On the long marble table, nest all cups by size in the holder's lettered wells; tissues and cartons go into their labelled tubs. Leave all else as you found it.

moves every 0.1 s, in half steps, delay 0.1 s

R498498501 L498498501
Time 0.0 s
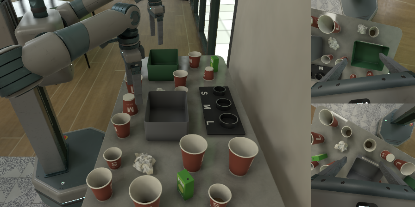C535 R477616431500600500472500596128e417559372 L498615557500600500472500596128e450558627

R497494502 L498494501
R497484502e503486501 L497484502e502488496
R496470501e503472501 L497470502e502474499
R497452499e503456501 L497452502e502456499
R497438499e501442502 L497438502e501446497
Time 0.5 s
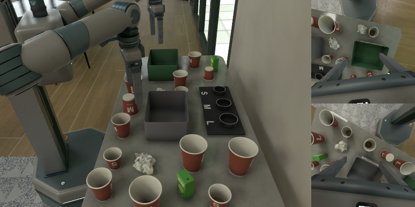C535 R477615432500600500472500596128e417558372 L498613557500600500472500596128e450557627

R498432501e502436503 L498432501e501440494
R497430502e502434503 L498432501e501440494
R497434502e502438503 L498436501e502442496
R498440501e503442501 L498442501e502446496
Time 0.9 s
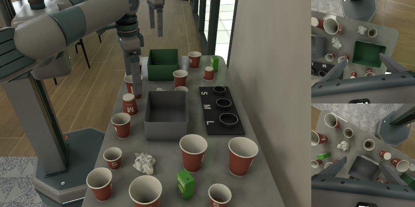C535 R477605431500600500472500596128e417548372 L498603557500600500472500596128e450547627

R498442501e503444501 L497442502e503446498
R498440501e503442501 L497440502e502444499
R496440501e503442501 L496440501e502444499
R496440501e503442501 L497440502e502444496
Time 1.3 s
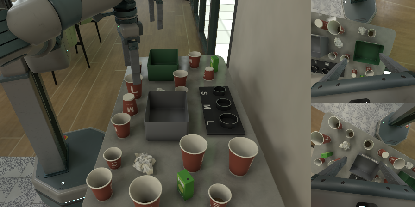C535 R477596431500600500472500596128e417539372 L498594557500600500472500596128e450538627

R496442501e503444501 L498442501e502446496
R498442501e503444501 L498444501e502446496
R498444501e503444501 L498444501e502446496
R498450501e504448499 L496450501e503450498
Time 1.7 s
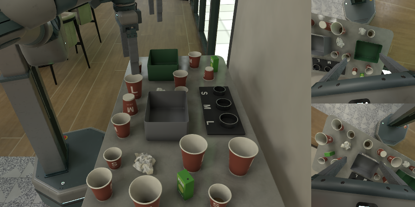C535 R477587431500600500472500596128e417530372 L498585557500600500472500596128e450530627

R497460502e506458498 L497460502e504458499
Re507474500
hold
hold
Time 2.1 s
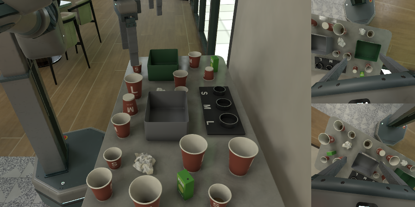C535 R477580431500600500472500596128e417523372 L498579557500600500472500596128e450522627

hold
hold
L496496501
B501496495
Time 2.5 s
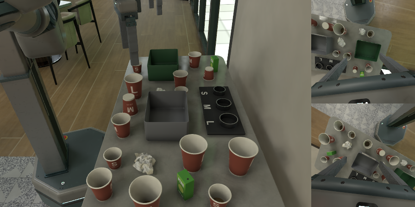C535 R477580432500600500472500596128e418523372 L498578557500600500472500596128e450522627

B503486483
B506471467
B508458453
R502506484 B510450443
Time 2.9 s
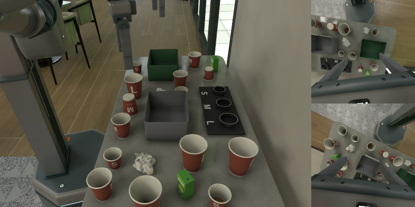C535 R474579418500600499479501598128e413523364 L503578542500600499479501598128e458522617

B510446437
B509445437
B508450443
B507459452
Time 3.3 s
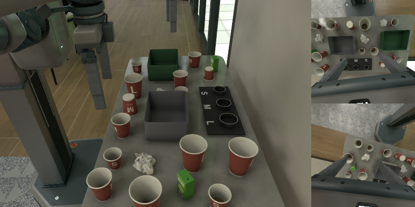C535 R463581374500600501497499600128e393524335 L514579491500600501497499600128e483522576

B506471465
B503485481
hold
hold
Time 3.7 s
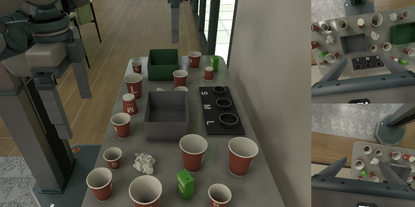C535 R454580356500600501506499600128e378523320 L516578467500600501506499600128e494522551

hold
hold
hold
hold
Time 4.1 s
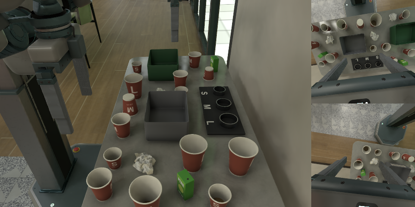C535 R454580358500600500505500600128e378523321 L515578469500600500506500600128e493522551

hold
hold
hold
hold
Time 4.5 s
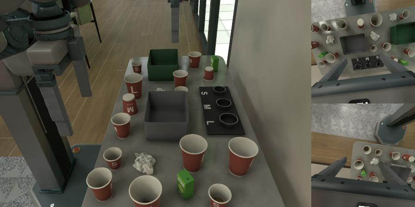C535 R454580357500600500505500600128e378523320 L516578469500600500505500600128e494522550

hold
hold
hold
hold
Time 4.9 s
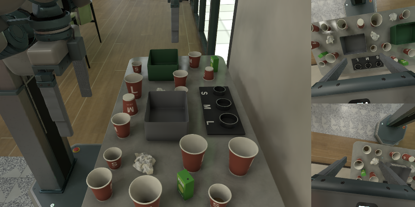C535 R454580357500600500505500600128e378523320 L516578469500600500506500600128e494522550

hold
R498500501500504500500
R500502500502508499500
R503506498503514498500
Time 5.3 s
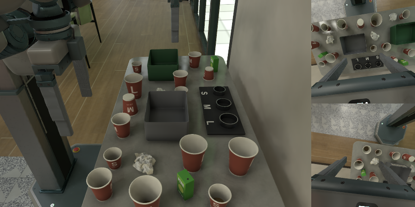C535 R454580357500600500506500600128e378523320 L516578469500600500505500600128e494522550

R505508497505520497500
R507512496508528497500
R510516493508534497500e502528492
R514522493511542498500e502536489
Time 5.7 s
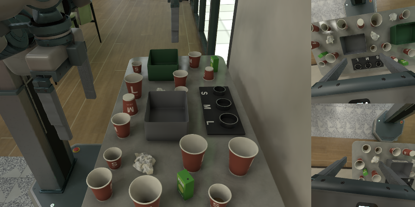C535 R455582356501600503518496598128e378525320 L516578469500600500505500600128e494522550

R517526493511548498500e504542488
R522530493513552498500e504546488
R524534494516558499500e507550488
R527538494517562501500e508556487
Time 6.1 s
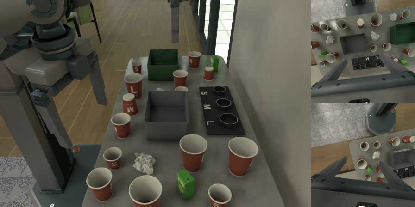C535 R459586355504599509542490590128e377531318 L516578469500600500505500600128e494522550

R531540496517566501500e511558488
R535544499518570502500e517562489
R540546503520572506500e524566489
R545550506522576507500e529568490
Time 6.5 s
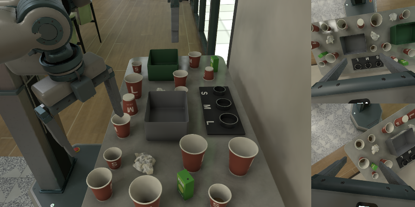C535 R464593354508598517571483568128e378539316 L516578469500600500505500600128e494522551

R550552510521576510500e537570490
R555554514522578512500e543566493
R558554519522578515500
R560554523521580517500
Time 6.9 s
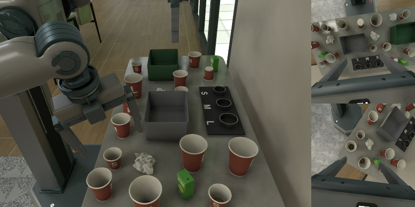C535 R472601355511596525593481531128e383549315 L516578469500600500505500600128e493522551

R564554528522578519500e558558500 Le501502494
R567552530520578520500e560552501
R570550533519578521500e568546506
R573548538517578522500e575542508
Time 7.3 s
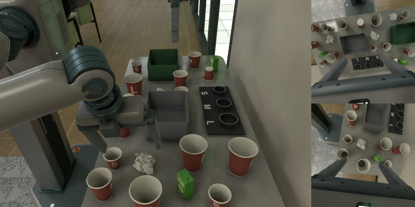C535 R482610359513594531599491488128e391558315 L516578469500600500505500600128e493522551

R571544539515574523500e576530510
R571540539513572523500e578524513
R570536540510570522500e576518514
R568532539508568523500e578512516
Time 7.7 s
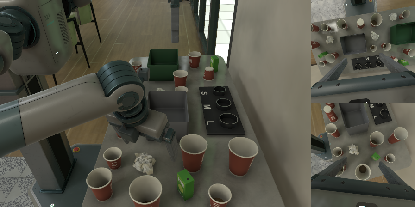C535 R494618364514593534586506450128e402564316 L516578469500600500505500600128e493522551

R566528538507566522500e573506517
R564524535504562521500e571498518
R561520534502560518500e571498521
R557516529501556516500e565490519
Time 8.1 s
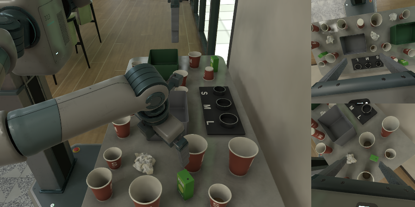C535 R504623370514594533562518423128e413565319 L516578469500600500505500600128e493522551

R554514527500554514500e561490520
R550510522499550513500e555484519
R546506520498548511500e554484520
R541504516497544509500e548484519
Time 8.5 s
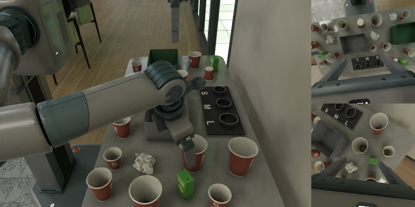C535 R513625374515595529536522409128e423563322 L516578469500600500505500600128e493522551

R538502514498538508500e545480518
R533502510497534507500e540482517
R529500507496530505500e537482516
R523498506498526504500e528488513
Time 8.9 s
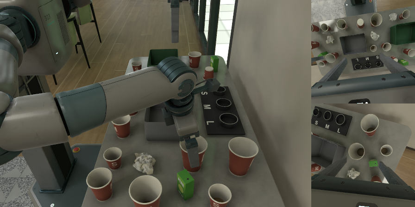C535 R519626375516596524515522404128e430560324 L516578469500600500505500600128e493522550

R518496505498520501500e524488511
R512496504498514501500
R507496503498510501500
hold
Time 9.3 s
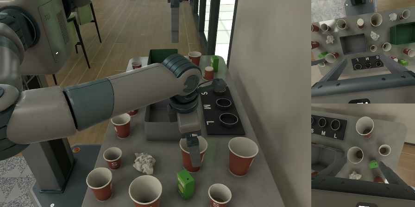C535 R522626376517596522504521402128e433558326 L516578469500600500505500600128e493522550

R499498503
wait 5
R498494504
hold
hold
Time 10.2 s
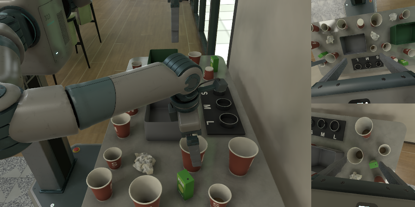C535 R523626376517596521502521402128e434558326 L516578469500600500505500600128e493522550

hold
hold
R500518507500500500460 L498516511
R503538512499500498460 L499536520500496500500
R505554516499500498460 L502566537497490499500
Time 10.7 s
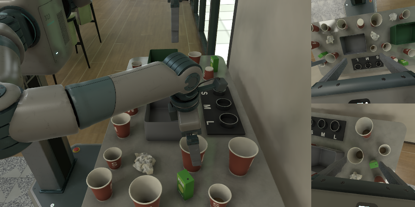C535 R523626376517596521502521402124e434558326 L516579469500600500506500600128e494522551

R507556517499500498460 L504592550494480499460
R504542514500500500460 L505612559493472500460
R501524509500500500472 L504622564490466499460
L504626564490464499460e499576582
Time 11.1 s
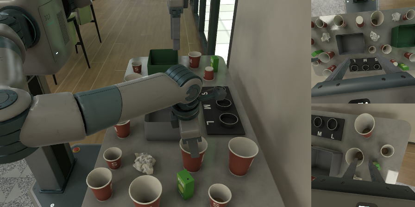C535 R524635379517596521502521402044e436561327 L516591475500600498497502600089e495529559

L505628566490462499460e495578580
L505628566490462499475e489574579
L505630566491462497500e488580573
L507630565491462497500e484580570
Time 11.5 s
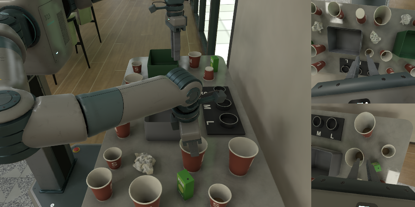C535 R524636379517596521502521402026e436562327 L518611485502600493477507597025e494541572

R499496503 L506630563491462497500
L507628558491464497500
L506624553492468496500
L505606540495478496500
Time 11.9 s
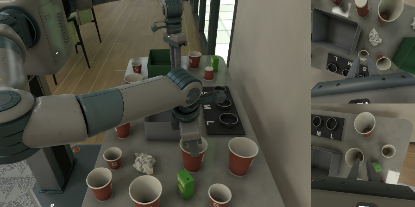C535 R524636379517596521502521402026e436562327 L519632495505599489458512590025e491554583

L503582527496486498500
L503550515
hold
hold
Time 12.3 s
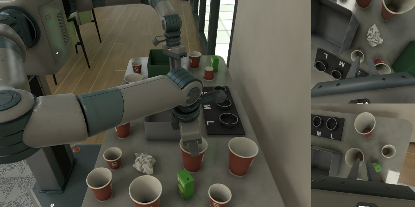C535 R524636379517596521502521402026e436562327 L520647500507599487449515585025e489563588

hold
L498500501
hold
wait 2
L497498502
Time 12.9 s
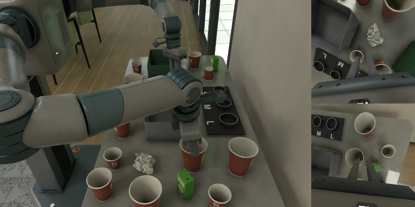C535 R524636379517596521502521402026e436562328 L520648500508599487449515585025e489564588

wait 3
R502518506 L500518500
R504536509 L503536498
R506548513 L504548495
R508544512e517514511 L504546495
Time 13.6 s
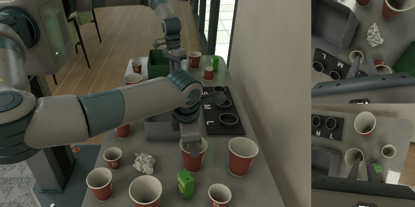C535 R524638379517596521502521402026e437563328 L520650500508599487449515585025e489565588

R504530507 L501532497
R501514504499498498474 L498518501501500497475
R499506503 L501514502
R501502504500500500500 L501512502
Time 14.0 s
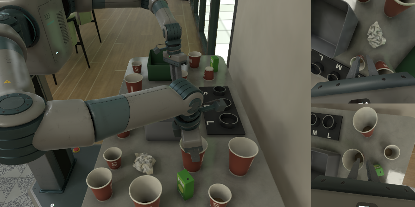C535 R525644381517596521502521402015e439564329 L521655499508599486449516585011e489568586

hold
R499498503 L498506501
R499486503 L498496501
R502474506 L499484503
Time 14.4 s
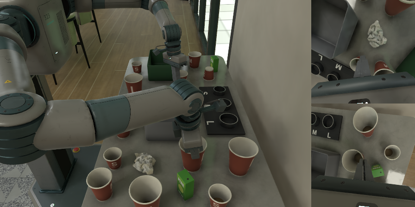C535 R525644381517596521502521402004e439564329 L521656499509599487449515585000e489569586

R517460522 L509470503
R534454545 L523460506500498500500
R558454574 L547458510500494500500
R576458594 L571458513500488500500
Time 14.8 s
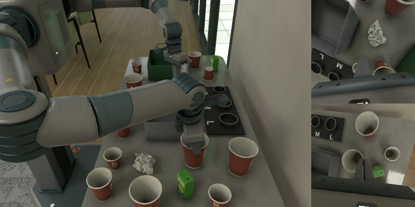C535 R528640383517596521502521402004e441563330 L522653499509599487449515585000e490567586

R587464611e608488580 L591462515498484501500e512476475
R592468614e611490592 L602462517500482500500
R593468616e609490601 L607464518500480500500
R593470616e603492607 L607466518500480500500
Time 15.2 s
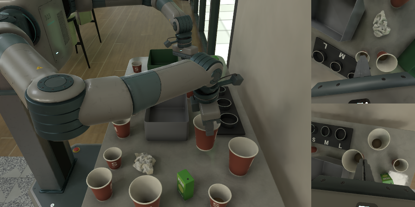C535 R541634398516596521502521402004e456561341 L535647501509599488443515581000e491563584

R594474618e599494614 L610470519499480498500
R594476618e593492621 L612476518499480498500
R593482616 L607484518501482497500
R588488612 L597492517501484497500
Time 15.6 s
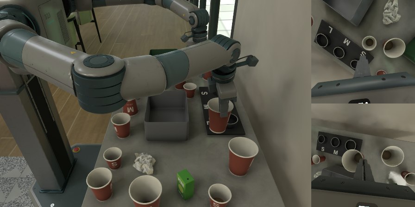C535 R556630416516596521502521402004e472560358 L553643504510599489434515574000e494561577

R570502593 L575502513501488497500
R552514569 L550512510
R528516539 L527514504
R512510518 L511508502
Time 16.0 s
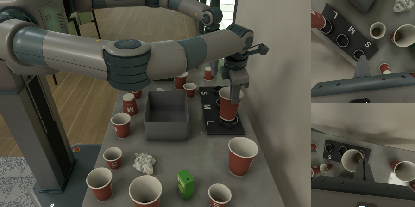C535 R568630432516596521502521402004e482560376 L566643506510599489429515569000e496562569

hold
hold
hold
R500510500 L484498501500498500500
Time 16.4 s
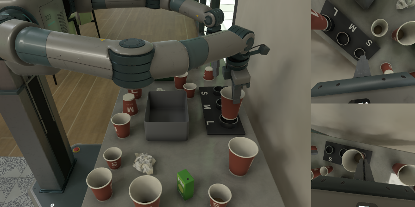C535 R570632434517596521502521402004e484561378 L568644506511599490429515569000e496563568

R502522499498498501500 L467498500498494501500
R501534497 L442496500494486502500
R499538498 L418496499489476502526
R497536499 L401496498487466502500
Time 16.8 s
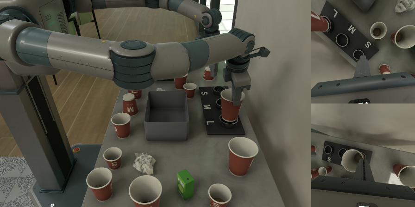C535 R570635434516597521503520402004e484562379 L564644506511599489427516567000e495563572

R496532501 L388496497483458504500
L381498497483454504500
R497510499500500500516 L380500495481454503500
L383506493482456502500
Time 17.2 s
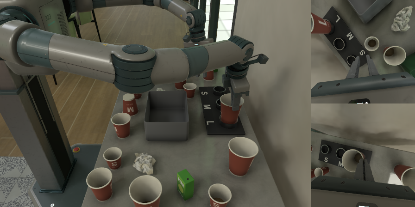C535 R570640434516597520503520402004e484565380 L548644505513598484415520549026e490563585

R498502501 L392512492484460501500
L415520491488470500500
R497498499 L442524492491482501500
R494482494 L468518495
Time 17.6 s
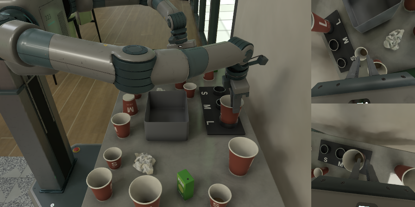C535 R570641434516597520503520402020e484566380 L532646504518596479407523527026e485565595

R491466487497502499500 Le498506501
R484454460490502499500 L493502497
R478452430480500499506
R471462394467500498500
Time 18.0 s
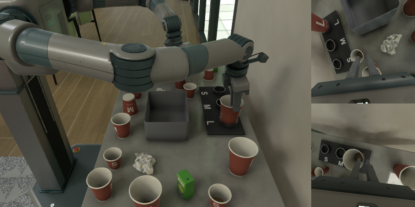C535 R570637432516597519502519402020e484563378 L528648504518596478406523523026e484567596

R466472367456500498500
R466484353450500497500
R468494353450500500500
R476510379460500500500
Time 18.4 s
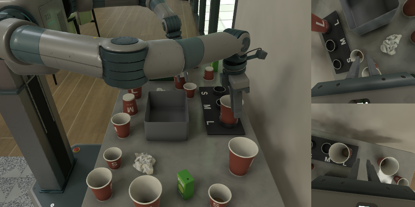C535 R565633414518598499502498400026e480556371 L528648504518596478406523523026e484567596

R486520413471500500500
R493520449
R495514474
hold
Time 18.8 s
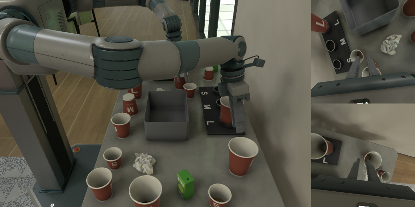C535 R563635398518597481503480402026e478555367 L528648504518596478406523523026e484567596

R496500498
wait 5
R497498499
hold
hold
R502518496 L502518496
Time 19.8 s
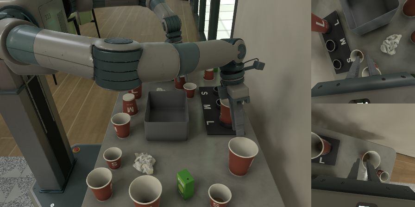C535 R562636396518596480503479402026e478556367 L528648504518596478406523524026e484567596

R506536494 L506536491500498500500
R509548492 L510548489
R509544492 L510546489
R504530492 L504532492
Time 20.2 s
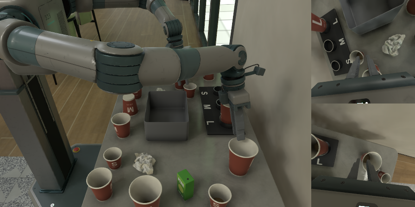C535 R564641395518596480502479402026e478558368 L529654502518596478405523523026e485569594

hold
hold
R497500499
hold
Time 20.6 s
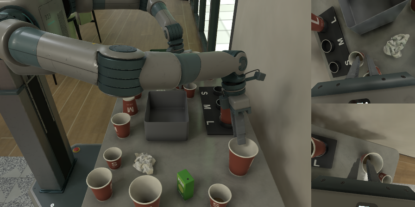C535 R564644395518596480503479402026e478560368 L530657502518596478405523523026e485572593

R497500499500502500474 L498500501500500500474
hold
hold
R498498501
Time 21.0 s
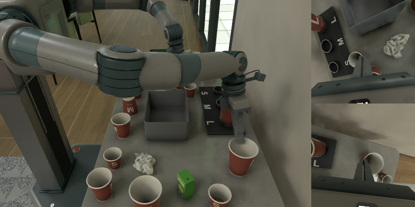C535 R564644394518596480502479402004e478560368 L530657502518596478405523523005e485572593

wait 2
R498490501 L497496499
R497474499 L497488499
R498444504500498500500 L502476499
R498408511500494500500 L507466500500502500500
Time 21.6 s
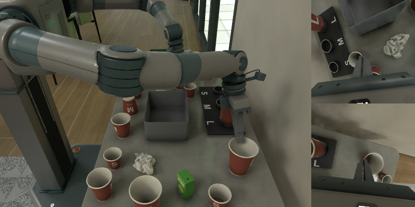C535 R564644395518596480502479402004e479560368 L530657502518596478405523523005e485572593

R500382529500492500500 L523460502502504499500
R500372550500488500500e510432522 L543458503502508499500
R502376575500486500500 L563458504500512500500
R504390600500482500500 L578460506500516500500
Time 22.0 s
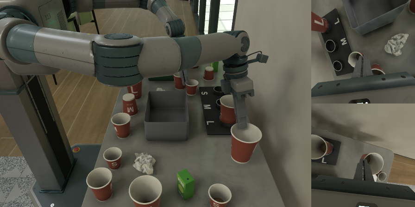C535 R564628398519596481505480402004e478552368 L533651502517596478406523525005e486569593

R503410622500482500500 L588462507499520498500
R503430636498482501500 L593464506499522498500
R504448645500482500500 L594466505499522498500
R505462650500482500500 L594470505499520498500
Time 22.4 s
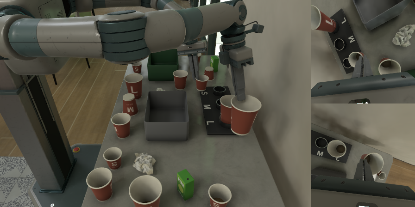C535 R565613415520596482515479403004e482543377 L546646503515596476409522534005e489566588

R506474651500484500500 L590478506501518497500
R503484651500484500500 L584488505501516497500
R502494635500486500500 L567500504501514497500
R500508605 L547512503
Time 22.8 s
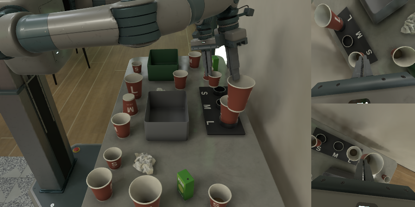C535 R567608438521596484523479405004e488541393 L560642503512596474413523543005e492566581

R500516569 L527514501
R500512536502498499500
hold
R497500502
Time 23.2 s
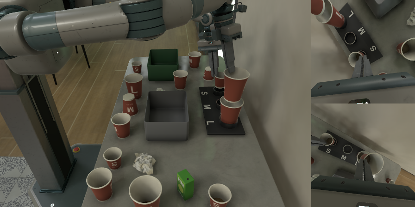C535 R567610452522596485527479406004e490542403 L567644504512596474415523546005e494568576

hold
hold
hold
hold
hold
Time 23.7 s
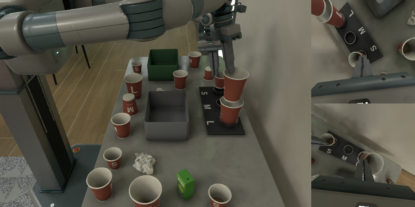C535 R567610453522596485527479406004e490542403 L567644504512596474415523546005e494568576

R498498497
L498496497
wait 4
R497514499 L497510499501500502500
R497532499 L496524501
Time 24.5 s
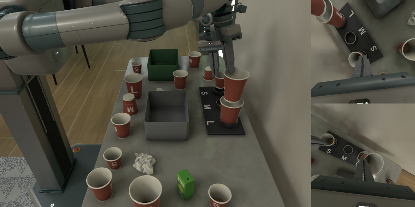C535 R567610453522596485527479406004e490543403 L567644504512596474415523546005e494568576

R497558499497500499500 L496536501e505514482
R497576499 L497540499e503518483
R496588501 L497536499502500499500
R496590501 L497530499
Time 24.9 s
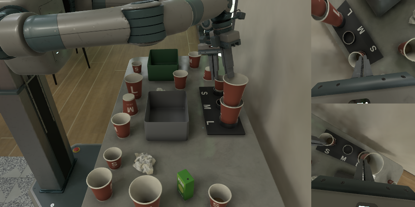C535 R567618453522596484527479406004e491547404 L567649504511596474414522547005e494569574

R497584499 L497520499
R497570499 L497510499500500500515
R497554499
R497540499 L497500499
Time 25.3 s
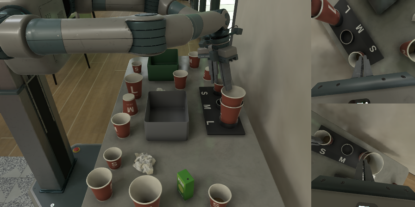C535 R567631453522596484527478406004e492554404 L567653504512596475415522547009e494571574

R497524499
R497512499500500500516 L497496499
L495484503
R497502499 L494470509
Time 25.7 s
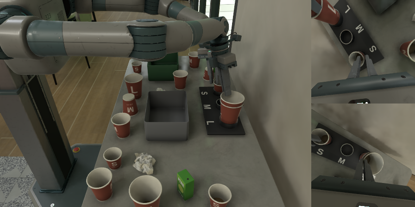C535 R567637453522596484527478406018e492557405 L567653504511596475414522547020e494572574

L489460527
R497496499 L482458545500498500506
R494482502 L474462574500496500500
R488468508 L468466600500492500500
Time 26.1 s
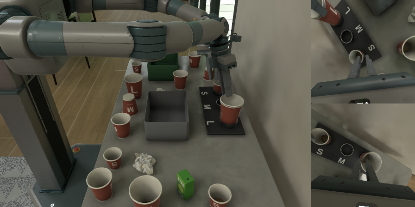C535 R567637453522596484527478406020e492557405 L566649507512596475414522547026e493569578

R476464525 L462472618501490502500
R460468548506500501500 L459474627501488502500
R441480577512500504500 L457478628501486502500
R425492601520500506506e503498515 L457480631499486503500
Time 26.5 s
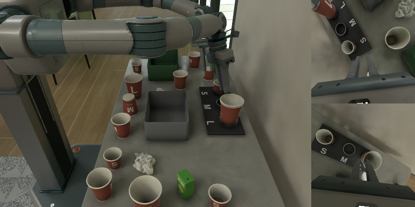C535 R565633456522596485527479406020e492555405 L561644524513596476412522542026e486566593

R416502617524500508500 L457482631499486503500
R412508625529500507500 L457482631499486503500
R410512629530500509500 L457484631501486502500
R410514629532500508500 L458484630501486502500e434486574
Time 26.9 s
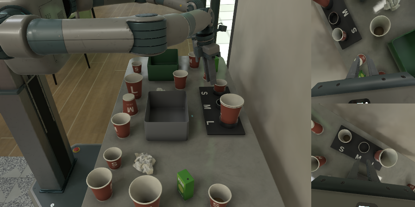C535 R553632473519598496528490404026e492555406 L555642544514596476409522535026e476564609

R410514629532500508500 L458486630501486502500
R411518627530500509500 L458488630501486502500
R414524628530500509500 L459492627500488500500
R421528621527500509500 L462498618500490500500
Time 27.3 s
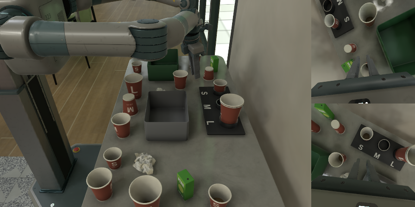C535 R539635494515598512528507404026e492560409 L548640565515596478406521528026e464562621

R438534598520500506500 L472510595500492500500
R456532572 L479518566
R476526540507500503500 L488516537
L494510516
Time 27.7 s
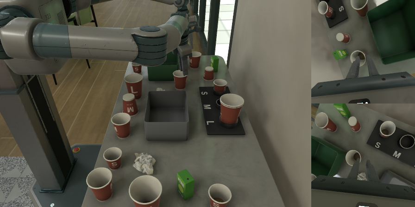C535 R529640510512597523527519406026e492566415 L544641582516596478405521524026e455563629

hold
hold
hold
R499518503
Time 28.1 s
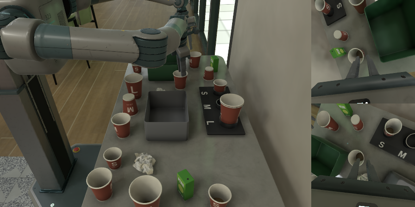C535 R528642513511596524527521406026e492568416 L543642584516596478405521523026e454563630

R503536508502500499500
R504548509
R503544512
R500530507
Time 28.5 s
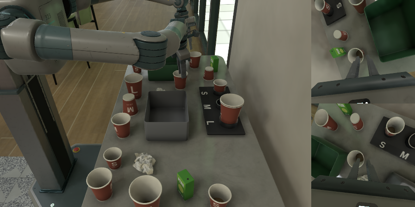C535 R528647514511596525527521406026e492571418 L543642584516596478405521523026e454563630

R499516503499500498474
hold
R499502498
hold
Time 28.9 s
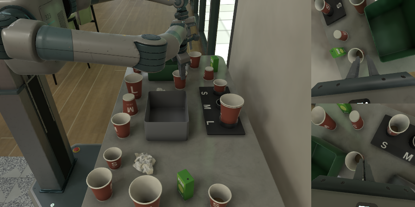C535 R529651515511596524527521406005e492573419 L543642584516596478405521523026e454563630

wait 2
R499498498
R499484498
R501466494502502499500
R519444474502514499500
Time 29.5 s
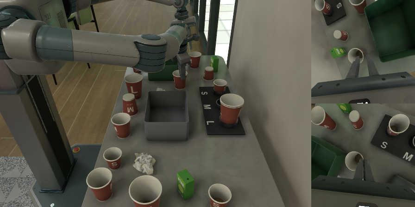C535 R529650515511596524527521406005e492573419 L543642584516596478405521523026e454563630

R539430446500530500500
R562432416500550500500
R577444395500568500500
R587458381500578500500
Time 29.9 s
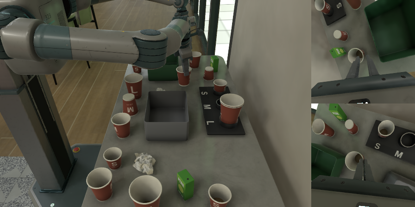C535 R534642509514596523515521403005e492568414 L543642584516596478405521523026e454563630

R591470373500582500500
R593476372500584500500e496480462
R592482370500584500500e496484469
R592490370499580498500e497488478
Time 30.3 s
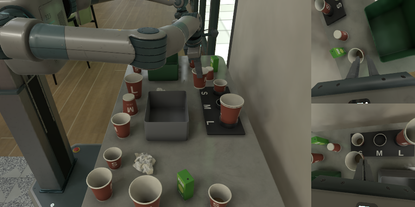C535 R548636490522596515473521406005e492564406 L543642584516596478405521523026e454563630

R586498376499574498500e498498487
R569510397499556498500e498504489
R549520425499536498500 Le507502496
R528518455
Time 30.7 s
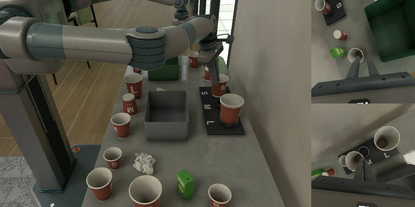C535 R562636471526596505438521424005e491562401 L543642584516596478405521523026e454563630

hold
hold
hold
hold
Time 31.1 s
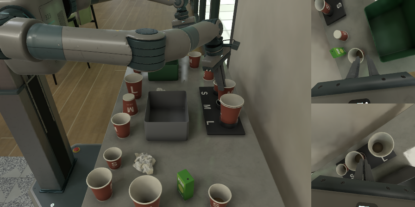C535 R566638466527596502433521429005e491563401 L543642584516596478405521523026e454563630

R497512499501500502500 L502516492
R497524499502500503500 L506536487
R497534499 L507548486
R497538499 L507544488
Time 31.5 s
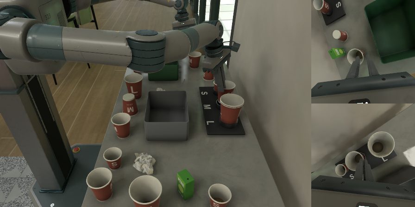C535 R566640466526597503432520429005e491564401 L544646583516596478405521523026e455564629

R497536499 L503530491500500500500
R496530498 L501514494500500500474
R496520498
R496510498502500499515 L499500498
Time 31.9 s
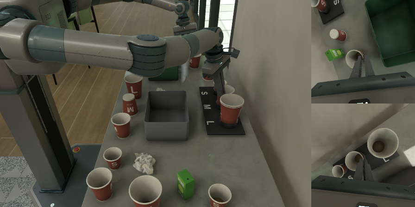C535 R566646466525597503432520429005e491567402 L545651582516596478405521523004e456566627

hold
R499500498 L498498497
R499500498 L498488497
R497496499 L498470497
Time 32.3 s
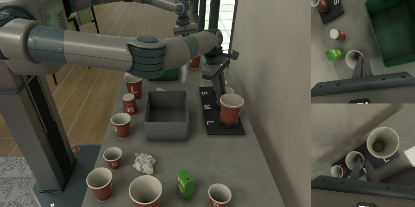C535 R566647466526597504432521429020e490568402 L545651582516596478405521523004e457566627

R493480497 L500444486
R484460494 L502422470500502500500
R465436480498500501500 L507414441500504500500
R444424465499498503500 L512418416501506502500e543470467
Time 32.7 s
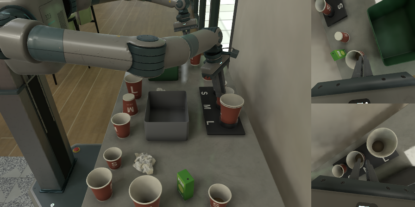C535 R565644466526597504432521429020e490567401 L545643579516596478405521524004e456564628

R421430442499496506500 L518430393500508500500e559470454
R405448421500492507500 L519444380500510500500
R394472407499490510500 L519458373500510500500
R389488400498488511500 L520464370500510500500
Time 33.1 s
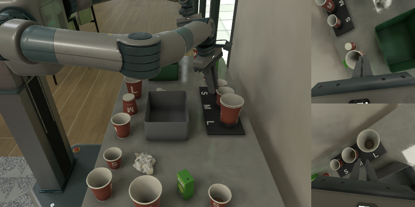C535 R553634457524597504434519428020e487561388 L548633564514596478406520528004e463559622

R387502400499488513500 L520470367500510500500
R387510397497488514500e441498392 L522476369500510500500
R387516397497488514500e438500395 L522478369499510498500
R388518394496488512500e433500401 L520478367499510498500
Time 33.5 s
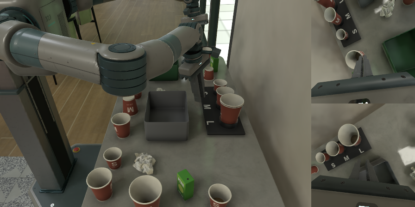C535 R536634442518598504438515423020e479560369 L552628543513596477408520533004e474557612

R388520394496488512500e428504401 L520480367499510498500
R389516396496488512500 L522474366499510498500
R389518396497488514500 L520478367500510500500
R389518396496490512500 L520476367500510500500
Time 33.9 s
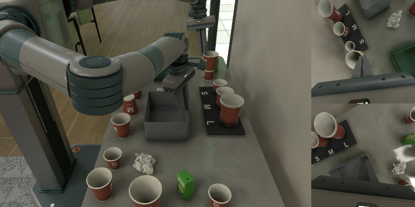C535 R519637425512599503442510419020e468560353 L555625522512596476410520538004e483555598

R390518398496490512500 L520478370500510500500
R390520398496488512500 L522478369499510498500
R391522399496488512500 L522480369499510498500
R392530401496488512540e401506429 L520482370499510498500
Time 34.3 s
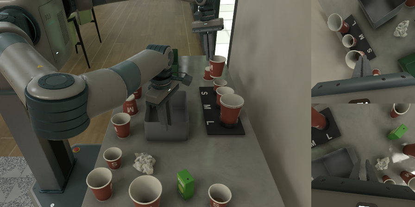C535 R502640409506600502447505416020e454561339 L559622502510596475412520543004e492554582

R398542407497490509540e406506440 L520490374
R407554417498492508540 L519498383501506497500
R431558438499496506538 L515510406
R455556460498498504500 L511518433
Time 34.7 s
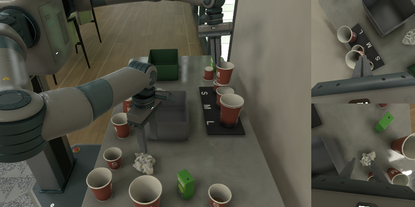C535 R487647394501600501451502413074e438562328 L562621482509596475414520547004e497554564

R476538482 L505516463
hold
R496506501
L497498499
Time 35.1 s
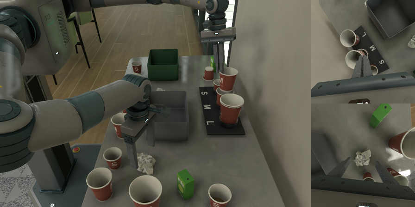C535 R483654391500600500452500413098e433565326 L564623476510596475414521547004e499555555

hold
hold
R498498501
hold
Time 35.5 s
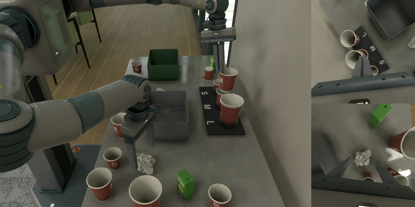C535 R483654391500600500451500413098e432565326 L564623475510596475414521547004e499555555

hold
hold
hold
R501498504 L499498506
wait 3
L497498502
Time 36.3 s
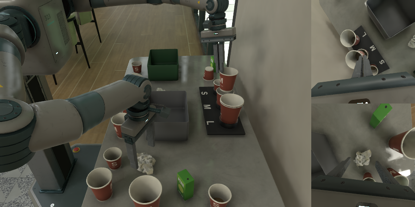C535 R483654391500600500451500413098e433565326 L564623476510596475414521547004e499555555

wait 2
R496516505500500500505 L497516502
R497534507 L495534503501500502500
R497556507 L495562503503500501500
R499564506 L497578502
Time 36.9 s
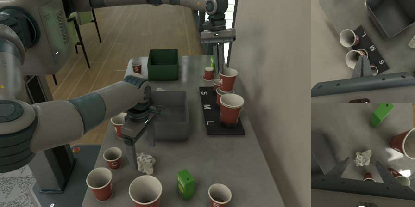C535 R483656391500600500451500413103e433566326 L564625476510596475414521547004e499557555

R498562504 L498578504
R498548501499500498460 L498570504
R498530501499498498460 L497554502
R498516501499498498460 L497542502
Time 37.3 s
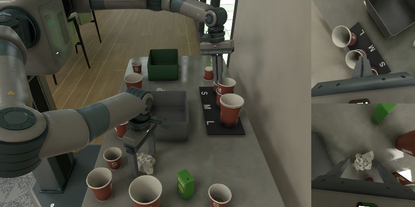C535 R483666392500600500451500413099e435570328 L564637476509597476414520547004e499563554

R498506501500500500460
R498502501500500500490 L499512503500500500515
R498500501500500500490
R499498503500500500490 L497502502
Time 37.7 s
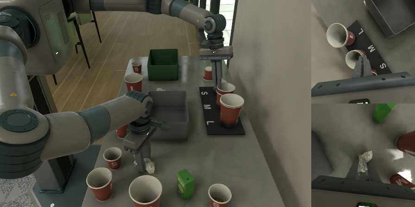C535 R483668392500600500452500412042e435572328 L563643476510597476414520547015e499566553

R499498503500500500490 L497500502
R499496503500500500490 L497496502
R498482501500500500490 L497484507
R498464504499500498490e499480496 L492470510
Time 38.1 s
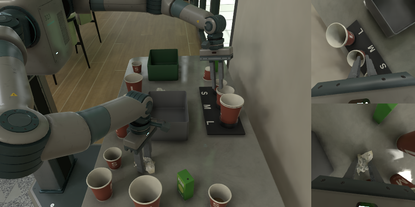C535 R483668392500600500452500412029e435572328 L563643476509597477414520547019e499566553

R502432511499502498490e502470496 L478466517
R507404522498504497490e514460503 L458470523502502499500
R517386544497508495490e532458512 L428482533506506501500
R526382565496512493490e557456529 L402496540509510503540
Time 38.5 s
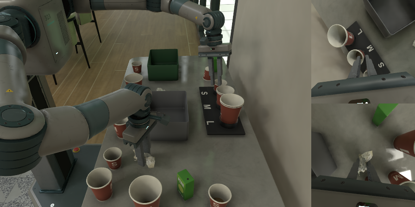C535 R484660393501600500451500413021e435568327 L561639478510597477414520547019e498564557

R535392587496514493490 L384506545511512505540e486484569
R541404600495516492490 L373514547513514506540
R547418612495516492490 L368518551514514507540
R551432622495516492491 L365522550516516506536
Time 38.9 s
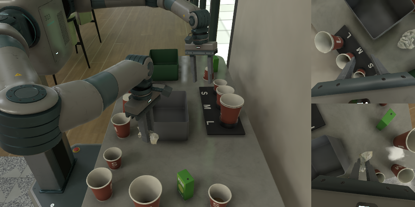C535 R489643404504600497445500416019e445561333 L545639484507598481417516553061e496561569

R553450628493514493491 L365524550516516506500
R555466631493514493491 L365526550516516506500
R553498628495514492500e609502627 L367528549516516506500
R550532620495516492500 L369530548516516506500
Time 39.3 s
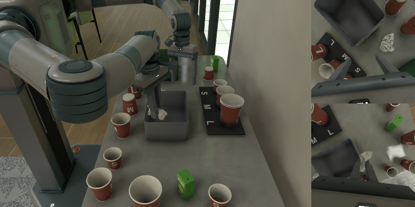C535 R497634423508599493439499421018e464558348 L525643491504599489421509561097e494560577

R539572596495514492500 L372534546516516506500
R528596568495512492500 L382538542513514506500e492514517
R516598540 L407540533509510503500e495514511
R508582519499506496500 L433538522e496520505
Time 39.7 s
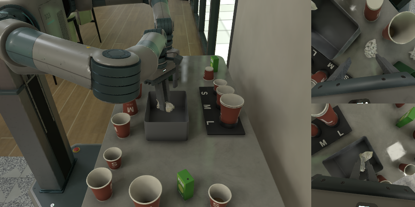C535 R505642440511599489432499426018e477563366 L505648499501600497426502568097e492561582

R503554508 L463528512504502502500
hold
R498510501
hold
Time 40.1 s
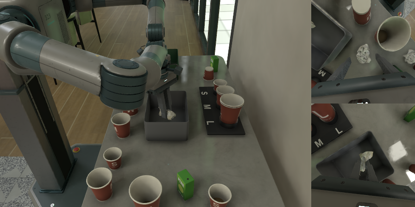C535 R506653442512599488431500428018e478570369 L497653501500600500428500569097e491563583

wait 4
L497498499
R497498499 L499498498
hold
hold
L497500499
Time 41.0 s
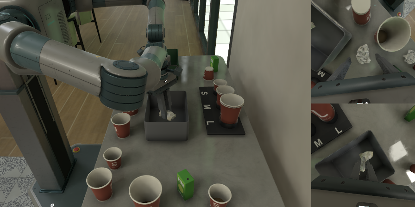C535 R506653442512599488431500428018e478570369 L497654501499600500428499569097e491563583

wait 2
R499516498 L498516501499500498491
R499534498 L501534502
R499550498499498498500e500526507 L501556502
R500556500 L501568502
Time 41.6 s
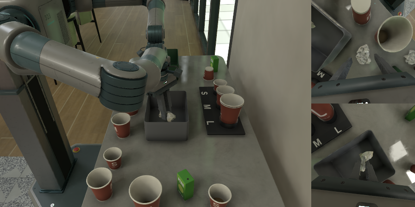C535 R506655442512599488431500428017e478571369 L497656501500600500428500569088e491565583

R498552501 L500562500
R497542499500500500540 L498550501502500499460
R497526499500500500540 L498530501502500499460
R497514499500500500540 L497518499500500500460
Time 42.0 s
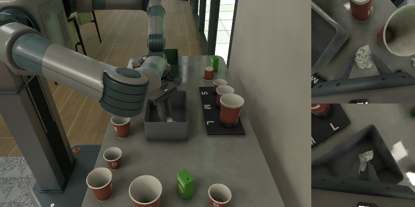C535 R506664442513598488431500428040e478576370 L497666501500600500428500569058e491571582

R498506501500500500540 L497508499500500500490
R500498500500500500520 L498506501500500500490
R500480500 L498506501500500500490
R500456500 L498502501500500500490
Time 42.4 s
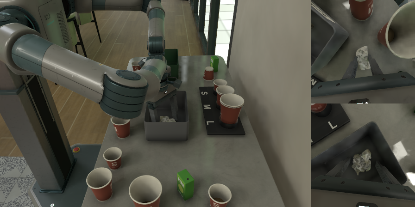C535 R506666442513598488431500427100e478577370 L497667501500600500428500569036e491572581

R497420499 L496502501500500500490
R498390497500498500500e504430488 L496500501500500500490
R495368489498494501500 L497488499500500500490
R493358478495488503460 L497470499500498500490
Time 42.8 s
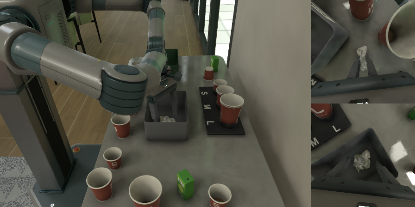C535 R506656441513598488431500427100e478571369 L497667501500600500428500569024e491572581

R486362457493482504460 L501438490498496501490
R483370434493478507460 L503408479497490502490e508444495
R476394408493476507466 L507388460495484503491
R472418384491474508500 L511380440493476504491
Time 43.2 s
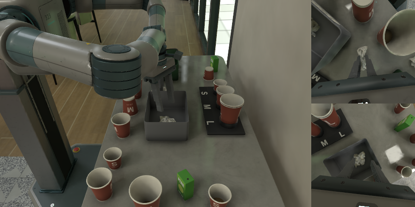C535 R505635436512598486437497422059e476557364 L498660500499600500426500568018e491568581

R468452368490474507500e419464402 L513384425493472504491
R466476357490474507500 L517388412492470505500
R464498354492476505500 L519396401492468505500
R464508354491476504500 L522404395490468507500
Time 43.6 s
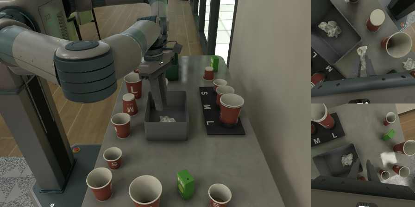C535 R500625417511598484449491414026e464550349 L500643490497600496418500557016e494558576

R464514354491476504500 L522430392492470505500
R464516354489474505500e386508417 L521462393491472504500
R467518354489474505500 L518514407491472504500e515520428
R467520354489476505500 L516560422489472502500
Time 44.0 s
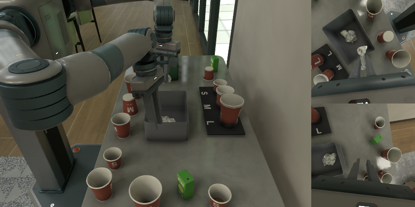C535 R495627394511597481461486409026e446552333 L504630473495599491410499543016e497554563

R470524359489478502500 L511596447489472502500
R471532368491482501500 L507614467491476501500
R478536393494486502500 L503604483493482500500
R483534420 L500582493
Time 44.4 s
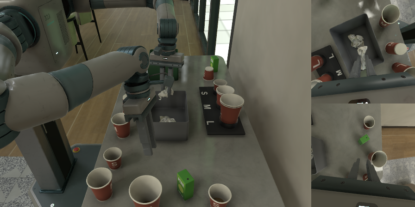C535 R491631371512597477473481405026e427554323 L506642463495599486404499529016e499562556

R491524453 L499552498497494499500
hold
hold
R497500499
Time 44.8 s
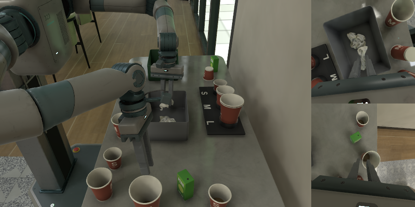C535 R489635361512596476477480405026e419556320 L506653461496599483403500524016e498569556

hold
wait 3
R498498504 L498498504
R499496506
hold
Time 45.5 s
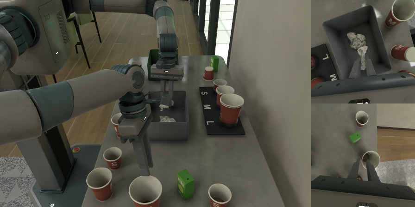C535 R489636361512596476477479405026e419556320 L506653462496599483403500524016e498570556

hold
hold
hold
R501518497 L499514503
R504536492 L499532503
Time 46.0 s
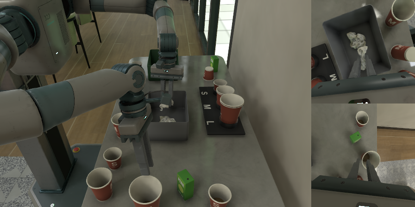C535 R489636361512596476477479405026e419556320 L506653462496599483403500524016e498570556

R505548489 L499550503
R505544489 L499558503
R503530493499500498500 L498552501
R499516498499500498474 L497542502499500498540
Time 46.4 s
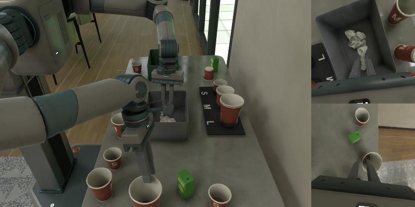C535 R490643359512596476477479405026e420558320 L507661462495599483403500524016e497574555

R498506501 L498526501499500498540
L498514501499500498540
L498506501500500500530
R498496501 L498500501
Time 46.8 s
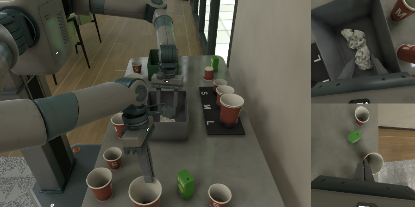C535 R490644359512596476477479405004e420559320 L506665462496598483403500524073e497577555

R498482501 L498486501
R499460503 L498472501
R503426508500498500500 L497448502
R511396517500496500500e511464502 L497426502e508450504
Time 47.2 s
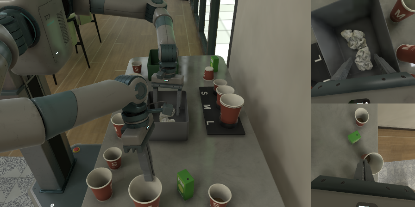C535 R490641359512596476477479405004e419558320 L506663462496599483403500524086e497577555

R525376534500492500500 L497406502500496500500
R541374555498488501500 L492396498501490504460
R559388576498484501500 L484392494500482507460
R573408593498482501500 L471392488502476511460
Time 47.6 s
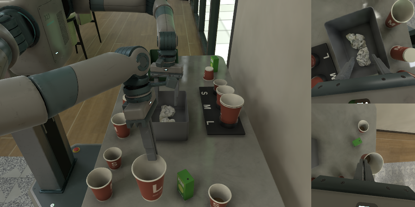C535 R494623364514596477481479404004e422553321 L506650461496598483402499521053e498568556

R585432607500480500500 L455402479500472512480
R590452616500480500500e620462570 L439414468502470513500
R593466621502480499500 L422436458502468513500
R597476623501480497500 L411456451502468513500
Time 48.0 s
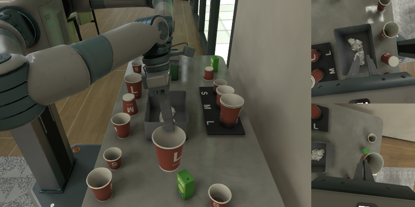C535 R508613380515596478491479403004e439547330 L499635458492598483400493506025e499560555

R596480624501480497500 L403480447499470513500
R597482623499480498500 L399496444499470513500
R596482624499480498500 L401512443499470513500
R597482626500480500500 L403524444499470513500
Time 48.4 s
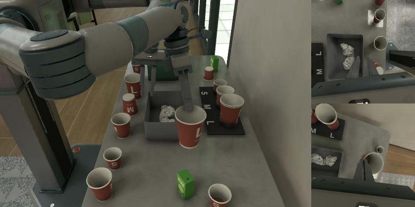C535 R523610399518596480502479402004e458543344 L484632449488598481402486489025e500558547

R597482626502480499500e591488613 L414538449498472511500e499532448
R597482626502480499500 L428546456497478509500
R596482624501480497500 L448548467497484507500
R596482624501480497500 L467540479
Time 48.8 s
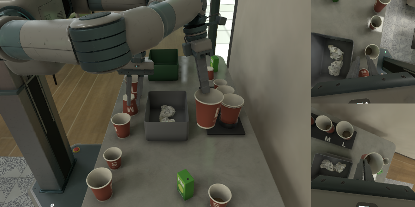C535 R539608418519597482512479403004e472541361 L472638441486597479405481475025e500562538

R597484623501480497500 L482528488
R597486623501480497500 L492514496
R596492621501482497500
R590500616499486496500
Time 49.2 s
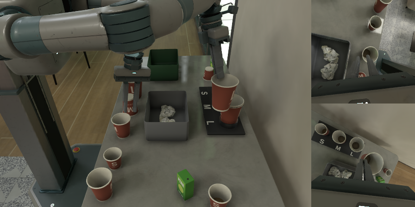C535 R554606437521597484523480405004e483540381 L469642439485596478406479473025e499566535

R574512595
R553520570
R531518540499498498500
hold
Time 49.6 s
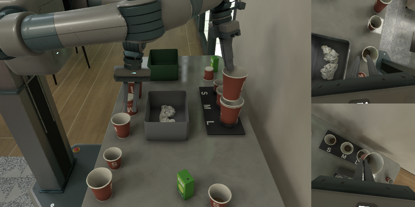C535 R566608452522596485527479406004e490542400 L469642439485596478406479473025e499566535

hold
hold
hold
hold
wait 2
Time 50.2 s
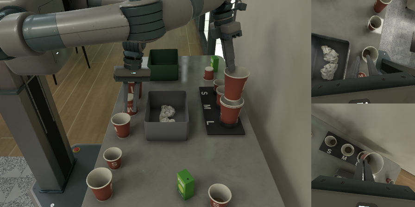C535 R567609453522596485527479406004e491543404 L469642439485596478406479473025e499566535

hold
R497498499
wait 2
R497514499
R497532502
R497558502
R497576502
R498588501499500498500
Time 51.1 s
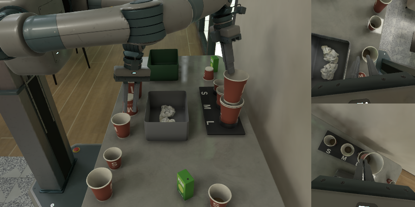C535 R567613453522596485527479406004e491546404 L469642439485596478406479473025e499566535

R498590501
R498582501
R496570501
R497552502
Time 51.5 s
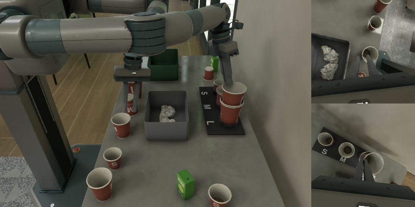C535 R567627453523596484527478406004e491554404 L469642439485596478406479473025e499566535

R496540501
R498522501
R498512501500500500516
hold
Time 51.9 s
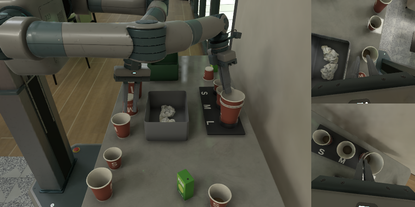C535 R567634453523596484527478406004e492558404 L469642439485596478406479473025e499566535

hold
hold
R496496501
R492480503
R487462502
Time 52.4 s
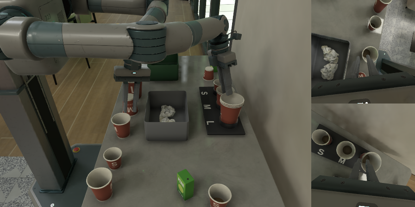C535 R567635453523596484527478406020e492558404 L469642439485596478406479473025e499566535

R476450485500498500500
R465450458499496498506
R455464420498494497500
R448482391498492494500e463482374
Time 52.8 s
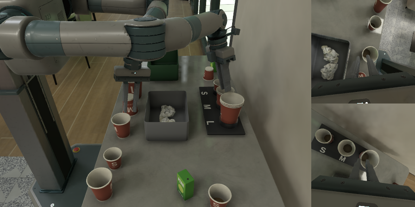C535 R565629451523596484528478406027e491555400 L469642439485596478406479473025e499566535

R446502373498488494500e451492363
R446514366500486493500e443500358
R447522365498486494500
R449524364497486492500
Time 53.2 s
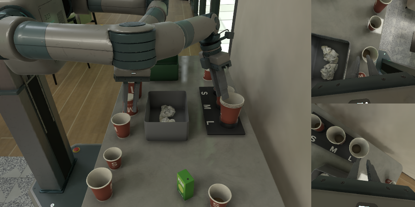C535 R557628433528595485532476408026e484552379 L469642439485596478406479473025e499566535

R447528365497486492500
R447528365499486491500
R449528364499486491500
R449528364499486491500
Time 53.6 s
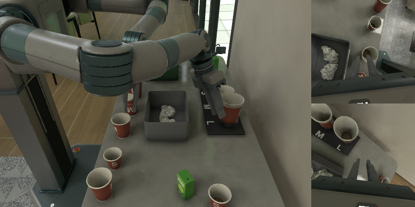C535 R549632411533593487538474411026e471554358 L469642439485596478406479473025e499566535

R449528364499486491500e396516396
R449528364499486491500e395512406
R450528365499486491500
R451530367499486491500
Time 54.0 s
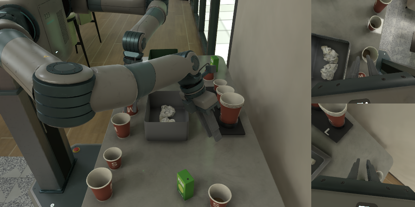C535 R542637390539591489543471415026e455557340 L469642439485596478406479473025e499566535

R455534369499488491500
R459540376500490493500
R474544398499492496500
R485540426
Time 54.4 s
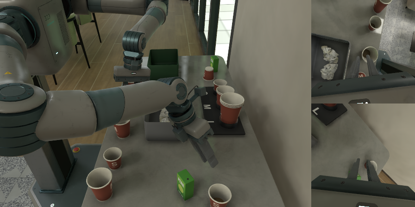C535 R535643369544590492548469418026e437560328 L469642439485596478406479473025e499566536

R493528457
R497514481
hold
hold
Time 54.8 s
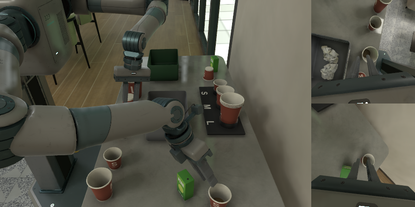C535 R533648359545589493549469419026e432562325 L469642439485596478406479473025e499566536

hold
R498498501
L498502501
L495518496
L493538493
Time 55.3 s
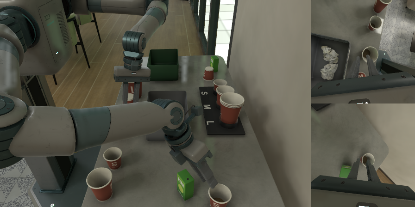C535 R533649359545589493549469419026e431562325 L469642439485596478406479473025e499566536

L489546490
L490546492
L494530494
L496516498
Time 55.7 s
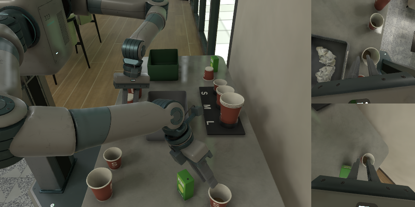C535 R533649359545589493549469419026e432562325 L468649437485596478406479473025e498571534

hold
hold
hold
L498500501500500500474
hold
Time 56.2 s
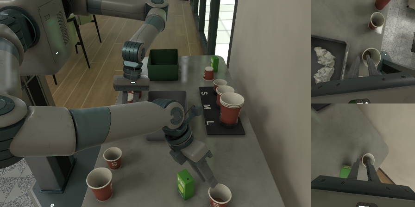C535 R533649359545589493549469419026e432562325 L468651437485596478406479473025e498572533

hold
hold
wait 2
L497490502
L497476502
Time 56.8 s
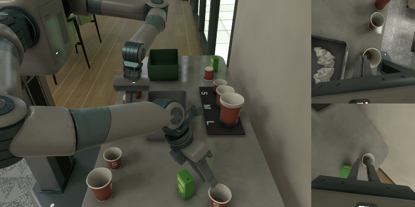C535 R533649359545589493549469419026e432562325 L468651437485596478406479473004e498573533

L499446503499498498500
L505414504499492498500
L514386507500484500500
L528370513500474500500e507412522
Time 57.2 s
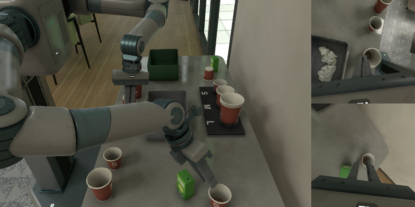C535 R533649359545589493549469419026e432562325 L468642437486596477407480471004e499569534

Re507494503 L546368520500466500500
L567376530500458500500
L590394539500454500500
L608420549500452500500
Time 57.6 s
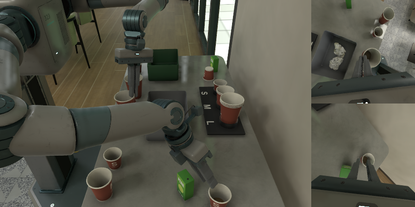C535 R533649359545589493549469419026e432561325 L476622440491596475414480454004e500554539

L624448555500450500500
L634470558500450500500
L638486560500450500500
L639496562500450500500
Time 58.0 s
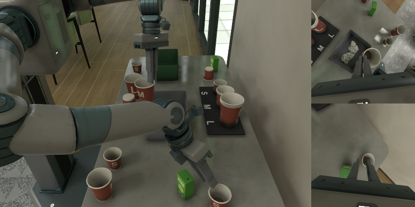C535 R533649359545589493549469419026e432561325 L495614448497596473429479433004e499548549

L640500561499450498500
L642504563501450497500
L642504563501450497500
L640504564502450499500
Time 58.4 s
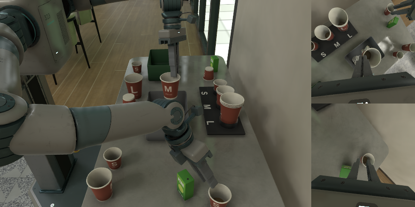C535 R533649359545589493549469419026e432561325 L518614457504596473450479416004e498549558

L640502564502450499500
L640502564499450498500
L640504564499450498500
L638506565501450497500
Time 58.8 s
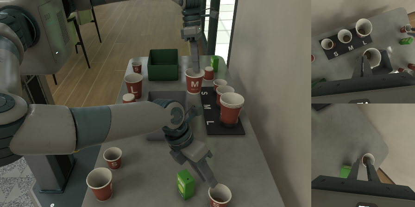C535 R533649359545589493549469419026e432561325 L540615466510596476474479406004e498550561

L637510563501454497500
L633516561501462497500
L617524555501472497500
L590530542
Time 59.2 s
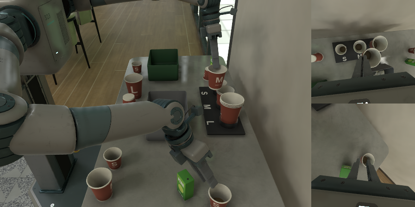C535 R533649359545589493549469419026e432561325 L562617476516597479497479402004e498551558

L556528528501492497500
hold
L510508508
hold
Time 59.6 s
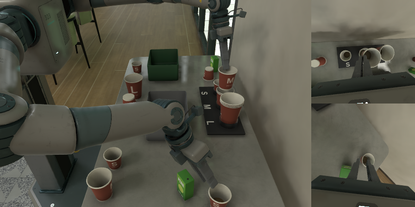C535 R533649359545589493549469419026e432561325 L571622480517596480502480402004e499554555

hold
hold
R508516502 L498516501
R517532501 L498534501498500501500
R522542500 L498560501
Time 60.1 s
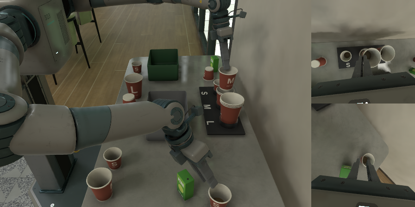C535 R533649359545589493549469419026e432561325 L571622480518596480502480402004e499555555

R522542500 L499578503496500501500
R514528500 L498580501
R506514501499500498474 L498570504e498538494
L497554502
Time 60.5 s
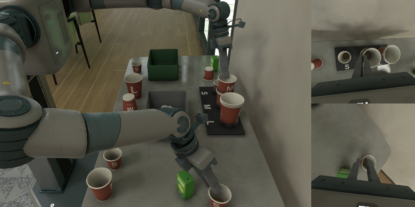C535 R537656359545589493549469419026e436564327 L572633480517596479502478402004e499561554

L497540502
R498498501 L497526502
R499496503 L498512501500500500516
R499482503 L498504501
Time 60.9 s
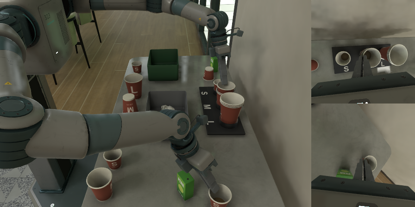C535 R537657358545589492549468419005e436565328 L571641480517596478502478403004e499565554

R499460503
R500426507 L497500502
R502398518 L498496504
R506378539498498501500e511452502 L494486506
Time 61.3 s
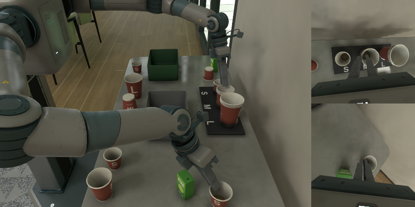C535 R537652359545589492549468419005e435563327 L572642480517596479502478402020e499565554

R510374563498496501500 L494476509
R516386590 L492468517
R520404611500494500500 L494466530
R524426628500494500500 L495472551502498499500
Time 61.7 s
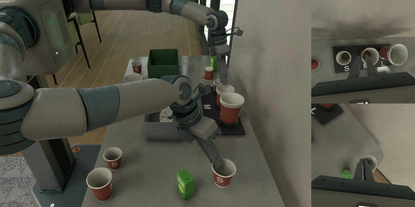C535 R539634366545589493550468420005e437556328 L571639481517596479502478402020e499564555

R526444638500492500500e586474558 L497480576503498498540
R529460646500492500500e592476567 L499488597507496496540
R531468649500492500500e594478575 L501492612507494493539
R529474651500492500500e593484580 L502496616509494492500
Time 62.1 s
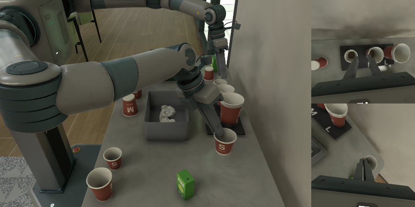C535 R543624387545589494553468422005e449551336 L571636491519596480503480402052e497561564

R529474651500492500500e594488589 L501498619510494493500
R529476651500492500500e589486592 L502502620510494493500
R529476651502492499500 L502502620510494493500
R529478651502492499500 L503504622512492492500
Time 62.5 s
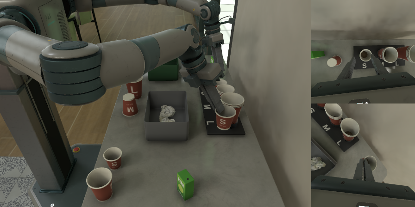C535 R549620410545589496557468424005e463548348 L572636509523596486505484401060e494560577

R529478651502492499500 L502502620512492492500
R528478652500492500500 L502502620512494492500
R529478651e571486623 L504502619512494492500
R529476651499492498500 L504504619512494492500e475494550
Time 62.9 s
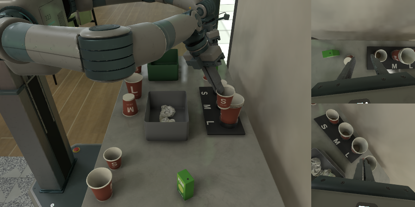C535 R554617433545589499560468426005e476547364 L573637528527596493509490401060e489559588

R528476649501492497500e559492626 L504506619510492493500
R528476649502492499500e553494632 L504508619510492493500
R528478649502492499500e546504632 L505512617511494495500
R530478648502492499500e542500640 L507514610511494495500
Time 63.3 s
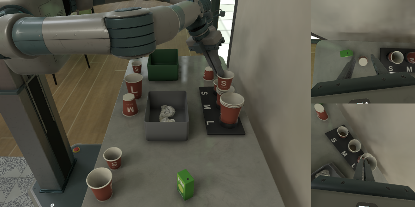C535 R559614457545589500563468429005e485544384 L574638547531595499512495401060e484559597

R528480649502492499500 L510518599508496495500
R527490647501492497500 L508524574
R528504644501492497500 L508524549503498498500
R527532636 L505518526
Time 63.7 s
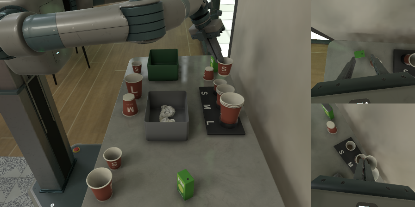C535 R564611481545589502566469431005e491544405 L575641563534594504514499401060e480560603

R525560622502494499500
R519590598 L499502503
R513608571501496497500
R506604542 L497496499
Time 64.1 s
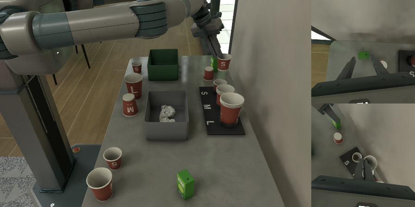C535 R568619501545589503568469433005e493550426 L576644566534594505515500401060e480561603

R502588521
R499556506500498500500
hold
hold
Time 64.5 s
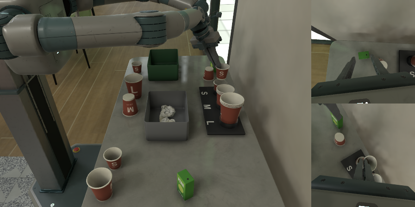C535 R569634507546589504568468434005e493560433 L576644566534594505515500401060e480561603

hold
hold
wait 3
R497498495 L498496494
hold
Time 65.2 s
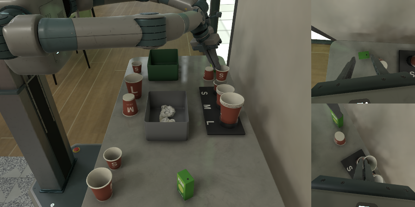C535 R569635507545589504569468435005e492560433 L576643566534594505515500401060e480561604

hold
R498496497
hold
hold
L501514494
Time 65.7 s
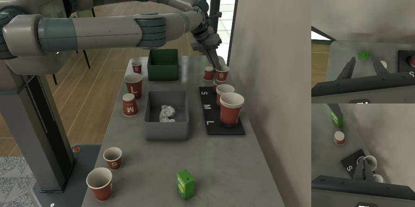C535 R569635506545589504569468435005e493560433 L576643566534594505515500401060e480561603

L507530493500498500500
L513548494
L517556496500496500500
L516552499
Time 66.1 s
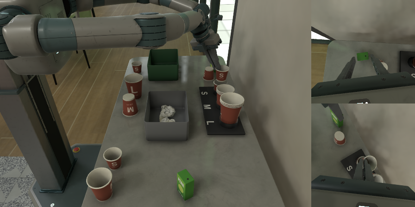C535 R569635506545589504569468435005e493560433 L578648565534594505516500401060e481564601

L514542500
L507526500
hold
R498498497
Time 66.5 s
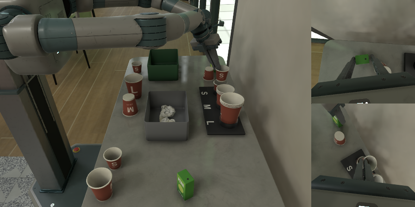C535 R569635506545589504569468435005e493560433 L580655565533594505517500401060e483568598

L499498498502500499497
L498498497502500499496
L498498497500500500497
hold
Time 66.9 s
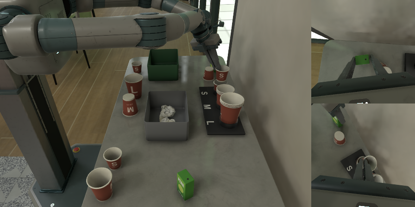C535 R569635506545589504569468435005e493560433 L580656565534594506517500401054e483568597

L497496499500500500497
hold
L497496499500500500497
hold
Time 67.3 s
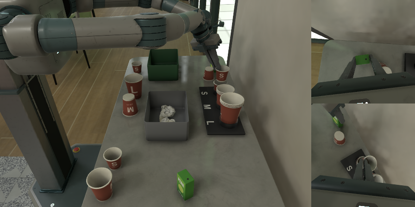C535 R569635506545589504569468435005e493560432 L580656565534594506517500401048e483569597

L497496499500500500497
hold
hold
hold
R496516498 L498488497502500499497
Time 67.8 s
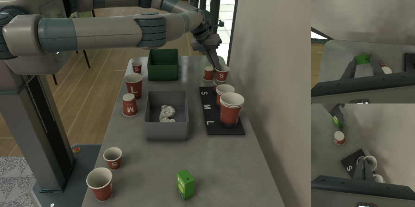C535 R569635506545589504569468435005e493560432 L580655566533594506517500401046e483568598

R496538498 L496476498500500500496e502486496
R496558498 L488456496500502500509
R496564498501500497500 L476440496500506500509
R496558498 L454430492500518500500
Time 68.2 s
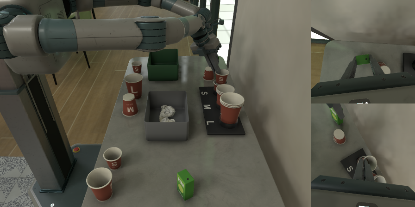C535 R569641506545589504569468435005e492563433 L580652565534594506516500401045e483566598

R494546499 L433426489500530500500
R496526498 L416428485500542500500
R496514498500500500515 L404434484500550500500
L398440483500554500500
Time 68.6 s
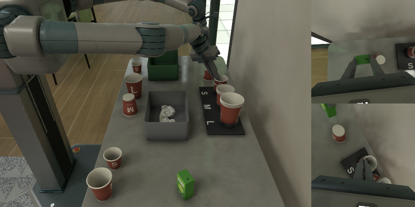C535 R569648506546589504568468435005e492568434 L570641564535594500500500400045e477560607

L394446481499558503500
L391448480499558503500
R496496498e500504507 L390450481499558503500e437478558
R489480498 L390452481498560501500
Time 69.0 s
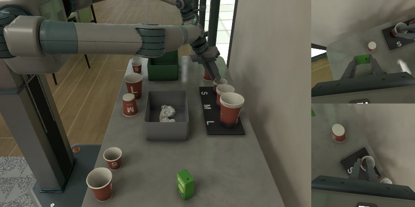C535 R569649506546589504568468434020e492569434 L554633561533594490471500404045e467556619

R477460494 L390454481498560501500
R454438477503500501500 L387454481500560500500
R431426457504498502506 L387456481500560500500
R412430428506494506500 L384462480501560502500
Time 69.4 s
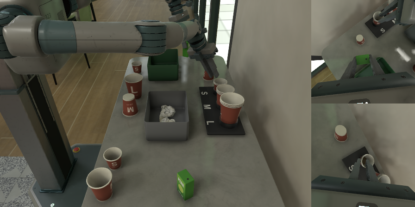C535 R565643505546589504568468434020e492565431 L537626559529594480442500418045e456554628

R402446409508490509500 L383470481499558503500
R397466393512486514500 L383486481499558503500e444500535
R397482386511484517500 L386506484498558501500e448506530
R398492380512484518500 L397536486500558500500e461514521
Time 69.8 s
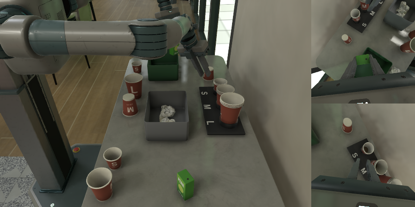C535 R551635491542590511573474437026e492558409 L519622556521594472420500440045e446553634

R397500379512484518500 L414562489500554500500e474522512
R398502378512484518500 L437580491501546502500
R398506378512484518500e436502348 L458584494500534500500
R400506377512482518500 L475574495500522500500
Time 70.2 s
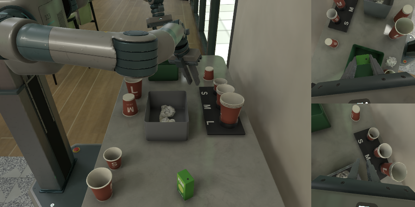C535 R535635473533592520580484442026e486558383 L507631555512594468406500465045e440556638

R399506375511482521500 L486558497500512500500
R397504376511482521500 L493534497
R397504376511482521500
R397506376510482519500e398508380
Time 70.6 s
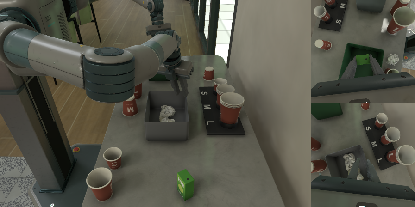C535 R520636454521594528586496449026e474559360 L505641555510594467404500472045e441560638

R399506375510482519500e395502392
R399506375509484521500
R400506377509484521500
R400504377509484521500
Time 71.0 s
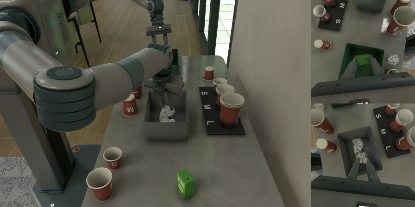C535 R505637434508594534590507458026e457559342 L505641554510594467404500472045e441559637

R400504377509482521500
R399504375507482522500
R398504378506482520500
R398506378506484520500e393496450
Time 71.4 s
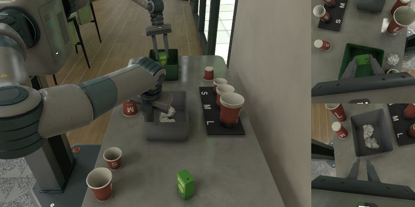C535 R489638415495592539592519467026e438561328 L505641554510594467404500472045e441560637

R398512380505484518500
R398526388504486517500
R401538400503490515500
R419548431
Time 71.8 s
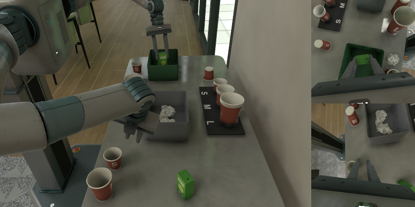C535 R474641396484590541593528475026e420561320 L505641554510594467404500472045e441559637

R440550463502496506500
R465538487
hold
hold
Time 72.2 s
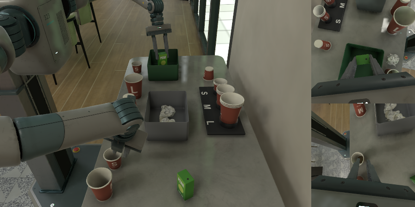C535 R465648390479589541592532477026e411562318 L505641554510594467404500472045e441559637

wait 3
L498498501
R499498503 L499498503
R499500503 L501500504
hold
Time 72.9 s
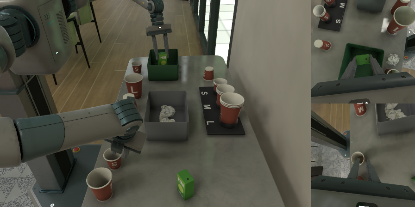C535 R464648390479589541592532477026e410563318 L505641554510594467404500472045e441559637

hold
R498498501
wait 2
R494516509499500498500 L496516501
R490534518 L496534501
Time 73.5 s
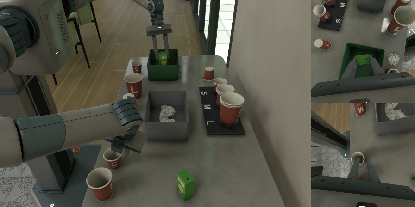C535 R464649390479589541592532477026e411563318 L505641555510594467404500472045e441559637

R488544522 L497550499
R487542520 L498556501
R492528513 L498552501
R493516507500500500474 L498542501
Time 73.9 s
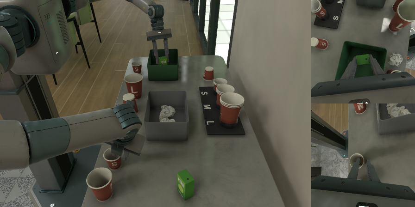C535 R463655393480589540592531477026e412564318 L505649555509594467404500472045e442562637

L497526499
R497502502 L498512501500500500519
hold
L500502500
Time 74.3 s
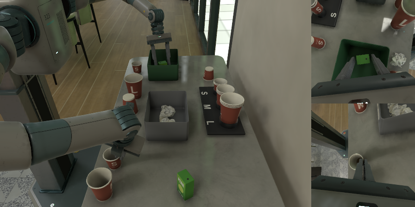C535 R463656394480589540592532477005e413565319 L505653555510594467404500472064e443564636

hold
R498500501
R498486501
R499466503 L497496499
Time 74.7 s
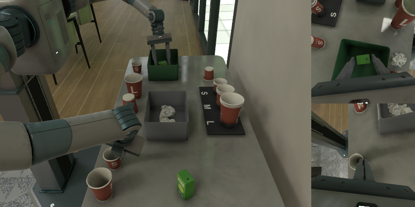C535 R463656394479589540592532477005e413565319 L505654555509594467404500472064e443564636

R504430507500502500500 L497486499
R510402512500506500500 L498472501
R526384526500512500500e510468501 L498454501
R543382544500520500500e532466508 L497440499
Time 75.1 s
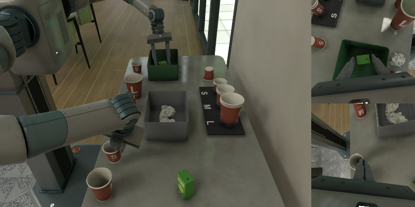C535 R464646395481589541592531475005e412563318 L505651555509594467404500472064e443563636

R566394564500528500500 L494438494
R581414581500532500500 L489446483
R596440592500536500500 L480452463498504504500
R604460600500538500500 L471456440498508508497e536484481
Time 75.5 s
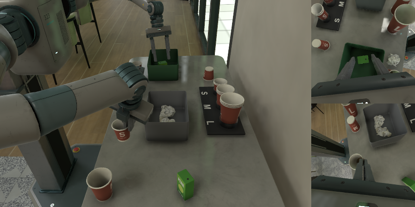C535 R474630404486589542587531462005e418558320 L504642554510594467404500472064e441561637

R608476603502540499500 L460458421497514514500e550482474
R611486604502540499500 L452460409497516517497e562482464
R611490604502540499500 L445464402495518518500
R611492604502540499500 L446464399496518519497
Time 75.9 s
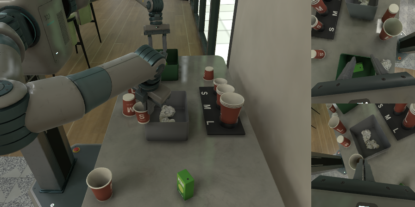C535 R491626420495589545577532445005e435557327 L498636542501594465403493479058e447558634

R611492604501540497500e605488572 L443470399496518519500
R611494604501540497500e606488581 L445472398498518518497
R610494602501540497500e603486588 L443480399498518518500
R610494602501540497500 L443488399498518518497
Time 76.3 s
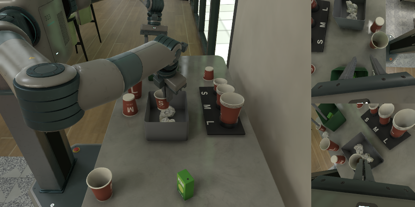C535 R509626437504589545564532430005e452555338 L490632526488593464402483488052e459557626

R612494601501540497500 L445504405497516517500
R612494601501540497500 L450518416497512514497
R612492601501540497500 L461526437499508510500
R612492601501540497500 L471528457499506506497
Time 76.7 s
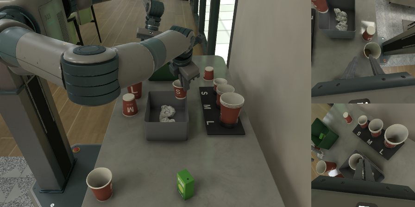C535 R527625452514589543547532418005e467554352 L482633511477591465403474496046e470558616

R612492601499540498500 L483520478
R612494601499540498500e574488631 L491512489498502501497
R612494601499540498500 Le504498495
R611496600499540496500 L497500499500500500497
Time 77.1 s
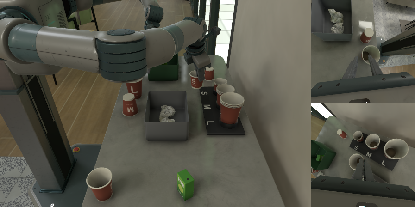C535 R544624469522590539529532410005e480552371 L480636507475590465404472499040e474561611

R610498598499540496500
R609506596501536497500 L497500499500500500497
R605522594501530497500
R596536585501524497500 L497498499500500500497
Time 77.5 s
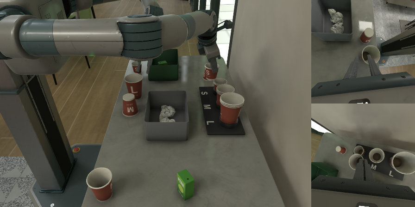C535 R562624484530590533510532406005e489551392 L479636507475590465404472499034e474560611

R572548565
R547548539 L496498498500500500497
R524538518499504498500 L498498497
L498498497500500500497
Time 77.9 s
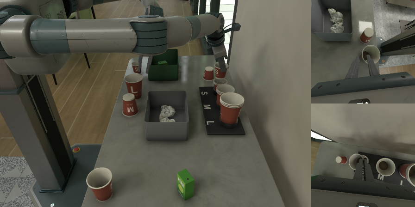C535 R573631495533589531502532405005e493557412 L479636508475590465404472499028e474560611

hold
hold
hold
hold
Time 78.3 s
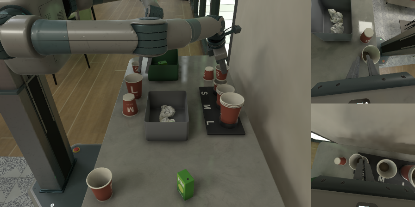C535 R574633495533589530502531405005e493559414 L479636507474590465404472499025e474560611

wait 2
R495498496 L498498497
R494498494 L497498495
hold
R497496495
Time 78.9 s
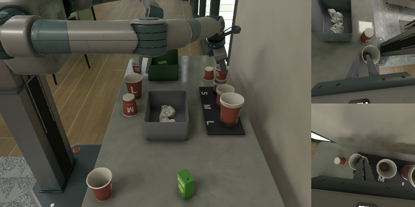C535 R574634495533589530502531405005e493559414 L479636507474590465404472499025e474560611

hold
hold
R497516499 L493516490
R497538499502500499500 L489534483502498499500
R496558498 L487546480
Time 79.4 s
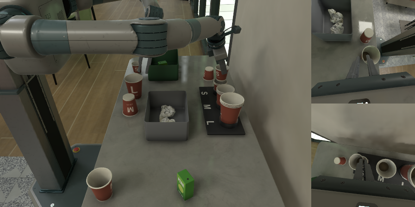C535 R574634495533589530502531405005e493559414 L479636507474590465404472499025e475560611

R498564497 L487542480
R496558498 L490528485
R496544498
R496528501
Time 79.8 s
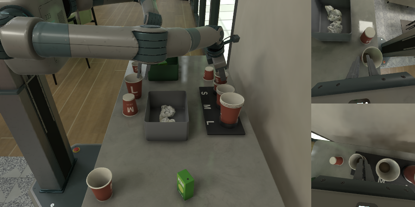C535 R574643495533589531502532405005e492565414 L478643504475590465404472498025e476564608

R497512499
hold
L497498499500500500475
L497500499
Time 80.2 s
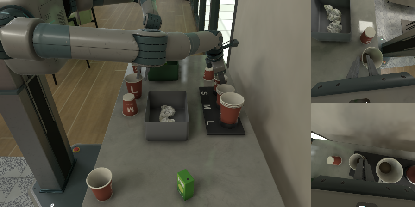C535 R574647495533589531502532405005e492567415 L477644504475590465404473498025e477564608

hold
hold
R496498498500500500515
hold
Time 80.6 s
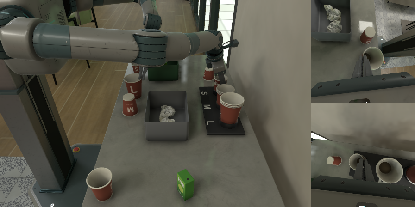C535 R574647495533589531502532405005e492567415 L477644504475590465404472498004e476564608

L498498497
L498490497
R498496497 L498478497
R492480491 L501456497
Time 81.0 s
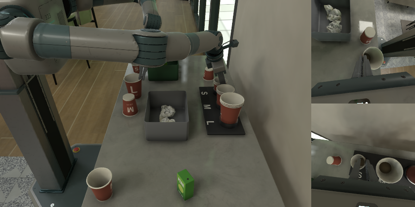C535 R574647495533589531502532405020e492567415 L477644504475590465404472498004e476564608

R482458483 L502436496500496500500
R464430466 L511416491500490500500
R446412447499500503506 L519404485500484500500
R426412424 L533400478500476500500
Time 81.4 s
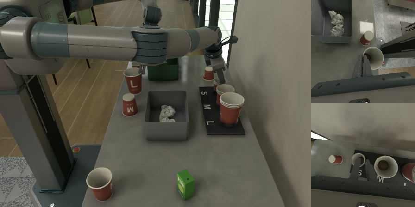C535 R571641492534589530502532405020e492564411 L478634503476590464404473495004e476560609

R413422407499498506500 L547402469500470500500e511440483
R402442394497498507500 L563414461500464500500
R397462386497498509500 L576426455500460500500
R393482381495498511500 L584440450500460500500
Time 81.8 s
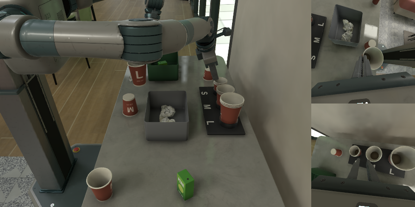C535 R558629478532590530502531405026e489553392 L486619499482590461406472479004e477551607

R392494379496498512500 L592452447500458500500
R391502378494498513500 L597464444499458498500
R391506378494496513500e437490389 L599472443499458498500e531476446
R391508378493496512500e431492392 L601478443501460497500
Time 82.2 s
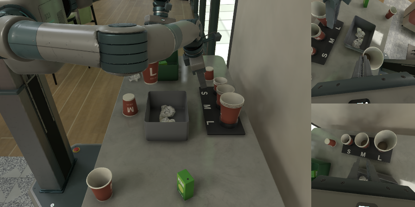C535 R542628460527592528501529404026e480550372 L501612490491590458413472459004e482546601

R392510379495496511500e425494393 L601480443501460497500
R392510379495498511500e420496397 L601482443501458497500
R394510378495498511500 L601484443499458498500
R392510379495498511500 L601486446499458498500
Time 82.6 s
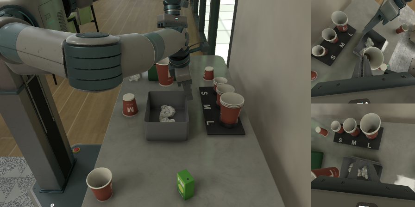C535 R526630441522594526501526403026e469548355 L517609481500591457424472441004e487542591

R392510379493496512500 L602484448499460498500
R392510379493496512500 L602482448499458498500
R392510379493498512500 L602482448501458497500
R393508381495498511500e387506423 L601482446501458497500
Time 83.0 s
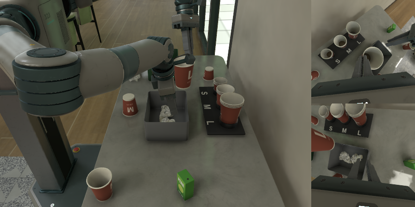C535 R509631422516596523501523403026e453549339 L533607473509590458439472426004e491540580

R392508382495498511500e381506428 L601482446501460497500
R394508383495498511500 L602484448499460498500
R393508384495498511500 L600486449499460498500
R394508383495498511500 L600488449499460498500
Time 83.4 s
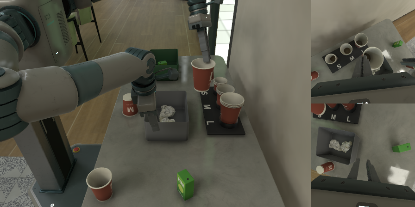C535 R493633403511597521501521402026e434550326 L549605464518591462457472414004e495539566

R394508383493496512500 L599492450499464498500
R394508383493496512500 L594498453501472497500
R394508383493498512500 L584506457501480497500
R393508384495498511500 L565514467501486497500
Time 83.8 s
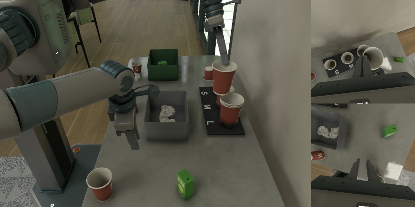C535 R477634384506598518502518402026e412554318 L565604456525591466473472408004e498539551

R393510384494498509500 L543518479
R395516387496498508500 L522516490
R401522393
R420530414
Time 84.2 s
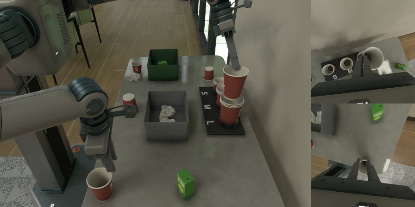C535 R461637365501599516502516401026e388558315 L572607452527590467477473406004e499542540

R439534440e429520508
R464526466497500502500 Le501500490
R483514485
R492504496498500501500
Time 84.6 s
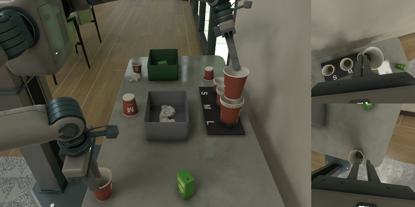C535 R452641356500599516502516401026e373561316 L572607452527590467477473406004e499543540

hold
hold
R498498501
hold
hold
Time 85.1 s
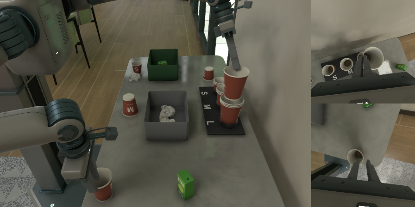C535 R451642355500599515502515401026e372561316 L572607452527590467477473406004e499542540

R501498504 L498498504
R502498506 L499496506
R500498507
hold
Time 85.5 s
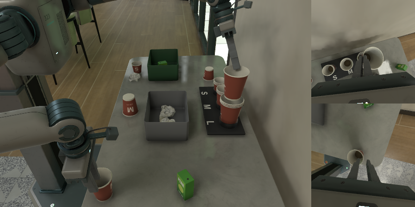C535 R452642355500599515502515401026e373561316 L573607452527590467477473406004e499542540

hold
hold
R499518506 L498514504
R498538508 L498532504498500501500
R498548508 L499558506
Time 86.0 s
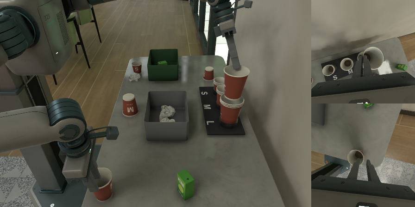C535 R452643356500599515502515401026e373561316 L573607452527590467477473406004e499542540

R498546508 L501576504497500502500
R497530507 L499588503
R496516505500500500474 L499590503
R498504504 L497582502
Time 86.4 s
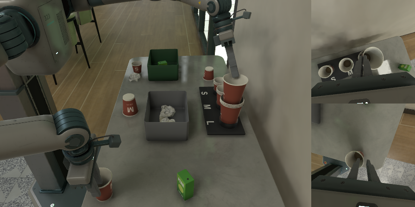C535 R452650357500599515502515401026e376561315 L573618453526590466478472407004e499549540

R499500503 L497570502
R499500503 L497554502
R499498503 L498540504
R498488501 L499524503
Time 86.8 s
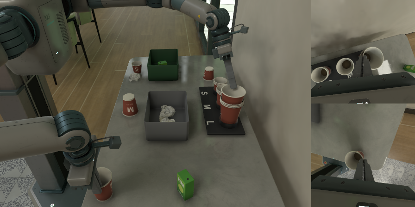C535 R452651357499599515502515401004e376561315 L573630453526590466478471407004e500556540

R499472503 L498510501498500501515
R507446510 L497504502
R516426521500502500500
R534418537500504500500
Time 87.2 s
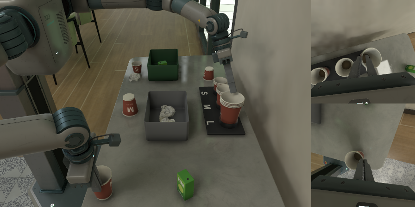C535 R452647357500599515502515401004e375561315 L573633453526590466478471407019e500558539

R553418556500508500500 L498496504
R569428569500510500500 L494484506
R579440580500514500500 L488472515
R585452586500516500500e631466507 L474464534500502500500e500484514
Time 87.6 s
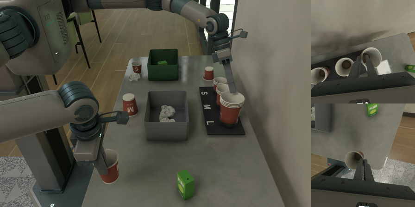C535 R459635364501599515499515401004e384559315 L573633453526590465478471407019e500558540

R587462589500518500500e637462515 L459466553e496464570
R589466592500520500500 L436474578501504502500
R589472592500520500500 L420484600501508502507
R589472592499520498500 L409492612503512505500
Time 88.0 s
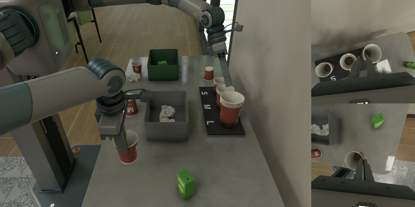C535 R473629377501599515489515402004e405553316 L568628459526590466477471407019e499552550

R591474591501520497500 L403496619505514508500
R591474591501520497500 L401502620507516510500
R591474591502520499500e623466556 L400504621507518510500
R589474592500520500500 L400506621508520509500
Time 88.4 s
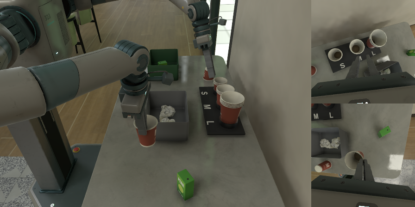C535 R487625391503599514479515403004e425548323 L554627477521592466472472408026e495548571

R589472592500520500500 L400504621508520509500
R591474591499520498500 L400504621509520511500
R591474591501520497500 L400504621509520511500e445494603
R591474591501520497500 L400506621509520511500e442494598
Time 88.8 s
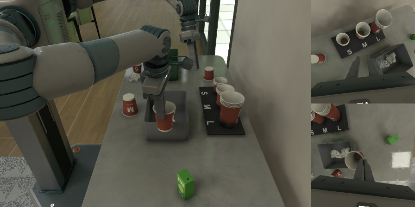C535 R502621405504599514468515406004e443543332 L539628495514594468464475410026e488547589

R590474589501520497500 L401506622509520511500e438498595
R590474589499520498500 L401506622508520509500e431496595
R590474589500520500500 L401504622508518509500e427500593
R589474592500520500500 L401506622510518508500
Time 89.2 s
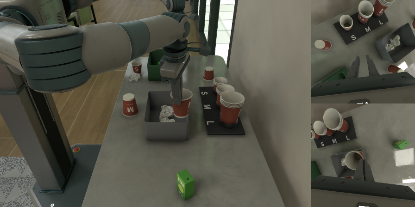C535 R516618419506599513458515410004e458540345 L524629514506596471456477413026e478546605

R588472591502520499500 L401506622510518508500
R590474589501520497500 L401504620510520508500
R590474589501520497500e571488609 L401504620510520508500
R590474589501520497500e566488612 L401504620510520508500
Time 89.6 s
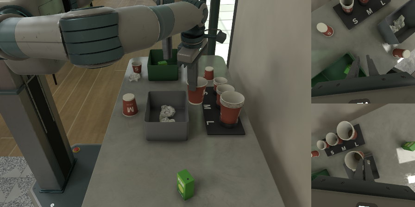C535 R531614433507599513449514415004e471537360 L509630533501597476448479417026e465546620

R591474588501520497500e562490617 L401506620510518508500
R591478588501520497500 L403508619512518507500
R591482588501518497500 L403510619512518507500
R590494587499518498500 L404518616512518507500
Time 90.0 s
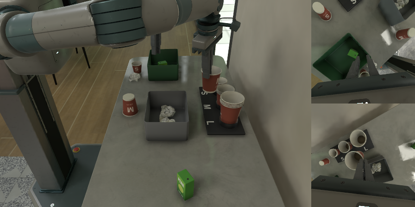C535 R545610447508599512440515421004e481535378 L494632552495598481441482422026e449548633

R586508584499516498500 L403530611511518505500
R577530577501512497500 L409550598509514506500
R563550564501508497500 L419568581508512504500
R544558541 L441572553
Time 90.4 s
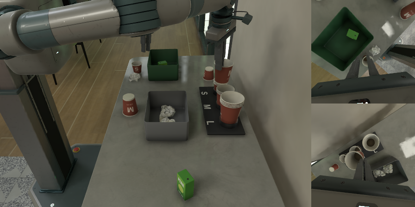C535 R559611461509599511433514427004e489538398 L480636570491599487434484427026e431553642

R526556521 L461566528e479516509
R512538507501502497500 L478544510e498508504
L489524502e504502499
Le504502499
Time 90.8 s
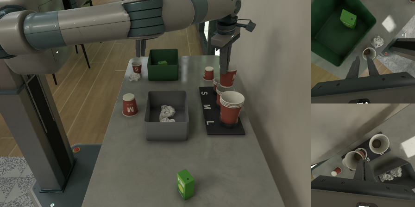C535 R566619467510599511432515428004e491544407 L472647577489599489432485429026e424556644

hold
hold
hold
hold
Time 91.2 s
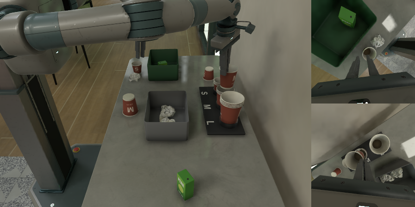C535 R566620467511599511432515429004e491545407 L472648577489599489432485429026e424557644

hold
R495498496 L499496496
R494498494 L498496494
hold
hold
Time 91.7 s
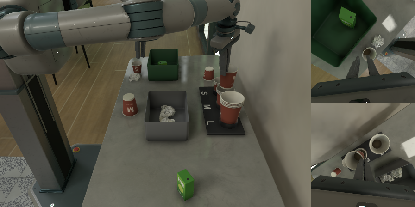C535 R565620466511599511432515429004e491545406 L472648577489599489432485429026e424557644

L498498497
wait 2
R498514497 L497518495
R498534497501500502500 L495538492
R496562498 L493550493
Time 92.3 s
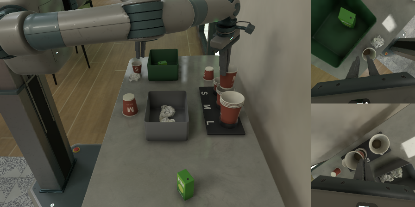C535 R565620466511599511432515429004e491545406 L472648576489599489432485429026e425557644

R497578499504500502500 L493546493
R497578499 L497532495
R497570499 L497516495499500498474
R496554498
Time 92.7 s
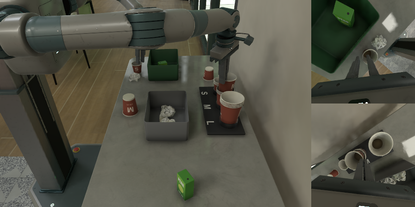C535 R565631466509599512431515429004e492551406 L471656575489599489432485429026e427558643

R496540498 L496500498
R496524498
R497512499500500500516 L497498499
R499504498 L497486499
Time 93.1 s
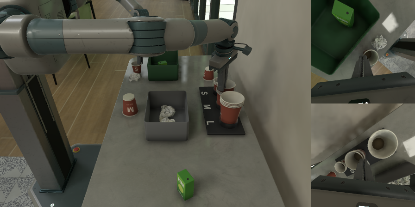C535 R565639466509599512431516429004e492556406 L471657575490599488432485429005e427559643

L497468499
L501438497502498499500
R496496498 L504412495502494499500
R495480496 L511390488501486502500
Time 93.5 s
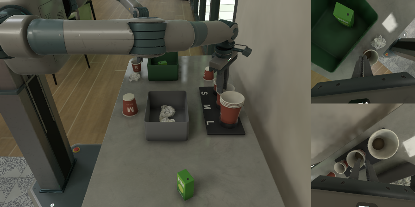C535 R565640466509599512431515429020e492556407 L471653575490599489432485428005e426558644

R492458491e501492502 L521378481501478502500e509464496
R486428478499496498500e494454473 L538378470501470502500e532458486
R475408459496490498540 L554384458500464500500e550456482
R461408430493480493540 L572402446500460500500e576454467
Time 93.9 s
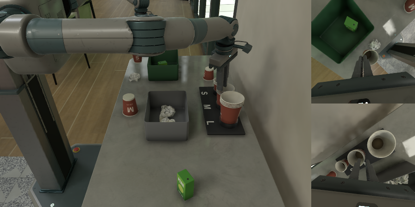C535 R565635465509599512432515429020e492554405 L474636573491599488439485422004e425553644

R446422406490472492539 L586422434500458500500e592456459
R437450386486464490500 L598450426500458500500e605454448
R432474375485458488500 L606470421500458500500
R432496370485456488500 L609488419500458500500
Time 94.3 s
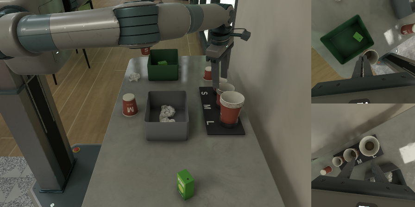C535 R558622453513599509442515420061e487543390 L487622564493599487458485411005e438546638

R431512369487454487500 L611500418499458498500
R432520370487454484500 L611506418501458497500
R430526371487454484500 L614506418501456497500
R431526373489454483500 L612506419501456497500e597488415
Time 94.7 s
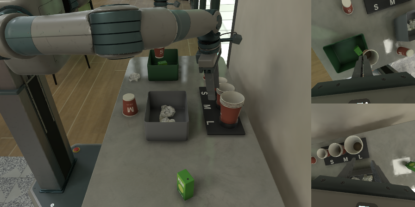C535 R548623433519598505465511407061e477540369 L505622552496599485480485403005e455542628

R431526373489454483500 L612508419501456497500e594490410
R432526375491456482500 L612508419501458497500e591494405
R432526375492456481500 L612508419501458497500e585498404
R433526376494456480500 L612508419499458498500e582502399
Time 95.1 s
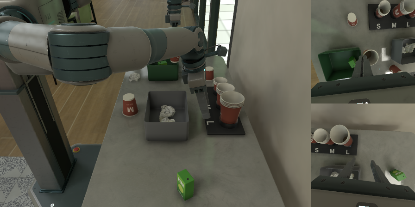C535 R538628413527596505490508401061e463542349 L523623539499599485503485401005e470540614

R433526376494454480500 L612508419499458498500
R433528379497454481500e360532403 L613508421501456497500
R433526379498454479500 L612508422501456497500
R434526381498456479500 L612510422501458497500
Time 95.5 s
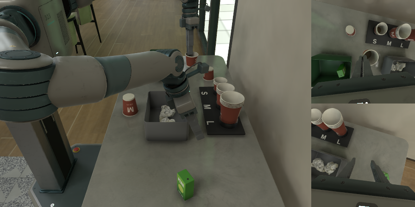C535 R528632393536593510515504401061e442547331 L540624526502599485525485404005e482541598

R434528381498458479500 L611514425501462497500
R436534384501462483500 L608520427501468497500
R442540390500470486500 L601526431501476497500
R458542410501480490500 L579530446501484497500
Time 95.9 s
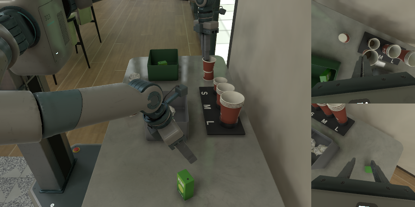C535 R518637374542589519538501407061e418553320 L558627514505599487545486412005e492544579

R474540438 L555532464
R487528466 L530526483
hold
hold
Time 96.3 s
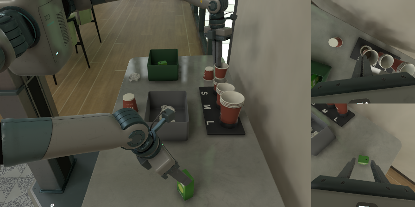C535 R512643362544587523545500411061e407557317 L569631506507599488551486415005e497549566

L498500501499500498500
hold
hold
hold
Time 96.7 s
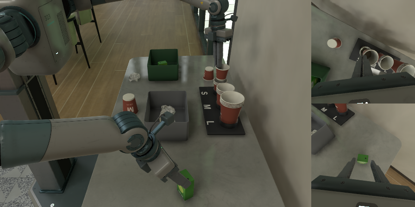C535 R512644362544587523546500411061e407557317 L569632506508599487551485415005e497549565

hold
R499496506 L498498504
R500496507 L497500507
hold
L497500507
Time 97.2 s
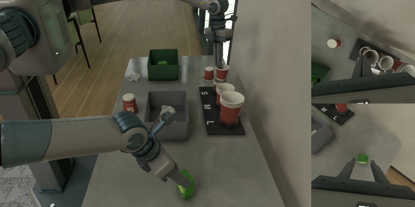C535 R512644362544587523545500411061e407557317 L569632506508599487551485415005e497549566

R498498504
hold
hold
R504512507e521496503
R512526511e536498507
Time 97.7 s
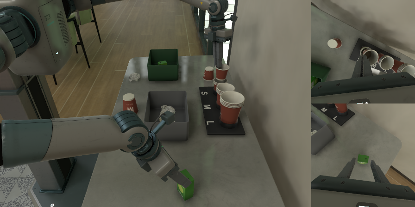C535 R512644362544587523546500411061e407557317 L569633507508599487551485415005e497550566

R523544516e551502512
R526554519e559510517
R525550517e552508514
R518540512 L498496501
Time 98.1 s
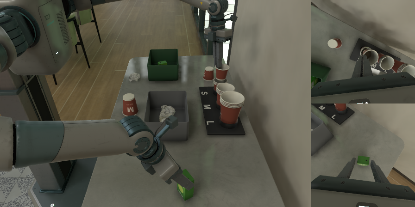C535 R515650364544587523546500411061e413557318 L569633507508599487551485415005e497550566

R510522508
hold
hold
R499500503500500500497
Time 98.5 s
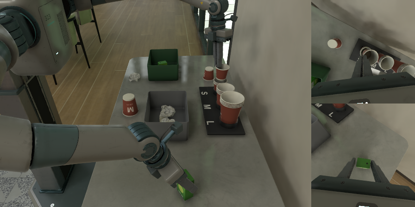C535 R518655365544587523546500411061e418558320 L569632507508599487551485415005e497550566

R499498503500500500496
hold
R498498501500500500497
hold
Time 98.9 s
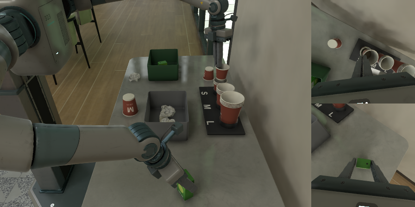C535 R518655365544587523546500411057e418559320 L569632507508599487551485415005e497550566

R497498502500500500497
hold
R497496502499500498497
hold
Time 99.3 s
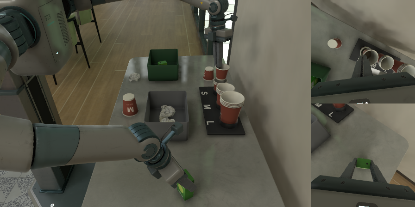C535 R518656365544587523546500411051e418559320 L569632507508599487551485415004e497550566

R498496501500500500497
hold
hold
hold
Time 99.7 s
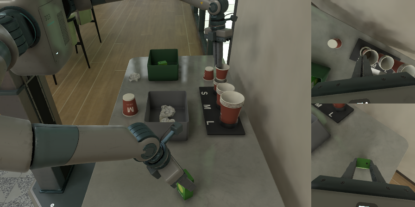C535 R518655365544587523546500411046e418559320 L569632507508599487551485415004e497550566

hold
R498480504 L497516502
R498460504 L497536502
R498424511499498498500 L498556504
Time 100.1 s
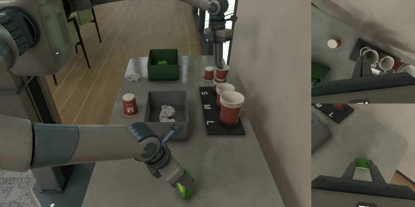C535 R518654365544587523546500411046e418558320 L569633507508599487551485415004e497550566

R498394523 L498562504
R497378547500494500500 L497558502
R495376573500492500500 L497546502499500498500
R493394603500488500500e531464511 L498528501
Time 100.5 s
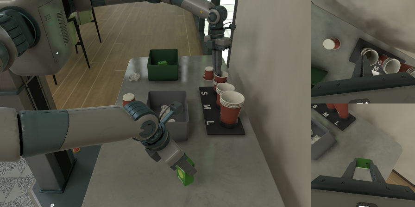C535 R518639369544586524547500412046e414556319 L569643507508599487551485415004e497555565

R491416625500484500500e549464516 L497514502499500498515
R489442641500482500500e570464526
R487464652500480500500 L498500501
R488478656500480500500 L498500501
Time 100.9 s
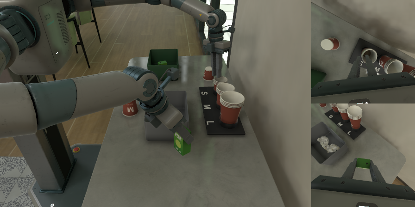C535 R517626388542586527554500416046e420550320 L569646507508599487551484415019e497557565

R487488659500480500500 L498496501
R488490661500478500500 L498486504
R487492662500478500500e610482562 L494474506
R487492662500478500500e614480571 L490464514e499478510
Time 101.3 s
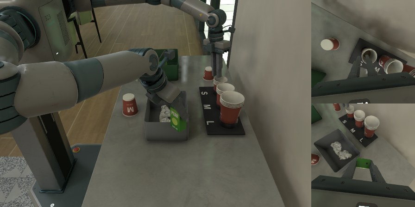C535 R516625413539587531563499422046e434547327 L569645507508599487551484415019e497557566

R488492661500480500500e615480580 L485462524e495470522
R487492662501480502500e613486589 L476462547501498502500e491470542
R488492661502480499500e610490595 L467464567503498501500
R487494659502480499500e607492605 L458466585504500499500
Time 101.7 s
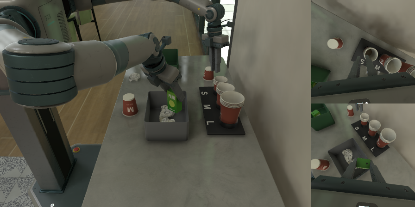C535 R514624438535587535571500430046e452544339 L567640511509599487551485416019e496552570

R487492659502480499500e602494608 L451468597506500498500
R487492659500480500500e598494613 L447470602506500498500
R487492659500480500500e593494623 L446472604508500497500
R487492659500478500500e585494626 L446474607509500499500
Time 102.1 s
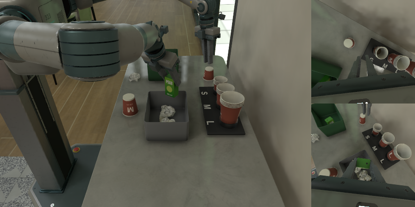C535 R513623462531587539578500438046e468542355 L560635526510599490551486415019e491547584

R487492659502478499500e577496632 L448476606509500499500
R486492657502480499500 L448476606509500499500
R486492657502480499500 L446476604509498499500
R486492657502480499500e554502637 L446476604509498499500
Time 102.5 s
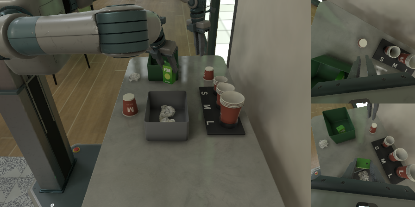C535 R511622487527587542585500447046e481541375 L552631543511599495551490415019e483543598

R486492657500480500500 L445476603509500499500
R486492657502480499500 L446476604509500499500
R488492656502480499500 L446476604509500499500
R487492655502480499500e523512638 L446476604509500499500
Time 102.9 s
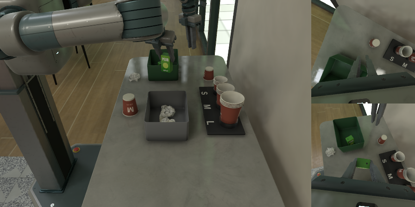C535 R510621512522587544590500457046e489541397 L544628559512599499552493415019e473540611

R487492655502480499500e516510640 L445476603509500499500
R487492655502480499500e509516645 L445476603508500497500
R487494655502480499500e502520645 L445478603508498497500
R487498655502482499500 L446480604509498499500
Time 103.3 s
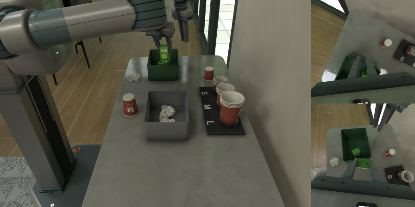C535 R508620537517587547594500467046e492542420 L536625576514599503552496414019e462539622

R487506652502484499500 L448484603509500499500
R488522646502488499500 L449490598509500499500
R488542632502492499500 L453498588
R491568596 L461506568e449510531
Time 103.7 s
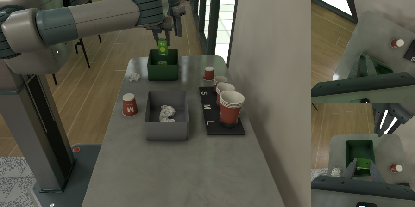C535 R507622561512587548597500475046e491547442 L529623592515599508552499414019e449540631

R495590558 L473514546e465508520
R498594525 L485512524e487508509
R500582507 L492506510e493504504
R498554501 Le498502501
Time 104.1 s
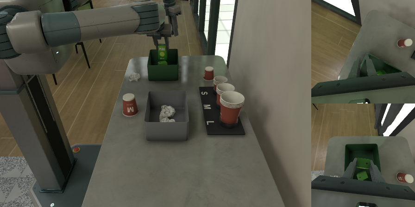C535 R506636571512587548597500476046e488557455 L525625600515599508552500414019e442542636

hold
hold
hold
hold
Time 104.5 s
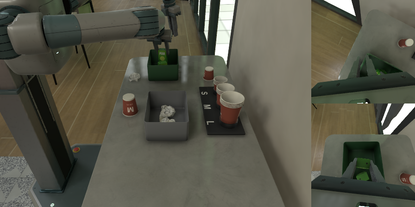C535 R506641571512587549597500476046e487561456 L524625600515599509552500414019e442542636

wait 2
R498498497
R497498492 L498498494
hold
L500496493
hold
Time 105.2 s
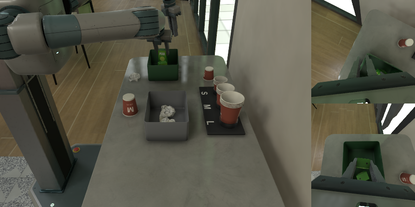C535 R506641571512587549597500476046e488561456 L524625600514599509552500414019e442542636

R498498497 L498496497
hold
hold
R498514497 L502500492
R496532498 L507502486
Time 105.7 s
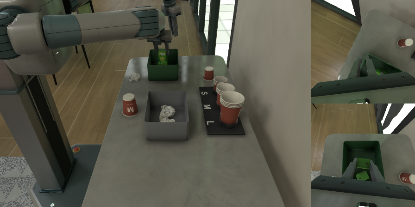C535 R506641571512587549597500476046e488561456 L525625600514599509552500414019e442542636

R496550498 L515504476
R497556499 L522506469500502500540
R499550498 L532510458498504501540
R499542498 L537514447499506503540
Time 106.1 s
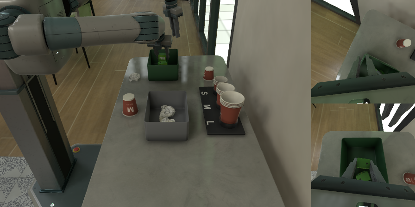C535 R506649571512587549597500476046e487566456 L527626596514599509552500414037e445542634

R498526497 L543516441498506504511
R498512497500500500519 L545516437498508504500
R497504499 L547516436498508504500
R497500499 L545516434498510504500
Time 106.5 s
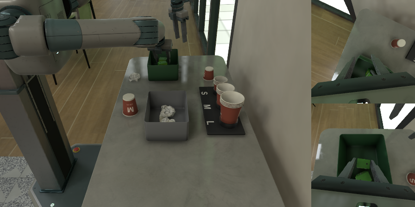C535 R506653570512587548597500476065e487569457 L534629588512599507548500412063e455541628

L545516434496510505500
R499494498 L545518434496510505500
R499476498 L547518436496510505500e566504437
R496454498 L547516436498510504500e564508437
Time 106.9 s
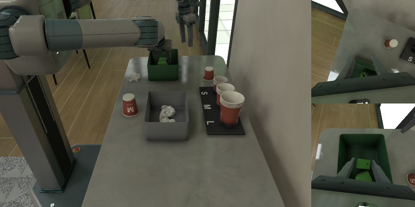C535 R506653570512587548597500476065e487570457 L542632578509599505544500410063e465542620

R491426494e507450493 L547516436498510504500e563510435
R481408486498498501500e509436485 L545516434498510504500
R455406465496494501500 L545516434498510504500
R424418442494488502500 L545518434498510504500
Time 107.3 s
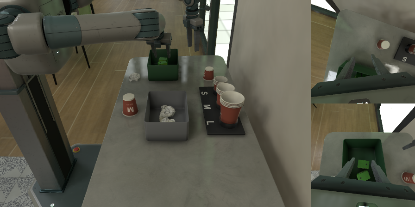C535 R505643570512587548597500477065e488563456 L549635568507600503539500408063e474543610

R398436421489484502500 L547520436498510504500
R383452409488482503500 L547520436499510506500
R374470406487480502500 L547522436499510506500
R370488408487480502500 L545524437499508506500
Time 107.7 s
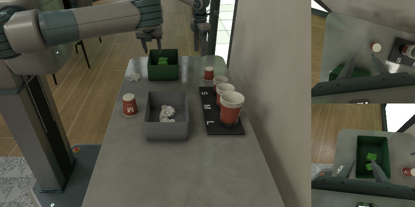C535 R490633558508589545599499484065e490551447 L557638558504600502534500406063e482546599

R374520417485480503500e504482476 L543526441498508504500
R381554435485480503519e500504500 L539528443498508504500
R404590463485480503500 L535528451
R427612488488482503500 L529530460498504501500
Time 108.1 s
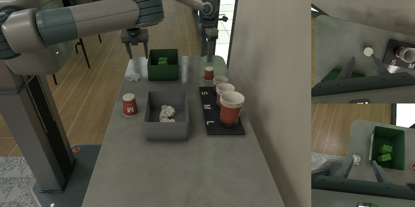C535 R471636546503592539600499495084e491547442 L564643549500600500529500404063e489551587

R454606506491486501500 L519526471
R474586515 L511522481
R486554512
L501504494
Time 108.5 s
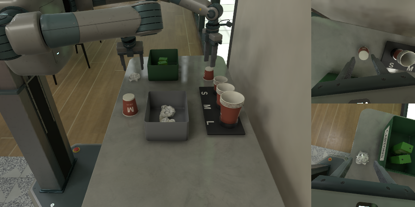C535 R464652547500594534600500502084e490556449 L567648545500600500528500404063e493556580

hold
R497502499500500500500
hold
hold
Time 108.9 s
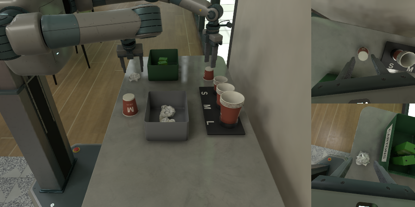C535 R464654548499594534600500502084e489559450 L568648544500600500528500404063e493557579

R499498498
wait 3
L497496499
hold
hold
R496514505500500500504
R495530511
R495548518
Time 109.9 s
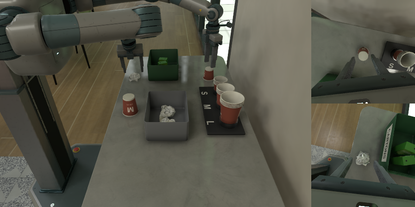C535 R464655548499594534600500502088e489559451 L568648544500600500528500404063e493557579

R494558520e490558518
R496554519e490564514
R497544514e490566507
R497528507 L496498498
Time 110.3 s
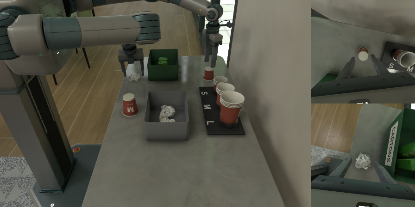C535 R463663551499594534600500502088e488567454 L568648544500600500528500404063e493556579

hold
hold
R497500499500500500460
R497498499500500500460
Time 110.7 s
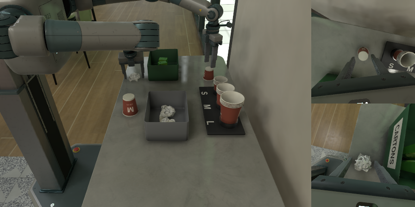C535 R463667552499594534600500502088e487572454 L568648544500600500528500404063e493556579

R497500499500500500460
R497500499500500500460
R497500499500500500490
R499498498500500500490
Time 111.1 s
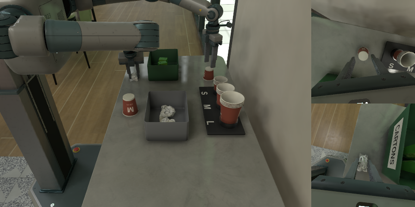C535 R463667552499594534600500502022e487572454 L568648544500600500528500404063e493556579

R499498498500500500490
R499498498500500500490
R499498498500500500490
R497498499500500500490
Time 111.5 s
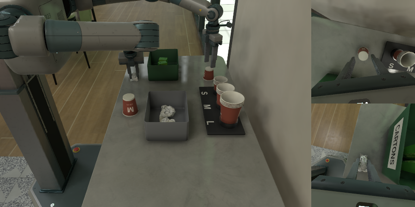C535 R463667552499594534600500502023e487572454 L568648544500600500528500404063e493556579

R497498499502500499490
R497498499502500499491
R498498497500500500490
R498498497500500500492
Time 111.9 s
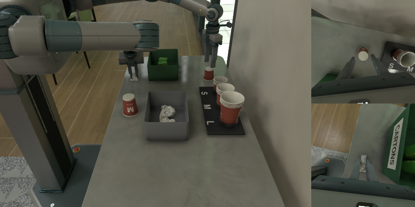C535 R463667552499594534600500502016e487573454 L568648544500600500528500404063e493556579

R499498498500500500492
R499498498500500500492
hold
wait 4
R499486498
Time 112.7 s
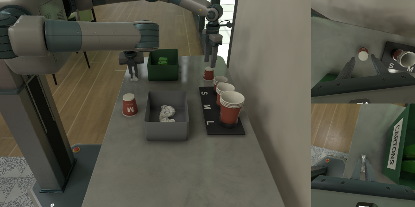C535 R463667552499594534600500502014e487572454 L568648544500600500528500404063e493556579

R500470493
R510454472
R522444445499502498500
R539440414497504499500
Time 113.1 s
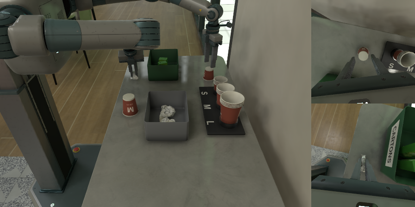C535 R464663550499594534600500502014e488570453 L568648544500600500528500404063e493556579

R550440391496508501500e526442397
R558442373493510500500e523436385 Le504506495
R561444367491512501500e518436378
R562446364491512501500e509438379
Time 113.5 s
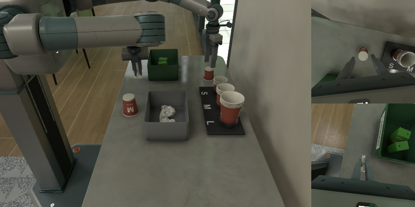C535 R472654534501595532600500498014e492561438 L568648544500600500528500404063e493556579

R562446364491512501500
R560446362491512501500
R562446361491512501500
R562448361491512501500
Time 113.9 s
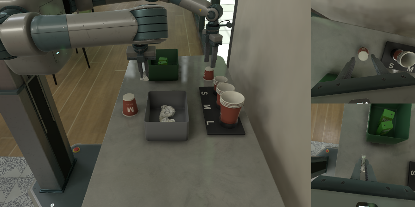C535 R482645513502596528600500491014e493552418 L568648544500600500528500404063e493556579

R562448361491512501500e475448382
R562450361491512501500
R560450362491512501500
R562456361491512501500
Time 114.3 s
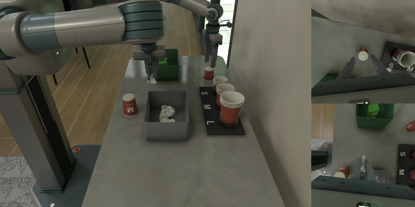C535 R493637491503597523599500485014e490543398 L568648544500600500528500404063e493556579

R562468361489512502500
R559494368491512501500e462494405
R553522379492510503500e468512423
R538544413e480526448
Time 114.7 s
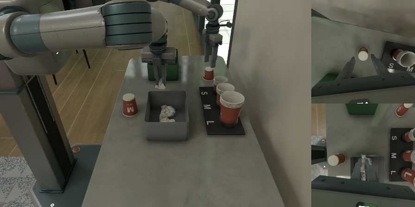C535 R502634470504598519598500479014e483539381 L568648544500600500528500404063e493556579

R523552444
R510542475
hold
hold
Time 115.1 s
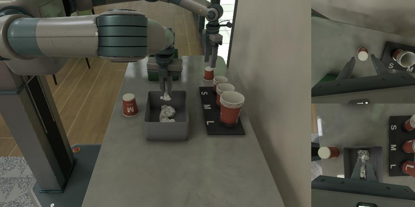C535 R507641461503598517597501477014e481543374 L568648544500600500528500404063e493556579

hold
R497500499
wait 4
R497498502
hold
hold
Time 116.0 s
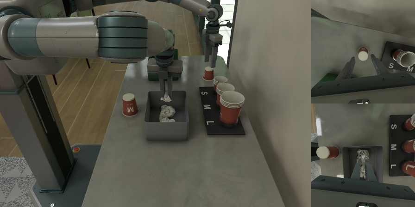C535 R507642461503598517597501477014e481544374 L568648544500600500528500404063e493556579

hold
hold
L497516499
L498534501
L498558501
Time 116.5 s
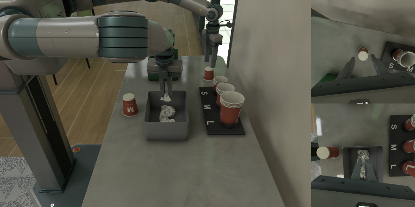C535 R507642461504598517597501477014e481544374 L568648544500600500528500404063e493556579

L500568500
L499562498
L497548499
L497528499
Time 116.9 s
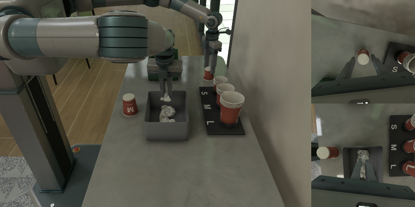C535 R507642461503598517597501477014e481544374 L568658544500600500528500404063e494563577

hold
hold
L497500499500502500497
L497498499500502500496
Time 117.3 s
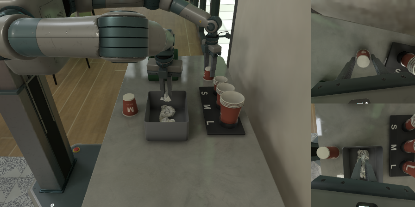C535 R507642461503598517597501477014e481544374 L568662544500600500528500404063e494565576

L497498499
L497498499500500500497
hold
L497498499502500499497
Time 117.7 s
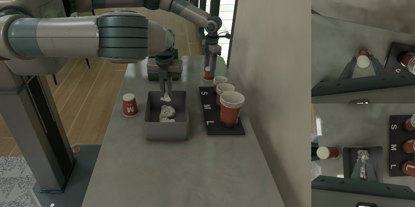C535 R507642461503598517597501477014e481544374 L568662544500600500528500404056e494565576

hold
L497496499500500500497
hold
hold
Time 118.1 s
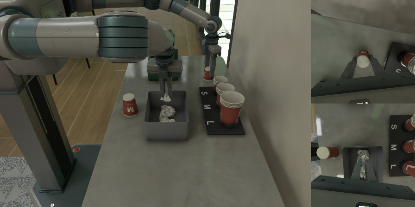C535 R507642461503598517597501477014e481544374 L568662544500600500528500404051e494565576

hold
L497498499
L497498499500500500497
L497498499502500499496
L497498499502500499509
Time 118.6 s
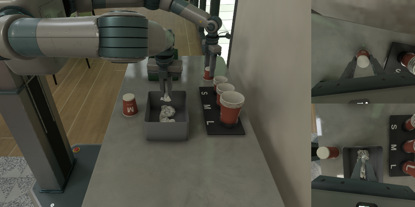C535 R507642461503598517597501477014e481544374 L568662544500600500528500404049e494565576

L497498499500500500497
L497498499500500500500
hold
L497498499500500500496
L497498499500500500509
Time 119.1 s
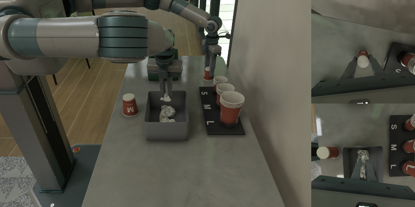C535 R507642461503598517597501477014e481544374 L568662544500600500528500404047e494565576

L497498499500500500497
hold
hold
R497516499 L497486499500500500496
R499536498499502498500 L497476499500500500509
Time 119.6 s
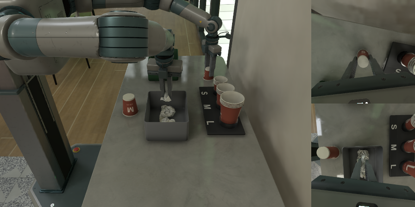C535 R507642461504598517597501477014e481544374 L568662544500600500528500404044e494565576

R499552498 L491458497496500498497
R499558498 L482446490488500496496
R497550499 L472438483473500491509
R496542501502500499540 L465436475459500489500
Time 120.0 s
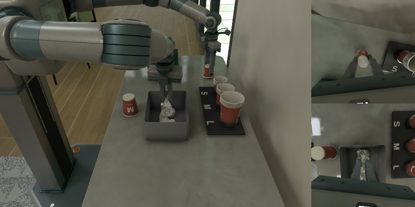C535 R507649461504599517597500476014e482548375 L567656543501600497528497404043e493562579

R497526499502500499540 L461434470448500486497e441492615
R498516501500500500540 L459434467440498485500e432506619
R500506500499500498531 L459434467437498484500e428516612
R500498500 L459434467436500482496e424532607
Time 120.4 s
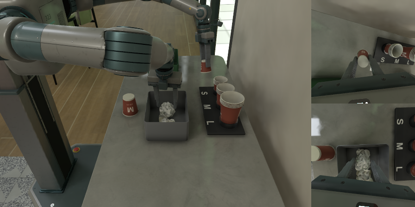C535 R507654461504598517597500476078e482552375 L561647539509595471527469409042e485559597

R499480498e501486504 L459432467436500482509
R497460499 L459432467436500482500
R500436500 L458428468436500482497
R501424504502502503500 L457428471437500481509
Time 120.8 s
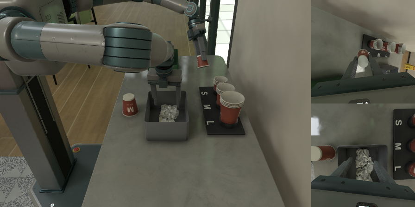C535 R507651461505599516597499476086e482550375 L555637534517579441522438424042e472564613

R510420519510508512500 L457428471436498480500
R521420536521516525460 L457426471436498480500
R532422553534526537460 L456428474437498481500
R535424561544532545460 L456428476437500481500
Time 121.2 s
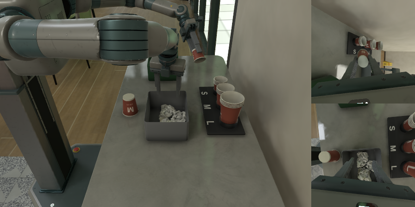C535 R509639465499597522595508471056e481546374 L548626529524553419515415449042e460573624

R538424566551536548481 L454428477437500481500
R539424567555538548500 L453428476437500481500
R543424570558538545500 L450432478441500483500
R546424570561538542500 L449438481450498485500
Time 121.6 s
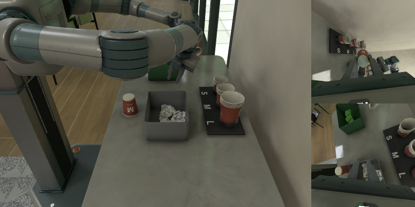C535 R515627475481585549582541460026e481553373 L541615525528521406506402480042e449585628

R549424571563538538500e495582496 L456458484465498490500
R550424570566540535500 L464478485478500493500
R552424571567540533500 L476492489
R553426573569540529500 L486498493
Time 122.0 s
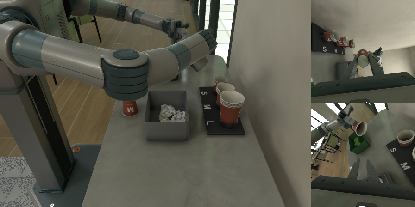C535 R523616487479560577563569464026e480565372 L535609523529502404501400498042e442594629

R552428576569538524500
R549432578565536519500
R540446572550528515500
R527464563535520510500
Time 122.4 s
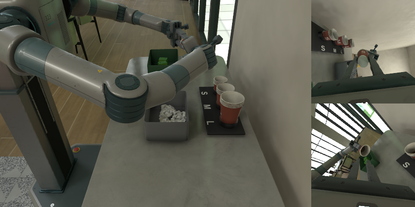C535 R531605499490526596547586481026e478581373 L534609523529500404500400500042e441596629

R514480543
hold
hold
hold
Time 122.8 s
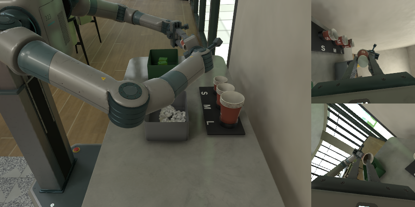C535 R534602506496515599543590488026e478589377 L534609523529500404500400500042e441596629

hold
hold
R495502515502502496500
R495508532504504495500
R495510551504504495500
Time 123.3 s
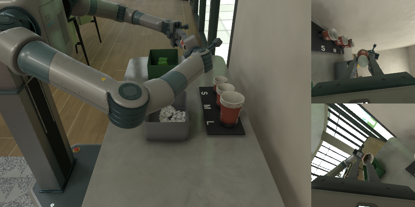C535 R534602506496515599543590488026e478590378 L534609523529500404500400500042e441596629

R495510558502504496500
R496508555
R496506545
R497502528502502499500
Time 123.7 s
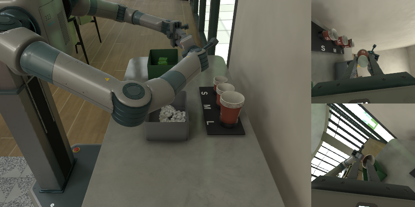C535 R533604515498513599545589489026e479593383 L534609523529500404500400500042e441596629

R497500514502502499474
hold
hold
R498498501500500500500
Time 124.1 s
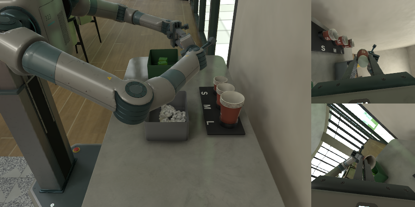C535 R533604519499513599545589489004e480594385 L534609523529500404500400500042e441596629

L498496497499500498509
L498496497499500498509
L498496497499500498531
hold
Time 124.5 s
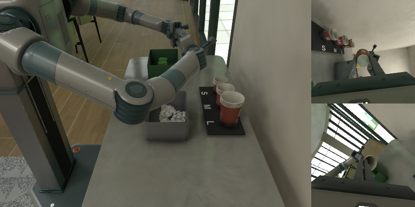C535 R533604519499512599545589489005e480594386 L534609523529501404501400499047e441596629

L497498499
hold
R497496495 L495498503
R500496486 L490498518
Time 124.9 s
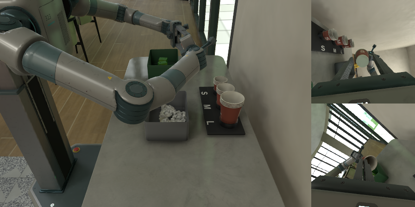C535 R533604519499513599545589489005e480594386 L534609523529500404500400500077e441596629

R506498472499500498500 L484498534
R514504462491496497500 L475500543
R523512459481492493500 L462504537503502501500
R529520464466484489500 L440514503514508503500
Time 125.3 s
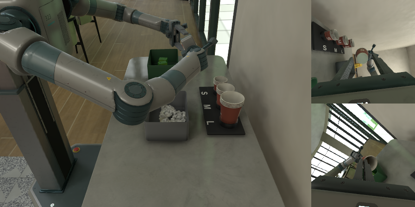C535 R534604516499514599545588488005e480593384 L533609527529500404500400500077e438595631

R535528470454480485500 L418524466526514507497
R537532476445476481500 L400534432544524509500e513442513
R538532478440476477500 L394540414558530512497e536442500
R539532479439476473500 L393544410569534510500e561440487
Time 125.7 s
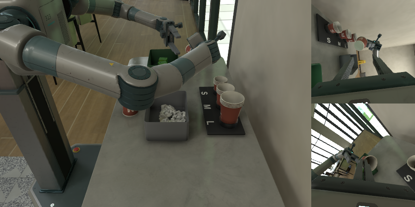C535 R540609512491534594553581476005e485581388 L522613525523512403503401489074e435589635

R539532479440476470500 L396546410572536508500
R540532481440476467500 L397546412576538503500
R543530481442474466500 L398546414579538501500
R546530482443474463500 L399546415580538495500
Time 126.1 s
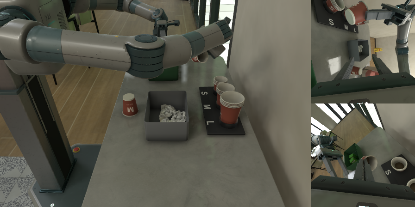C535 R546614509487563577568562461005e491565401 L505620510503547412502411453071e446580632

R547528481441474462500 L400544417580536491500
R548528483444474458500 L402542420579536486500
R548526483445474457500 L404538419577536483500
R547526484449474455500 L408536422575536480500
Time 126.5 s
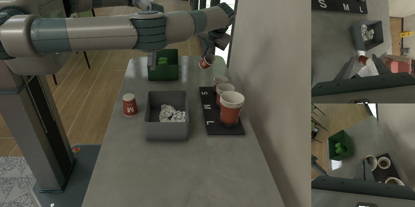C535 R554619506492585552584534457005e493554417 L489627497489579440486439422071e468571617

R547524484452474455500 L415536424573536476500
R545526485454476456500 L415538424567534475500
R543528486458476454500e494472564 L415542422562532474500e591482237
R538532489464480459500e493484552 L422544429547526477500e559514270
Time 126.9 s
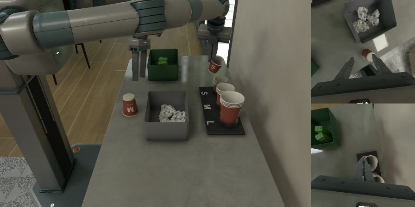C535 R561624504508596527594502465005e492548429 L475634485491597477464475410071e491562583

R531532492474484467500 L440546441530518483500e531530329
R520528494484490479500 L460536461515510490500e512530399
L477524479
R503508501 L489510490
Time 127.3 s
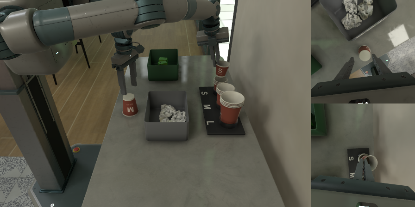C535 R567629503525596513595479476005e492545435 L465641475500600499452499412071e499564552

hold
hold
hold
hold
hold
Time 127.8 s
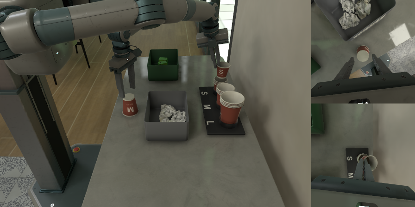C535 R568631503526596512595477477005e492545435 L464642474500600499452500412071e499565550

L498500501
L500500500
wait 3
L500516500
L500536500
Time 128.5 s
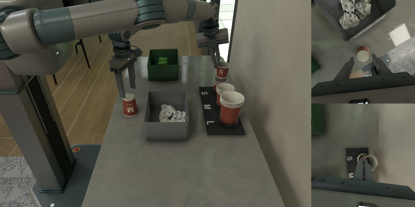C535 R568631503526596512595477477005e492546435 L464642474500600499452500412071e499566550

L500558500
L497568499
L497562499
L497550499
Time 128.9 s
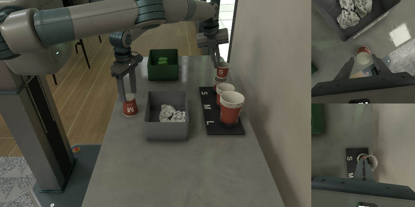C535 R568631503526596512595477477005e492546435 L464650474500600500452500412071e498571550

L499530498500500500500
hold
hold
L497500499502500499497
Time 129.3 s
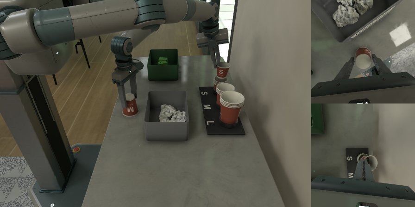C535 R568631503526596512595477477005e492546435 L464656474500600500452500412071e498576550

hold
hold
L499498498500500500497
hold
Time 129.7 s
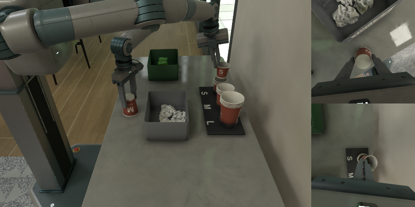C535 R568631503526596512595477477005e492546435 L464656474500600500452500412068e498576550

L499498498500500500497
hold
L497498499500500500497
hold
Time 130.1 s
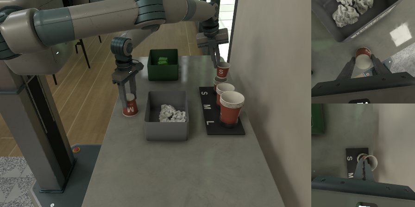C535 R568631503526596512595477477005e492546435 L464656474500600500452500412062e498576550

L498498501500500500497
hold
hold
hold
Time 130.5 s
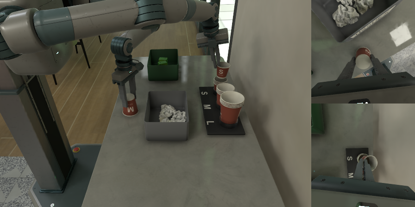C535 R568631503526596512595477477005e492546435 L464656474500600500452500412058e498576550

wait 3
L497498499500500500497
L497498499500500500496
L497500499500500500509
L499500498500500500497
hold
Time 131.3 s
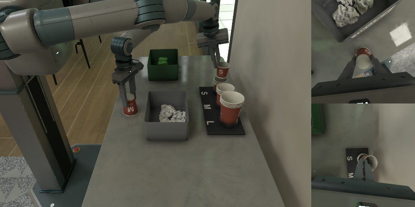C535 R568631503526596512595477477005e492546435 L464656474500600500452500412055e498576550

hold
R496518498 L497492499500500500496
R494538499498500501500 L497482499500500500509
R494558499 L499466498500500500497e505472504
R494566499497500499500 L500452500498498501509
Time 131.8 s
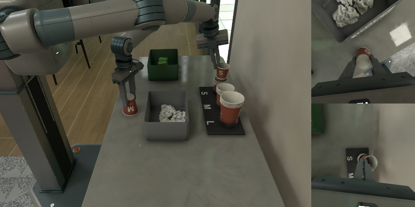C535 R567633503526596512595477477005e492547436 L464655474500600500452500412053e498576550

R494558499 L500436500493494507500
R496546501 L506424501486488512500
R496528501 L511416502479480519500
R497514499500500500515 L515418505472476523500
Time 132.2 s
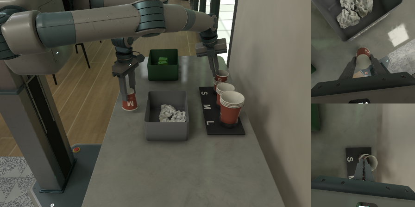C535 R567643503526596511595477477005e492553437 L465647474497600497454496411053e498570553

R497506499 L522422505466472525500
L529428507464470526500
R497500499 L535434510463470524500
R496496498 L542438513462470522500
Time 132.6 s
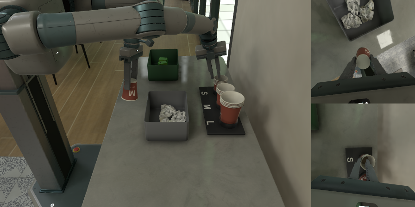C535 R567645503526596511595477477020e492554438 L468635475486597480469476408053e495568571

R492482496 L549444516461470521500e445518624
R486464493501502502500 L555450519460470519500
R475448480503508512500 L560456518459470517500
R462440468506516524506 L564460520458470516500
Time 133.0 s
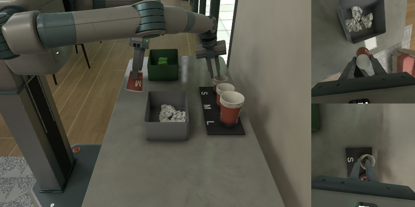C535 R567643503526596511595477477020e492553437 L475626477480588457488455412053e487571590

R455438457514528539500 L566464521458470513500
R450442456520536552500 L569468522457470511500
R451446458527542559500 L569470524457470511500
R450448461531542561500 L571472525456470510500
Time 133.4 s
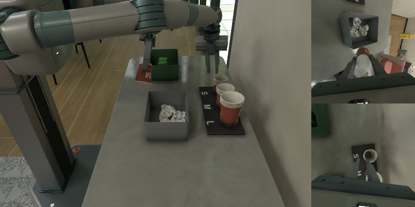C535 R561634497511598514593495464026e492549431 L486620481482574436506435424053e477577605

R450448461535544561500 L571472525457468507500
R451446462538544559500 L572472527456468505500
R454444463542544556500 L572472527456468502500
R456444462545542554500 L574472528455470501500
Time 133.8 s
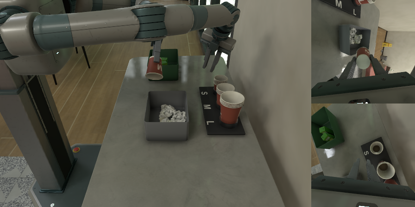C535 R554626492485594532578531446026e493552423 L497616485491556418520420443053e465584616

R459442463547542550500 L575472530456470498500
R461442463551544548500 L576472532456470498500
R463438465553544544500e474548366 L577474533455468496500
R464436464556544542500 L577474533455468494500
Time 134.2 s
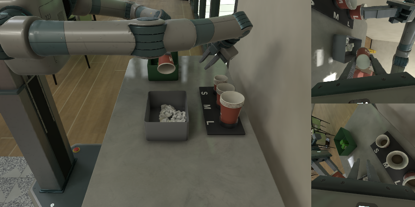C535 R548618486471576558551564442026e492558406 L509611489504535406528409468053e456592621

R467434464559544538500 L579478537457468492500
R467434464561544534500 L581480540460470493500
R465434465559540528500 L578488539467476493500
R465434468556536523500 L569498536477482494500
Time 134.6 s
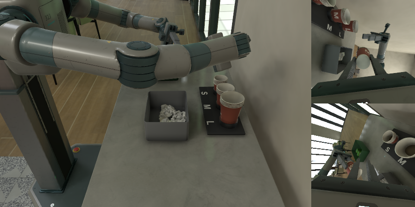C535 R543608481475548584523587457026e485567382 L521608495521512403528404494053e447604621

R467446483541528516500 L551506526485488495500
R470460498528518510500 L533512517
R478476507 L515510509
hold
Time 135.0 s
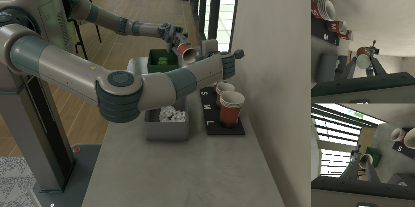C535 R538600478487524596508597477026e475576366 L531608500529501404525403507053e444613617

R495494503
hold
hold
R491502515500502500500
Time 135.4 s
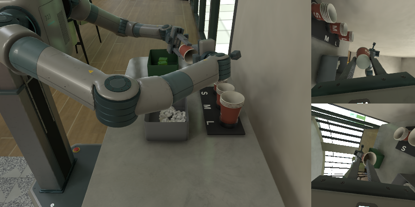C535 R537599479488521597506598480026e474578365 L532609501529500404525403507053e444614616

R488508532501502497500
R485512550501502497500
R488514558501502497500
R490512554
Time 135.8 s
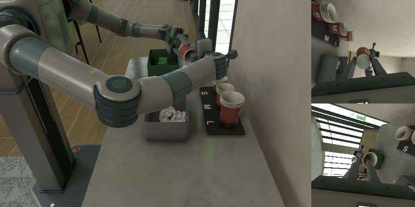C535 R535600484490521597507598480026e475579366 L532609500529500404525403507053e444614616

R492508546
R494504528 L499498498
R494502513500502500474
R496500505
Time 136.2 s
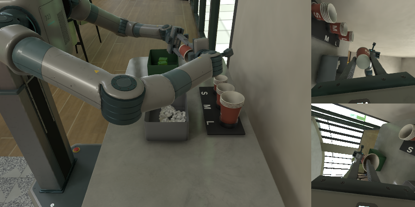C535 R535602491490521597507598480024e476580370 L532609501529500404525403507053e444614616

hold
hold
L497496499499500498533
hold
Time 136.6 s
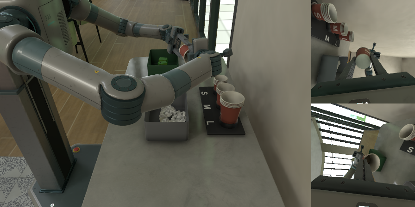C535 R534602491491520597507598480004e476580369 L532610501529501404526404507058e444614616

R498498501
hold
R499496498 L497498502
R501498487 L492498517
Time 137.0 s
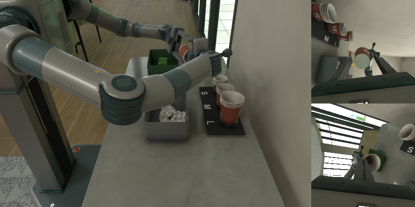C535 R534602491491521597507598480004e476580370 L532609501529500404525403507087e444615616

R504498476499498498500 L485500539
R513500465493498497500 L476502573506496501500
R522504461482496495500 L469504602517492503540
R529510467467494490500e524430518 L468508619533480507500
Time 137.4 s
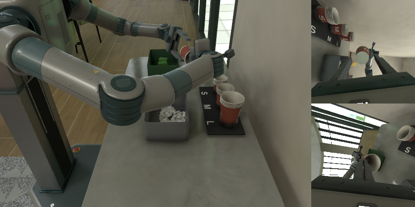C535 R536602488490522597508597478004e476580369 L530610508530501405525403506090e441614619

R534516475455492486500e535408535 L471512624550472510500
R534518483450492482500 L473514616555468514500
R533516485450492482500 L476514606553468515500
R532516486453494483500 L478512598549468516500
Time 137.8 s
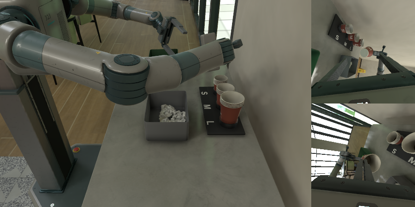C535 R541605484489544589516590458004e480568372 L526612526542526413531406486127e431592635

R531516489453494483500 L478512594548468519500
R531516489452492481500 L477512596549468520500
R534514490448492479500 L478514605553464525500
R538514489442490478500 L476514616556460530500
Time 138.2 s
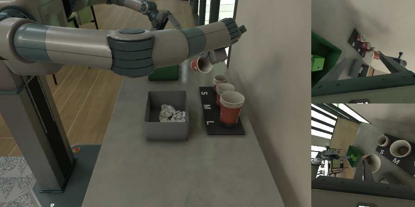C535 R546608483490565575525574438004e484555380 L522615541551552431544416469127e425572643

R543516489440490475500 L473514627556456535500
R544516488438490474500 L470512632557456539500
R546516486438490471500 L463510634557456544500
R546514486437490470500 L459510634555456548500
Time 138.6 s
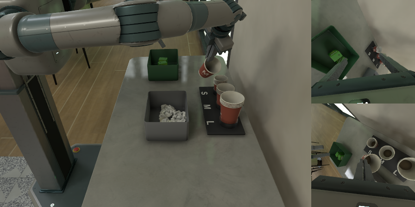C535 R553611482496586550537548420004e488543393 L518618560550578462566437459127e422566645

R547514488439490468500 L455508632553456551500
R547514488438490467500 L451510630549456556500e566498476
R547514488440490467500 L447512628546458559500e562498478
R544516488443490468500e497470616 L445516627540460557500
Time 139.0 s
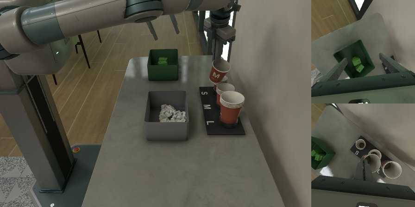C535 R561613480510598519547512413004e490533410 L512619582531595496588470464127e428565643

R538520489451492472500 L450522614532468549500
R528524491464494478500 L462528587522478533500
R517522493476496485500 L472528556513488520500
hold
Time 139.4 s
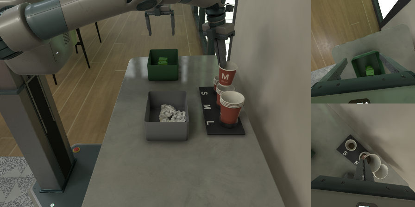C535 R567617479523597495551484415004e489529426 L505623599507599515597497477127e433564641

R502506496 L490508511
hold
L497498499500500500500
hold
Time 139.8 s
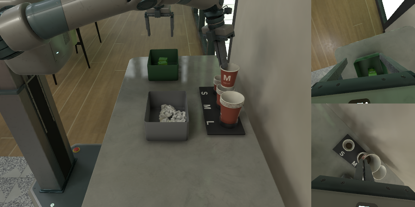C535 R568619478526596491551479416004e489529429 L504625602504598517598500479127e433565641

L499498498
R497508499
R496524501
R494548502
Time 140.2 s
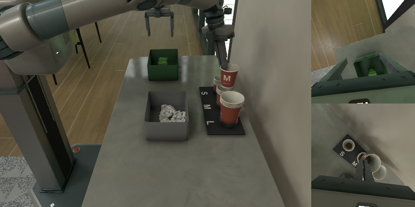C535 R568619479525596491551479416004e489530429 L504625602504598517598500479127e433565641

R494570502499500503500
R494580502
R496578501e511566510
R496566501e509562503
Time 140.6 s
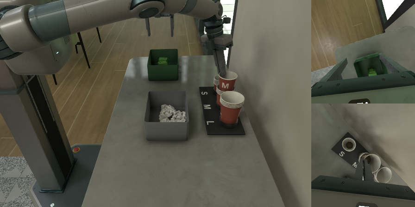C535 R567630479524597491551480416004e491535431 L504625602504598517598500479127e433565641

R497550499e507552503
R496534498e505538504
hold
R497506499499500498516
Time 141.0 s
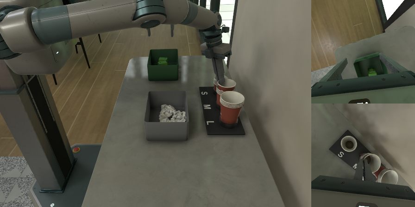C535 R567638479524597491551480416004e492543431 L504625602504598517598500479127e433564641

R499502498
hold
hold
R494490499
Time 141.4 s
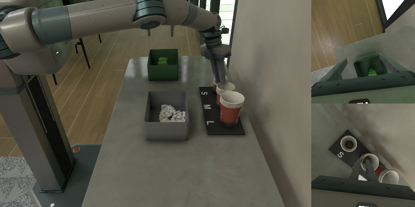C535 R567639480525596490551479417020e492544431 L504625602504599517598500479127e433564641

R490474499
R480456494503500501500
R462442482506500501500
R441436465509500503540
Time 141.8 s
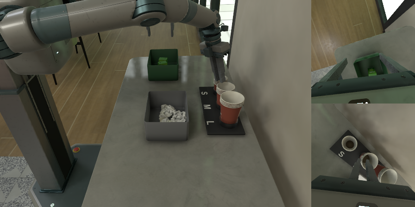C535 R566635479525597491551479416020e492541430 L504625602504599517598500479127e433564641

R420432447514500507540
R405432435517500511540
R398434428519500511540
R394440426520500513540
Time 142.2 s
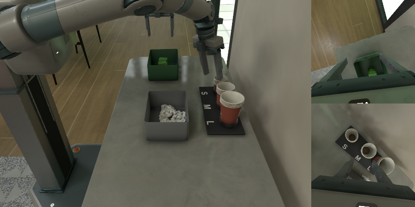C535 R554625472522598498551487415086e489529414 L504625601504599517598500479127e433564641

R396450425520500513528
R407466434517500511500
R427488447
R451504465506500506500
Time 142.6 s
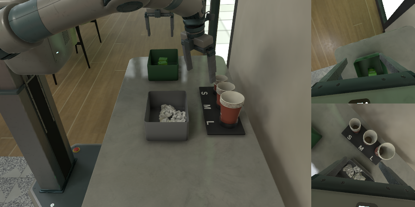C535 R539618461517598508552498415128e483521392 L504625601504599517598500479127e433564641

hold
R487504492
hold
hold
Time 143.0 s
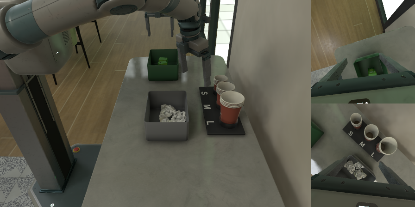C535 R535619458515598509552500415128e480521386 L504625602504599517598500479127e433564641

hold
hold
hold
hold
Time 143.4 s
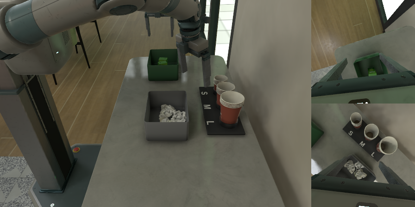C535 R535619458515598509552500415128e480521386 L504625602504598517598500479127e433564641

R498498497
hold
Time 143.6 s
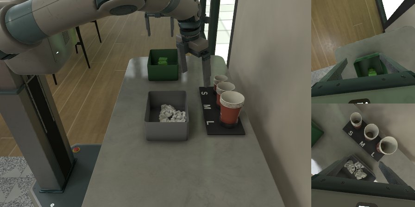C535 R535619458515598509552500415128e480521386 L504625602504599517598500479127e433564641

hold
hold
hold
R499498498
done
